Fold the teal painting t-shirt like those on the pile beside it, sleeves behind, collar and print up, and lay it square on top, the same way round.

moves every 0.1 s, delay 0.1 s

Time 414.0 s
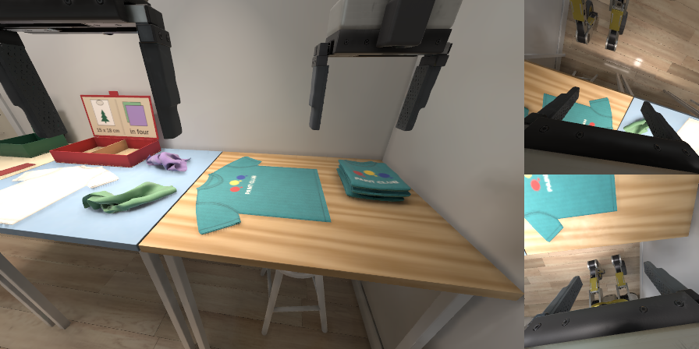C529 R532513311500600500600500498110e582473261 L462510292500600500400500502110e404476254 E501528

hold
E499509
E497529
E495549
E494553
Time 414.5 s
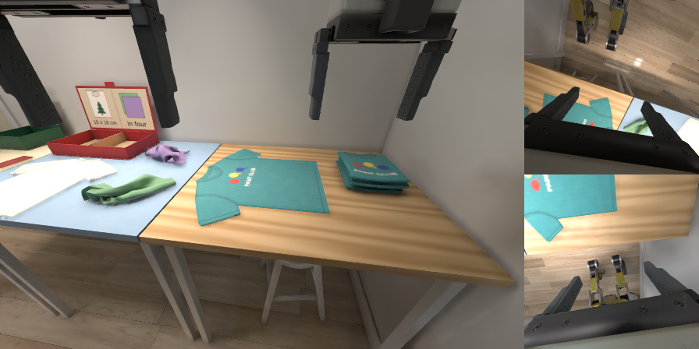C536 R531510313500600500600500499110e582470264 L461507293500600500400500500110e404473255 E501536

E496537
hold
hold
hold
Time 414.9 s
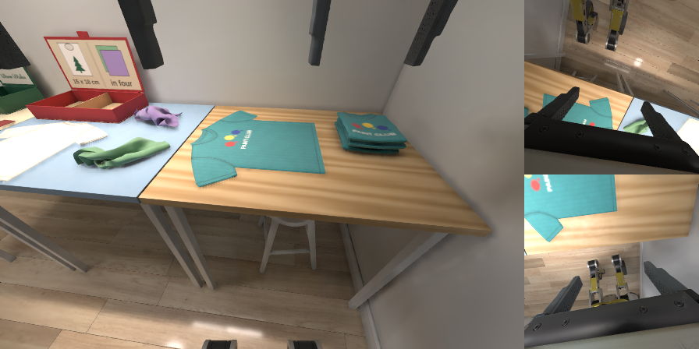C541 R530507314500600500600500500110e581468266 L460505294500600500400500499110e403471255 E500541

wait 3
B501500502
B507500512
B516500528
B526501545
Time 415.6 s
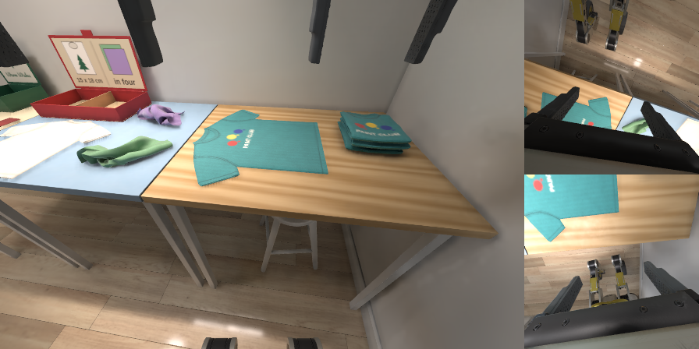C541 R530507314500600500600500500110e582468263 L460504294500600500400500499110e404471255 E500541

R499501502 L499501501 B533502557
B535502561
R499500500 L499500500 B533502557
B527501547
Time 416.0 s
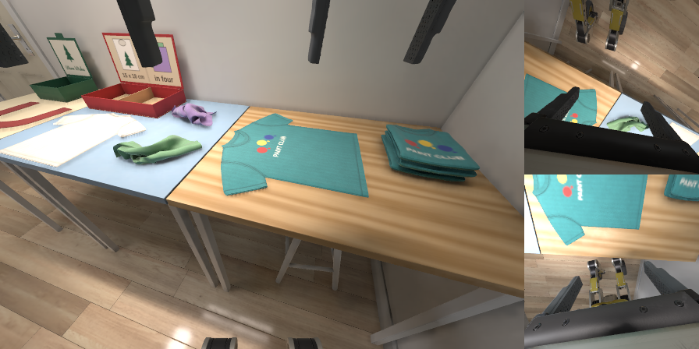C542 R530508314500600500600500500110e581468266 L460505294500600500400500499110e403471255 E500541

B518501532
B508500513
R501499499 L501499499 B504500493
B509500475
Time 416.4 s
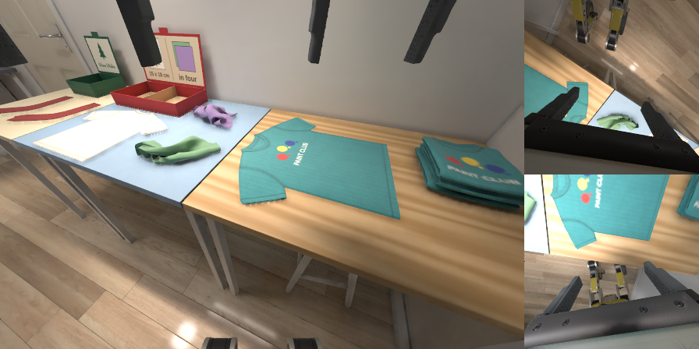C541 R530507314500600500600500500110e581468266 L460504294500600500400500499110e403471255 E500541

B518499459
R501501501 L501501503 B525499446
R502501500 B529498437
L501500500 B531498433
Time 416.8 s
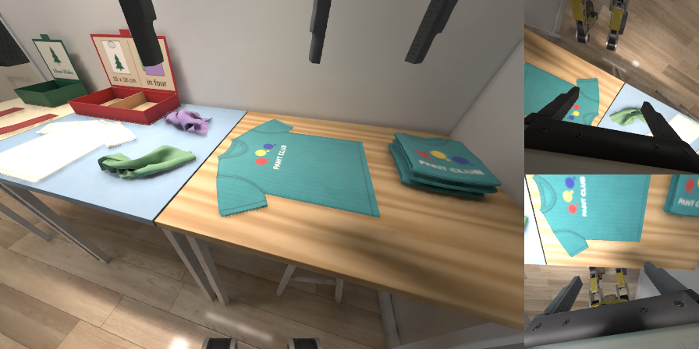C541 R530507314500600500600500500110e580468266 L460505294500600500400500499110e403471251 E500541

B531498434
B528499439
B523499449
B517499463
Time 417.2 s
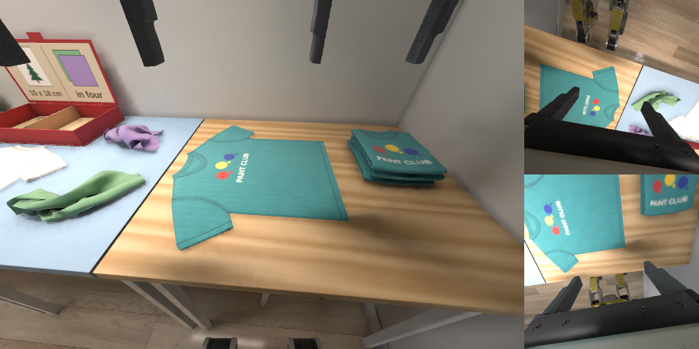C542 R530507314500600500600500500110e581468266 L461505294500600500400500499110e404471255 E500541

B510500479
L499500499
R498499500
hold
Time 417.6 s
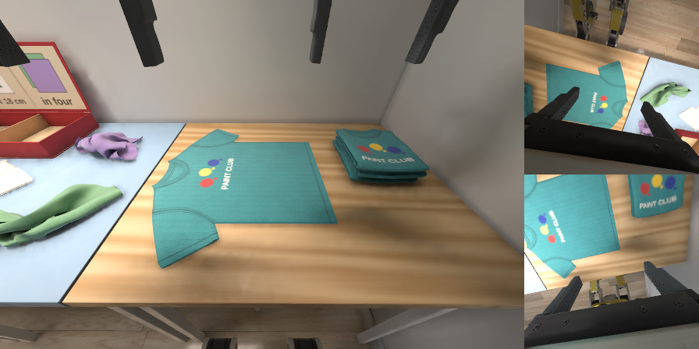C541 R530507314500600500600500500110e581468266 L460505294500600500400500499110e404471255 E500541

L500500500
hold
hold
R500501500500501500460 L500501501500501500460
R500502500500502500460 L499503501500502500460e497505506
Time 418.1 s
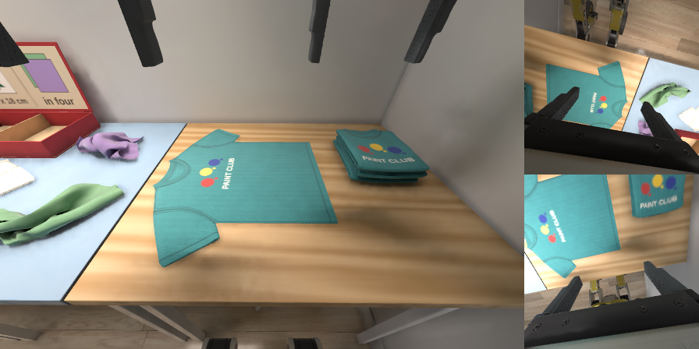C541 R530507314500600500600500500090e581468266 L460505294500600500400500500093e403471255 E500541

R500505501500503500460 L498505502500503500460e495508509
R501507501500505500500 L498507504500505500480e495508509
R501509502500507500500 L497510505500508500500
R501511502500509500500 L496513506500509500500
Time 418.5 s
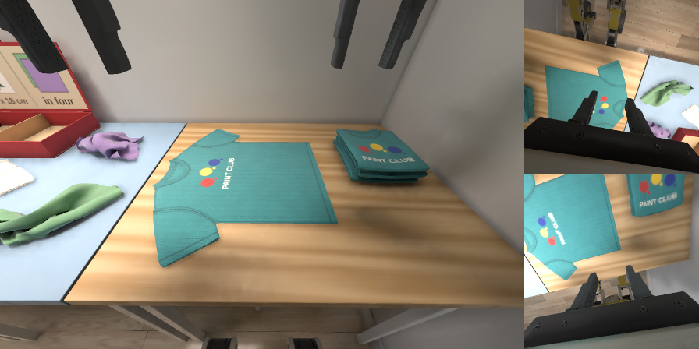C541 R530510315500600500600500493050e582468266 L459508295500600500400500508050e401474259 E500541

R501515503500511500500e504504504 L495515507500511500500
R501517503500513500500e507507506 L494517508500513500500
R501519503500515500500e506506506 L494519510500514500500
R501520503500516500500e506507506 L493521510500515500500
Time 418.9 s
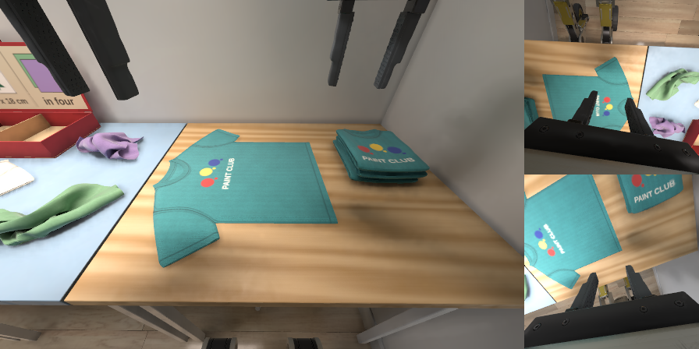C541 R530518316500600500596500473050e584471268 L457515299500600500403500526050e398479262 E500541

R502520503500516500500e507509507 L493522511500516500500e493510505
R502520504500516500500 L493522511500516500500e494509504
R501521503500516500500 L493521511500516500500
R501521503500516500500 L493522510500516500500
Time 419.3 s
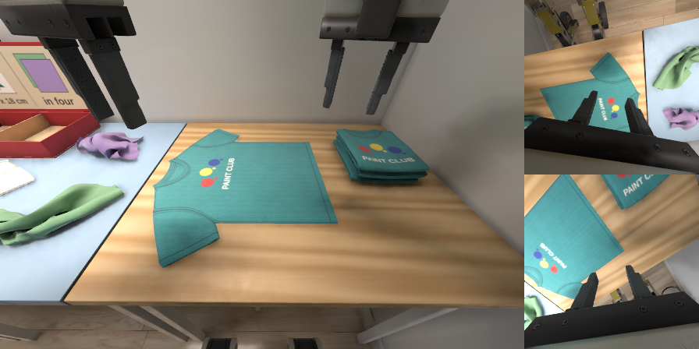C541 R531525317500600500588500453050e585473270 L454524303500600500411500546050e395483264 E500541

R501521504500516500500e503506505 L493522511500516500500
R502520504500516500500e505509508 L493521511500516500500
R502520504500516500500 L493521511500516500500
R501519503500515500500 L493520510501515500500
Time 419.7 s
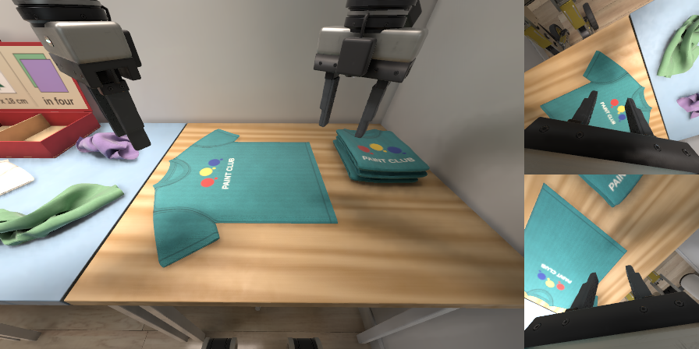C542 R532534319500600500574500433050e587476273 L451533308500600500425500566050e392489267 E500541

R500512502500509500500 L495513506501509500500
L498504502500503500500
hold
hold
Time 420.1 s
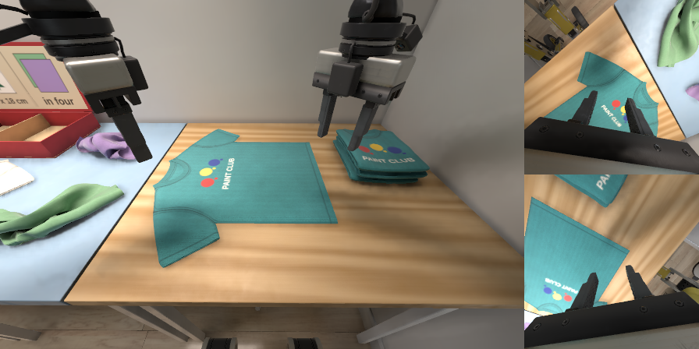C541 R532539320500600500566500425050e587476274 L449538310500600500433500575050e391492268 E500541

R500502500500501500500 L500502501500502500500
R500505501500504500500 L499505502500504500500
R501510502500508500500e503505504 L497510505500507500500
R501514502500511500500e505509507 L495515507500510500500
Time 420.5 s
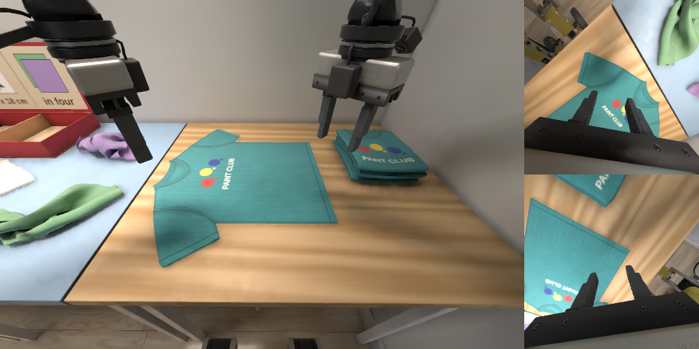C541 R532541320500600500562500421050e587477274 L449540311500600500438500579050e391493269 E500541

R501517503500513500500 L494518509500513500500
R501519503500515500500 L493520510500515500500
R502521503500516500500e502508506 L493521510500516500500e497509503
R502521504501516500500e505512508 L493522510500516500500
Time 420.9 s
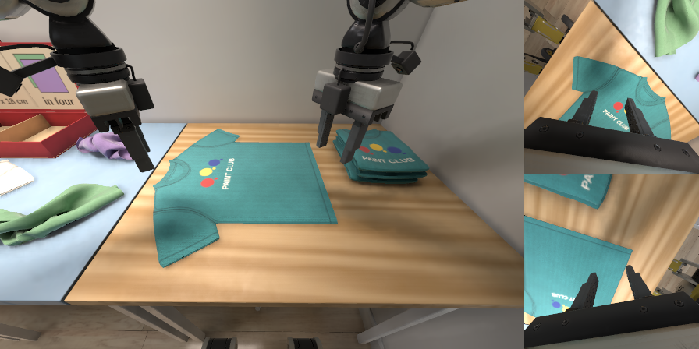C541 R532548321500600500546500411050e588480277 L446547315500600500454500589050e389497271 E500541

R501520504500516500500 L493521511501516500500
R501520503500515500500e502510508 L493521511501516500500
R502520503500515500500e504512508 L493521511500515500500
R502520503500516501500e502510507 L493521510500515500500
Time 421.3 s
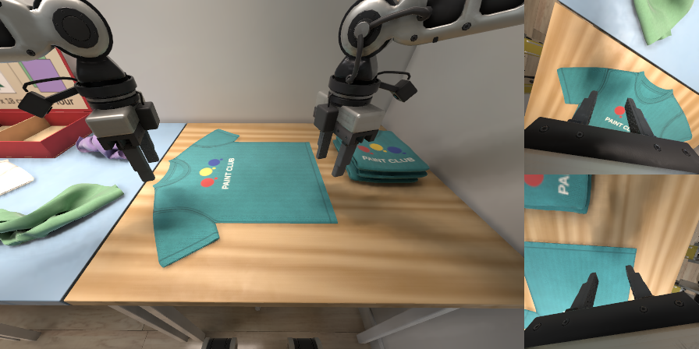C541 R533558323500600500521500402050e589485281 L443558320500600500479500598050e388502273 E500541

R501518503500514500500e499506506 L494519509500514500500
R500515503501512500500e500508506 L494516508500512500500
R500511502500508500500e503509505 L496511506501509500500
R501507501500505500500e503508504 L498507503500505500500
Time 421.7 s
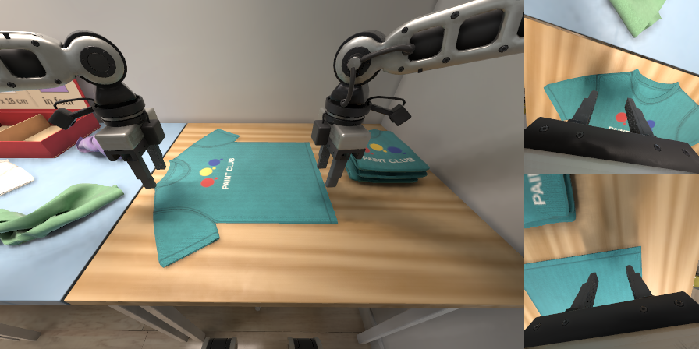C542 R533565324500600500503500400050e589489283 L440565323500600500498500600050e388505274 E500541

L499503501500502500500
hold
R500500500 L500500500
hold
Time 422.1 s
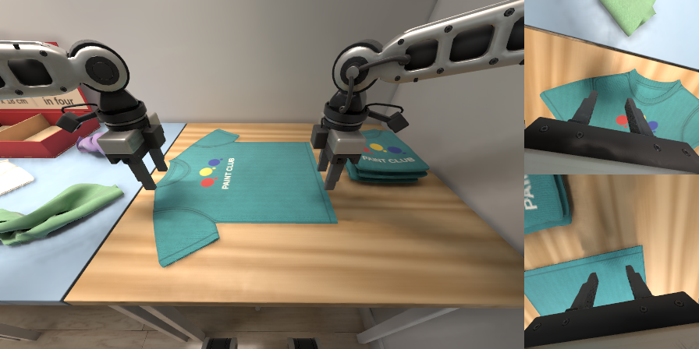C541 R534566324500600500501500400050e590490284 L440566324500600500499500600050e388506274 E500541

hold
R500501500 L500501500
R500502501 L500502501
R500504502 L499504501
R500506502 L498506502
R501508502 L497508502
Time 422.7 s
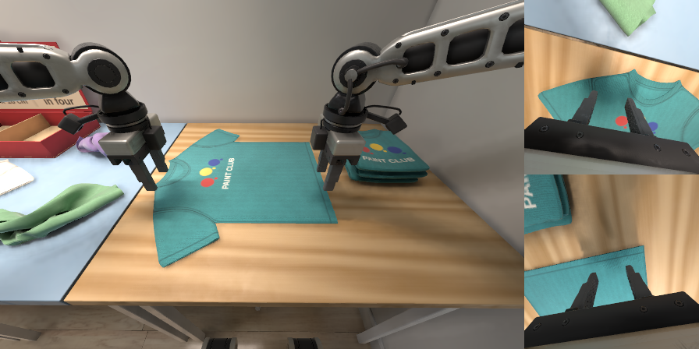C541 R534567325500600500501500400050e590490285 L440567324500600500499500600050e388506274 E500541

R501510502 L497510503
R501512503 L497512503
R501514503 L498514503
R500514502 L498514502
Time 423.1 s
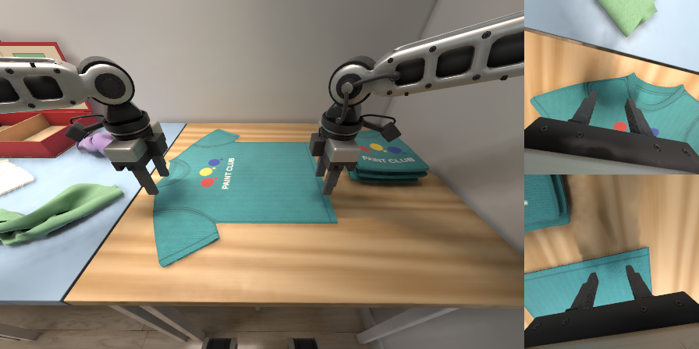C541 R534572326500600500501500400050e589493286 L439572325500600500499500600050e388509275 E500541

R500513501e502510505 L499513501
R500513500e503512505 L499513500
R500512500e503511504 L500512500
R500509500 L500509500
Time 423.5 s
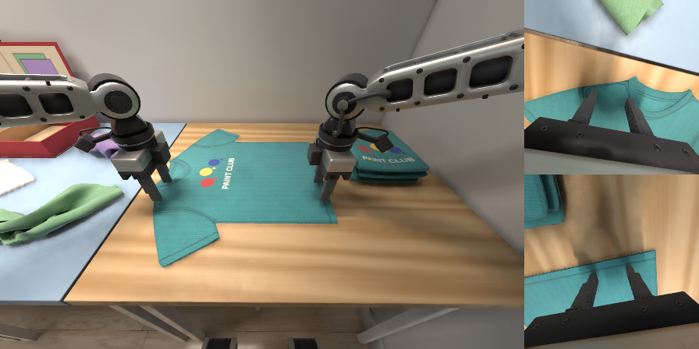C541 R534578326500600500501500400050e590497289 L438578325500600500499500600050e387511276 E500541

R500507500 L500507500
R500505500 L500505500
R500503500 L500503500
hold
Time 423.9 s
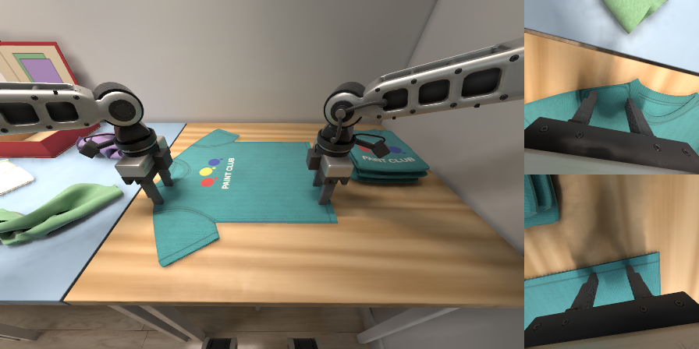C541 R534580326500600500501500400050e590498289 L438580326500600500499500600050e387512276 E500541

hold
R500502500 L500501500
L500502500
R500502500
L500502500
hold
hold
R500502500500500500495 L500502500500500500495
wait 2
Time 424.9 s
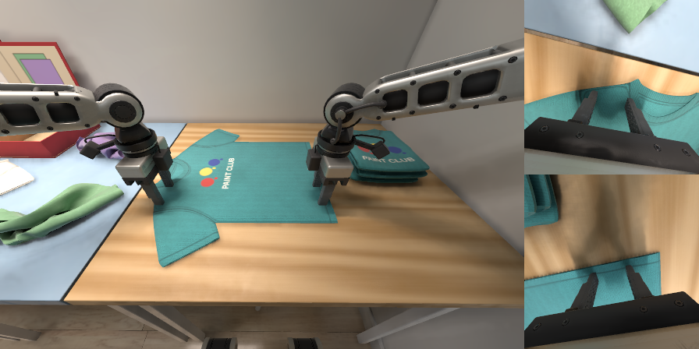C541 R534580326500600500501500400045e590499289 L438580326500600501499499600045e387512276 E500541

hold
R500502500500500500495 L500502500499500500495
hold
hold
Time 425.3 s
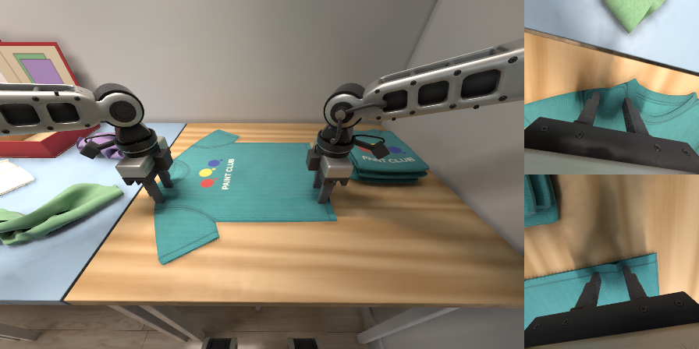C541 R534580326500600500501500400040e590499289 L438580326500600500499500600040e387512276 E500541

L500502500500500500500
R500502500500500500495 L500502500500500500495
hold
hold
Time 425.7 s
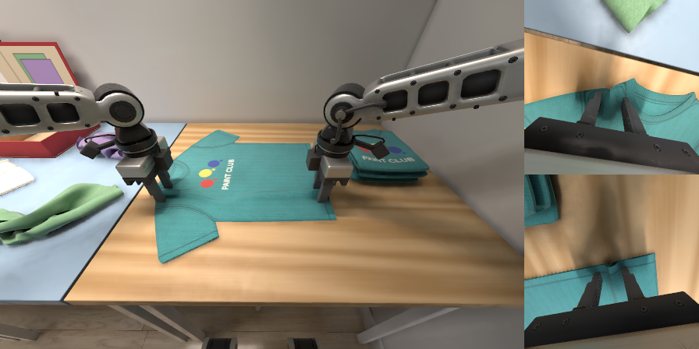C541 R534580326500600500501500400035e590498289 L438580326500600500499500600035e387512276 E500541

hold
R500502500500500500495 L500502499500500500495
hold
hold
L500502500499500500500
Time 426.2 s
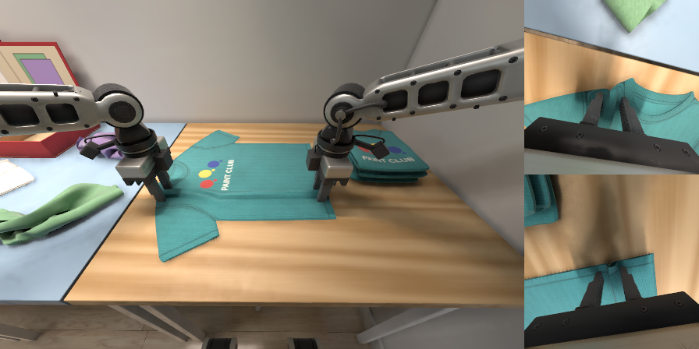C541 R534580326500600501501501400030e590498289 L438580326500600501499499600030e387512276 E500541

R501502500499500500494 L500502500499500500494
hold
hold
hold
R500502500500500500495 L499502499500500500495
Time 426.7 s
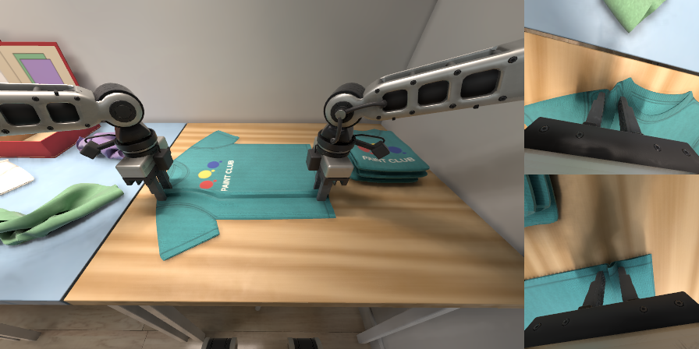C541 R534580326500600500501500400024e590499289 L438580326500600500499500600024e387512276 E500541

hold
L500502500
L500502500
R500502500500500500495 L500502500499500500495
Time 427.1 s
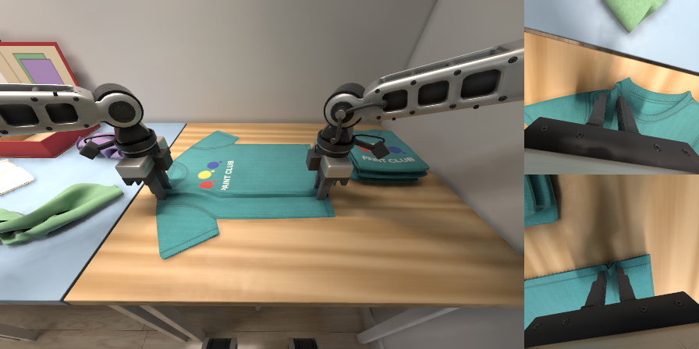C541 R534580326500600500501500400015e590499289 L438580326500600501499499600015e387512276 E500541

hold
hold
hold
R501502500500500500495 L500502500500500500495
Le501496500
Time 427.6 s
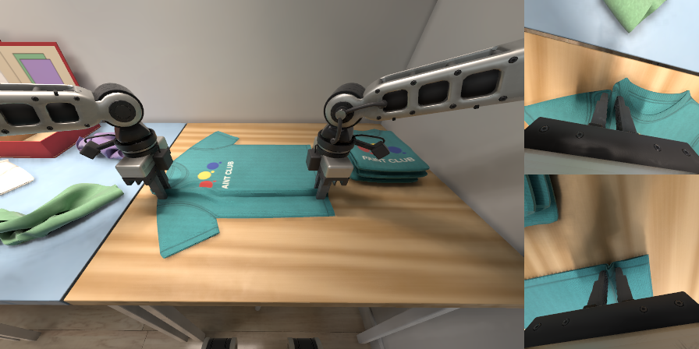C541 R534580326500600500501500400010e590499289 L438580326500600500499500600010e387512276 E500541

hold
hold
hold
R500502500500500499497 L500502500499500500497
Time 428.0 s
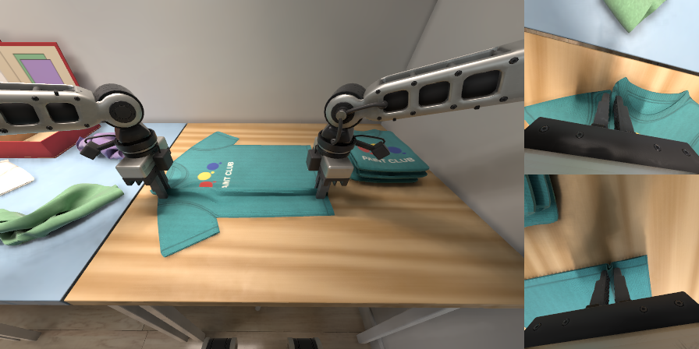C541 R534580326499600500501500400010e590499289 L438581326500600500499500600010e388511276 E500541

hold
hold
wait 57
R501500500 L499500500
R501494500e500493500 L499494500e499493500
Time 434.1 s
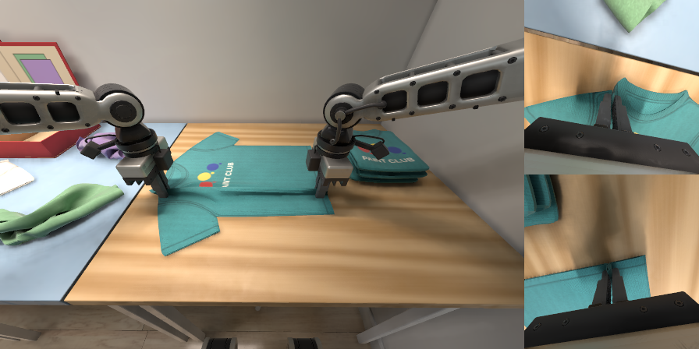C541 R534580326500600501501501400005e590498289 L438580326500600500499500600005e388511276 E500541

R500485500e500484501 L500485500e500484500
R500478500e500478500 L500478500e500478500
R500474500e501477499 L500474500e500477499
R500475500e501478499 L500475500e500478499
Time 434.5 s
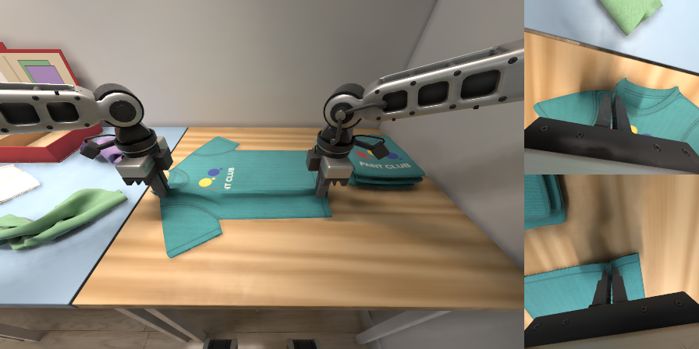C541 R534580326500600500501500400005e590497289 L438580326500600500499500600005e388510276 E500541

R500477500e500479500 L500478500e500479500
R500479500e500479500 L500479500e500479500
R500480500e500479500 L500480500e500480500
R500482500e499480501 L500482500e500481500
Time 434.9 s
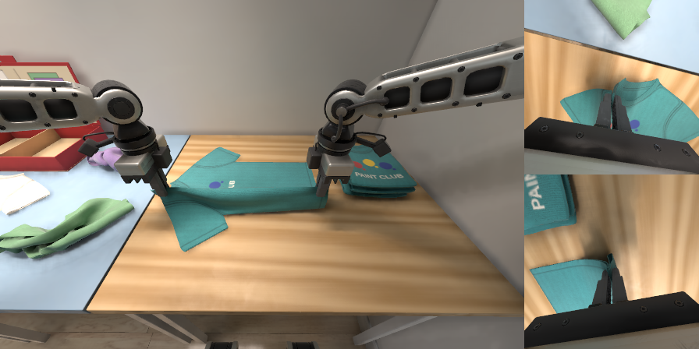C541 R534579326500600500501500400005e590497289 L438579326501600500499500600005e388510276 E500541

R500487500e499482502 L499487500e500482501
hold
hold
hold
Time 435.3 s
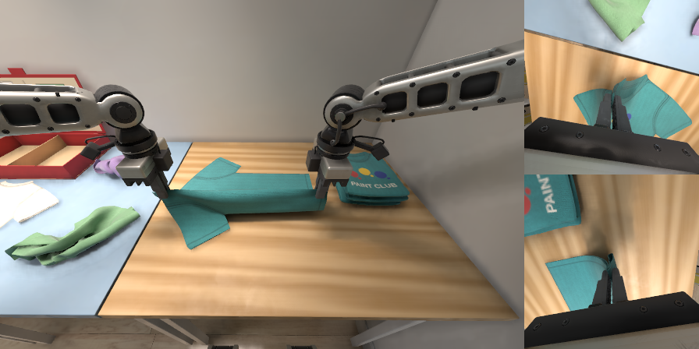C541 R534581326500600500501500400005e590499290 L438581326500600500499500600005e388512276 E500541

hold
R500499500
hold
R500498500 L500498500
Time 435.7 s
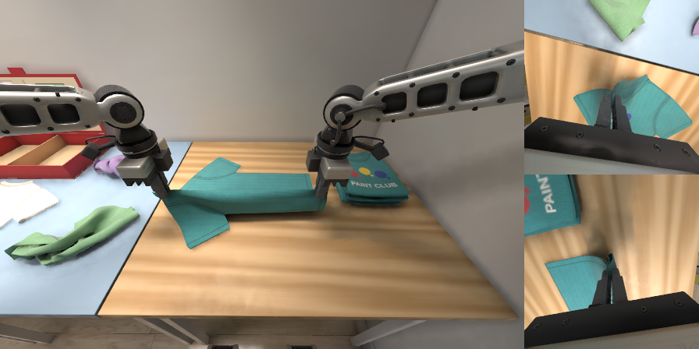C541 R534581326500600500501500400005e590499289 L438581326500600500499500600005e388511276 E500541

R500497500 L500497499
R500494499 L500494499
R500490499 L500491499
R500486498 L500487497
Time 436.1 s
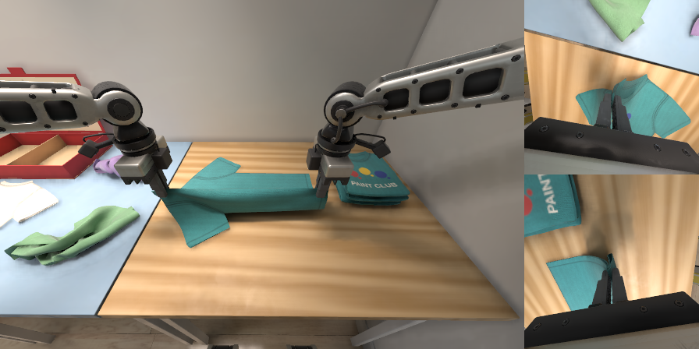C541 R534578326500600500501500400005e590498289 L438578325501600500499500600005e387511275 E500541

R501483496 L500483496
R501480495 L500479496
R500476495 L499476494
R500473493 L499474493
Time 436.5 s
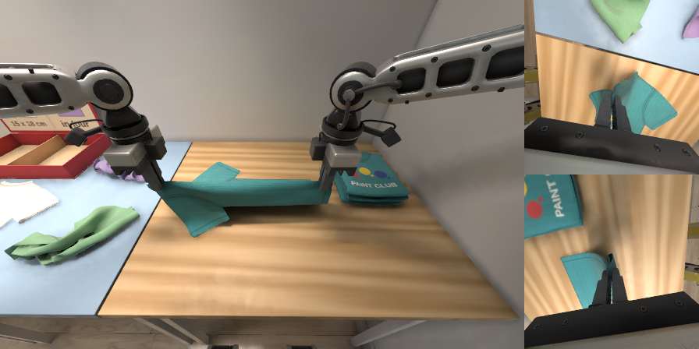C541 R534568323500600501501501400005e592494286 L438568323501600500499500600005e386508273 E500541

R501472491 L499471492e499487492
R501472490 L499471491
R501472490e502487488 L499472490
R500472490e502487488 L500473489
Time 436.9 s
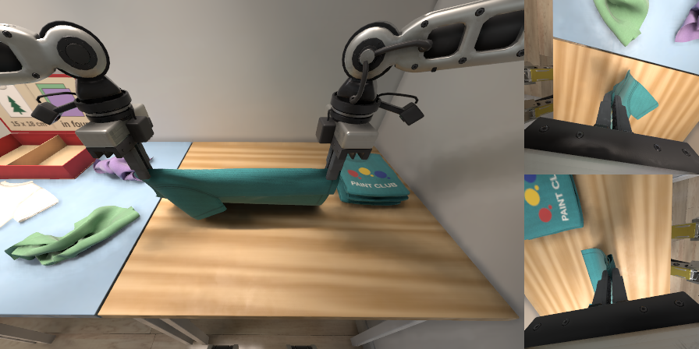C541 R535556319500600501501501400005e594489281 L438556319501600500499500600005e385504269 E500541

R500472489e502489489 L500473488
R500473488e503490490 L500473488
R500475488e503491490 L499474488
R500475488e502491489 L500474488
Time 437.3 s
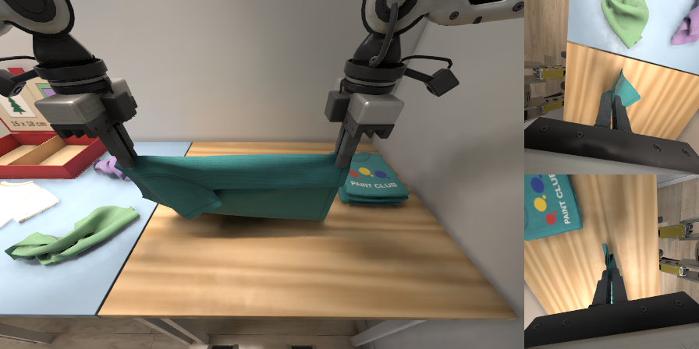C541 R534545314500600501501501400005e595485276 L438544313501600500499500600005e385500266 E500541

R500475486e502491488 L500475486
R500475484 L500475485
R500476483 L500476484
R500476483 L500477482
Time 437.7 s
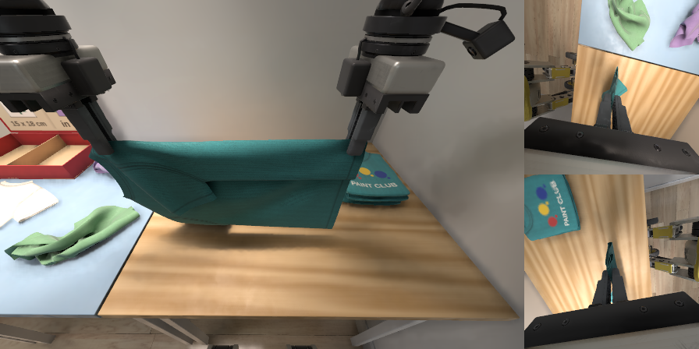C541 R534535308500600501501501400005e596481271 L438535308501600500499500600005e384497262 E500541

R500476482 L500477481
R500477480 L499477480
R501478479 L499477480
R500479479e502492486 L500478480
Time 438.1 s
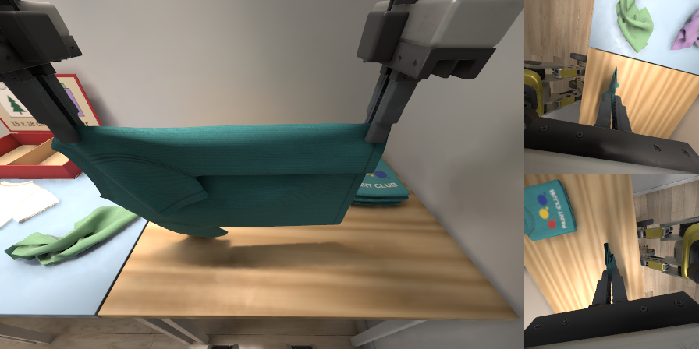C541 R535525300500600501501501400005e598478266 L438525299501600500499500600005e383495259 E500541

R500480480e501492486 L500480480
R500482482e501493488 L500483481
R500485484 L500485483
R500489486 L500488486
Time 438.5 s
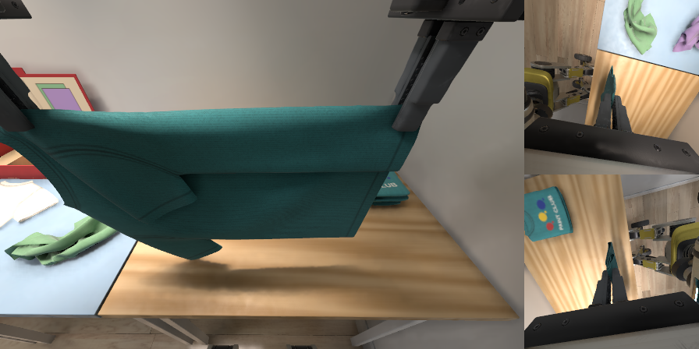C541 R535517292500600501501501400005e598476260 L438517291501600500499500600005e383493255 E500541

R500491489 L500491489
R500493492 L500494492
R500496495 L500496495e501496495
R500498498
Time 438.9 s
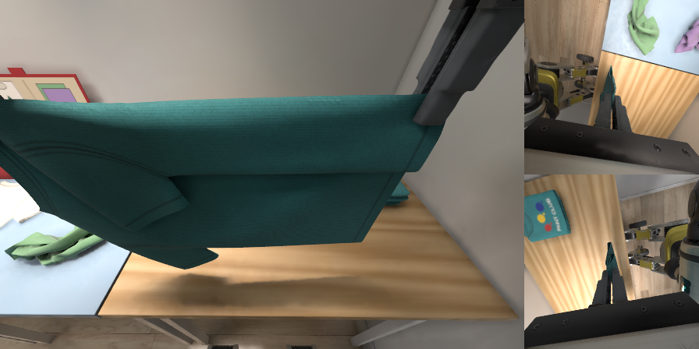C541 R535514288500600501501501400005e599475258 L438514287501600500499500600005e383492253 E500541

hold
R500500500
hold
hold
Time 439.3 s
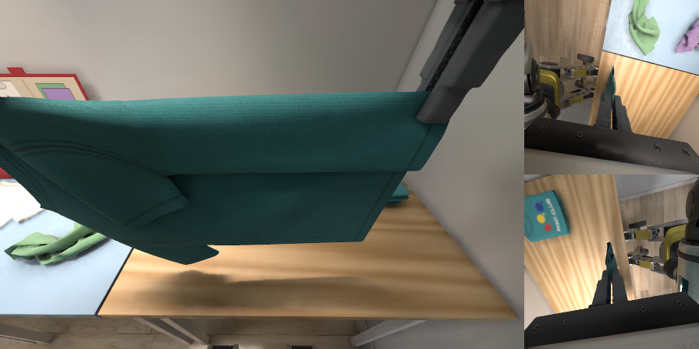C541 R535513288500600500501500400005e598475258 L438514287501600500499500600005e383491253 E500541

hold
hold
hold
hold
hold
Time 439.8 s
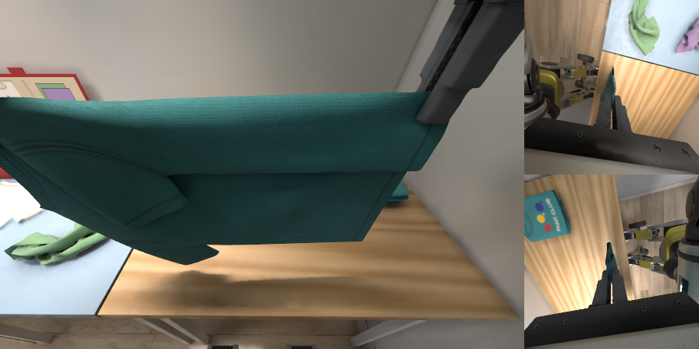C541 R535513288500600500501500400005e598475258 L438514287501600500499500600005e383491253 E500541

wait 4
R500500499 L500500499
R500501498 L500500498
R500501496 L499501496
R500502494 L499502494
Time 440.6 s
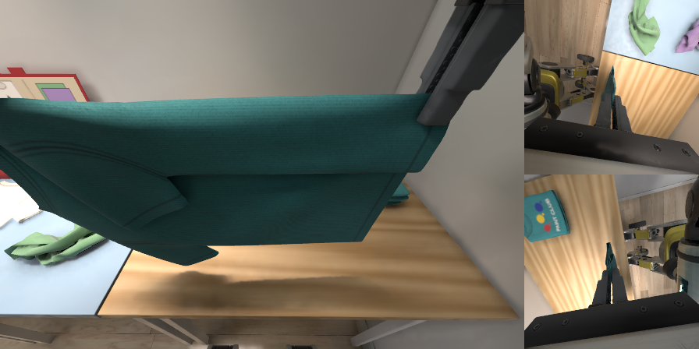C541 R535514286500600500501500400005e599475258 L438514286500600500499500600005e383492253 E500541

R500503492 L499503492
R500503491 L500503490
R499503490 L499504490
R499504490 L499504490
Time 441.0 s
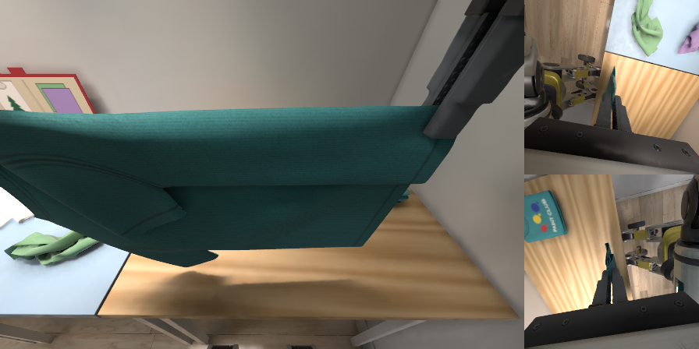C541 R534515283500600501501501400005e600475257 L438515282501600500499500600005e381493251 E500541

R500503492e504504502 L499503492
R500502493e504505505 L500502494
R500502496 L500501496
R500501498 L500501497
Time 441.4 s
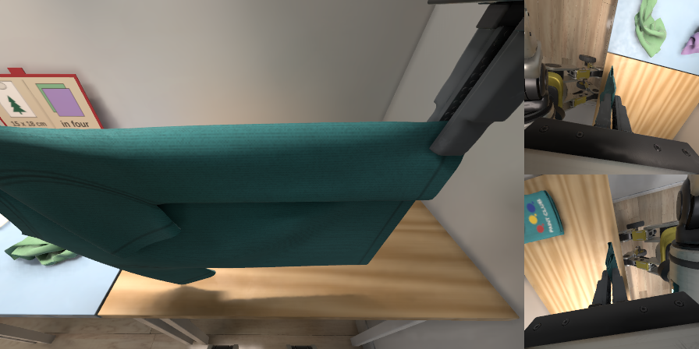C541 R534517280500600501501501400005e601477258 L437517279501600500499500600005e380494250 E500541

R500501500 L499501500
R500502503 L500502503
R500504507 L500504507
R500506510 L500506510
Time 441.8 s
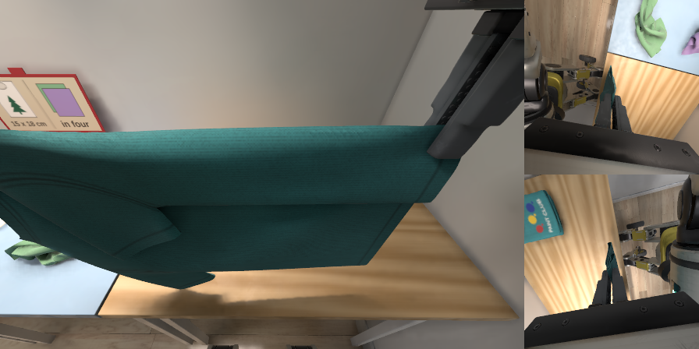C541 R534518281500600500501500400005e601477259 L437518281500600500499500600005e380495250 E500541

R500508514 L500508514
R500509517 L500509517
R501511521 L500511521
R501512524 L500512523
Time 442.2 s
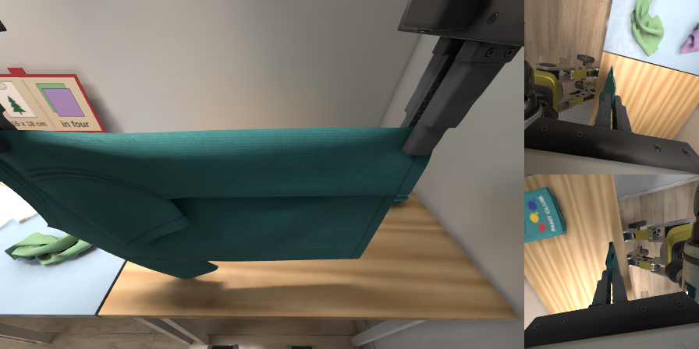C541 R534522290500600500501500400005e600479263 L438522289501600499499501600005e381496254 E500541

R500514524e496503510 L500513524e503500508
R500515523 L500515524
R501516523500500500500 L500516523
R501517523 L500517523
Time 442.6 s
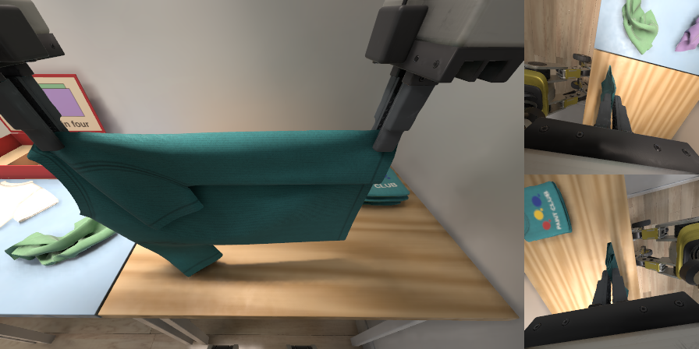C541 R534528299500600500501500400005e599481268 L437528298500600499499501600005e382496258 E500541

R501518522 L500518522
R500518522 L500518521
R500518521 L500519521501500501500
R501519520 L500519521
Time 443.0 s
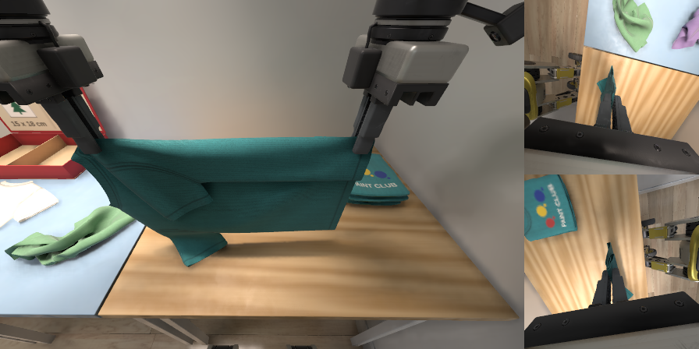C541 R534536308500600500501500400005e597484273 L438536308500600499499501600005e384498263 E500541

R501519520e496505509 L501519520e504502509
R501520520 L501520520e505501509
R500520520 L500520520
R500521520 L500520520
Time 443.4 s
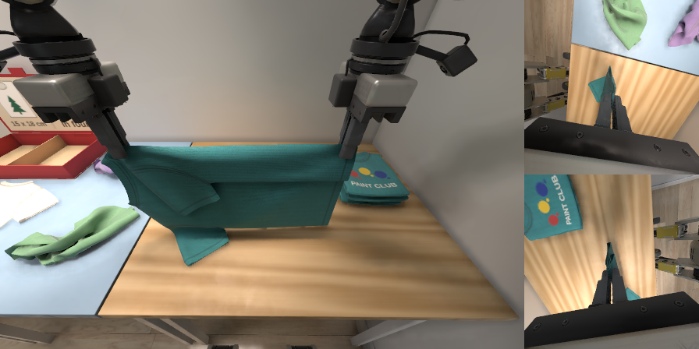C541 R534546318500600500501500400005e595487278 L438546318500600500499500600005e386499267 E500541

R501521520 L500521519
R500521519 L500521519
R500520519 L500521519
R500520519 L500521519
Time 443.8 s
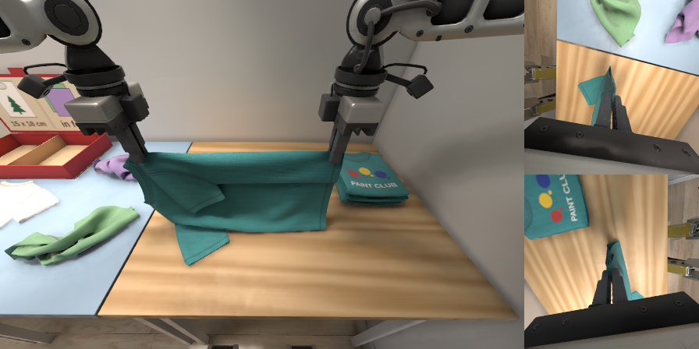C541 R534554326500600500501500400005e592492284 L438554325500600500499500600005e388502273 E500541

R501521519 L500521519
R500521519 L500520519
R500521519 L499521519e508504511
R500521519 L500521519
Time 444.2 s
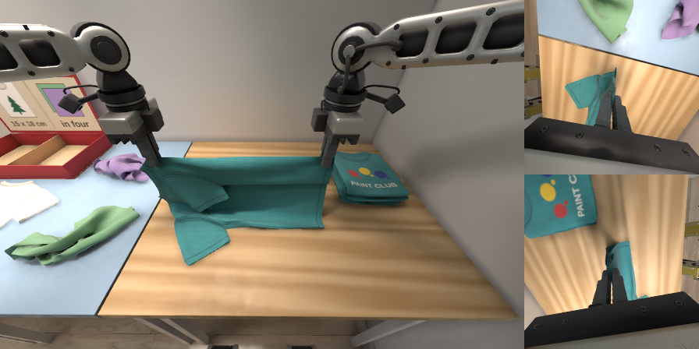C541 R534564335500600500501500400005e589497289 L438565334500600500499500600005e392505278 E500541

R501521518 L500521519
R500521518e490509510 L500521518
R500521519 L500521518
R500521519 L500521518
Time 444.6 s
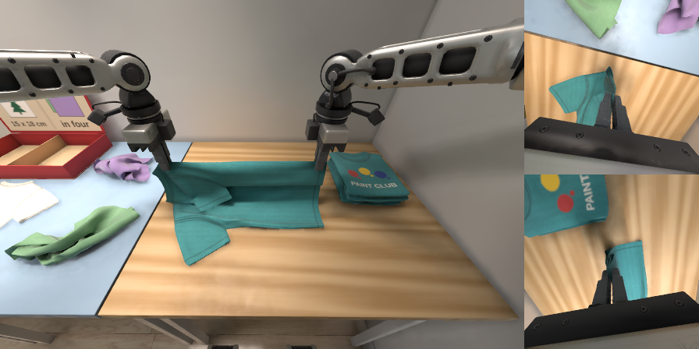C541 R534573342500600500501500400005e585502294 L438573342500600500499500600005e396509284 E500541

R501522518 L500522519
R500522518 L500521519
R500521519 L500521518
R500521519 L500521518
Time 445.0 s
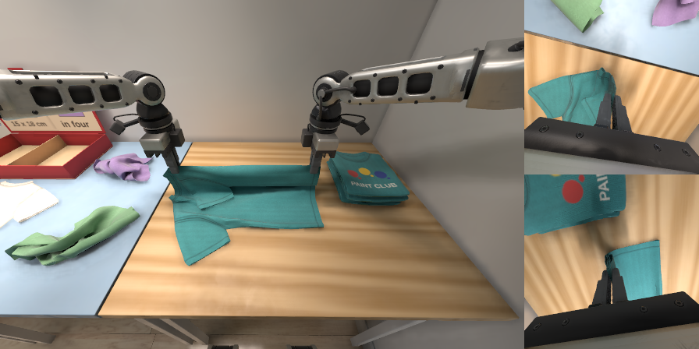C541 R534582350500600500501500400005e580509298 L438582350500600500499500600005e401514289 E500541

R500521518 L500521519
R500521518 L500521518e516510512
R500521518 L501522518
R500521518 L500521518
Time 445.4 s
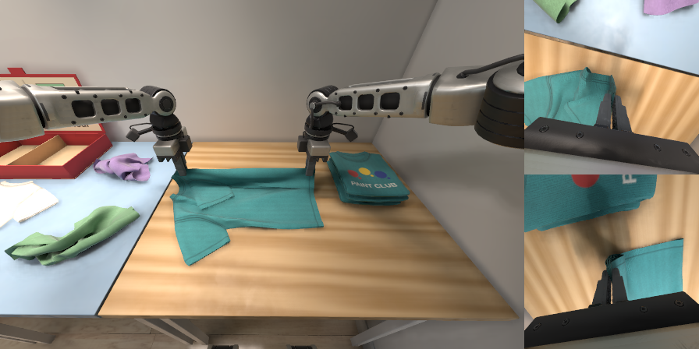C541 R534591358500600500501500400005e574516302 L438592358500600500499500600005e408519295 E500541

R499519516 L500518516
R499516514 L500516514
R500512512 L500512511
R500509509 L500510509
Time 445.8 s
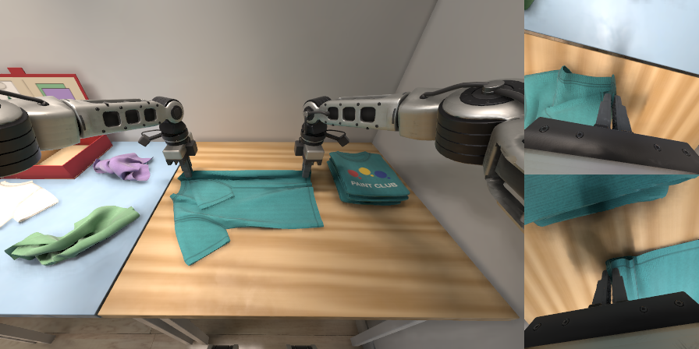C541 R534599364500600500501500400005e568524304 L438599364500600500499500600005e414526298 E500541

R500506506 L500506506
R500504504 L500504504
hold
hold
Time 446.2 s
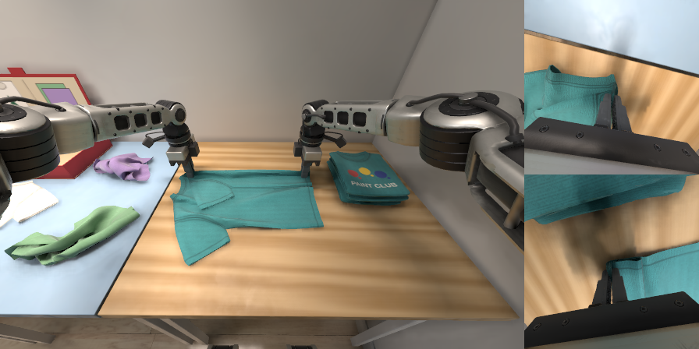C541 R534600366500600500501500400005e565526304 L438601366500600500499500600005e416528299 E500541

R501500500
hold
hold
hold
B504500500
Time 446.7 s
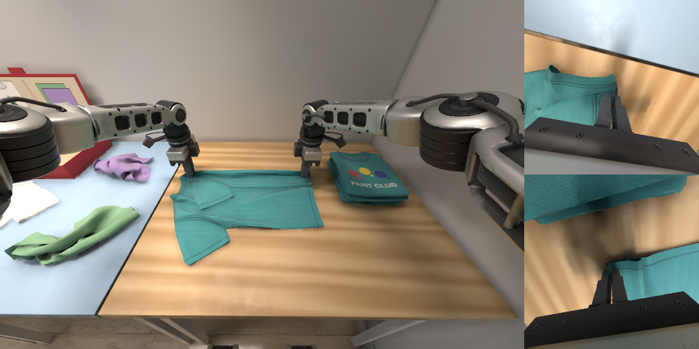C541 R534600366500600500501500400005e566526304 L438601366500600500499500600005e416527299 E500541

B515500500
B526500500
B528500500
B519500500
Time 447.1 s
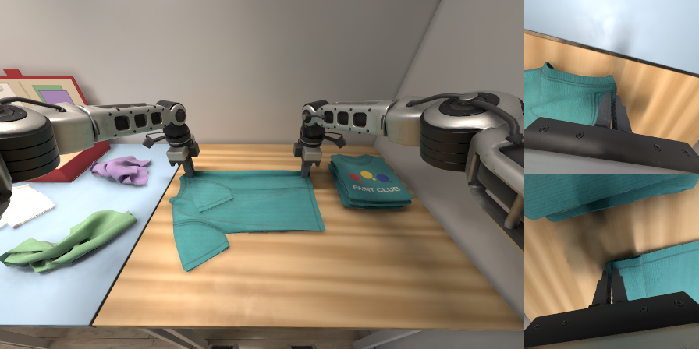C542 R534601366500600500501500400005e566526306 L438601366500600500499500600005e416527301 E500541

hold
hold
hold
hold
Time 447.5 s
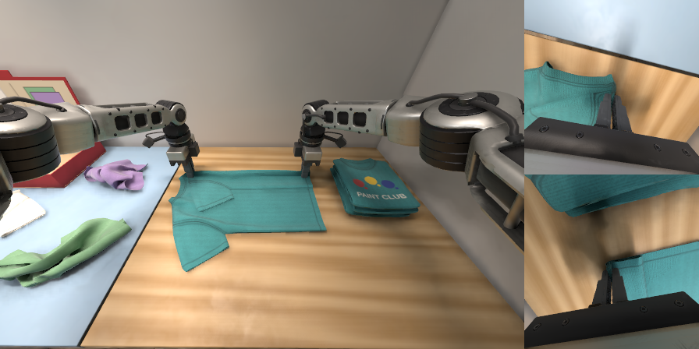C541 R534600366500600500501500400005e566526305 L438600366500600500499500600005e416528299 E500541

hold
hold
R500500502500500500509 L500500502500500500509
R500500504500500500519 L500500504500500500519
R500500505 L500500505
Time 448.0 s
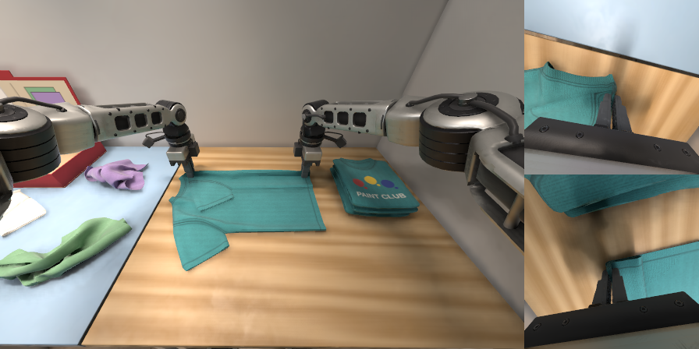C541 R534600367500600500501500400024e565526305 L438600366500600500499500600022e417528300 E500541

R500499505500500500510 L500499505500500500510
R499499505 L501499505
R499499505500500500506 L501499506500500500506
R500499505 L500499506
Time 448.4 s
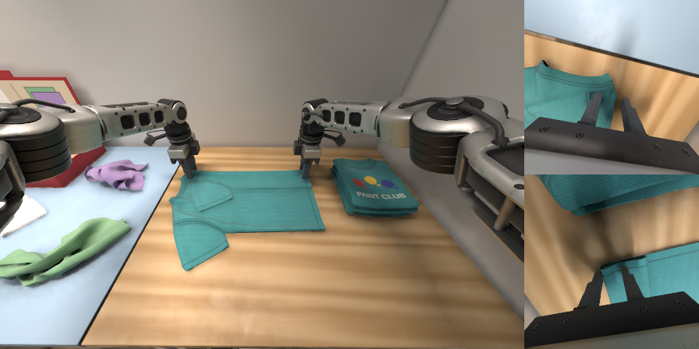C541 R534600369500600500501500400040e562528305 L438600369500600500499500600040e420529301 E500541

R500499505 L500499505
R500498503 L500498503
R500496501 L500496501
R500491500 L500491500
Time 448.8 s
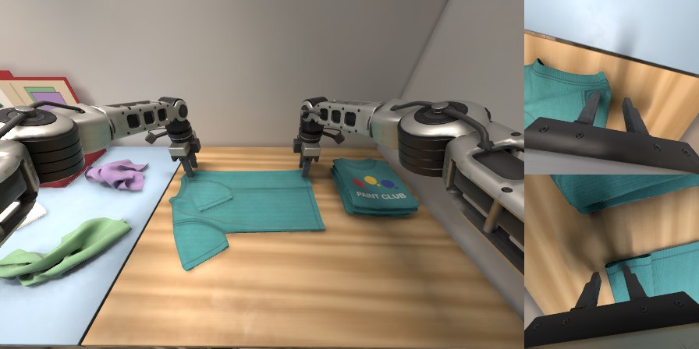C541 R534599371500600500501500400040e560529305 L438600370500600500499500600040e422530301 E500541

R500486500 L500486499
R500482499 L500482499
R500479498 L499479498
R500478496 L500478496
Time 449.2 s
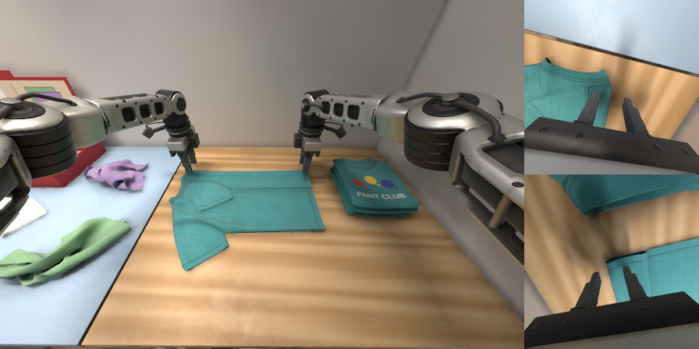C541 R534592370500600500501500400040e562524305 L438592370500600500499500600040e420525301 E500541

R499477494 L502477493
R500477487 L504477486e483481491
R500478480 L506478478e477479487
R500481475 L508481470e475479485
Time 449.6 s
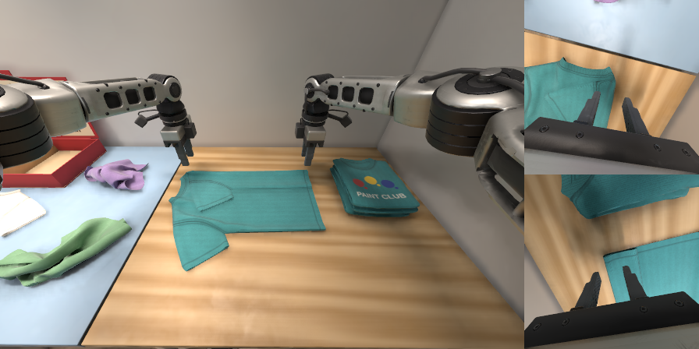C541 R534582365500600500501500400040e569515303 L439582364500600500499500600040e413518297 E500541

R500485472 L509485467
R500491472 L509491467
R500496474 L509495469
R500499475 L509499470
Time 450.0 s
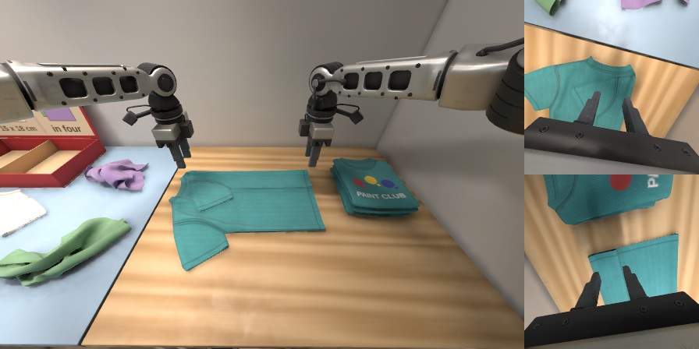C541 R534577353500600500501500400040e579508298 L443577350500600500499500600040e403512291 E500541

R500500475e515490491 L509500471
R500500476e513490491 L508500471
R500501476 L509501470
R500501475 L509502469e490495490
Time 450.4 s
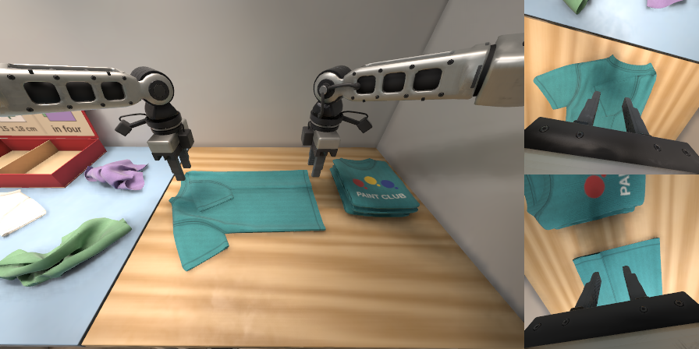C541 R534577342500600500501500400040e585505295 L447578337500600500499500600040e398510286 E500541

R500501475 L509501469e491494490
R500502475 L509502469e491496491
R499503475 L510503469e493498493
R499503476 L510504469e494499494
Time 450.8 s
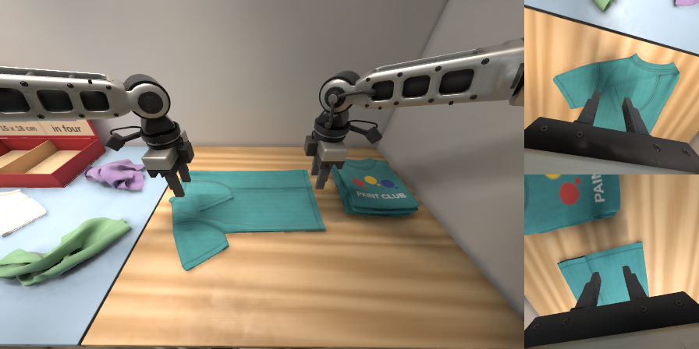C541 R534578331500600500501500400040e590503291 L451578323500600500499500600040e394509282 E500541

R500504476 L509504470e494498494
R500504479 L508504474
R499504482 L507504477
R499504486 L506504481
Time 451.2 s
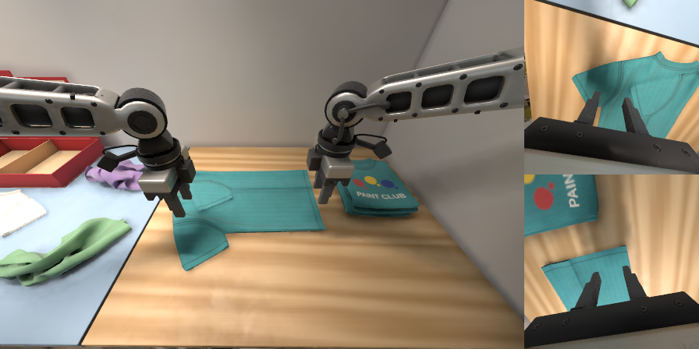C541 R534580323500600500501500400040e593502289 L455580313500600500499500600040e392508280 E500541

R500503489 L505503486
R500502493 L503502491
R500501495 L502501494
hold
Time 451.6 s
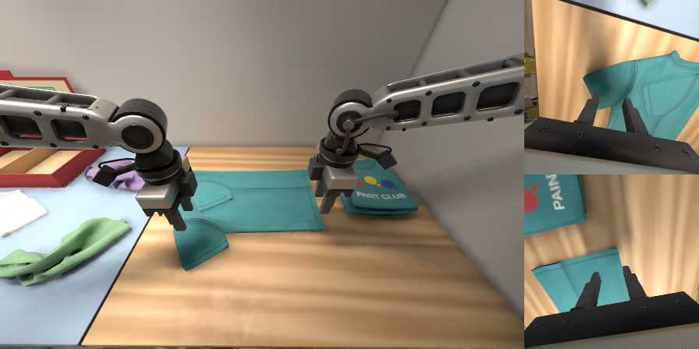C541 R534581318500600500501500400040e594502288 L457581307500600500499500600040e392508280 E500541

hold
hold
R500502500500500500494 L501502496500500500494
R501505499 L501505492
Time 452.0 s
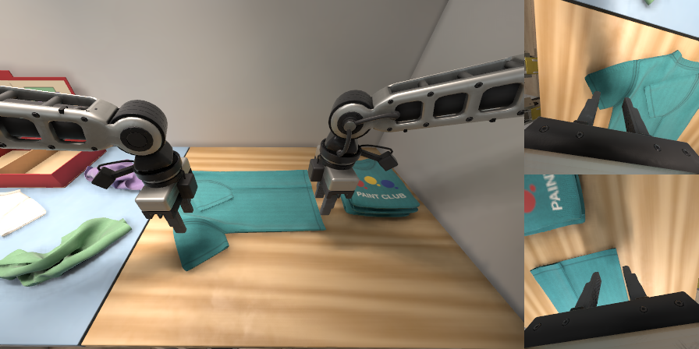C541 R534581318500600500501500400033e594502288 L457581306500600500499500600034e392508280 E500541

R501510497 L502509486
R501513496 L502513482
R502516497 L502516482
R502518497 L502518484
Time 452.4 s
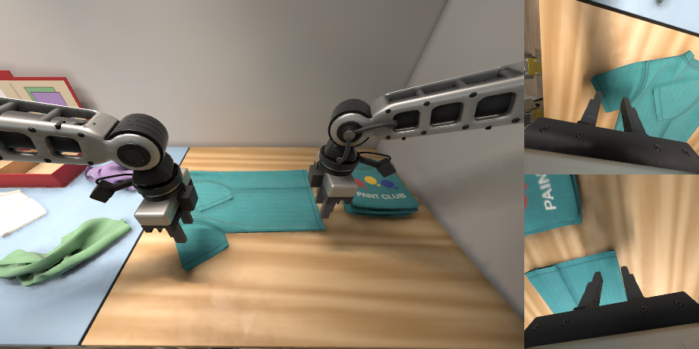C541 R534586317500600500501500400034e595504289 L458586300500600500499500600034e392511280 E500541

R501520498 L502520488e501506504
R500520499e497506505 L501520492e503506505
R500521499e496507505 L500521495e504508506
R500520500e497508505 L500521497
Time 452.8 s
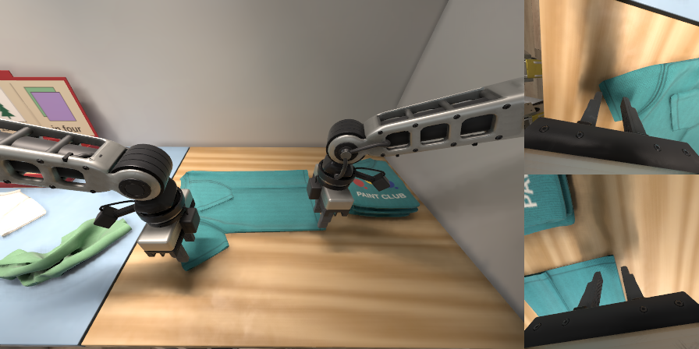C541 R535596316500600500501500400034e593508291 L458596295500600500499500600034e393514282 E500541

R501516500e498508504 L500516499
R500511500e500505502 L500510500
R500507500e500503501 L500506500
R500504501 L500504500
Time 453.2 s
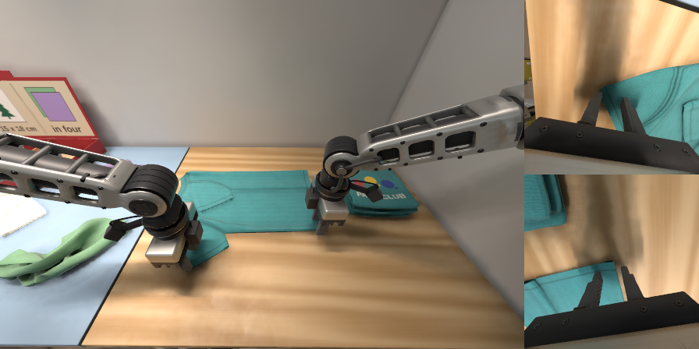C541 R535601316500600500501500400034e593510292 L458601295500600500499500600034e393516284 E500541

R500504500 L500504500
R500505500e502508501 L500505500
R500505500e505510500 L500505500
R500504500e504509500 L500504500
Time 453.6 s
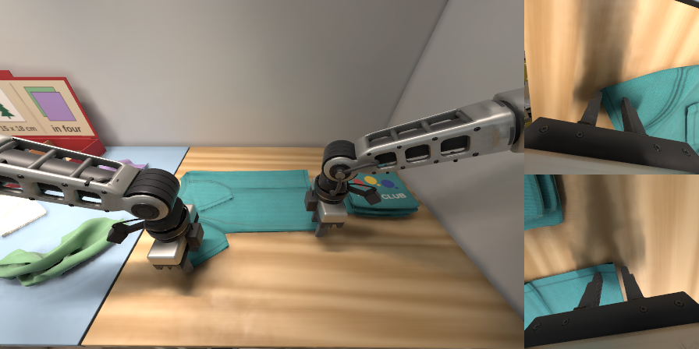C541 R535603316500600500501500400034e593513293 L458603295500600500499500600034e394517284 E500541

L500502500
hold
hold
R500502501500500500496 L500502501500500500496
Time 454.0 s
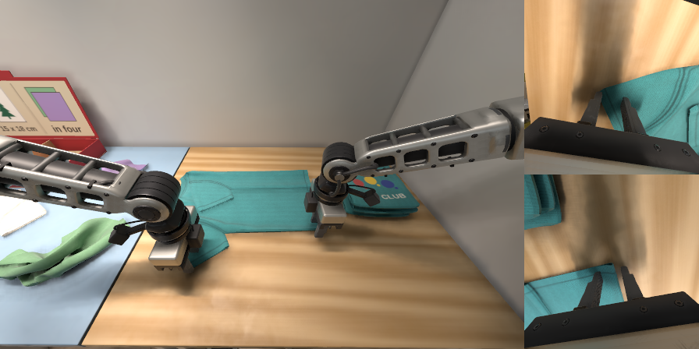C541 R535603316500600500501500400034e594514293 L458603295500600500499500600034e394518285 E500541

R500502502500500500492 L500502502500500500490
R500502502 L500502502
R500502501499500500496 L500502502500500500497
R500502502 L500502503
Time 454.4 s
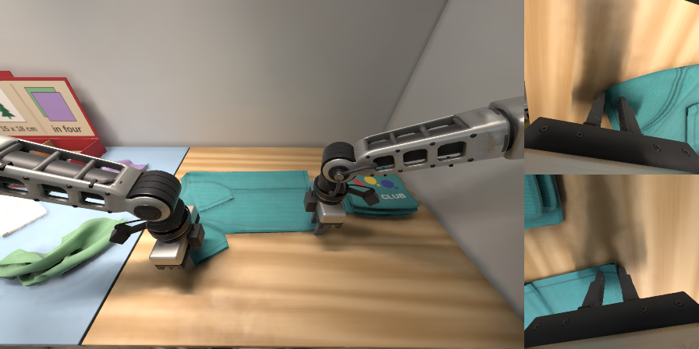C541 R535603317500600501500501400022e593514293 L458603296500600500499500600021e394518285 E500541

R500502502499500500495 L500502503500500500496
R500502503 L500502503
R500502502500500500496 L499502503500500500495
R500502502 L499502503
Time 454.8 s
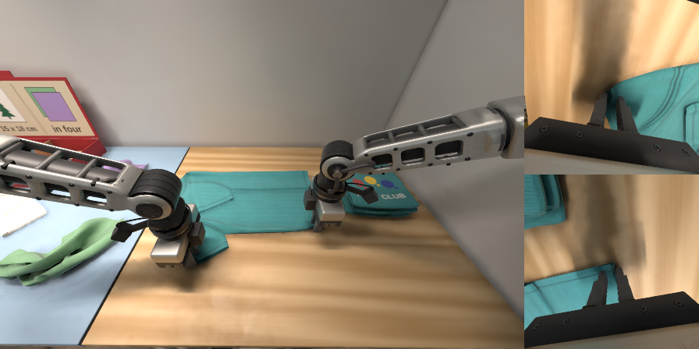C541 R535603318500600500501500400013e593514293 L459603297500600500500500600013e394518285 E500541

R500502502500500500497 L499502503500500500496
L500502503
R501502502499500500497 L500502503500500500497
R501502502 L500502503
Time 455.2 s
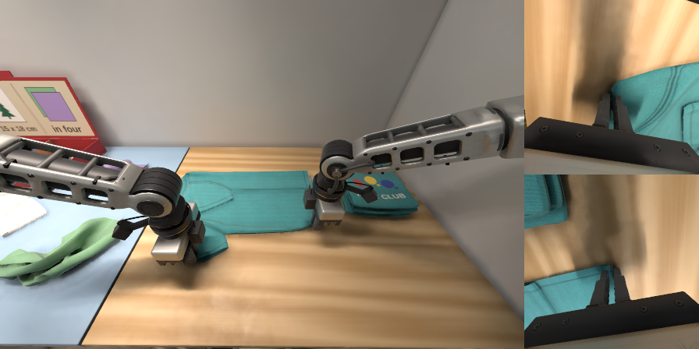C541 R535603319500600500500500400004e593515293 L459603297500600500500500600002e394518285 E500541

R500502502500500500495 L499502503
R500502502 L499502503
R500502502 L500502503
R500502502
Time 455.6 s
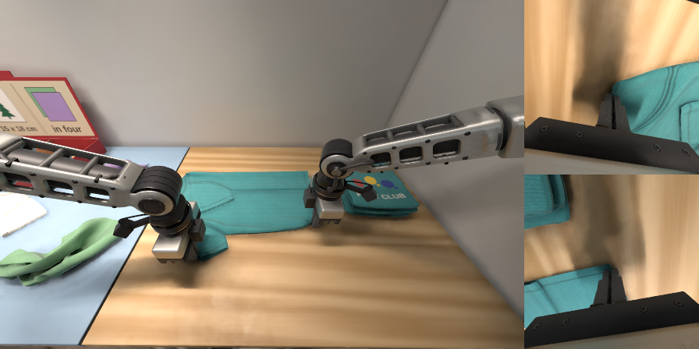C541 R535603320500600500500500400003e593515293 L459603298500600500500500600002e394518285 E500541

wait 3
L499501501
R500501500 L499499501
R500500500 L500497501
R501498500 L500494501
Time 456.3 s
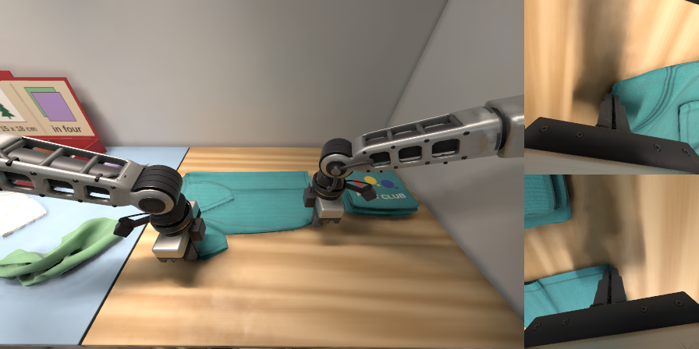C541 R535603320500600500500500400003e593515293 L458603299500600500500500600002e394517285 E500541

R501497501 L500491501
R500496501 L500489502
R500495501 L500487503
R500494501 L500485505
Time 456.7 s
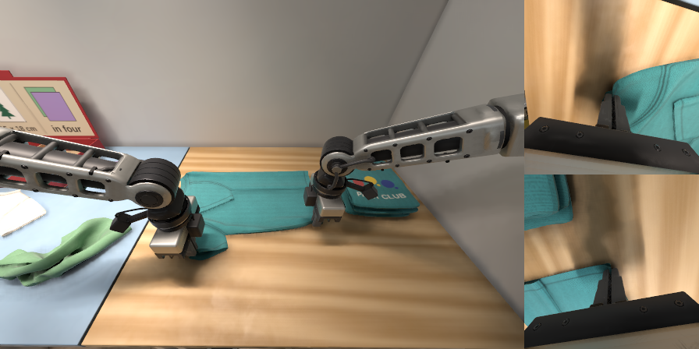C541 R535601320500600500500500400003e593514293 L458599299500600500500500600002e393515283 E500541

R500494501499500500500 L500483506
R500494502498500500500 L500482508
R500494503497500500500 L500481512
R500494504497500500500 L499481515
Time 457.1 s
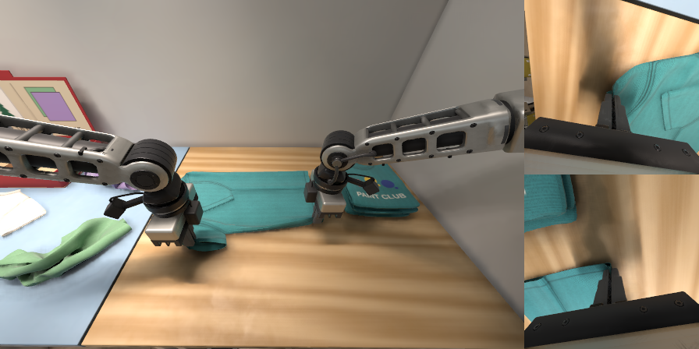C541 R535599321500600498500498400003e593513293 L458591302500600500500500600002e393512282 E500541

R500495505497500500500 L499483516e503490499
R499495506497500500500 L500485517499500500500
R500496506496500500500 L500486518
R500497507496500500500 L500487520498500500500
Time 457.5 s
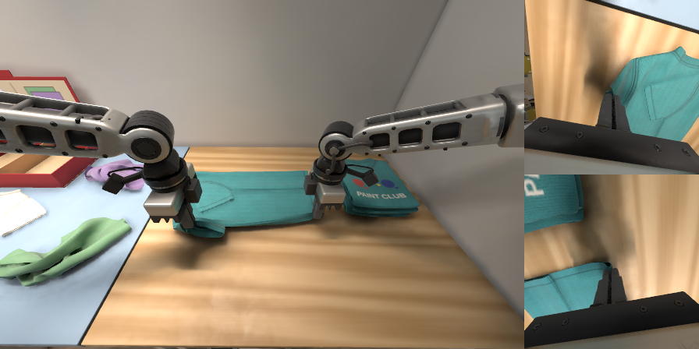C541 R534596323500600494500494400003e592513294 L458583309500600499500501600002e394509282 E500541

R500497507496500500500 L500488521498500500500
R500497508495500500500 L499490522498500500500
R500497508495500500500 L500491523498500500500
R500498508496500500500 L500492523498500500500
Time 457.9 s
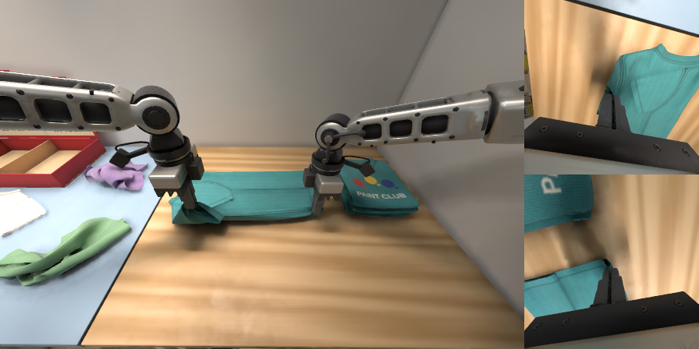C541 R535595327500599486500486401002e589514295 L458578320500600496500504600002e398508285 E500541

R501499508496500500500 L500495523498500500500
R500499508496500500500 L500497523498500500500e512499509
R499500508496500500500 L500501523498500500500e514500510
R500501507495500500500 L500503522498500500500
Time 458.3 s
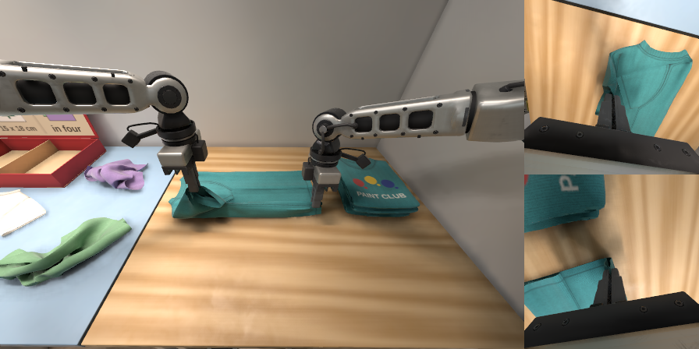C541 R535594330500598481500481402002e586516297 L458576329500600493500507600002e403508289 E500541

R500502508495500500500 L499506522498500500500
R500501508496500500500 L500508523498500500500
R501502507496500500500 L500511523497500500500
R500503507496500500500 L500512522
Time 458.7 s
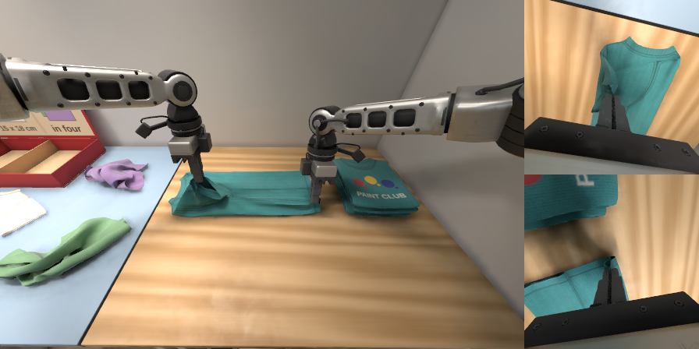C541 R535595333500597474500474403002e582519299 L458579339500599489500511599002e409512294 E500541

R500503507496500500500 L500513521498500501500
R500503506496500500500 L500513519498500501500
R500504506496500500500 L500514518498500500500
R500504505496500500500 L500514516498500500500
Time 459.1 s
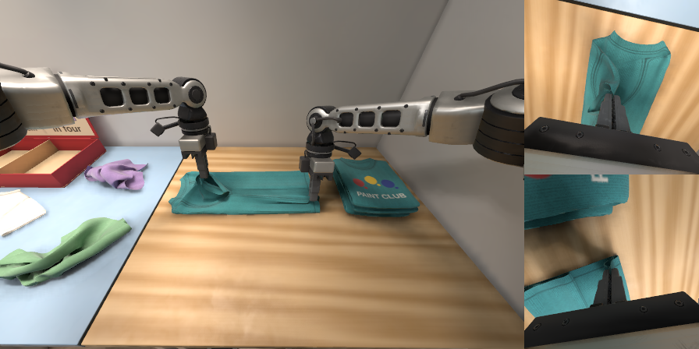C541 R535596336500595468500468405002e578522301 L458585347500599485500515599002e417518299 E500541

R500503504496500500500 L500515514498500500500
R500503504496500500500 L500516513e517509507
R500504504497500500500 L500515511499500500500e515511505
R500504503497500500500 L500514509499500500500e515512506
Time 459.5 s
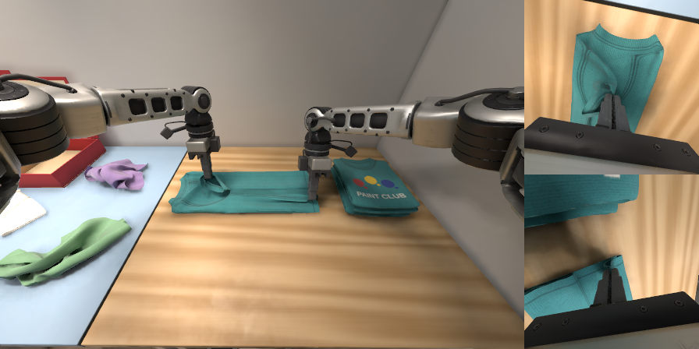C541 R535598338500592462500462408002e574525303 L457592354500598481500519598002e424523302 E500541

R500503502497500500500 L500513507499500500500
R500502502 L500511506
R500502502498500499500 L500510504499500500500
L500507504
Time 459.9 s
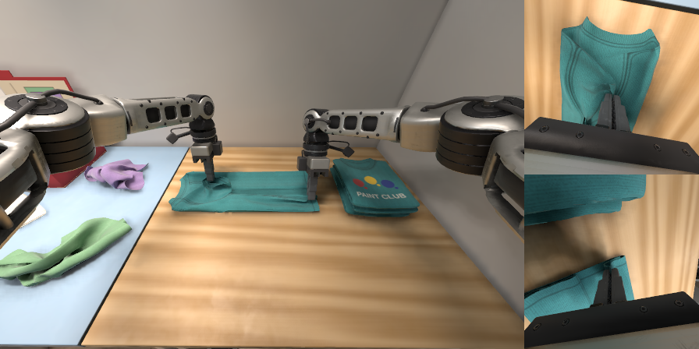C541 R535599339500591459500459409002e571527304 L457597357500598480500520598002e429528303 E500541

R500501500 L501505503
L500502502
hold
hold
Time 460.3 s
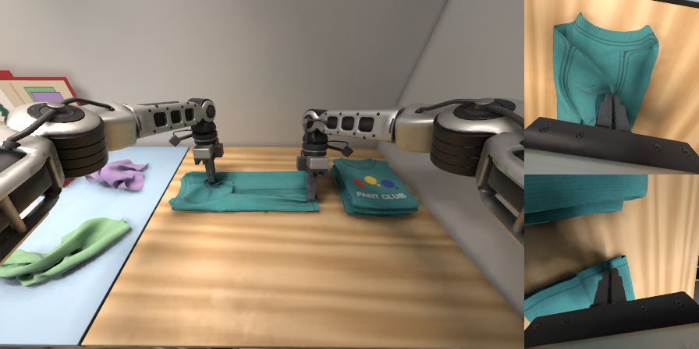C541 R535599339500591458500458409002e570528304 L458599357500598479500521598002e431529303 E500541

hold
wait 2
R500500503499500501510 L500500502500500500509
R500499505499500501519 L500500504500500500519
R500499505500499500500 L500500505
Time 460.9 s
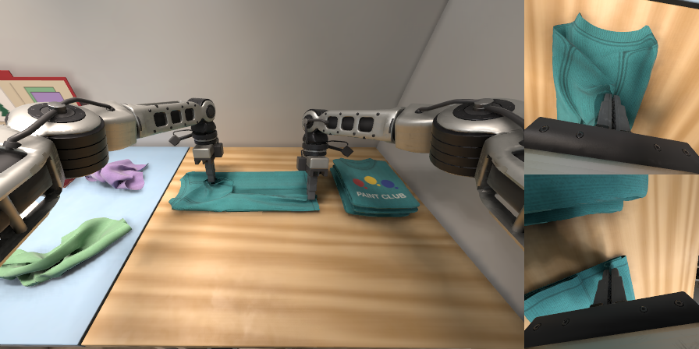C541 R535599340500590457500457410022e569528304 L457599358500598480500520598002e432530304 E500541

R500499505500500499509 L500499505500500500528
R500499505500500500500 L500499505
R500499505 L500500505
R500500505502500500500 L500500505501500500500
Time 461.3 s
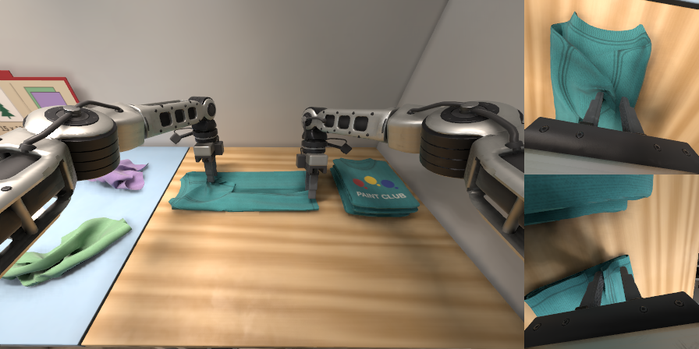C541 R535599342500590457501457410031e567529304 L457598360500598479500521598030e436531304 E500541

R500500506503500500500 L500500506502500500500
R500500508505500500500 L500499509505500500500
R500500510508500500500 L500499512507500500500
R500500511510499500500 L500497513509501500500
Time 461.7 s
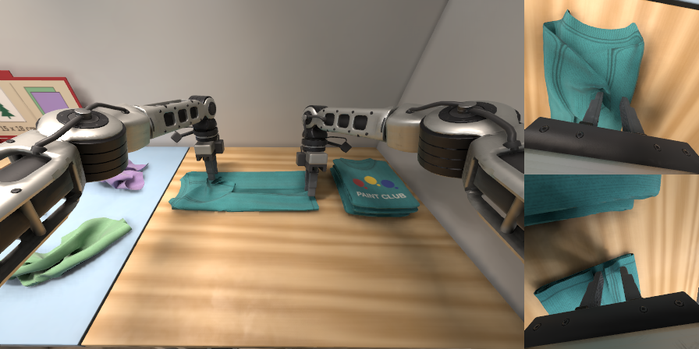C541 R534599346500594465501465406031e568528304 L457598364500599486500514599030e436531304 E500541

R501498512512498500500 L501494514510502500500
R500489512513496501500 L500486513511504500500
R500481510513494501500e514477495 L501478510510506500500
R500480506512491501500 L502476506508509500500
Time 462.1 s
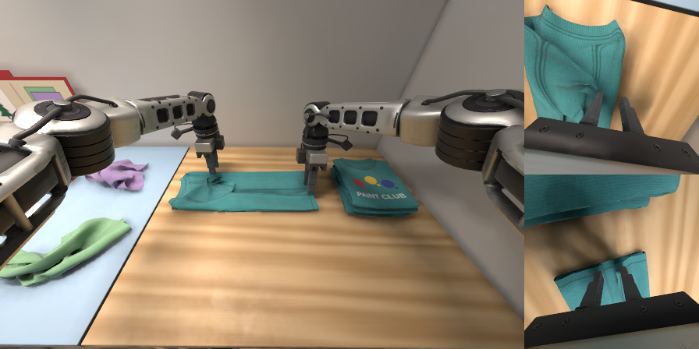C542 R535596350500598480505480402031e573521302 L457594369500600499504501600030e430525303 E500541

R500483502510488501500 L503479502506511501500e490482497
R501485499509487500500 L505482500505513501500e492483497
R501485495508486499510 L507484497504515502510
R502486491508485499500 L509485495503515502500
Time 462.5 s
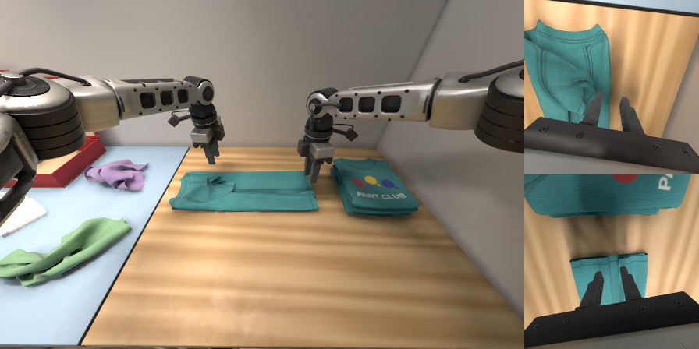C541 R535587350502600497526497403040e579513299 L460584370499600509525491596030e426518302 E500541

R503487488507485499500 L512485493503515502500
R503489484507485499500 L514485491503515502500
R502489480508485499500 L516487489503514502500
R502490476508486499500 L518488486503514502500
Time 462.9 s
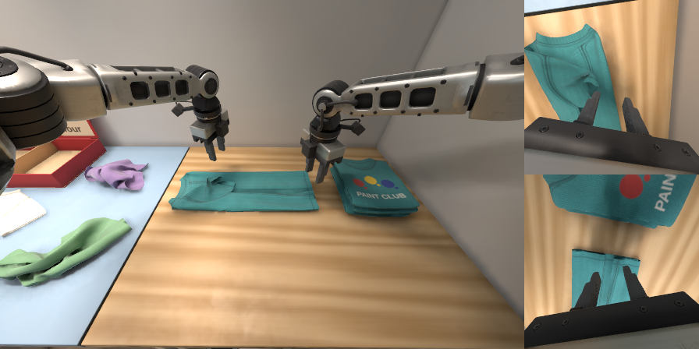C541 R536582343503599510547508412041e588508294 L466578366498599514546488588040e424514300 E500541

R503491473507486499500 L520490484503514502500
R503493472507486499500 L520492483503514501500e498486496
R503495473506487499500 L519494482502513501500e499489497
R502497475505490499500 L516495484502510501500e499493498
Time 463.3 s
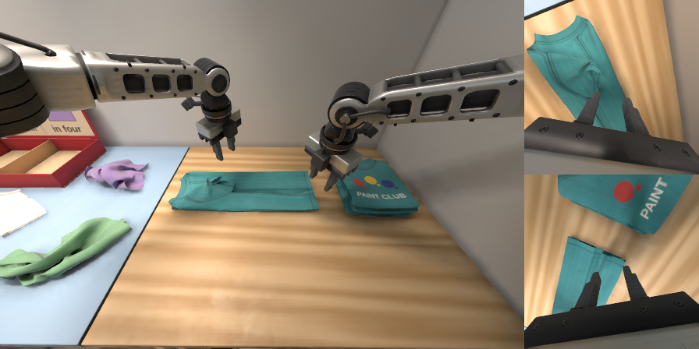C541 R537579332501598522564516425041e597504287 L474574359499598519564486576040e423509299 E500541

R502498479504492499500 L513497487502507501500
R501499486502495499500 L509499491501505501500
R501500491501497500500 L506500495500504500500
L503500498500502500500
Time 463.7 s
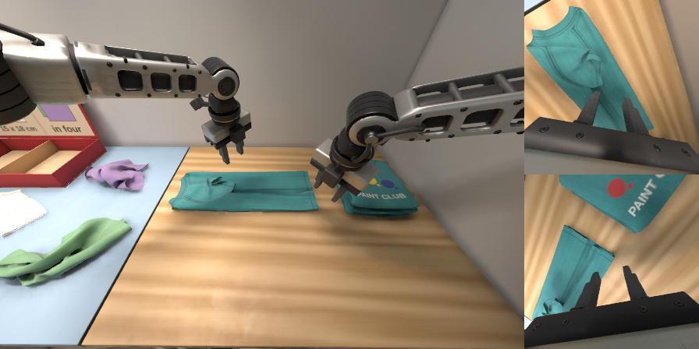C541 R538578325500597526571518432041e601503283 L479573355500598521570485570040e423507299 E500541

hold
hold
hold
L498502499500501500472
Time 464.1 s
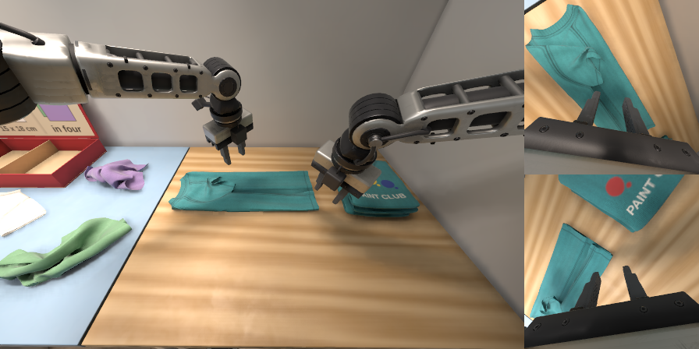C541 R538578325500597526571519432041e601503283 L479573354500598521571485569040e423507299 E500541

L495503498500503501500
L491506496499507501500
L488509494499510502500
L485512493499513502500
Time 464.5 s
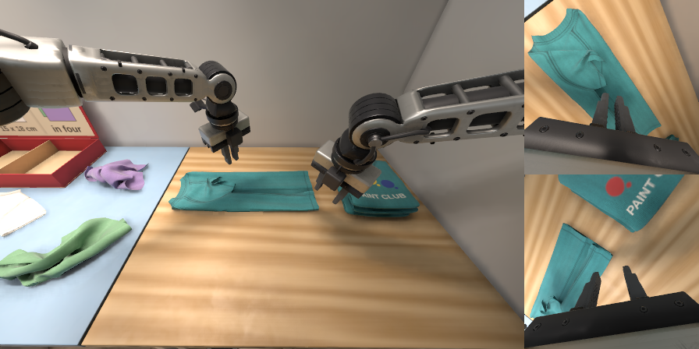C541 R538578325500597526571519432041e601504283 L475576353500598520577487562012e420508298 E500541

L483514492498515503500
L482516493498516503500
L484517493498516503500e488505496
L486518494498516503500
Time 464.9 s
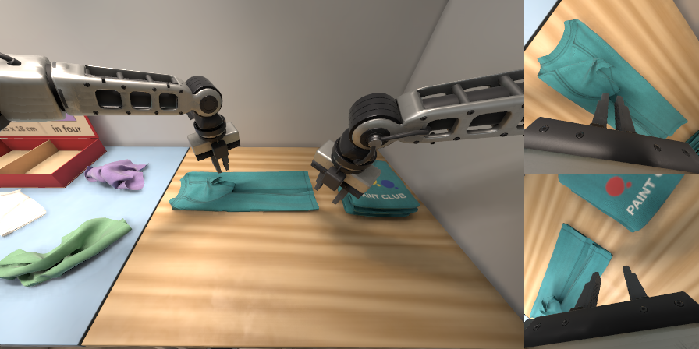C541 R538578325500597526571519432041e601503283 L468583349500599517591493540012e413511296 E500541

L487517496499516503500
L488518497499516503500
L489519497499516503500
L490520497499516503500
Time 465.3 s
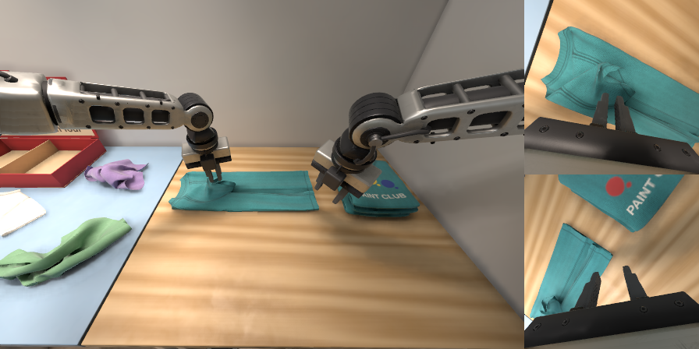C541 R538578325500597526571519432041e601503283 L463590348500599515598497520012e410515295 E500541

L492520499499515502500
L495519501499512501500
L496516503499508501500
L498511504500504501500
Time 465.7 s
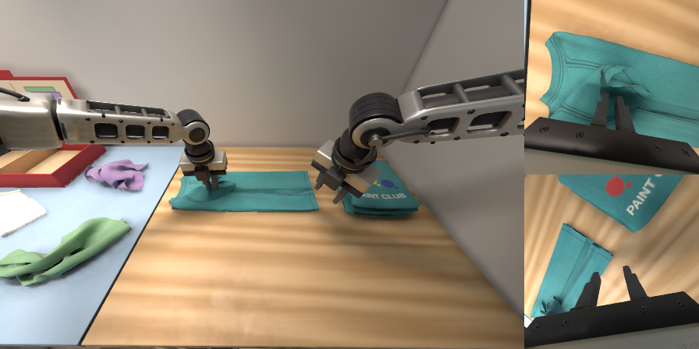C541 R538578325500597526571519432041e601503283 L460598348500599514600499501012e409520295 E500541

L499506505
L500503505e504499502
L500501506
L500499509
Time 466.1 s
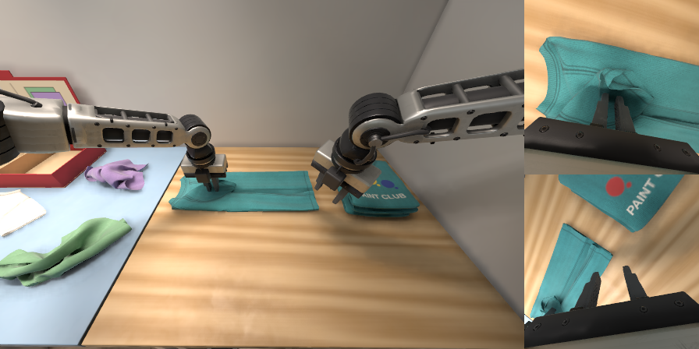C541 R538579325500597526571519432041e601504283 L460601351500599514600500500012e410521296 E500541

L500500511
L500500512
L499500512
L499500512
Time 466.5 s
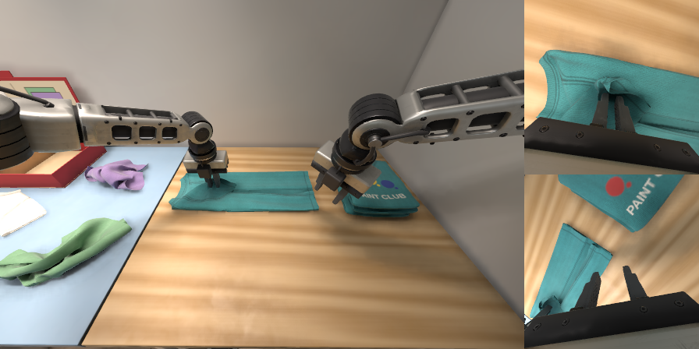C541 R538579325500597526571519432041e601504283 L460601356500599514600500501012e413522298 E500541

L499500513
L499500513
L499500512
L499500512
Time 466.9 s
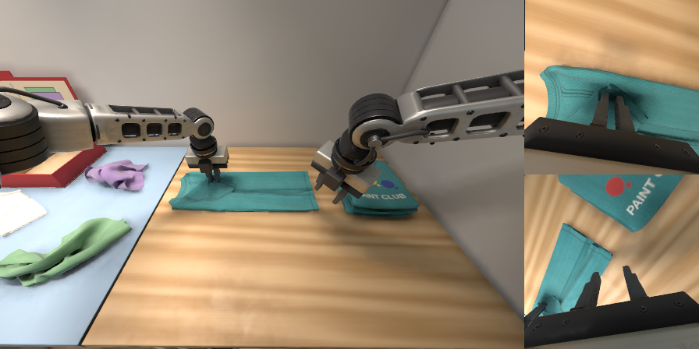C541 R538579325500597526571519432041e601504283 L459601361500599514600500500012e416524299 E500541

L499499512
L498499512
L499499512
L499499510
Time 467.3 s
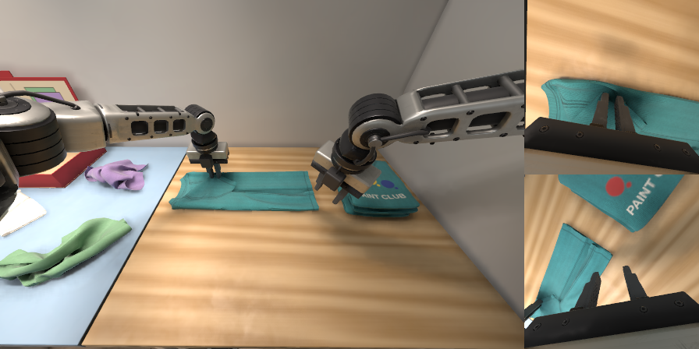C541 R538579325500597526571519432041e601504283 L459600366500599514600500500012e420526301 E500541

L499498507
L500495504
L500489502501500500500
L502481502502500500500e498486498
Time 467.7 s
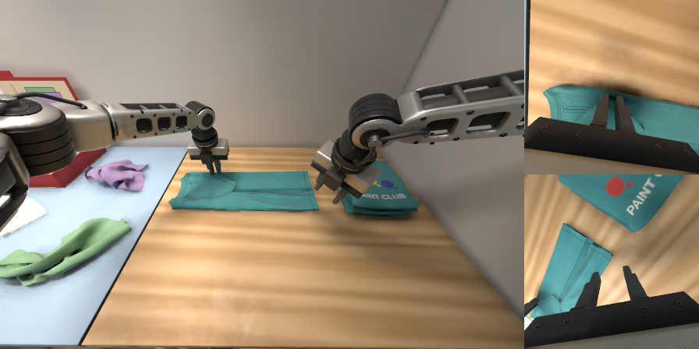C541 R538579325500597526571519432041e601504283 L459597368500599515600500500012e421526301 E500541

L503475502503500500500
L507474501504500500500
L511476498504500500500
L517479495503500500500
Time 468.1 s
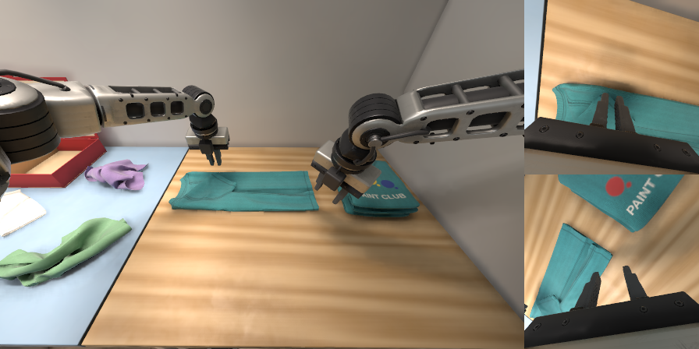C541 R538578325500597526571519432041e601504283 L462587368500598520600500500012e420519300 E500541

L522481492503500500500
L527484488503500500500e507484499
L528486487503500500500
L522491489502500500500
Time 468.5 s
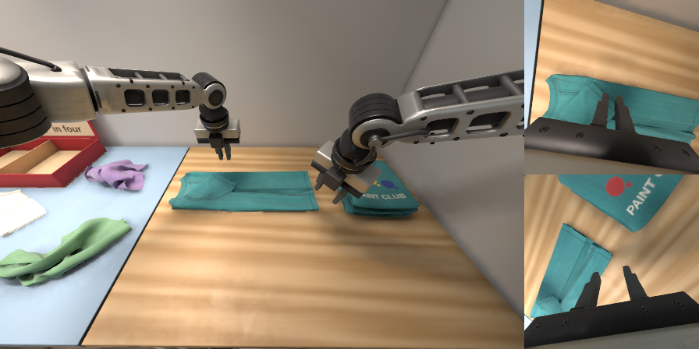C541 R538578325500597526571519432041e601504283 L472580364500597525600500500012e423513300 E500541

L515495493502500500500
L507499497
hold
hold
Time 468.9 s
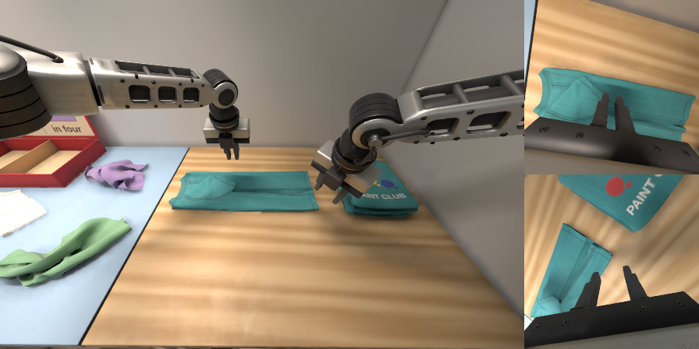C541 R538578325500597526571519432041e601503283 L476578362500596526600500501012e424511300 E500541

L500500500
hold
R499500500 L501500500 B500500498
R497500501500499500500 L502500500 B500500495
R496500501 L505500500500501500500 B500500491
R496500501500499500500 L507500501 B500500487
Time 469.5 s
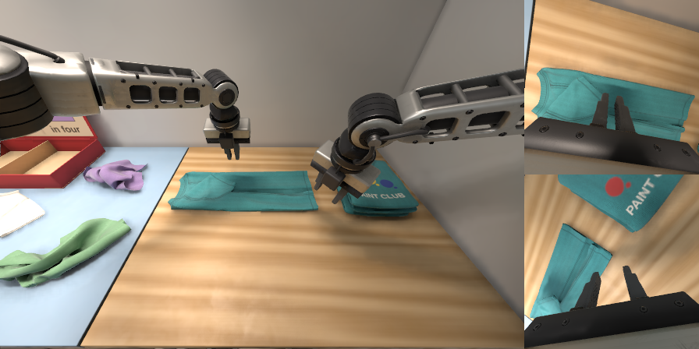C541 R537578325499597526571519433041e601503283 L477578362500596526600500500012e425512300 E500541

R495500502500498500500 L508500501500502500500 B500500484
R492500503500498500500 L508500501 B500500482
R489500503500497500500 L506500501500501500500 B500500481
R488500504500497500500 L505500501500501500500 B500500479
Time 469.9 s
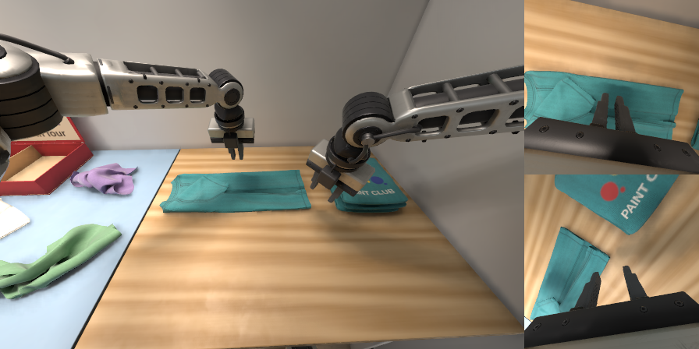C541 R534578326499597526573519434041e599503285 L480578362501597526600500498012e428512301 E500541

R487500504500497500500e488496507 L504500500 B500500478
R486500504500496500500 L503500500500501500500 B500500479
R485500504500496500500 B500500480
R485500504500496500500 L499500500 B500500481
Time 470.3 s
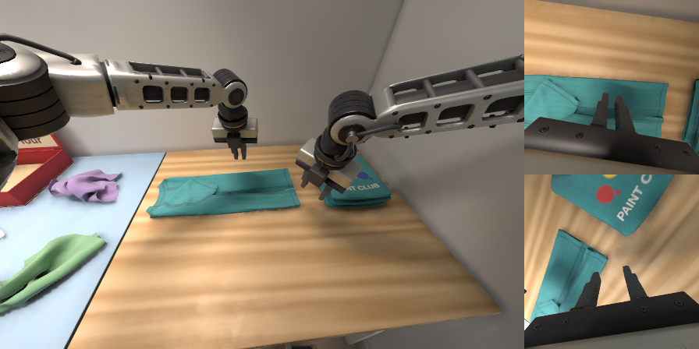C541 R527578328497597526577518439041e593502289 L482578363501597526600500497012e428512301 E500541

R486500504500496500500 L497500500500499500500 B500500483
R487500503500497500500 L495500500 B500500486
R488500502500497500500 L494500500500499500500 B500500489
R490500502500497500500 L494500499500499500500 B500500493
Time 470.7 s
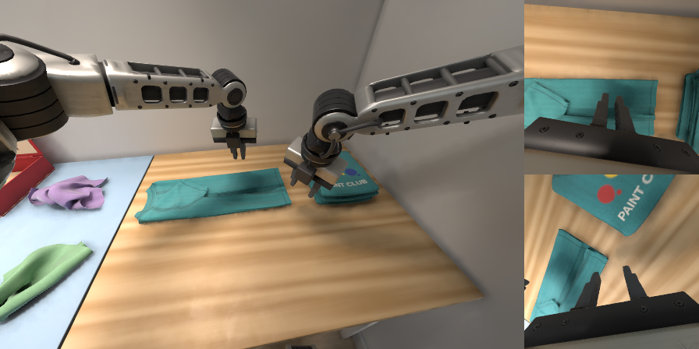C541 R522578329496597525580518443041e589502292 L480578362501597526600500498012e427512301 E500541

R492500502 L493499499500498500500 B500500497
R493500502500498500500 L492500499
R495500501 L493500499500499500500
R497500500 L496500499
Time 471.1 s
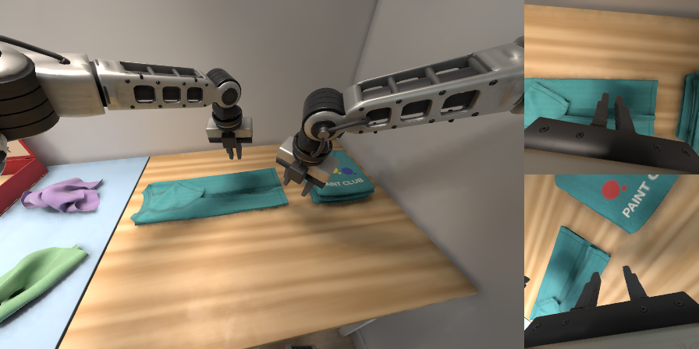C541 R519578330496597525582518445041e586503293 L477578362500597526600500500012e424512300 E500541

hold
R499500500 L499500500
hold
hold
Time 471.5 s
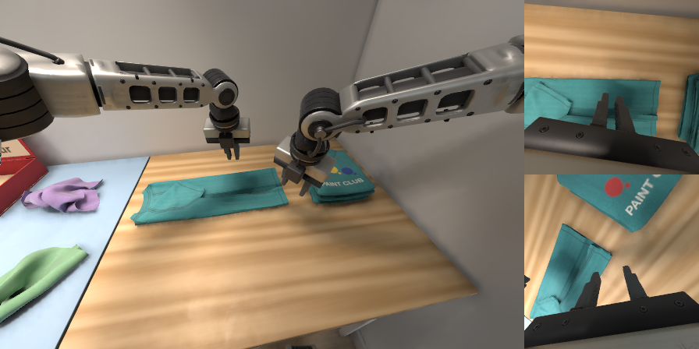C541 R518578330496597525582518445041e585503294 L477578362500597526600500500012e424512300 E500541

hold
R500500501500499500500 L503500500500500500529
R499500502501497500500 L506500501500499501500
R498500503502494499500 L512500502500498501500
R497501505503492499500 L518501503500497501500
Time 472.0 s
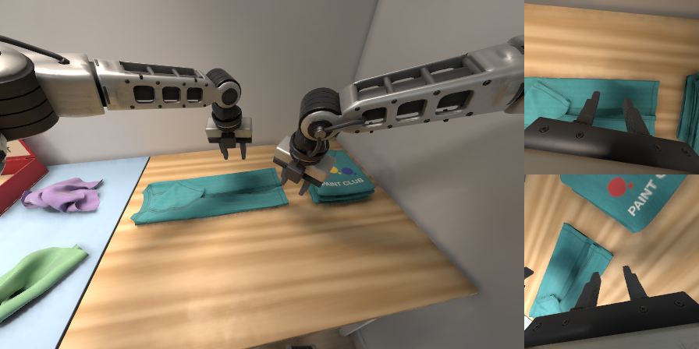C541 R517578331495596527585518451041e585503294 L480578362499597526600501502041e427512301 E500541

R495502507505489499500 L523502504501496502500
R495503508505487498500 L526502505501496502500
R495504507505485498500 L526503505501496502500
R496505508506485498500 L525505505501495503500
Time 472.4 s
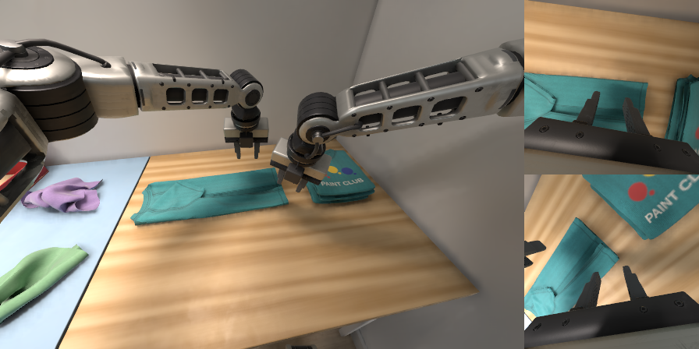C541 R516580334492594532593519468041e585504294 L490579364495596527600503508041e439514303 E500541

R496507508506485498500 L523506504501495503500
R496508508506485498500 L521506503500495503500
R496508507506485498500 L519507503500495502500e531506498
R497509507506485498500 L518508503501495502500
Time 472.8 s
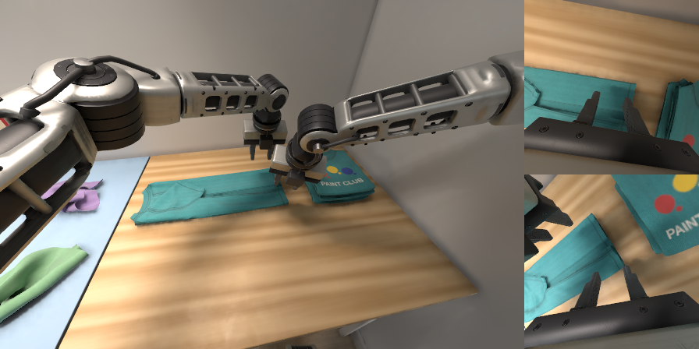C541 R514583337486591539598518495041e585507295 L500582366488596526598508516041e453518303 E500541

R498510507506486498500 L516508503501496502500
R498511507505487498500 L513511503501497502500
R499515506505489498500 L511516503
R500518506505492497500 L510520502501499501500
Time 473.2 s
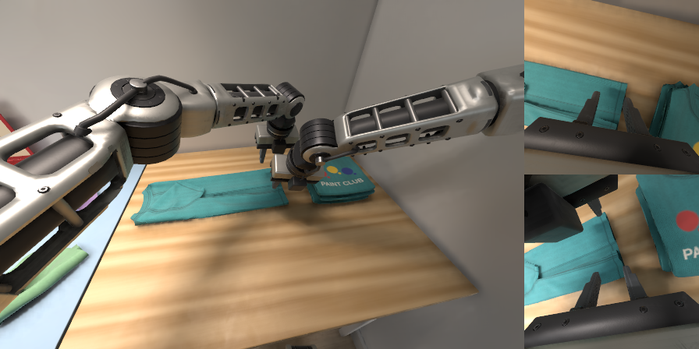C541 R513588340481589542598515513041e586510296 L505587367485595527597510520041e464523302 E500541

R500519505504494497500e496507504 L508521501
R500516504503495498500e494506504 L506519501501500500500
R500512503502497499500 L503513501
R500507502502498499500 L502508501501501500500
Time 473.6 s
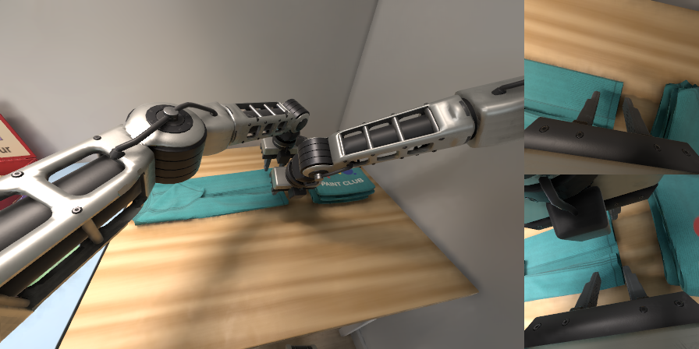C541 R513596342481587545597510521041e584513298 L508595368484595528597510521041e469529300 E500541

hold
L500501500
hold
hold
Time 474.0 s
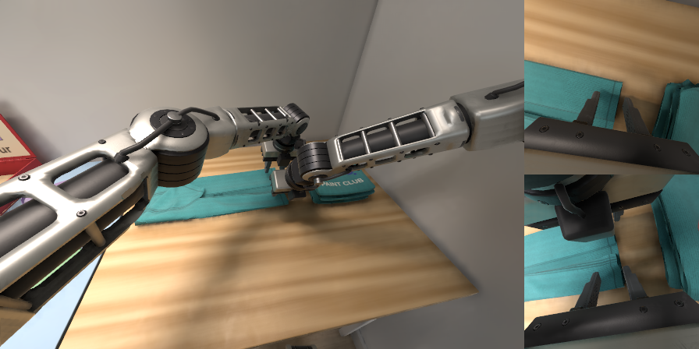C541 R513596342481587546597510522041e584513298 L508596368484595528597510520041e469530300 E500541

R500501500 L500501500
R500502500 L500502500
R500503500 L500504500
R500505500 L501505499
R500507500 L501507499
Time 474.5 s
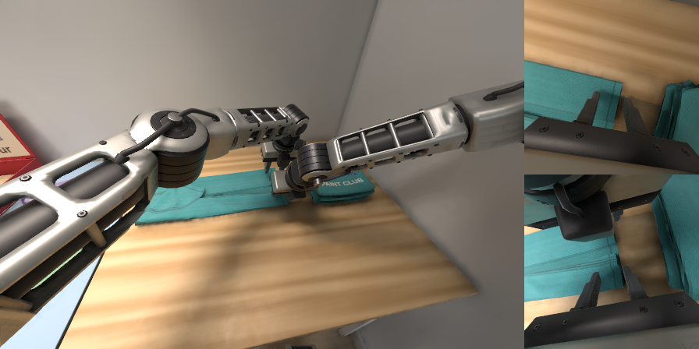C541 R513597342481587546597510521041e584514298 L508597368484595528597510520041e469531300 E500541

R501507500 L500508500
R501507500 L500508501
R501508500 L500508501
R500507500 L500507500
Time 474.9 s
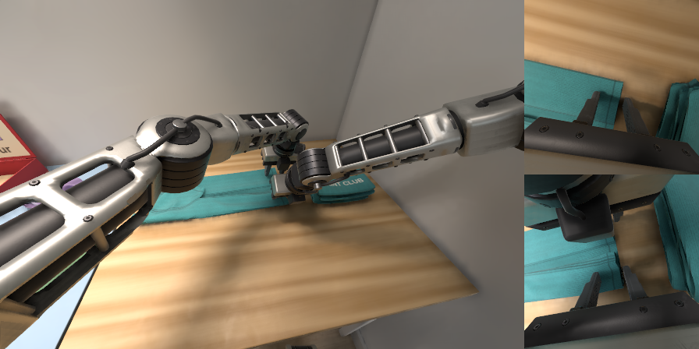C541 R513601342481587546597510521041e583517299 L508601368484595528597510520041e470533300 E500541

R500505500 L500505500
R500504500 L500504500
hold
L500502500
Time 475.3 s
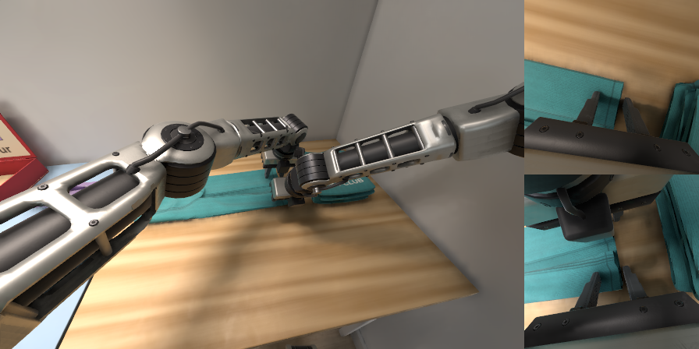C541 R513602342481587546597510522041e583518299 L508602368484595528597510520041e470534300 E500541

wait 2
R499502500499500500497 L499502500500500500496
R499502500499500500493 L499502500500500500492
R498502500 L498502499
R498502500500500500496 L497502499500499500496
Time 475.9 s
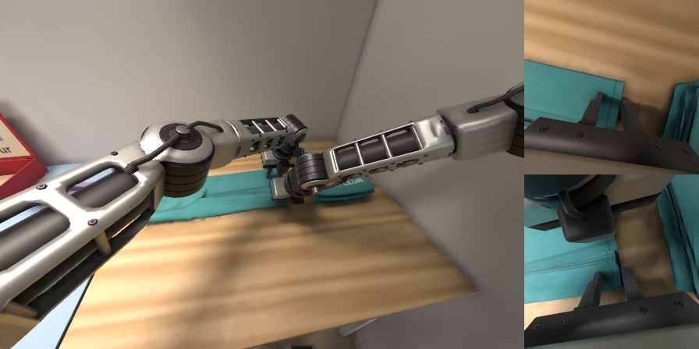C541 R513602342481587545597510521034e583518299 L508602368484595529597510520033e469534300 E500541

R497502500
R497502499500500500496 L497502500499500500496
L497502500
R498502499500500500495 L497502500500500500495
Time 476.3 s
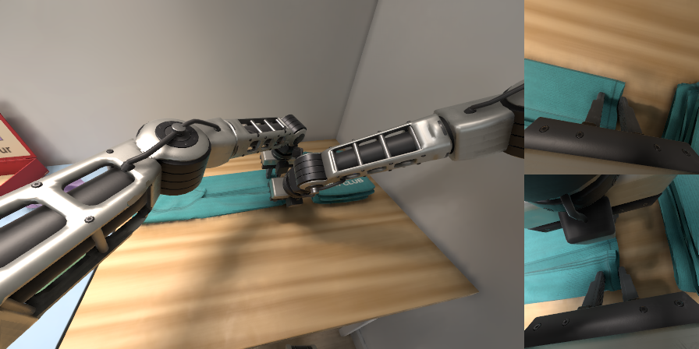C541 R512602342481587546597510521026e582518299 L507602368484595528597510520026e468534300 E500541

R497502499
R497502499499499500496 L498502500500500500496
L497502500
R498502499499500500496 L497502500499500500495
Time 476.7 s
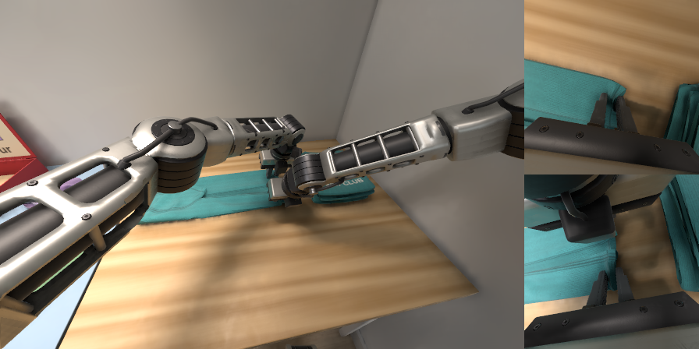C541 R511602342481587546597510522017e582518300 L506602367484594529597510520017e467533301 E500541

hold
R498503499500500500497 L498502500500500500497
R497503499 L497502499
R498503499500500500497 L497503499500500500497
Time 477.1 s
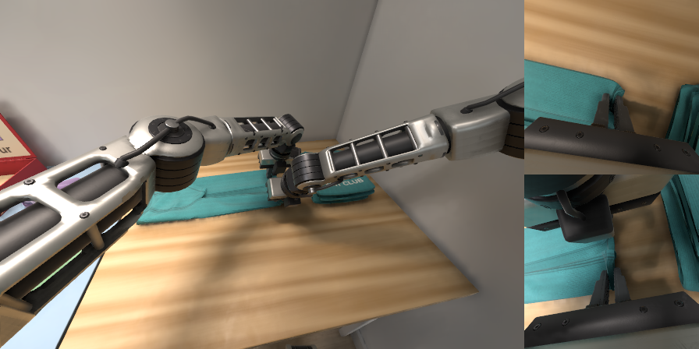C541 R510602342481587546597510521010e581518300 L505602367484594529597510520010e465532301 E500541

R498503499
R498503499499500499500 L498503500
R497503499 L497503500
L497503500
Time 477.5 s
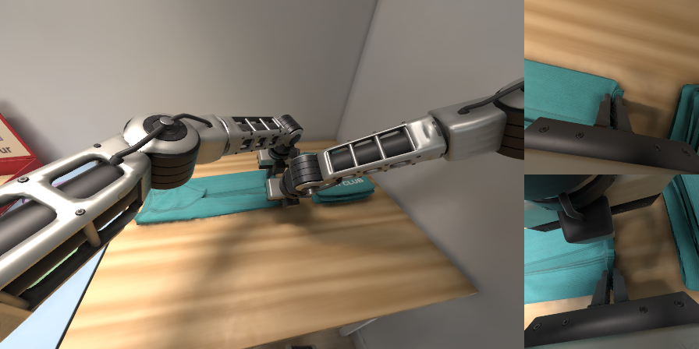C541 R510602342481587546597510521007e580518300 L505602367484594529597510520006e464532302 E500541

hold
R499503499 L498503500
hold
hold
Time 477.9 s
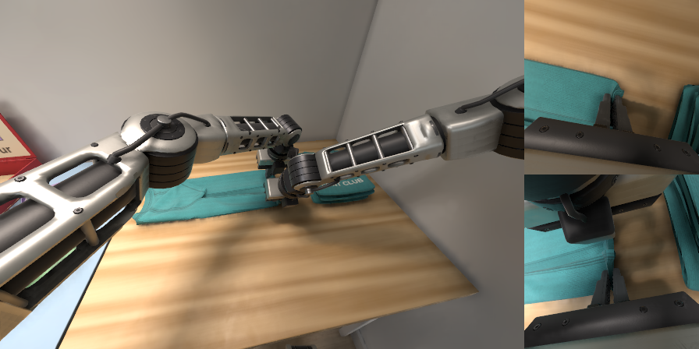C541 R509602342481587546597510521007e580518300 L504602367484594529597510520006e464532302 E500541

hold
R499501499 L499501500
R499499499 L499499500
R500495499500500499500 L499495500500500499500
R500490499500500498500 L500489500500500498500
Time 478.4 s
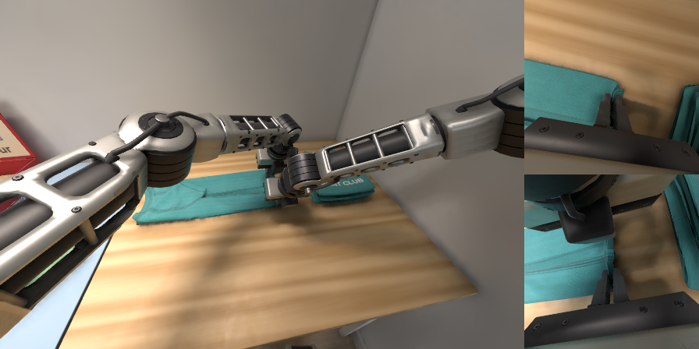C541 R509601341482587546597509521007e580517300 L504601367485595529597510520006e463531302 E500541

R500485500500501498500e499494499 L500484501500500497500e492486502
R500482501500501497500e497485498 L501481500500500497500
R502479500501501496500e496479497 L501479500501501496500
R502477500501501496500 L501477500501501496500
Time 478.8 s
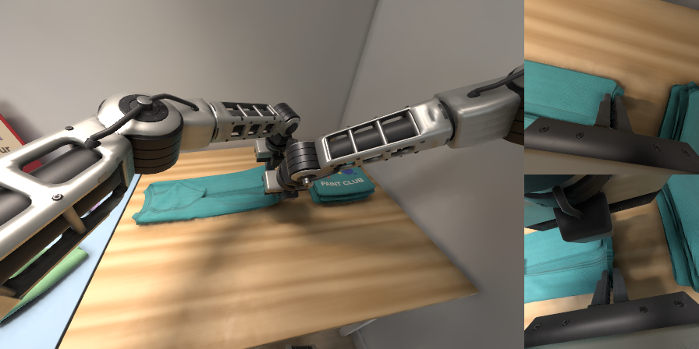C541 R510592341487587547598504520007e579511299 L504592367490595530598504519006e459525303 E500541

R503477501501501496500 L503476501501501496500
R504477501501501496500 L505477502501501496500
R505477500500501495500 L505477502501500495500
R506477501500501495500 L505477501502500495500
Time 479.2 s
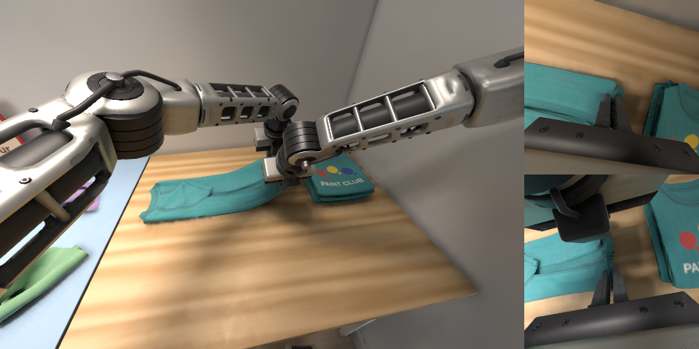C541 R511583341492588548598498519007e578504297 L506583367496595531598498519006e455519303 E500541

R506476501501501495500 L506477501502501496500
R507476501501502496500 L507477502501501496500
R507477501501502496500 L507477502501501495500e498487498
R507478502501501495500 L506477502502501495500
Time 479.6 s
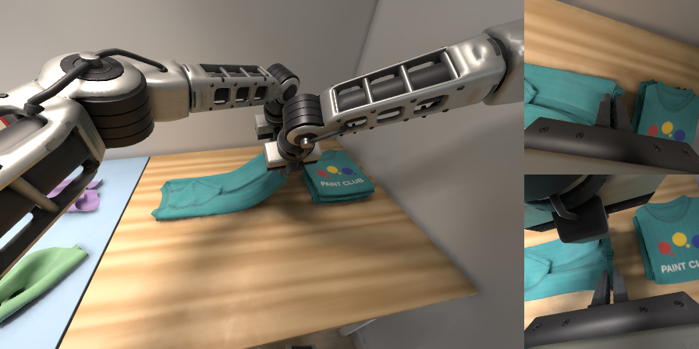C541 R514573342499587549598492517007e578498295 L509573368503594533598491517006e453514303 E500541

R507477502502501495500 L507477502502501495500
R508478502502501495500 L508478501501501495500
R508480501501501496500 L509479501501500496500
R508481501501501496500 L508481502502500496500
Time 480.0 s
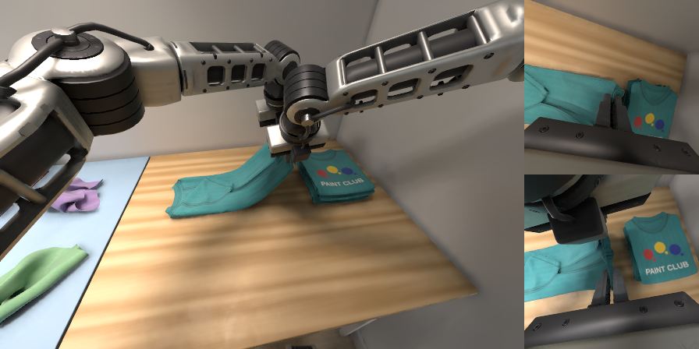C541 R517563342506586551598485515007e579493292 L512563369509593535597484516006e453510302 E500541

R507484501501501497500 L507485501502501497500
R505488501501501498500e499491495 L505488501501501498500
R504492501501501498500 L504492501500500498500
R502495501 L502495501
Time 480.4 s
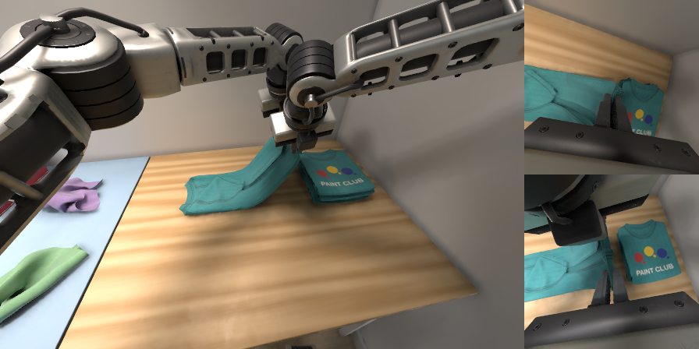C541 R520558343510585552597481514007e579490290 L515558369513592537597480515006e453509301 E500541

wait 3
L500500500
hold
R499500500 L499500500
R497500499 L497500500
R495501499 L495501499
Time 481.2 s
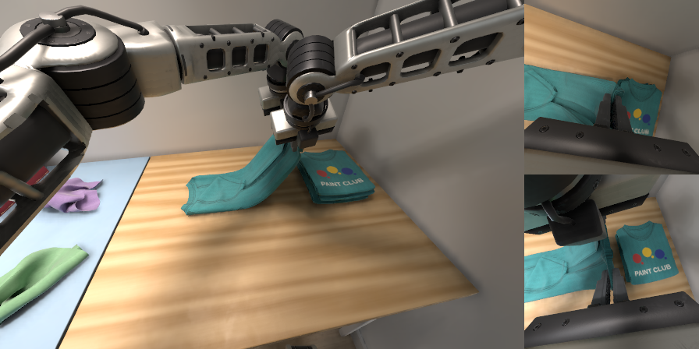C541 R520557343510585552597480513007e578490290 L514557369513592537597480515006e453509301 E500541

R493501499499500500500 L493501498499500500500
R490501498 L490501499
R487501498 L488502498498501499500
R485502498499500500500 L485502497497501499500
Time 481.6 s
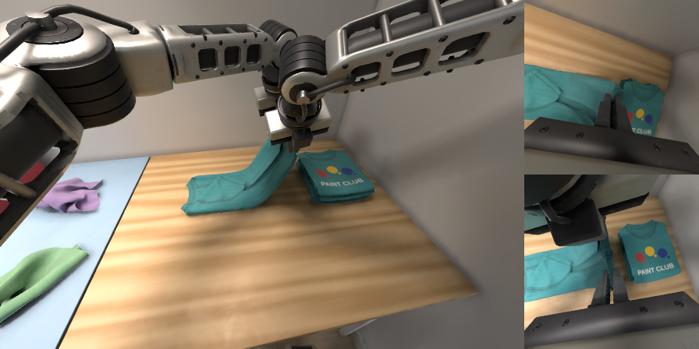C541 R515557342510585552597481514007e575490291 L510558368514593535597479515006e448509302 E500541

R483503497498500500500 L483503497
R481504497498500501500 L481503497497500500500e482497498
R479504497 L479504497497500499500
R477504496499500501500 L477504496497500499500
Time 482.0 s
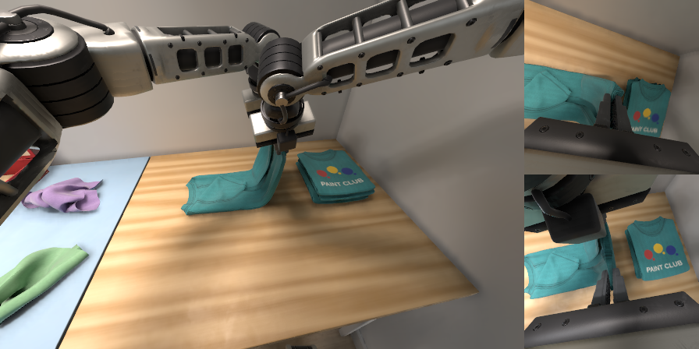C541 R508559341509586550597482514007e568490293 L503559367515594532597479516006e440508302 E500541

R476504496498499501500 L476505496496501499500
R476505496498499501500 L476505496496501499500
R477506497498500501500 L477506496497500499500
R477507497498500502500 L477507496497500498500
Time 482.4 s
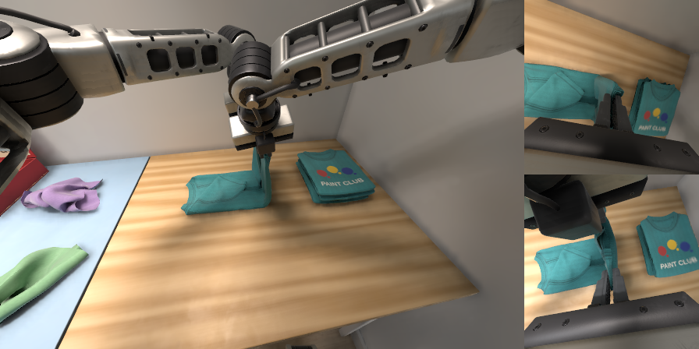C541 R497561339508588547597483515007e559492296 L492561365517595527596478516006e430509301 E500541

R477507496498500502500 L477507496497501498500e479502496
R477507496 L477508496
R477508496499499501500 L478508497498500498500
R478510497498499501500 L478510497498500498500
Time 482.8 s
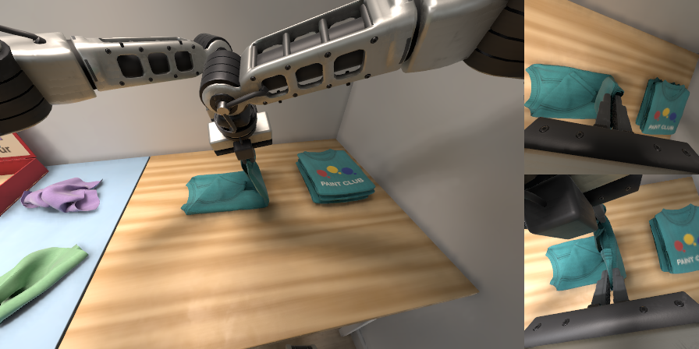C541 R487564338506589545598486516007e551495297 L482565364520595523596476516006e421511299 E500541

R478511497 L478510497498500498500
R479511496499500501500e479505500 L478511496499501498500
R479511496499500502500 L479511496499501498500
R480512497 L480512497498500498500
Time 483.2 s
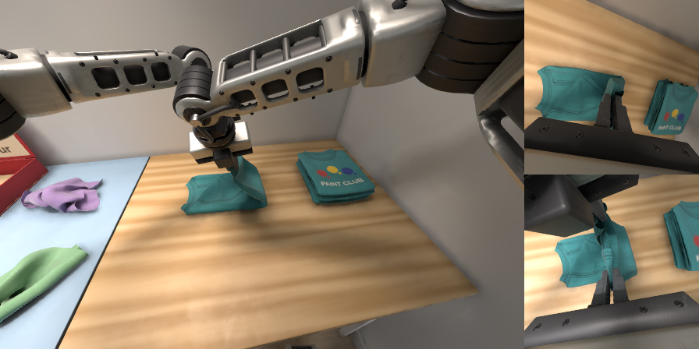C541 R477569336504590543598488516007e542498298 L472569362523595521595474516006e412515296 E500541

R480513497499499501500 L481513497498500498500
R481514497499499501500 L481515497499500498500
R481515497499500501500 L481516497499500497500e485508493
R482517497499500501500 L482516497e486506492
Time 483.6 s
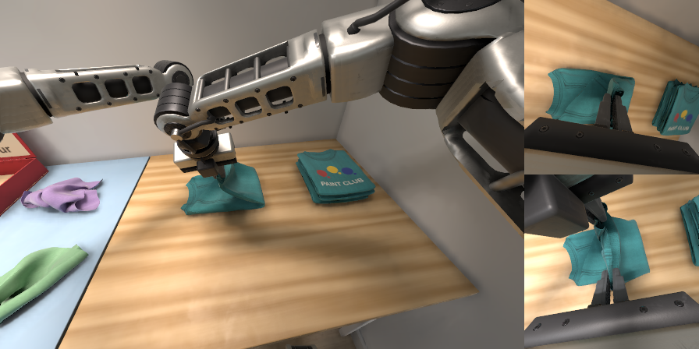C541 R470574335503591542598489517007e535504298 L465575361526595520594471516006e405519293 E500541

R483518497499500502500 L482517497499501498500e487509493
R484518497499500502500 L484518497499501498500e488510493
R485518497 L485518498499500498500
R487518498500499501500 L487519498499500498500
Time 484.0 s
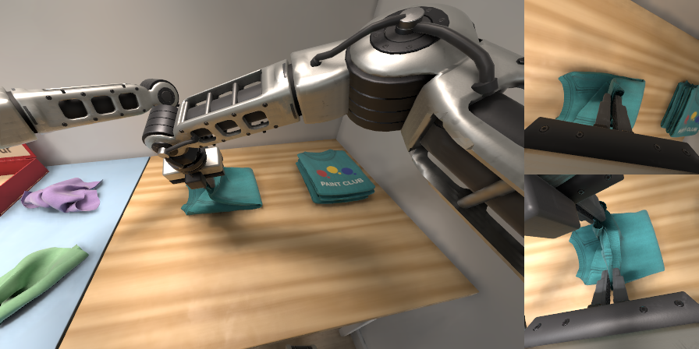C541 R462583333501592540598491517007e528510298 L457583359529594518593468516006e400522290 E500541

R489517498 L489518498
R491517498499500501500e493517501 L491517498
R493515498e496521503 L492515499
R494514499500500501500e496514501 L493514499499500499500
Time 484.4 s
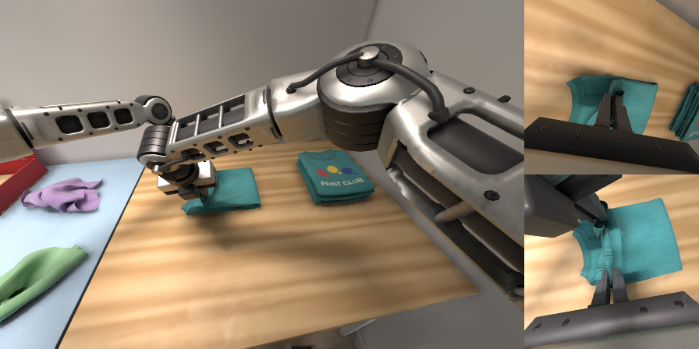C541 R458590333500592539598492517007e525517298 L453590358530594517593467516006e398526289 E500541

R494512499e496509499 L495511499
R496509499e496510500 L497509499
R498507499e500510501 L498507500
R499504500e501510502 L498504500
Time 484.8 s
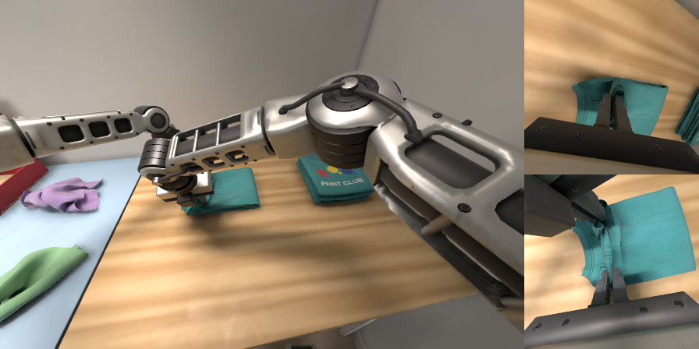C541 R456594332500592540598493517007e523521298 L451595358531594516593466516006e397528288 E500541

R499503500 L499503500
hold
hold
hold
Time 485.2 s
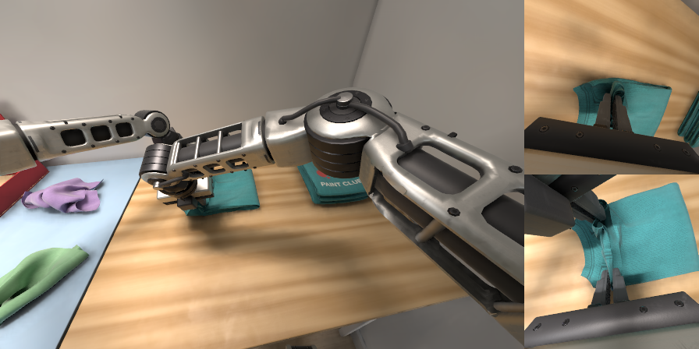C541 R456596332499592540598493517007e523523298 L451596358531594517593466516006e397529289 E500541

hold
R498500500500500500507 L498499499500500500508
R496500499500500500515 L496499499500500500516
R495500499 L495499499
R495500499500500500509 L495499499500500499508
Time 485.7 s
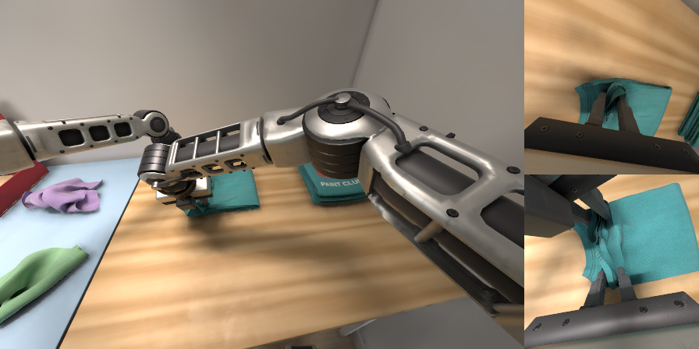C541 R454596332499592540598493517022e522524298 L449596358531594517593466516022e397529288 E500541

R495500499 L495499499
R495500499 L495499499500500500500
R495501499500499502500 L495500499500500501500
R494501499499499503500 L494501499499500503500
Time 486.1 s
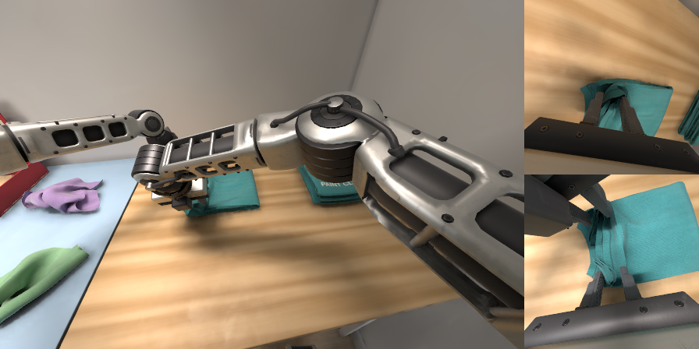C541 R452596332499592540598493518031e521525297 L447596357532593517593466516030e395529287 E500541

R492502499499499505500 L491502498499500505500
R489503498499498508500 L488502498499500507500
R489501498498498510500 L487501498498499508500
R490498498498498510500 L490498499498499509500
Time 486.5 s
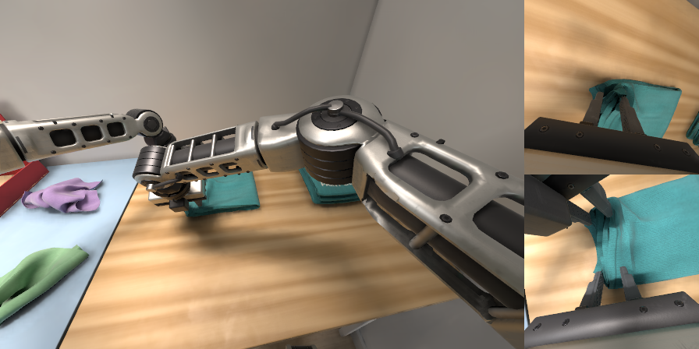C541 R448597331490592538598503520031e523526298 L443596357524596515595474517030e396528287 E500541

R493489498499499507500 L493490499499500508500
R497480499499499504500 L497482499499500506500
R499479500 L499481499499500505500
R501483500500500501500 L501484500499500504500e505486502
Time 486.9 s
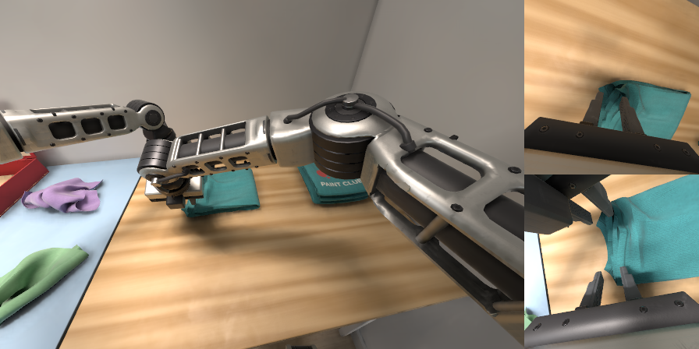C541 R446591330480591536597512522031e526523299 L440591356514598513597484518030e397524288 E500541

R504488501500500500500 L503488501499500504500e508489505
R508490502500500499500 L507490502499500505500
R512492502 L513492503499499505500
R517494503500501498500 L517494503499499504500
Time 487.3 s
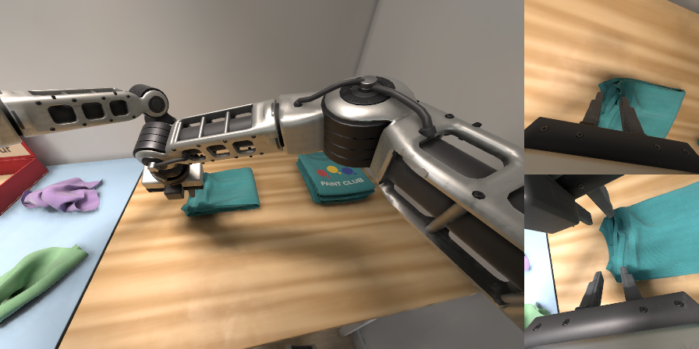C541 R448585331481591536597512522031e529519300 L443585357507599512598491518030e401519291 E500541

R521495504 L521495504499500504500
R522497505500500498500 L523496504499500504500
R520498504 L522497504499500504500
R517499503500500499500 L518499503500500503500
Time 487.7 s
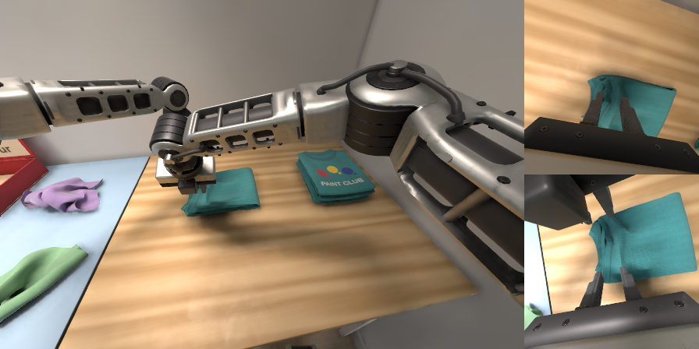C541 R457584333483592536597510521031e537517302 L452583358501599510598497519030e410518296 E500541

R512499502 L513500502
R508500502 L508500502500500501500
R504500501 L504500501
hold
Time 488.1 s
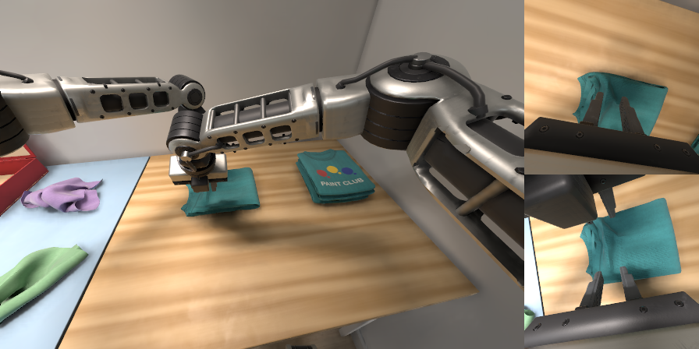C541 R462583334484592536597509521031e540516303 L457583359498599510598500519030e414518298 E500541

hold
hold
B500500496
B500500483
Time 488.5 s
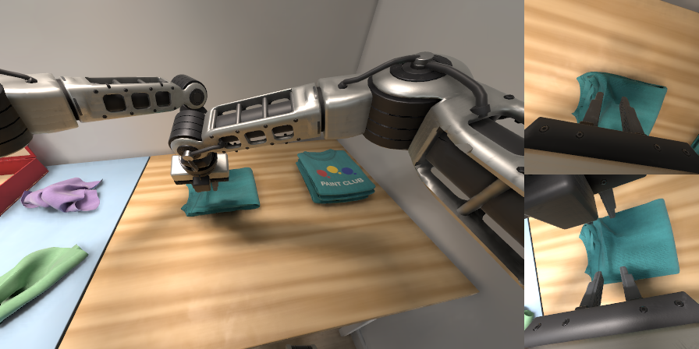C541 R462583334484592536597509521031e540516303 L457583359498599510598500519030e414518297 E500541

B500500465
L502500500 B500500449
R502500501 B500500440
L501500501 B500500437
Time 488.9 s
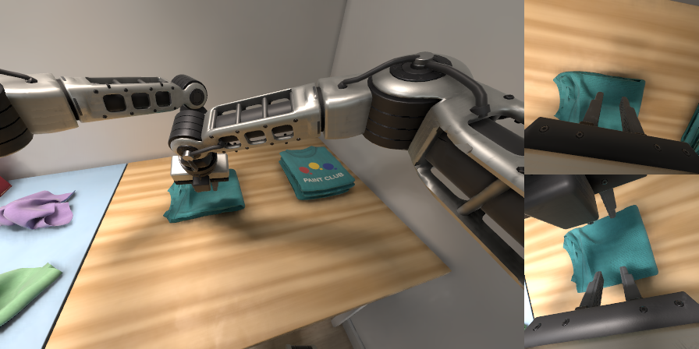C541 R462583334484592536597509521031e538516304 L457583359498599510598500519030e412518296 E500541

B500500440
B500500450
R499500499 B500500466
L499500499 B500500484
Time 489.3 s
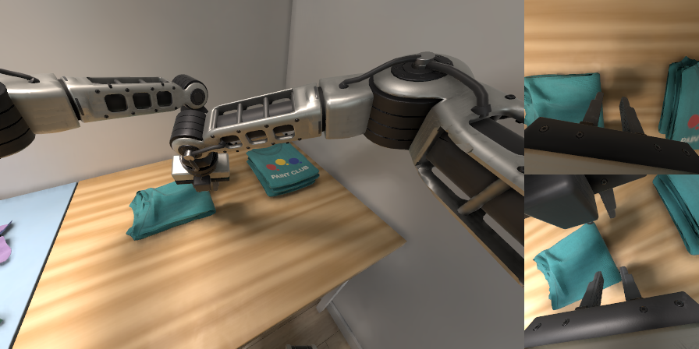C541 R462583334483592536597509521031e540516303 L457583360498599510598500519030e414518298 E500541

R498500499 L498500499
hold
hold
hold
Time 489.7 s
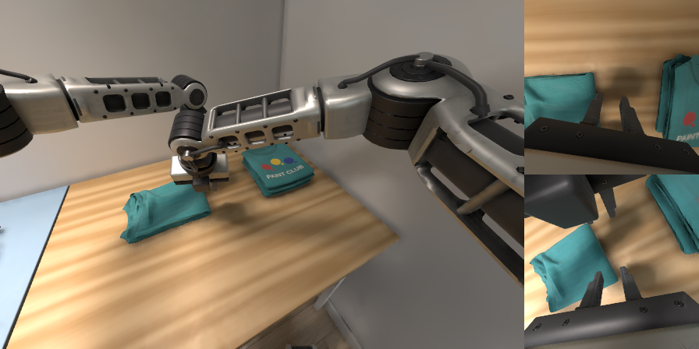C541 R462583333484592536597509521031e540516303 L457583359498599510598500519030e414518298 E500541

R500500499500501501506 L500500500500500500507
R500500498499503501500 L499500501
R501499498498506502500 L498499502499499500500
R502499496497508504500 L497498503499498500500
R503499495497511506500 L497498504499498501500
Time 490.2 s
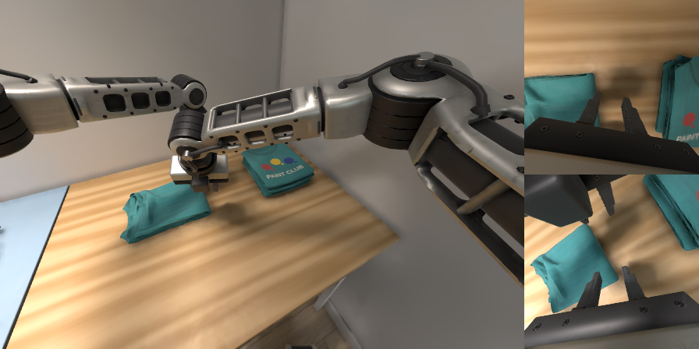C541 R462583332483592535598513513037e541516303 L456583360498600509598500520037e414518298 E500541

R503499494496514507500 L496499504498498501500
R503499493495516507500 L495499504498498501500
R503499493495516507500 L495499504498497501500
R502498494495516507500 L496499504
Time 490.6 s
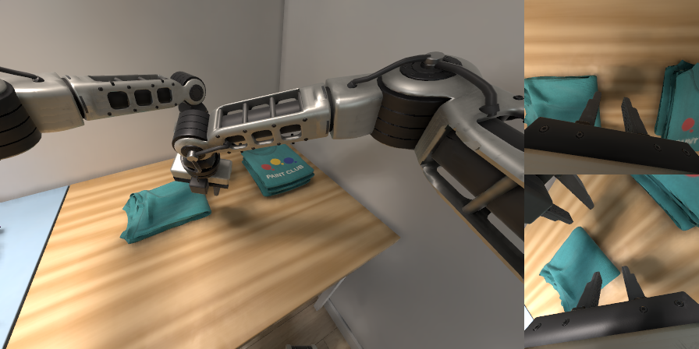C541 R463583330481592533597522492037e544516303 L454582362496600507597502523037e417518299 E500541

R502499495495516508500 L496499503499498501500
R501500495495517508500 L495499502498497501500
R501500496495517508500 L495500502498497501500
R501499498495516507500 L496500501498497501500
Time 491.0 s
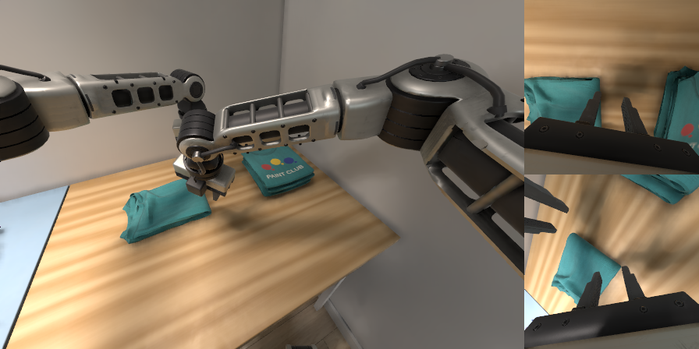C541 R464582327479593531589532467037e547517304 L452582363495600504596504527037e418519299 E500541

R500500498495516507500 L497500499498497501500
R499501498494517507500 L497501498498497500500
R499501499494517506500 L495501498497497500500
R500500499495517506500 L495502498497497501500
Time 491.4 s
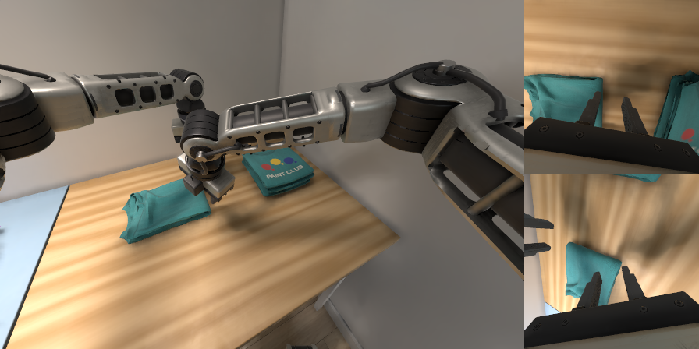C541 R464582327477593529573537443037e548519304 L451582363494600501595505531037e419519300 E500541

R500501499495517506500 L496502498497498501500
R499501499495517506500 L495502498498498501500
R499501499494517506500 L495503498498497500500
R499502499494516506500 L496504497497497500500
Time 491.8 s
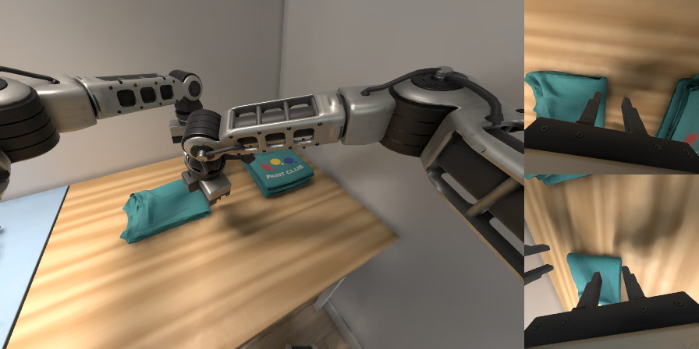C541 R464583326475593527550536421037e548520305 L449583361493600496593508535037e419520300 E500541

R500502500495516506500 L497503498497497501500
R499502499495517506500 L497503498497497501500
R499502499494517506500 L497503498498498501500
R498502500494517506500 L498503498498498501500
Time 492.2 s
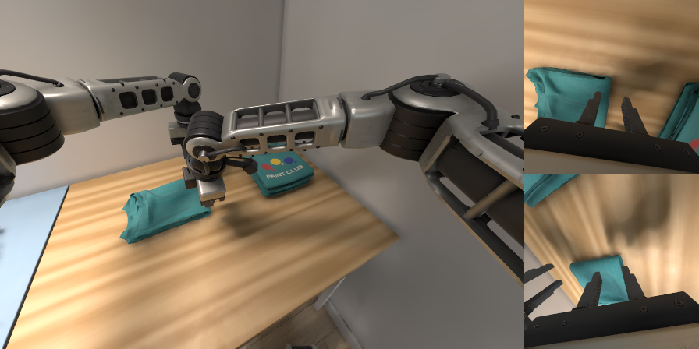C541 R463583326474593526525533409037e549522305 L447585361492599492592510538037e420521301 E500541

R498502501494517506500 L498503498498498501500
R498503501494517506500 L498503498
R498503502494517505500 L498503499499498501500
R498504503494517505500 L498503499498498501500
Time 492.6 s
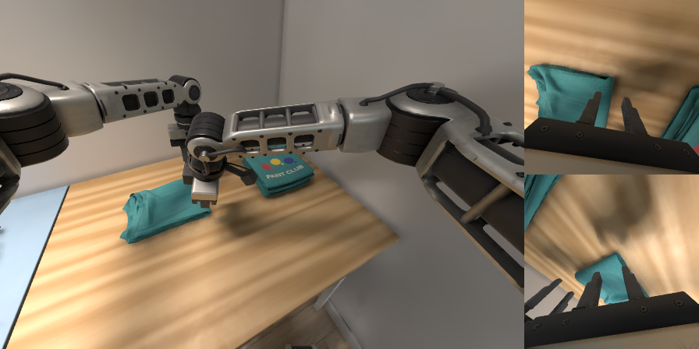C541 R463584326472593525501526403037e549525305 L446586360492599489591512540037e421522301 E500541

R497504503494516506500 L499504498498498501500
R497504503494516506500 L499504498498498500500
R497504503494517505500 L499504498498498500500
R497504503494517505500 L499504499499498501500
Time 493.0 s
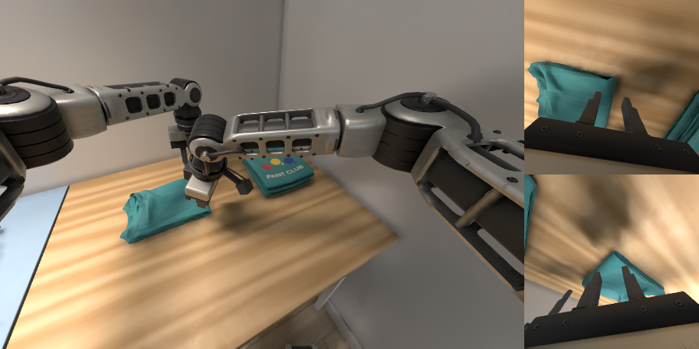C541 R462586328471593523474516405037e548528305 L446587359491599486589514543037e422524301 E500541

R497504503494517505500 L499503499499499501500
R497504503494517505500 L499503498499499501500
R497504502494517504500 L498504498
R497505503494517504500e495500500 L498504498500499500500
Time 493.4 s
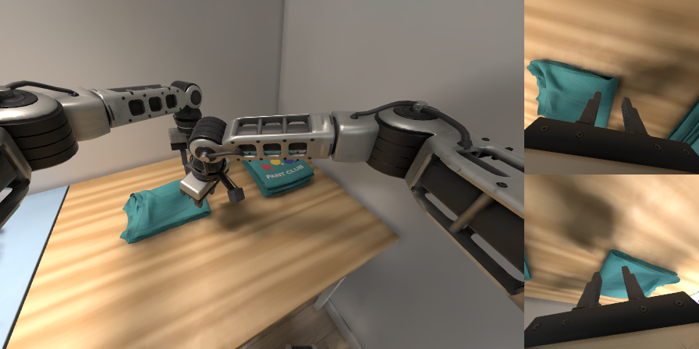C541 R460588329470593522447503415037e547530305 L445589358490598484588516544037e422524301 E500541

R497505503494518504500e496502500 L499504498499499500500e500500500
R497505503494518504500 L499504499499499500500e502499501
R497505503494517504500 L500503499500499501500
R497506504495516504500 L500505498500499501500
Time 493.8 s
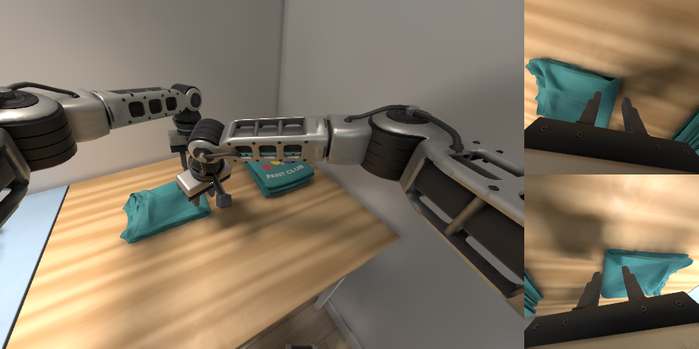C541 R459590330470593521429493430037e545532305 L445591358490598483587517546037e422525301 E500541

R496505504495515504500 L499504498500499500500
R497504503495513503500 L499503498499499500500
R498503501496510503500 L500503499499499500500
R499502501498507502500
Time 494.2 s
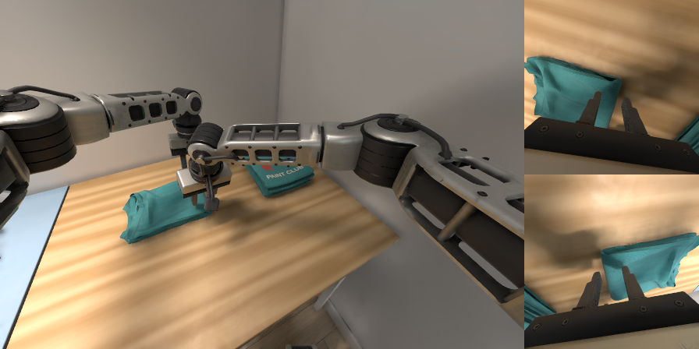C541 R458592332470593520416484448037e544534304 L445592357490598482587517547037e422526301 E500541

R499501501499504501500 L500501500
R499501501
R500502500 L500502500
R500504500 L500504500
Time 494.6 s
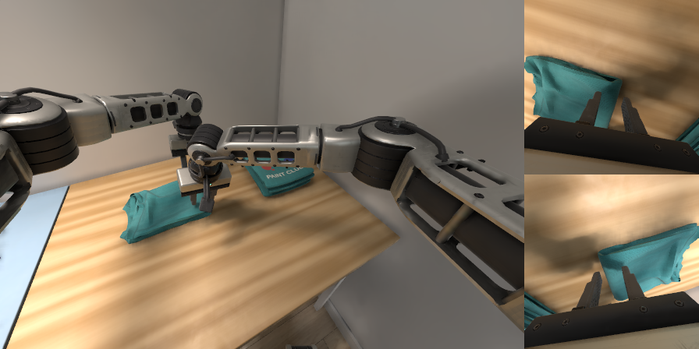C541 R457593332470593521414482453037e544535304 L445593357490598482587517547037e422526301 E500541

R500505500 L500506500
R500507500 L500507500
R500509500 L500508500
R500510500 L500510500
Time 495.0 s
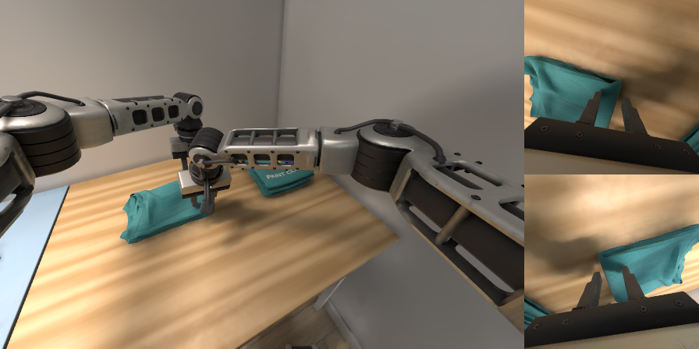C541 R457596332470593521414482453037e543536304 L445596357490598482587517547037e423528302 E500541

R500509500 L500510500
R500509500 L500509500
R500509500 L500509500
R500508500 L500508500
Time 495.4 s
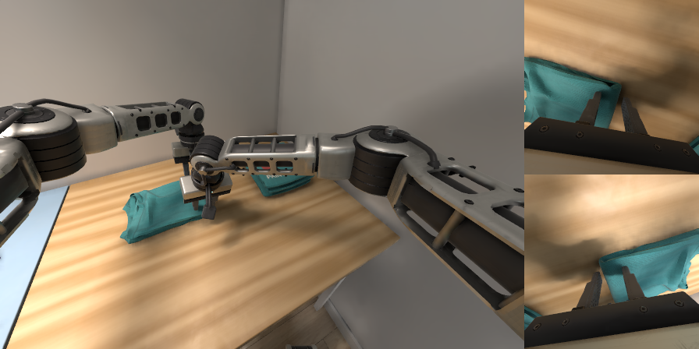C541 R457600332470593521414482453037e543538304 L445600357490598482587517547037e423530302 E500541

R500506500 L500507500
R500504500 L500504500
R500503500 L500503500
hold
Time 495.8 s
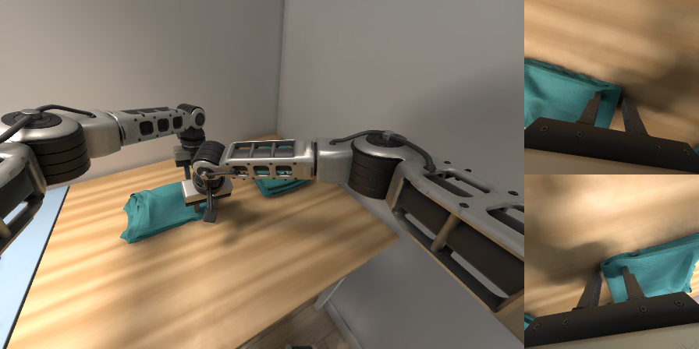C541 R457602332469593521414482453037e543539304 L445602357490598482587518547037e423531302 E500541

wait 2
R500502500500500500497 L499502500500500500497
R499502499500500499494 L498502499
R499502499 L498501499500500500494
R499502499500500499496 L498501499500500500493
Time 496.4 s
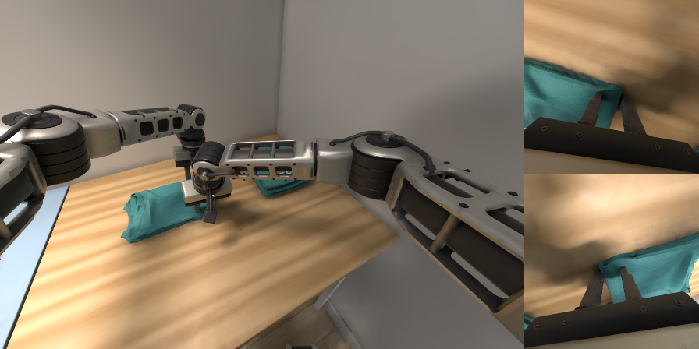C541 R457602332470593521414482452031e542539304 L444602357489598482586518547030e423531302 E500541

R499502499 L498502499
R499502499500500500496 L498502499500500499496
R498502499 L498501499
R498503499500500499496 L498502499500500500496
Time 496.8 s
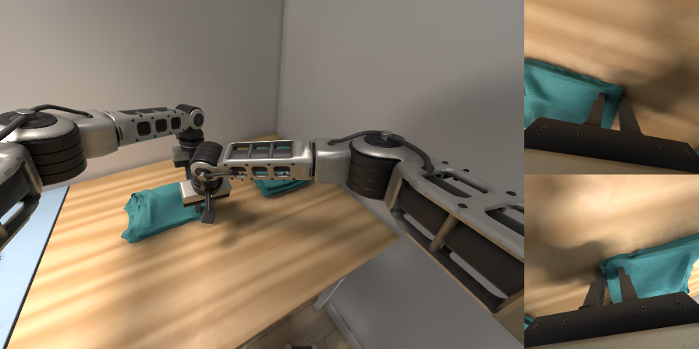C541 R456601331469593521414482453024e542539304 L443602356490598483587517547024e422531301 E500541

R498502499 L498502499
R499502499499500500496 L497502499500500500495
R498502499 L497502499
R498503499500500500496 L497502499500500500496
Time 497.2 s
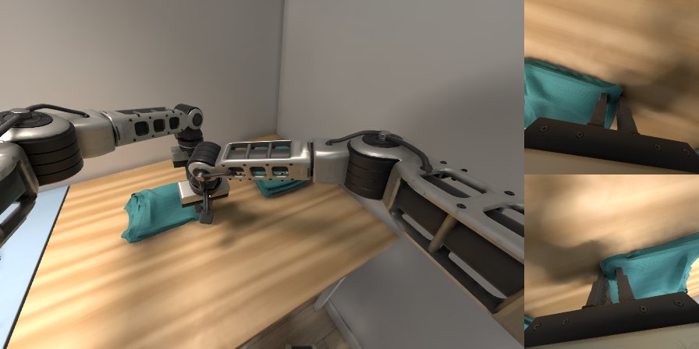C541 R455601331469593521414482452018e541539303 L443602356490598483587517547017e421530301 E500541

R498502498500500499500 L497502499
R498502498500500499495 L496503499500500500496
L497502499
R498503499
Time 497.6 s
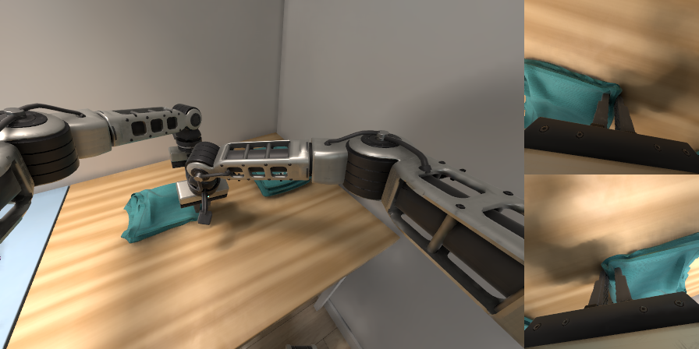C541 R455601331470593521414483452013e541539303 L442602356490598483587517547011e420530301 E500541

L498503500
hold
R499503499499500500496 L498502500499500500497
hold
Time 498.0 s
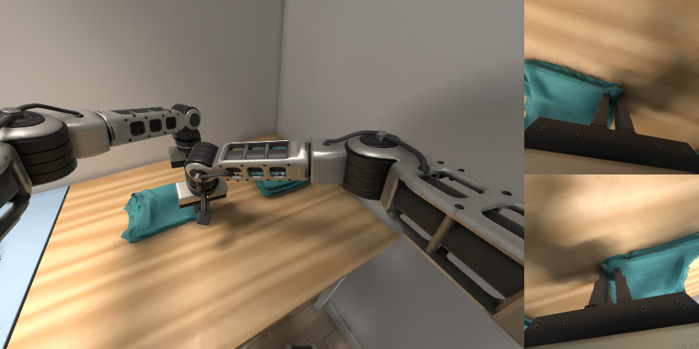C541 R454601331470593521414483452011e540539303 L442601355490598483587517547009e420530301 E500541

hold
hold
R500503499500500500496 L499503500500500500497
hold
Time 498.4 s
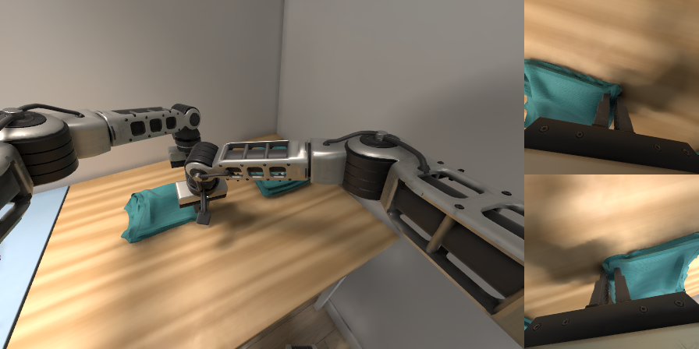C541 R454601331469593521414482452010e541539303 L442602355490598483587517547007e420530301 E500541

R500503499499500499495
R499503500499500499495
R500504500 L499502500
hold
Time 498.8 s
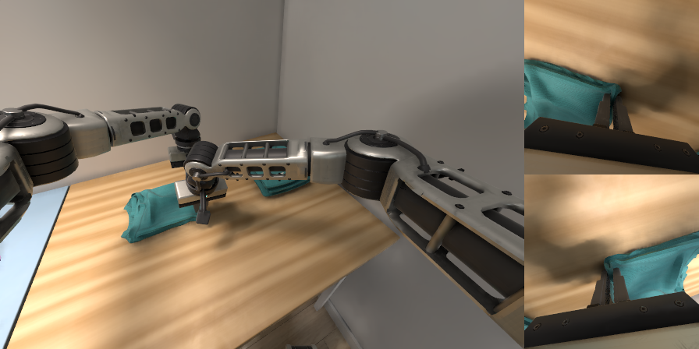C541 R454601331469593521414482452008e540539303 L442601355490598483587517547007e420530301 E500541

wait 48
L499501500
R500502500 L499500500
R500500499499501499500 L498498500
R500498499 L499495500500500499500
R500495500500501498500 L499492500500501499500e497493500
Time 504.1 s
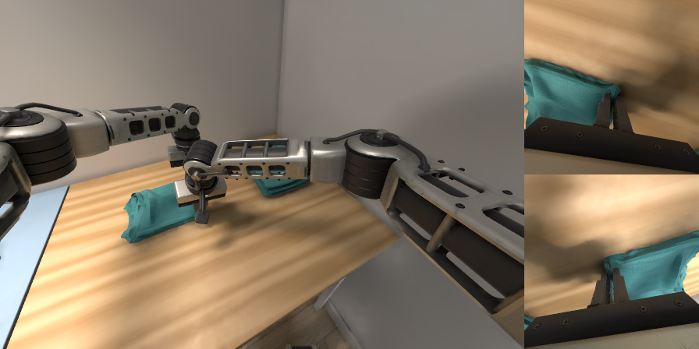C541 R454600330471593521413483453008e540538303 L442600355491598483587516547007e419530300 E500541

R500491500500501498500 L499490500500501499500e497491498
R499488499500501498500 L499488500500501498500
R499486499500502498500 L500485499500502498500
R499483499500502498500 L500483499500502498500
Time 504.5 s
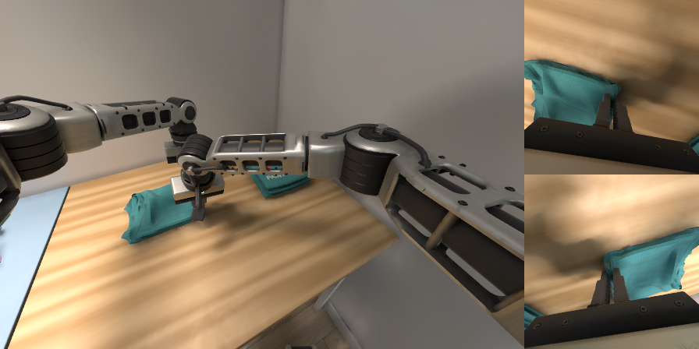C541 R454595330474594522412486455008e538535303 L441595355493598483588514544007e417527300 E500541

R500481499501501497500 L500481500501501497500
R500479499501500496500 L500479499501500496500
R500478498501500495500 L500478498501500495500
R500477498501500495500 L500477498501500495500
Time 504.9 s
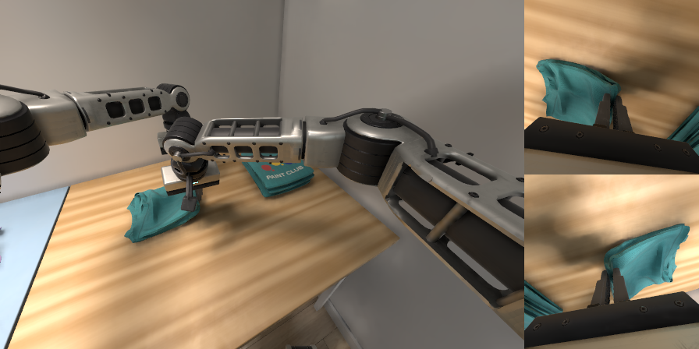C541 R454587329479595523411491455008e536529303 L441587355498599484589509544007e413523298 E500541

R500477498501500495500 L500476498501500495500e492487495
R501476498501500495500 L501476498501500495500
R502476498501500495500 L501476498501500495500
R502476498501499495500 L502476499501499495500
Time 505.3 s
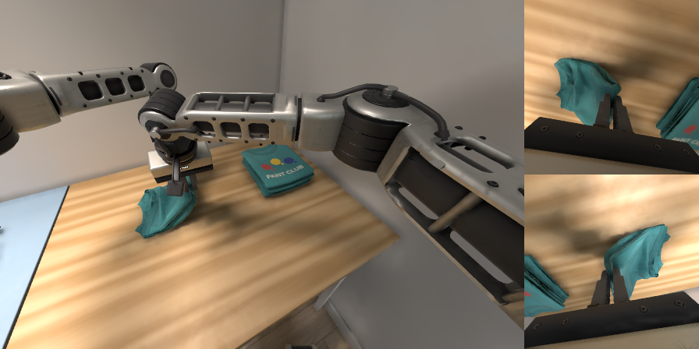C541 R454575329486596525411498455008e533522302 L442575354505599486590501545007e409517295 E500541

R503476499501499494500 L503476500501498494500
R505475500502499494500 L504476499501498494500
R506475499502498494500 L504474499502498494500
R507474499502498493500 L505474500502498494500
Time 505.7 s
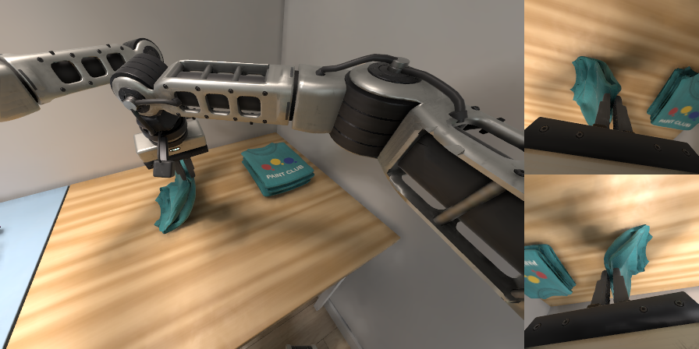C541 R456565328493596527412507453007e531515300 L443564353514598489588492547007e407514293 E500541

R507475500502498493500 L505475500502498494500e497490496
R508477501502498494500 L505476500502498494500e497490496
R509478502502498494500 L506478500502498494500e496493495
R508480503502497494500 L506480500502497494500e495496495
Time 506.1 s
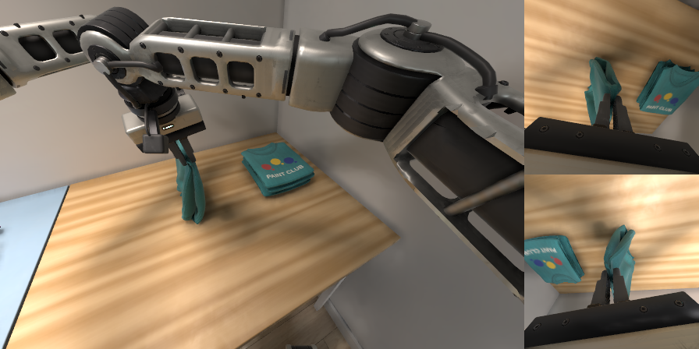C541 R460554329502595530414517451007e529509298 L446554353524597492585483549007e405511291 E500541

R507482503503495494500 L505483500503495494500e494495496
R507484504503492494500 L504484500503493494500
R508485505503490494500 L504485501503490494500
R509486506504490494500 L504486501503489494500
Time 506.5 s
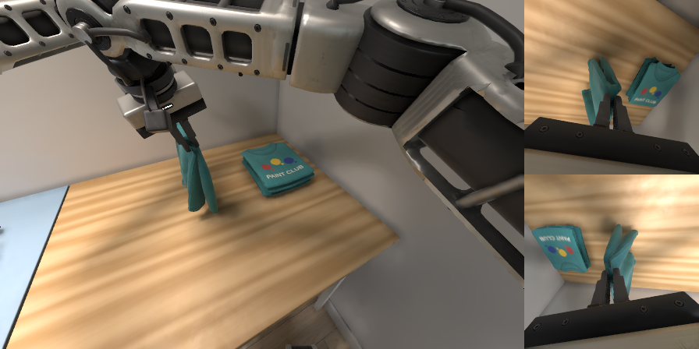C541 R463547331506594534422526443007e529504296 L448547353532595500578474557007e402509289 E500541

R510486507504489494500 L504486501504489494500
R511486508503489494500 L504486501504490494500
R511487509503489495500 L504487501503490495500
R511489509504490495500 L503488501503489495500
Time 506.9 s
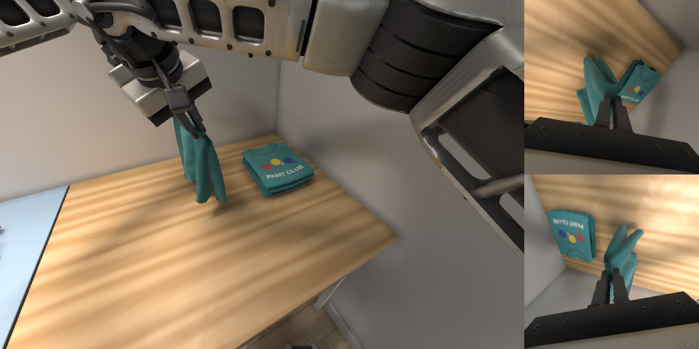C541 R468540334508591541437537432007e533501296 L450540354540591512564463568007e398508285 E500541

R512489509504490495500 L503489501503489494500
R511490508503490495500 L503491501503490494500
R510492509503491495500 L503492501503491495500
R509494509503492495500 L502493500503492496500
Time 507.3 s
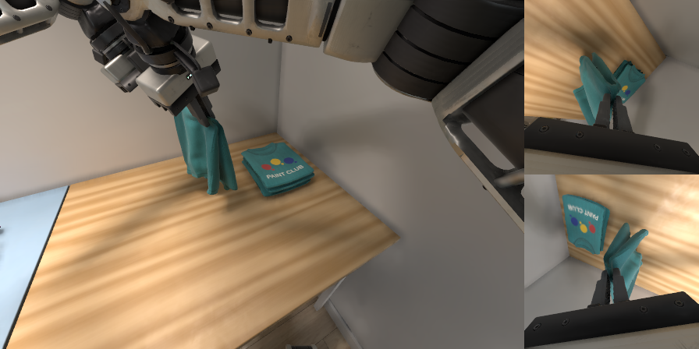C541 R472537338508588546448544426007e537498297 L451537354544587521551456574007e394508281 E500541

R509495508502493496500 L502495500502493497500
R508497507502494497500 L501497500502494497500
R507498506502495498500 L501498501502495497500e495498494
R505498504501496498500 L500498501501496498500
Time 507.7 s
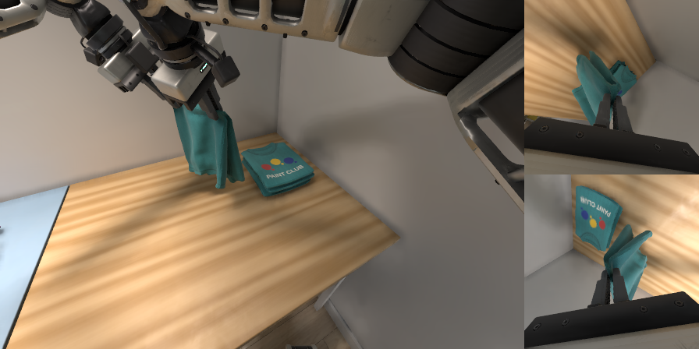C541 R475535341508586550458548423007e541497297 L451535354546584528542452577007e391508279 E500541

R504498504501497498500 L501498500501497498500
R503499503
R502500501500499499500
L500500500500499500500
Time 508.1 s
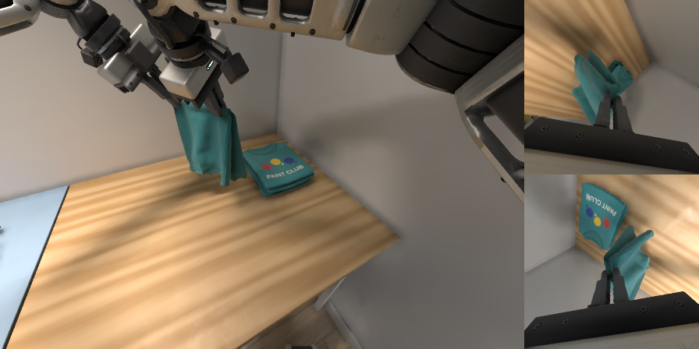C541 R477534342508586551461550423007e542497297 L452535355546583530539450577007e390508278 E500541

R500500500
hold
hold
hold
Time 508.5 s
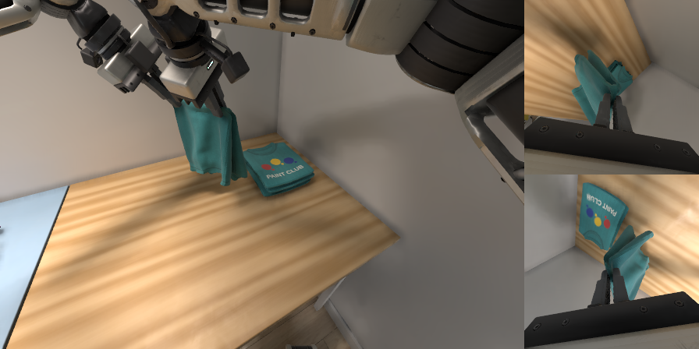C541 R477535342508586551461550422007e542497297 L452535355546583531538450578007e390508278 E500541

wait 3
R500500501500499500500
R501500501501499500500 L500499501
R501499502501499499500 L500499502501499500500
R501499504501498499500 L500499502502498499500
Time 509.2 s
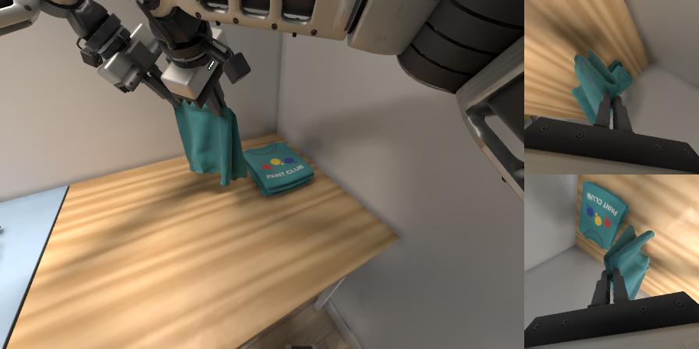C541 R477534343508585552462551422007e542497297 L452534355546583531538450578007e390508278 E500541

R501499505502498499500 L500499502502498499500
R502499506502498499500 L501499503502497499500
R502498507503497499500 L501498504502496499500
R503498508503496499500 L500498504503496499500
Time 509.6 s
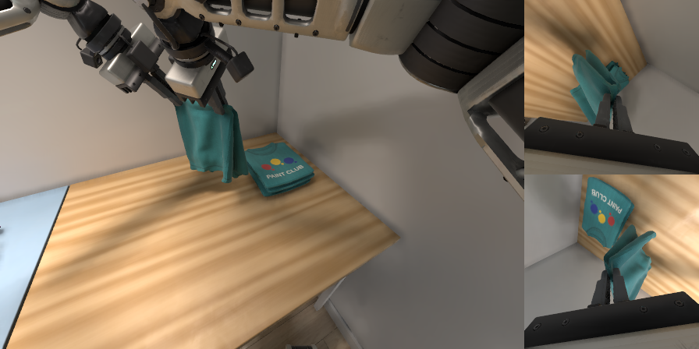C541 R477534345507583555466554423007e543497297 L452534356545581536534447578007e390508277 E500541

R503498509503495499500 L501498505504496498500
R503498511504495498500 L501498506504495498500
R504498512505495498500 L501498507504495498500
R504498513505494498500 L502497507505494498500
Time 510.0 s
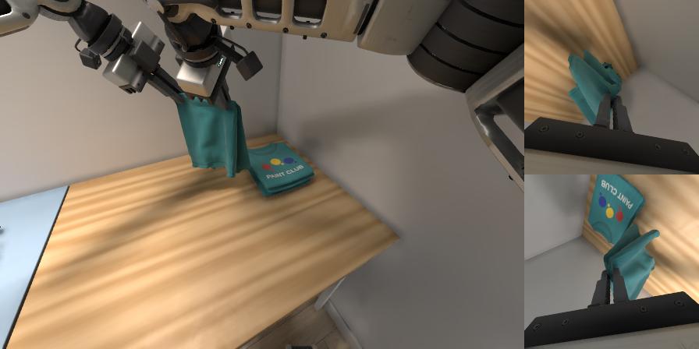C541 R479533350504580560473559424007e545497298 L452533359545578544527441576007e389508276 E500541

R505497515505493498500 L503497508505493498500
R505497516505493497500 L503497508506493498500
R505497517506493497500 L503498509506493497500
R505497518507492497500 L503497510506492497500
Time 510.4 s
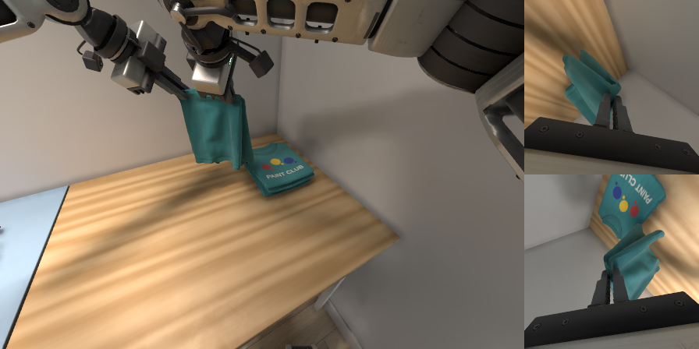C541 R481532357501575566483566426007e549498298 L454532362542572555517434573007e388508276 E500541

R506498518507492497500 L503497511506492497500
R506498519507492498500 L504497510507492497500
R506498519506492498500 L504499510507492498500e502495500
R506499518505492498500 L505499511506492498500
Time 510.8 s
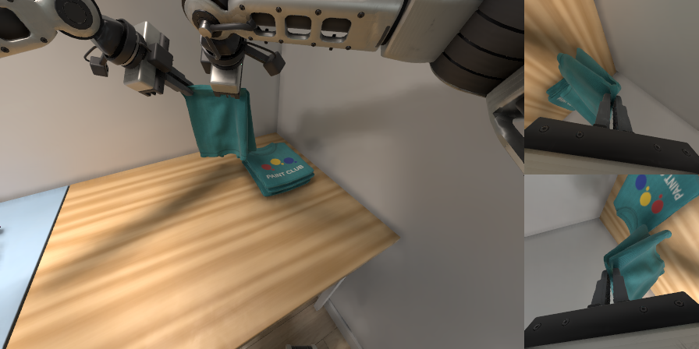C541 R483531365495568573494573432007e553499299 L455531367538565566506427568007e389507276 E500541

R507499519505493499500 L505498511505493499500
R506499519505494500500 L505500511504493500500
R506499519505494500500 L505500511504493500500
R506500519504493500500 L506499511504494500500
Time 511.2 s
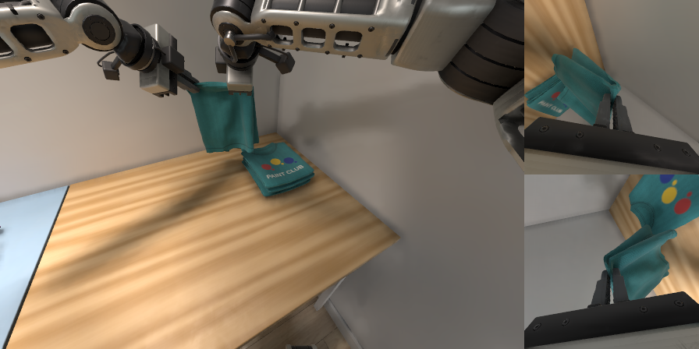C541 R486531374486562577502578438007e557501300 L458531373530559575498422563007e392506279 E500541

R506500519504493500500 L506500511504494500500
R506499519504494500500 L507500511504493500500
R507500519505494499500 L507500512505493500500
R507500519505493500500 L508500512505493500500
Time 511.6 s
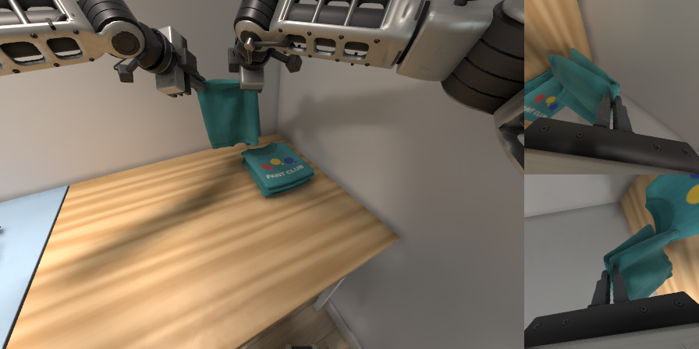C541 R488531382480558579508581442007e561505301 L461530377523555580493419558007e396505283 E500541

R507500519504493500500 L508500512504493500500
R507500518504494500500 L508499511504494500500
R507500518504494500500 L508500511504494500500
R508500518504494500500 L509501512504493500500e516497510
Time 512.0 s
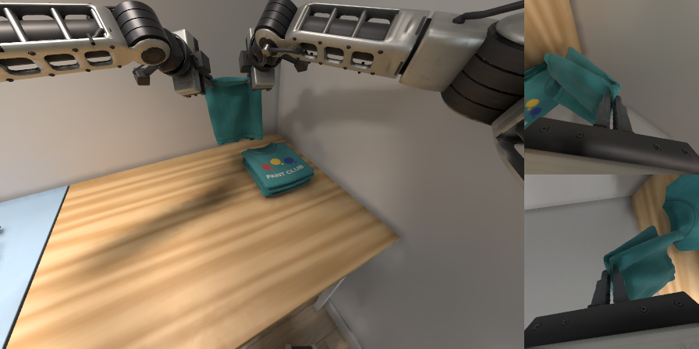C541 R491531390472553580513585448007e563508302 L464530382515550585487415552007e402505287 E500541

R509501518504494500500 L510501511504494500500
R509500517504494500500 L510500511504494500500
R509500516503495500500 L510501511503495500500
R509502516502496501500 L510501511502496500500
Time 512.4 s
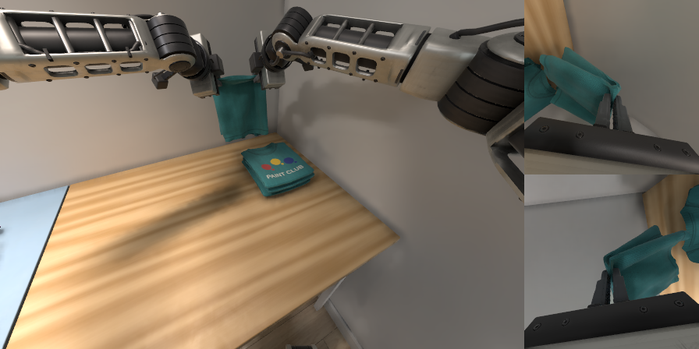C541 R495531398464549580517587454007e565512303 L469531388507545589483413545006e410504292 E500541

R509502515502496501500 L510501510502496500500
R509502514502496500500 L510502510502496501500
R509501513502496500500 L510502509502496501500
R508502512502497500500 L509501508501496500500
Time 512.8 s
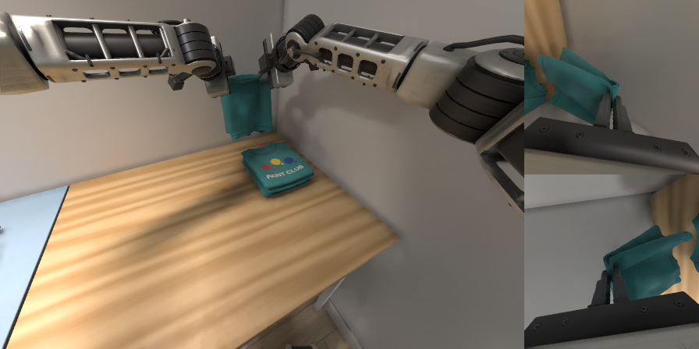C541 R499532403460547579519588457007e564515303 L473532392502543590481411542006e417505296 E500541

R507502511502497501500 L508502507501497500500
R506502510 L508502507501498500500
R506502509501498500500 L507501506501498500500
R505501507501498500500 L506500505501498500500
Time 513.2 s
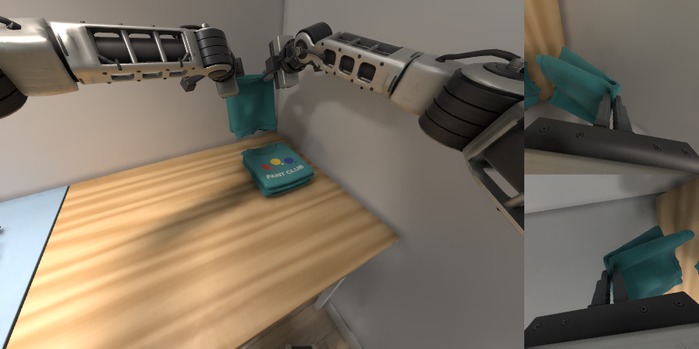C541 R502533408456545578520589460007e563518304 L477533395498542591479411540006e423506298 E500541

R505501506501498500500 L506501504501498501500
R505501506501499500500 L505501504501498501500
R503501505501499500500 L504501503
R502500503 L502501502501499500500
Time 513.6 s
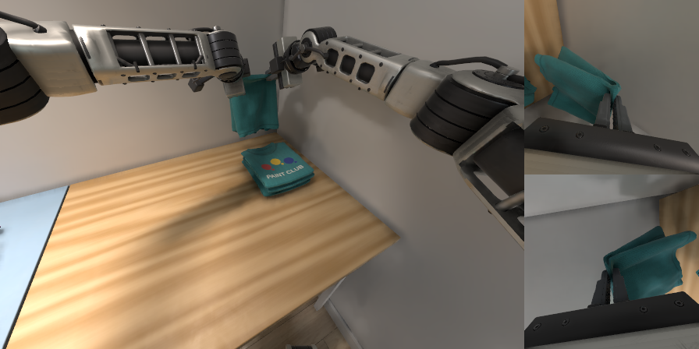C541 R503533410454544577521590461007e561520304 L479533397495541591479410539006e427507299 E500541

R502500502 L502500501
L501500501
hold
L500500500
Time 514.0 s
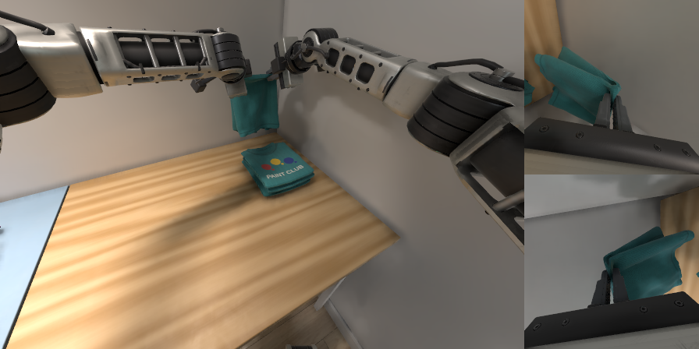C541 R504533411454544577521590461007e561520305 L479533397495540591479410539006e428507300 E500541

hold
hold
hold
hold
hold
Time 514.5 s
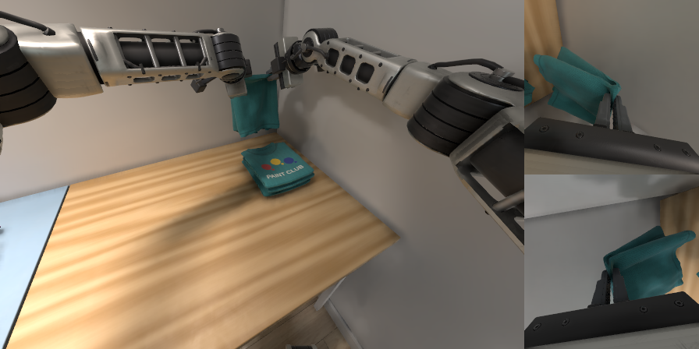C541 R504533411454544577521590461007e561520305 L479533397495540591479410539006e428507300 E500541

hold
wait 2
Re501492498
Re500486498
Re499485498
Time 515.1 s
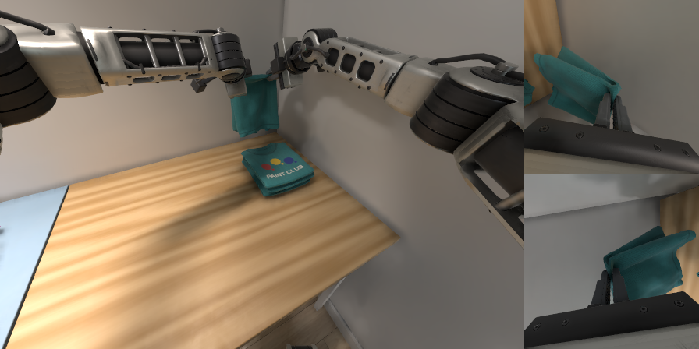C541 R504533411454544577521590461007e561517304 L479533397495540591479410539006e428507300 E500541

Re498486498
Re497487498
Re496487498
Re495488498
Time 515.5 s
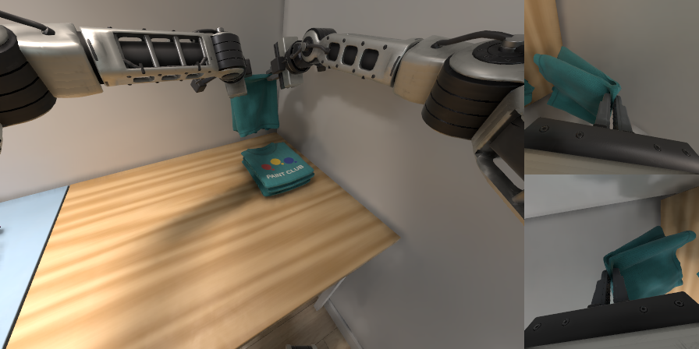C541 R504533411454544577521590461007e560511303 L479533397495540591479410539006e428507300 E500541

Re495489498
Re494490498
Re494491498
Re494492498
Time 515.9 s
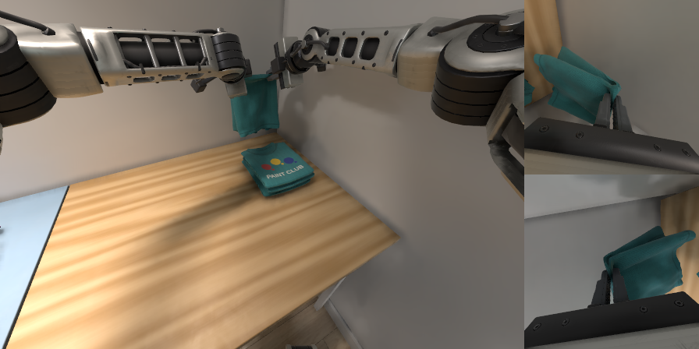C541 R504533411454544577521590461007e558507302 L479533397495540591479410539006e428507300 E500541

Re493492498
Re493493498
Re494494499
hold
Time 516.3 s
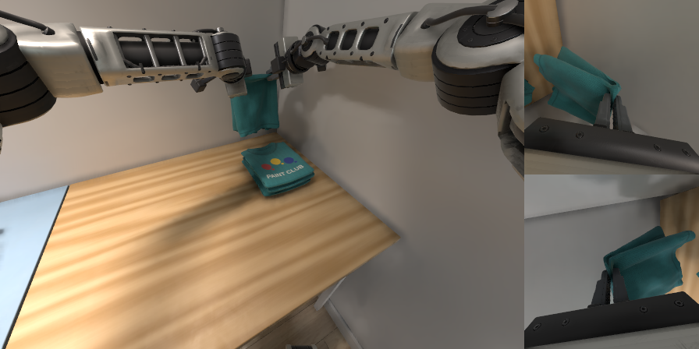C541 R504533411454544577521590461007e555504301 L479533397495540591479410539006e428507300 E500541

hold
hold
hold
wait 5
R500501501 L500501500
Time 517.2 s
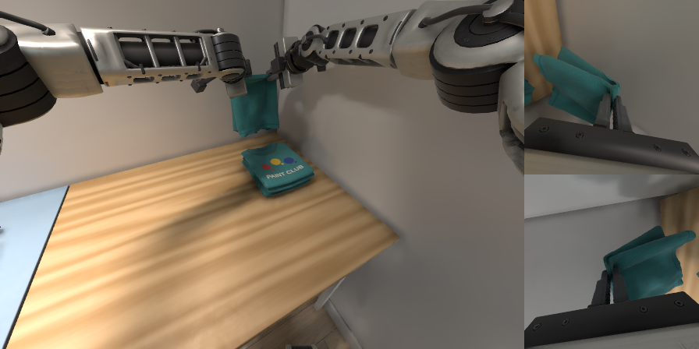C541 R504533411454544577521590461007e555504301 L479533397495540591479410539006e428507300 E500541

R500503502 L500503501
R499505503 L499506503
R499508504 L499508504
R499511505 L499511504499499499500
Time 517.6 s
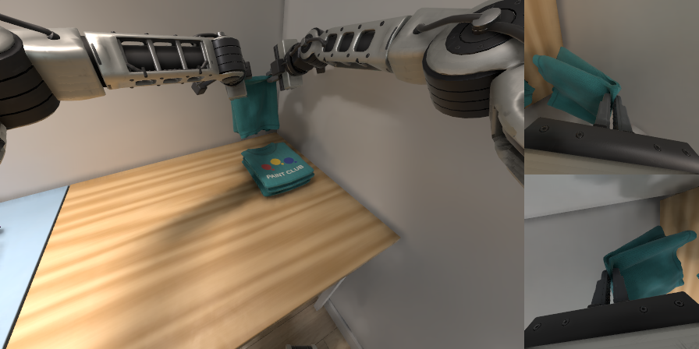C541 R503535412454544577521590461007e554506302 L479536399495540591479410539006e428509300 E500541

R499513505499500499500 L499513504
R499514503e498515504 L499514503e501504502
R499514501 L499514502e501503501
R501515501500500500500 L500514500499500500500
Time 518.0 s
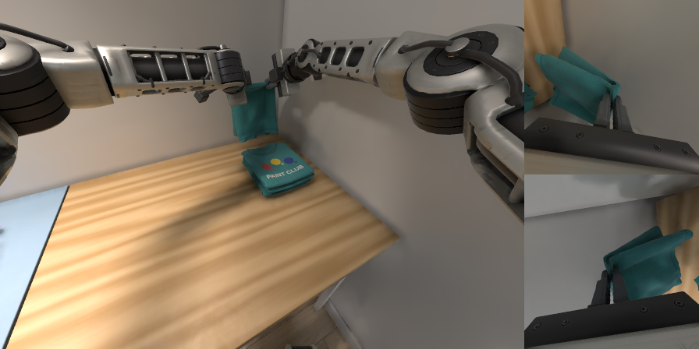C541 R503542413455545577522589460007e553512303 L479542400495541591478411539006e429511301 E500541

R500515501 L501515500
R500515500499500500500 L500515500499500499500
R501514500 L500514500
R500513500 L500513499
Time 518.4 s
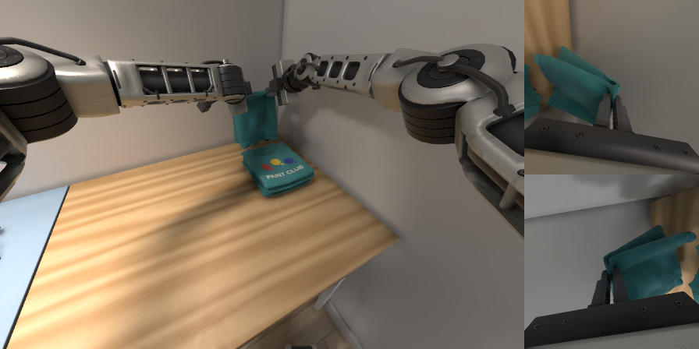C541 R503548413454546576522589459007e553516304 L479548400495543590477411541006e429514302 E500541

R500510500500500499500 L500511500
R500506500 L500507500
R500504500 L500504499
hold
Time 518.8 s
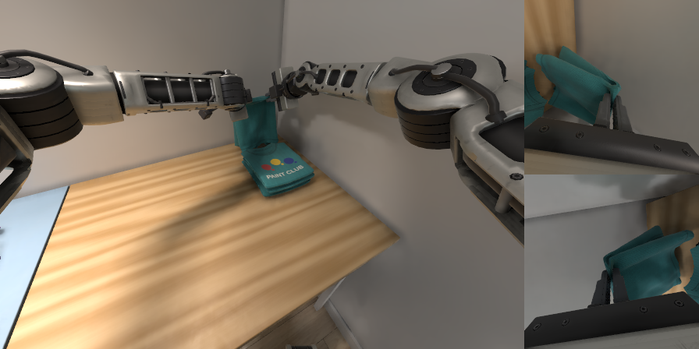C541 R503552413455546576522589459007e553517304 L479552400495543590477411541006e429516302 E500541

L499500500
R500500500
hold
hold
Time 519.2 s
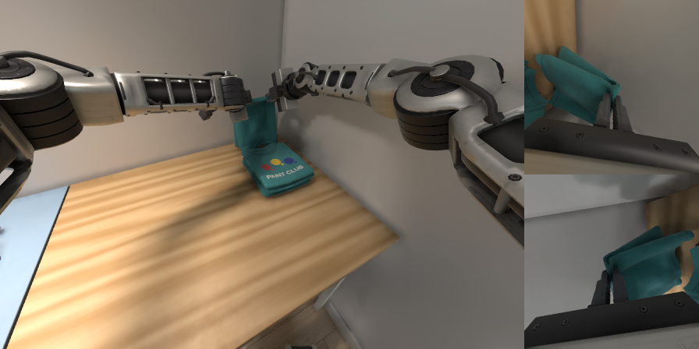C541 R503552413455546576522589459007e553517304 L479552400495543590477411541006e429516302 E500541

hold
R500500500
L499499500
hold
hold
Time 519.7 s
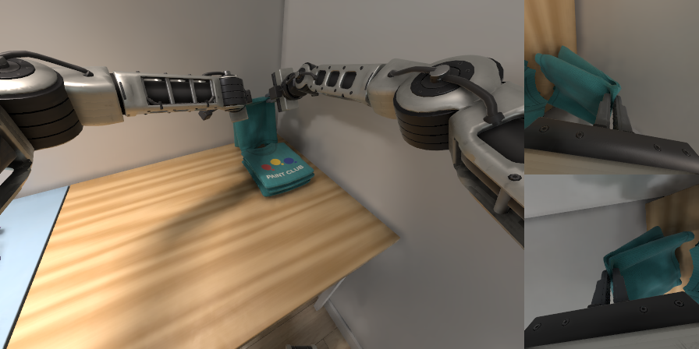C541 R503552413455547576522589459007e553517304 L478552400495543590477411541006e429516302 E500541

hold
hold
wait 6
B499500500
B490500496
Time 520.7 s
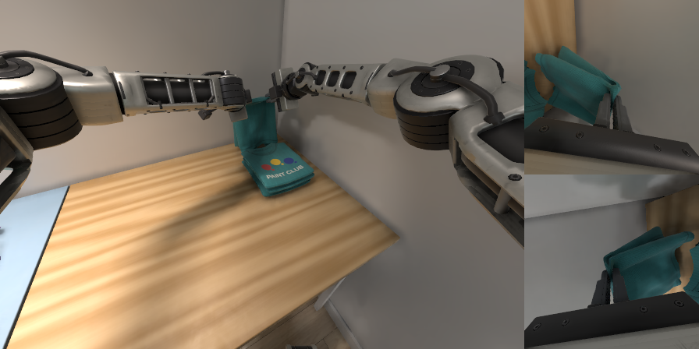C542 R503552413455547576522589459007e553517304 L478552400495543590477411541006e429516302 E500541

B475500489
R500498498500500500500 L501498497500500500500 B461501483
L501497497 B453501480
B453501480
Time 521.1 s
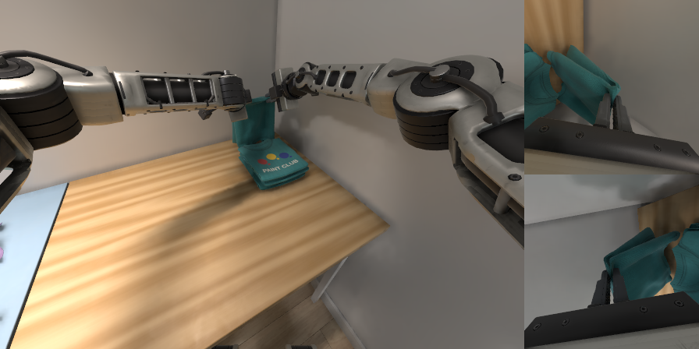C541 R503552413455547576522588459007e553517301 L479552400495543590478412541006e429516300 E500541

B462500484
B477500490
hold
hold
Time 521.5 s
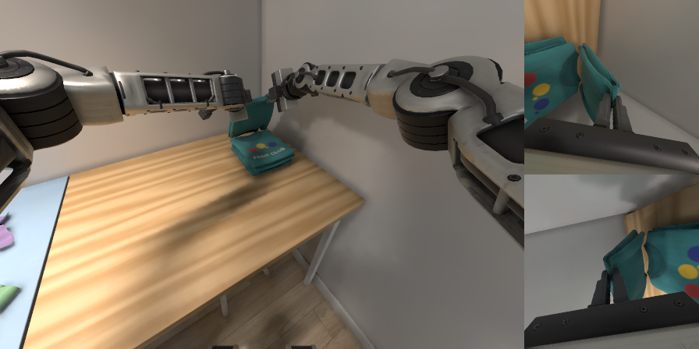C541 R503552413455547576522588459007e553517305 L478551400495543590478412541006e429516302 E500541

hold
hold
hold
hold
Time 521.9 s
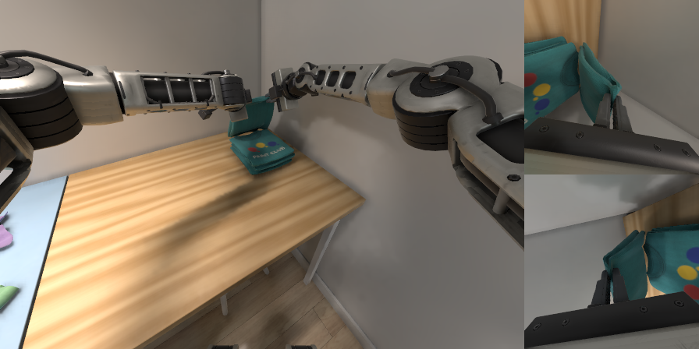C541 R503552413455547576522588459007e553517304 L479551400495543590477412541006e429516302 E500541

hold
hold
hold
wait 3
R501501499 L501501499
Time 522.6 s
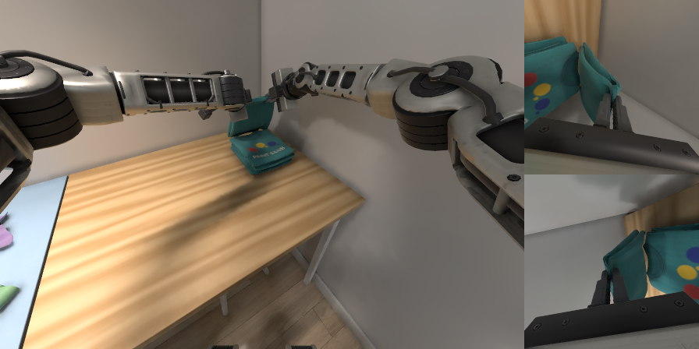C541 R503552413455547576522588459007e553517304 L479552400495543590477412541006e429516302 E500541

R502502498 L502502497
R503502497499499500500 L503503495499499500500
R504503496499499499500 L503503495
R504504494499499499500 L505504494499499499500
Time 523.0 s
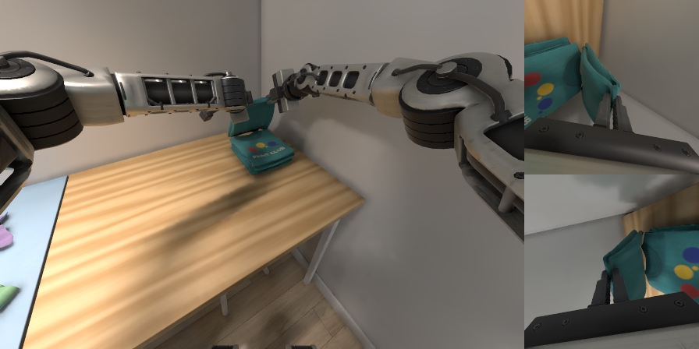C541 R504553412454548575524588458007e555516304 L480553398494544590477412542006e429516302 E500541

R505505493 L506505492499498499500
R506506493499498499500 L507506490499498499500
R506508492 L507508490499498499500
R506508492498498499500 L507509490499498499500
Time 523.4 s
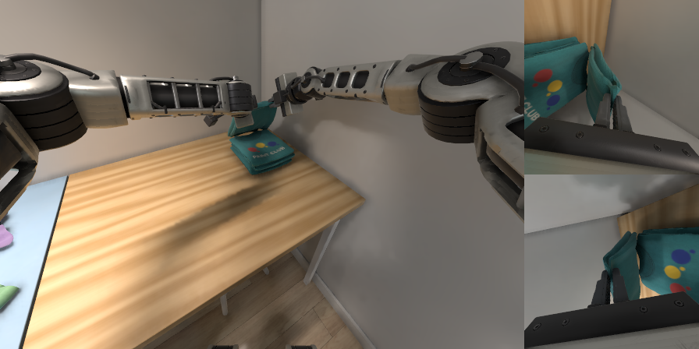C541 R506556409453549573525587458007e560514304 L482556394493545589475413542006e430517302 E500541

R506508491498498499500 L507509490498498499500
R507509490498498499500 L507509489
R506510491 L507510489498499499500
R506511491498499499500 L506511490498499498500
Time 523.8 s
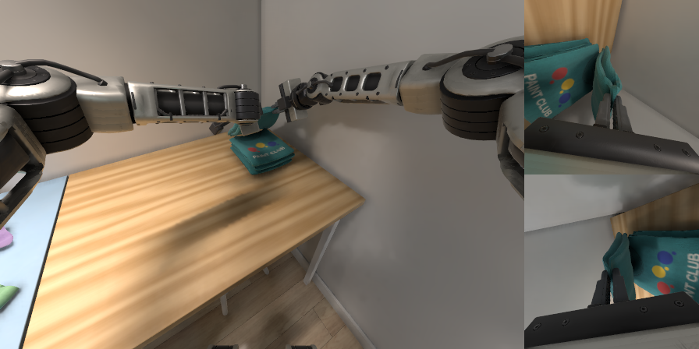C541 R509560404452552570527585456007e565513303 L486560389491548587472415544006e431518303 E500541

R506511491498499498500 L507511490498499498500
R506511491498499498500 L506511490498499499500
R506512491498500499500 L506512490498500499500
R506513491498500499500 L506513491498500498500
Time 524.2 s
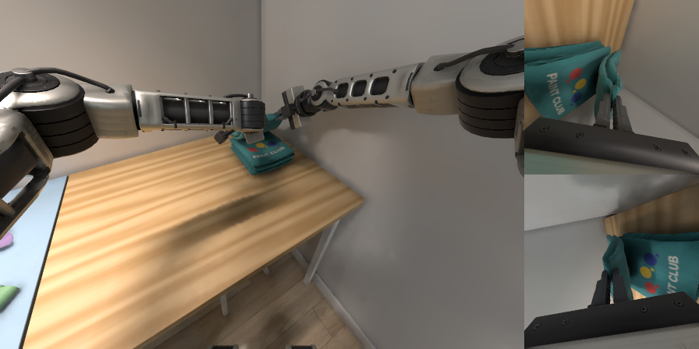C541 R512565401452555569529584454007e569511302 L488565386492550586470416546006e432521303 E500541

R506513492498499498500 L505512492498499498500e504502501
R505513492497499498500 L506512491498499499500
R505513491 L505512491497500499500
R505512491498500499500 L505513491497500499500
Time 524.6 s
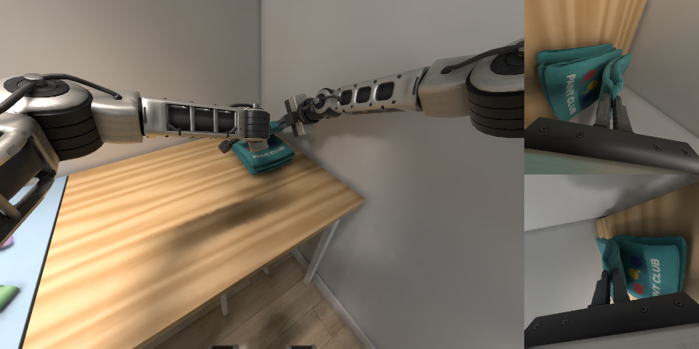C541 R514571396453558566532581451007e571511301 L491571381492554584468419549006e433522304 E500541

R506513492498500498500 L505513492498500499500
R506513492498500498500 L506514491498500499500
R505513492498500499500 L505513491498500498500
R505512493498500499500 L505512492
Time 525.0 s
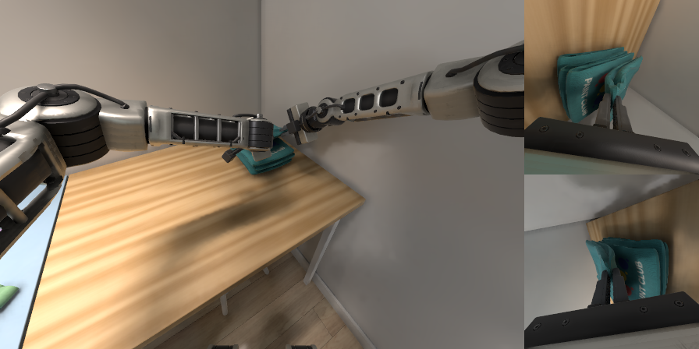C541 R516576394454561565533579449007e573511301 L493576378493556582466421551006e434525304 E500541

R504512493498500499500 L504512493498500499500
R504512493498500499500 L504512493
R504511494 L504510494499500499500
R504509495499500499500 L503509495499500499500
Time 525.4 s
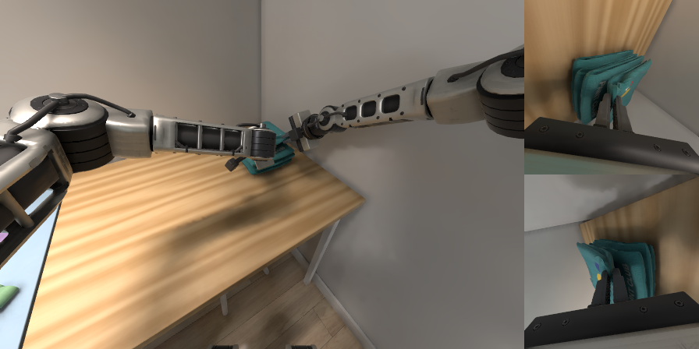C541 R518581391455563563534578447007e574511301 L495581375494558581466422553006e435527304 E500541

R503506497499500499500 L502507497
R501505497499500499500 L502505497499500500500
R501504498 L501503498
R501502499 L501502499
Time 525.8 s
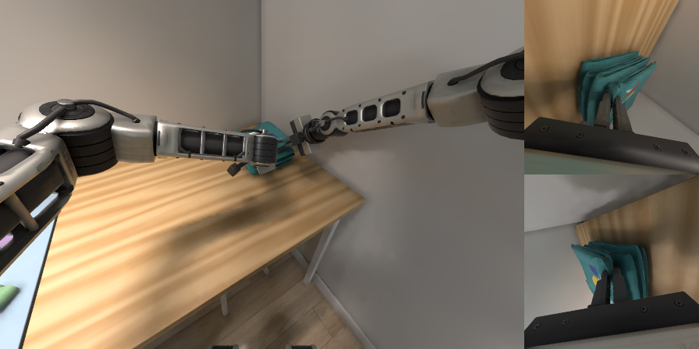C541 R519583389455564562535577446007e574511301 L496583374494559581465423554006e435529304 E500541

hold
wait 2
L500500500500500499500
hold
L500500499
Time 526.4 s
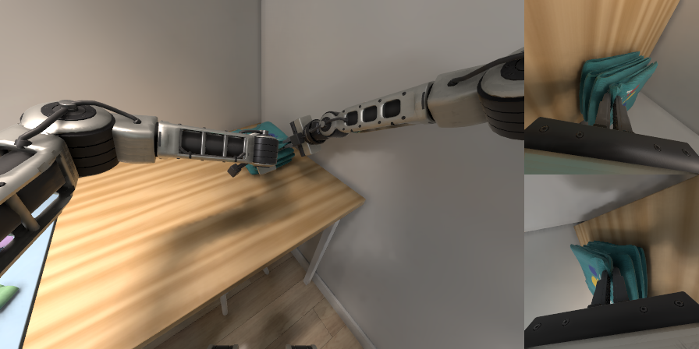C541 R519583389455564562535577446007e574511301 L496583374494559581465423554006e435529304 E500541

R500501499 L500500498499500500500
R500501498499499499500 L500500498499499500500
R500500498 L500501497499499499500
R500500498498499499500 L500501496498499499500
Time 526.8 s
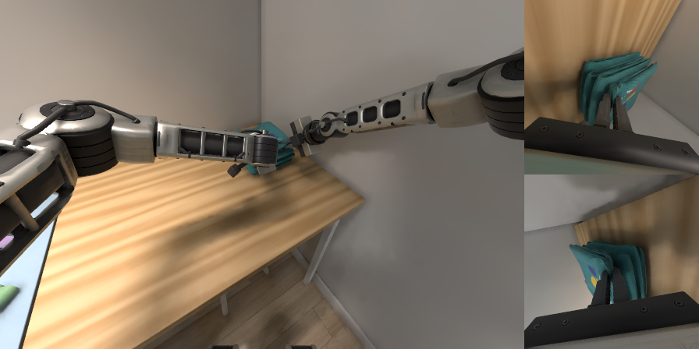C541 R519583389455565562536576446007e574511301 L496583374494559580464424554006e435529304 E500541

R499501497498499499500 L500501496498499499500e501497501
R500501496499499499500 L501501496499499499500
R500501496499499499500 L501501495499499499500
R500501497498499499500 L500501495498499499500
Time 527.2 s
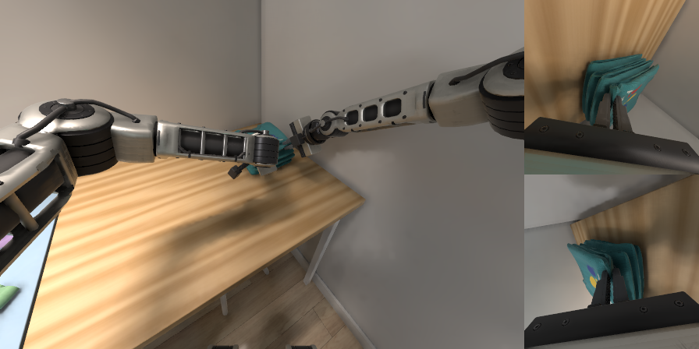C541 R519584387455567560537575445007e575511300 L496584372494561579462425555007e435529304 E500541

L500501497498499499500
R500501498499499499500 L500501498
L500501498
hold
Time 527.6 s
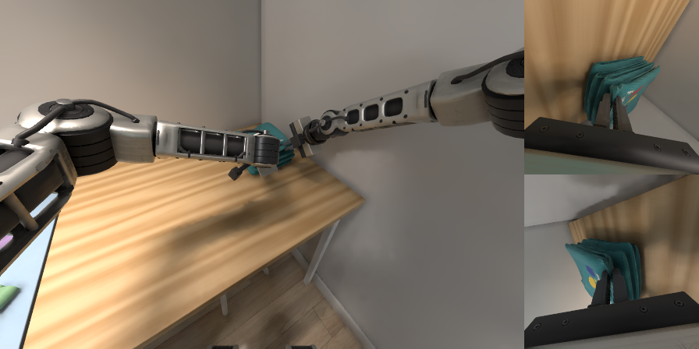C541 R519584386455568558539573444007e575511300 L496584371494563578461427556007e435529304 E500541

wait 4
R500500500
R500500500500500500506 L500500500500499500506
R499499501 L500499501
R499498502500500500508 L499498501500500500507
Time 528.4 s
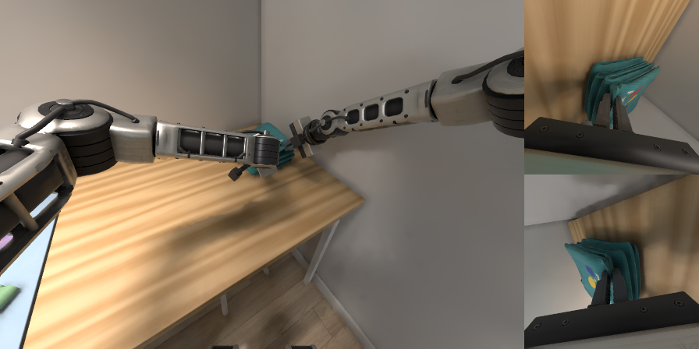C541 R519584386455568558539573444013e575511300 L496584370493562578461427555013e435529304 E500541

R498497502 L498496502
R498497502500500500506 L499496502500500500506
R499497502 L499497502
R499497502500500500504 L499497502500500500504
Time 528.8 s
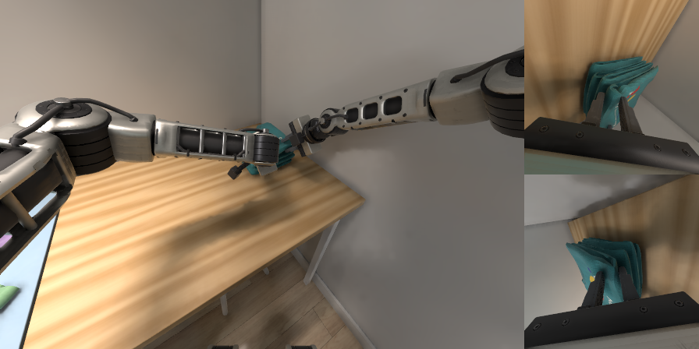C541 R518583387455568558539573444026e574511300 L496583371493563578461427556026e435528304 E500541

R499498502 L499497502
R499498501 L499498501
R500499499 L500499500
R501499498 L502500498499500499500
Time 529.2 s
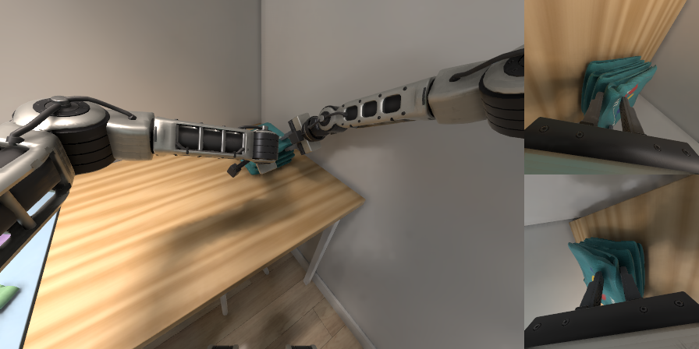C541 R518582388455568558539573444030e574510300 L495582372493563578461427556030e434528304 E500541

R503500496499500499500 L503500495
R505500493498500499500 L504500493499500499500
R505500491498500499500 L505499491498500499500
R506499490498500498500 L507499489498500499500
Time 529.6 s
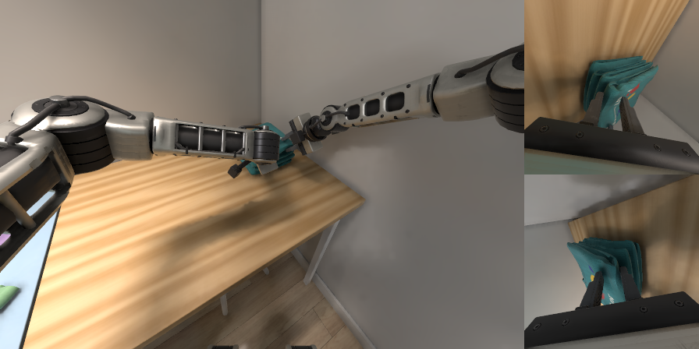C541 R520582385456570556540572443030e575508299 L497582369494564576460429557030e434527304 E500541

R507498489498500498500 L508499488498500498500
R507498488497500498500 L507498488497500498500
R506497488496500498500 L505497489496500498500
R505495488496500497500 L503495490496501498500
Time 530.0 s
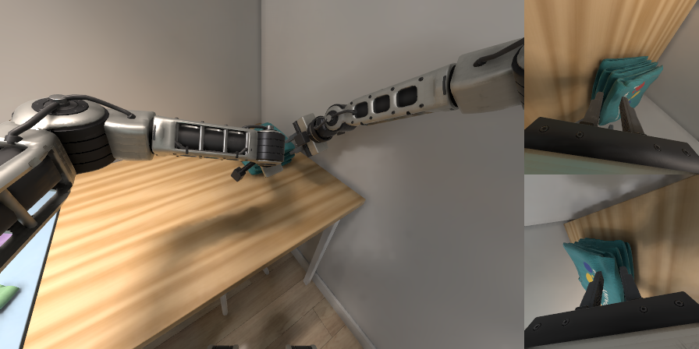C541 R522581381458573554542568440030e576503297 L500581364496567574458432560030e435527304 E500541

R503494486496501497500 L498494489495501498500e493492499
R499491484495501497500e498485494 L493491488494501498500
R495488483494501497500e499486493 L488488485494501498500
R493487483494502496500e495484493 L484487483494502498500
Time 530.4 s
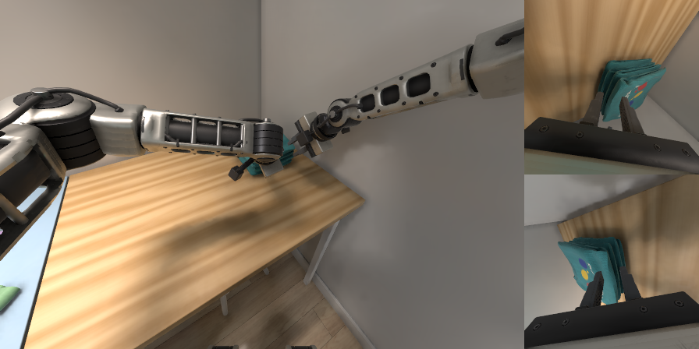C542 R523577373462579548544561434030e576496294 L497577358499573568457439566030e429523303 E500541

R490485484495502496500e492483493 L481486483494502498500
R489487485495501497540e492487495 L480487484494501498540
R489489488496501497540e495492496 L481488486494501499540
R489490491496501498540e496495498 L482489488495501500540
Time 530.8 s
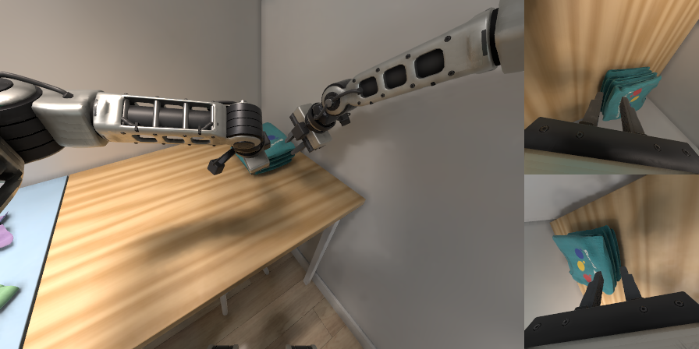C541 R519572367467584544545555430060e573490292 L490572352503578562456445571059e418520299 E500541

R489489492497501498539e497496498 L482491488496501501539
R489489492498501498500e498496498 L482490488496501501500
R489490491498501498500e498497499 L481490487496500501500
R490490491497502498500e498498500 L481490487496500500500
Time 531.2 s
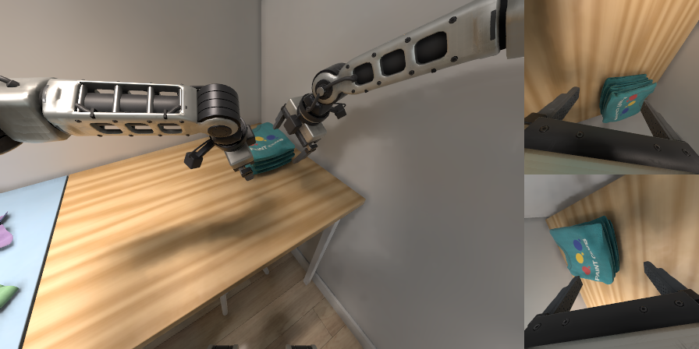C541 R514567363471587541546550427110e572488291 L481567345503583556458450576109e410517296 E500541

R490490492497502498500e498499500 L481490487496501500500
R489491492497501498500e498501501 L481491487496501501500
R489491492498501498500e499501501 L481491488496501501500
R490491492498501498500e499501501 L481491488496501501500
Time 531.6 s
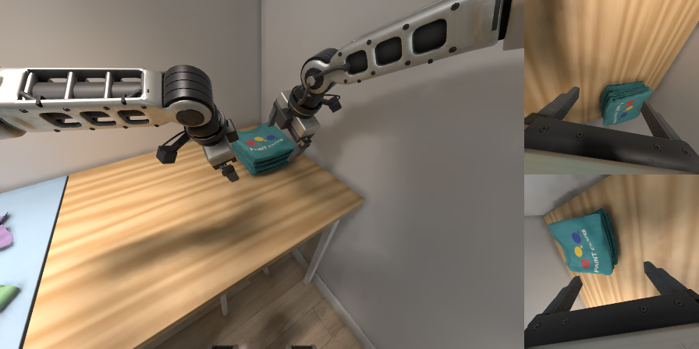C541 R510563360474589538546546424110e571488291 L474563340503585552459454579109e402515290 E500541

R490491492497501498500e498502502 L481491487496500501500
R490492493497501498500e497502502 L481491486496500500500
R490492493498502499500 L480492487496501500500
R490492492498502499500 L480493487497501501500
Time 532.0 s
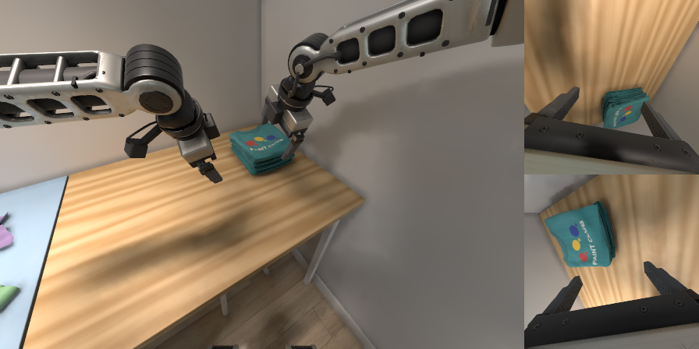C541 R505559357478591535545542421110e569488292 L466559335504588547460458582109e395514284 E500541

R490492492498501498500 L481492487497501501500
R491493494498501498500 L483493489497501501500
R492494494498501498500 L484495490497500501500
R493495495498501499500 L486495490497500500500
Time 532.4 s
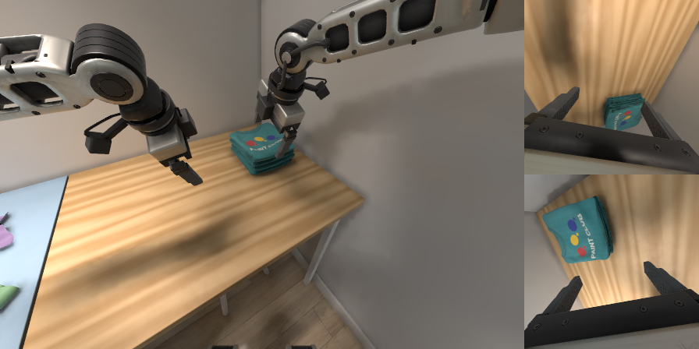C541 R501556353481592533545538419110e565486291 L458556329503590543462461584109e389513278 E500541

R494496496498501499500 L487495491497501500500
R495496496 L489497493
R495497496499500499500 L490498494498500500500
R496498497 L492498495498500500500
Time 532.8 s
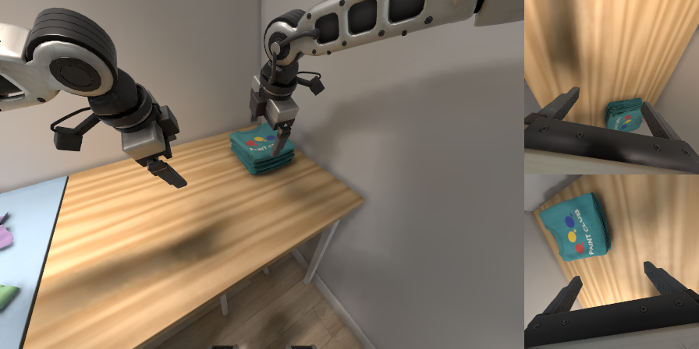C541 R498554351483594531544535418110e563485291 L452554325503592540463464586109e385514274 E500541

R497499498499501499500 L493498496
R498499499 L495498497499500501500
R499499499 L497499498
L499500499
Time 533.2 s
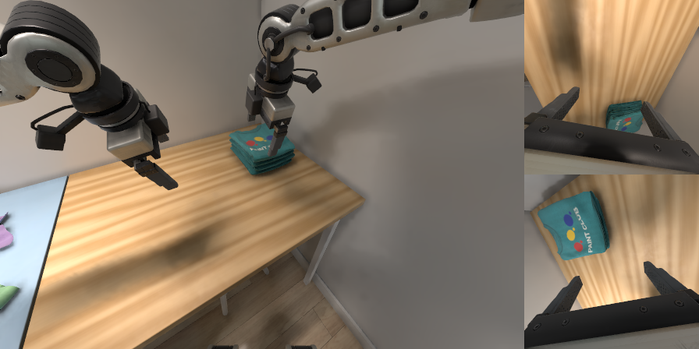C541 R497554351484594530544534417110e562485291 L450554324503592538463466586109e384514272 E500541

R500500500 L499500499
hold
hold
hold
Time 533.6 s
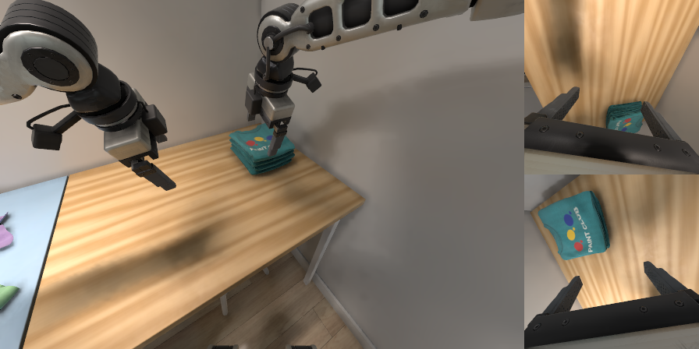C541 R497554351484594530544534417110e562485291 L449554324503592538463466586109e384514272 E500541

hold
hold
L501501501
hold
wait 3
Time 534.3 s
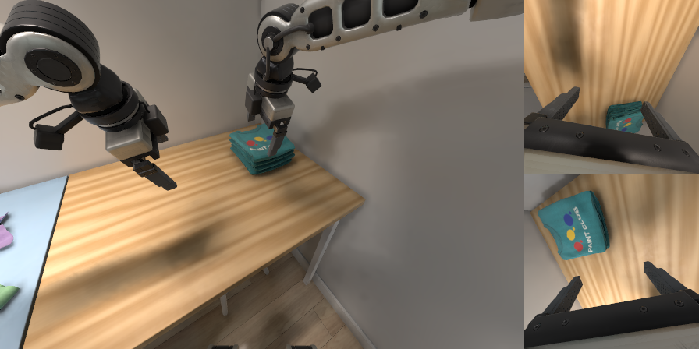C541 R497554351484594530544534417110e562485291 L449554324503592538463466586109e384514272 E500541

hold
hold
hold
hold
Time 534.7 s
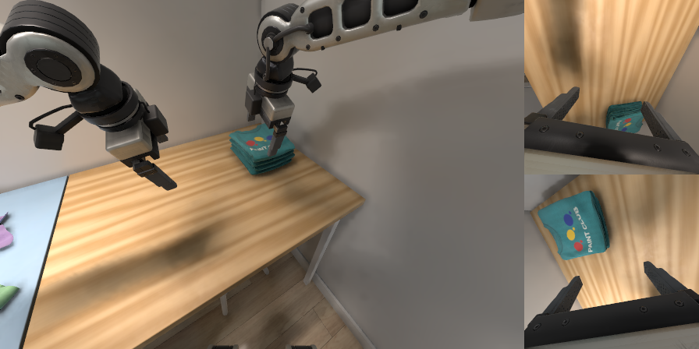C541 R497554351484594530544534417110e562485291 L449554324503592538463466586109e384514272 E500541

hold
hold
hold
hold
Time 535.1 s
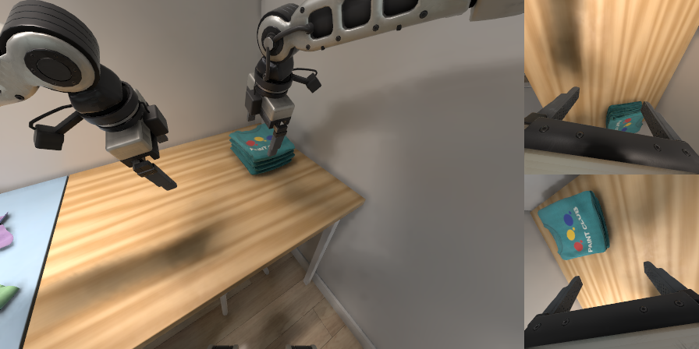C541 R497554351484594530544534417110e562485291 L449554324503592538463466586109e384514272 E500541

done
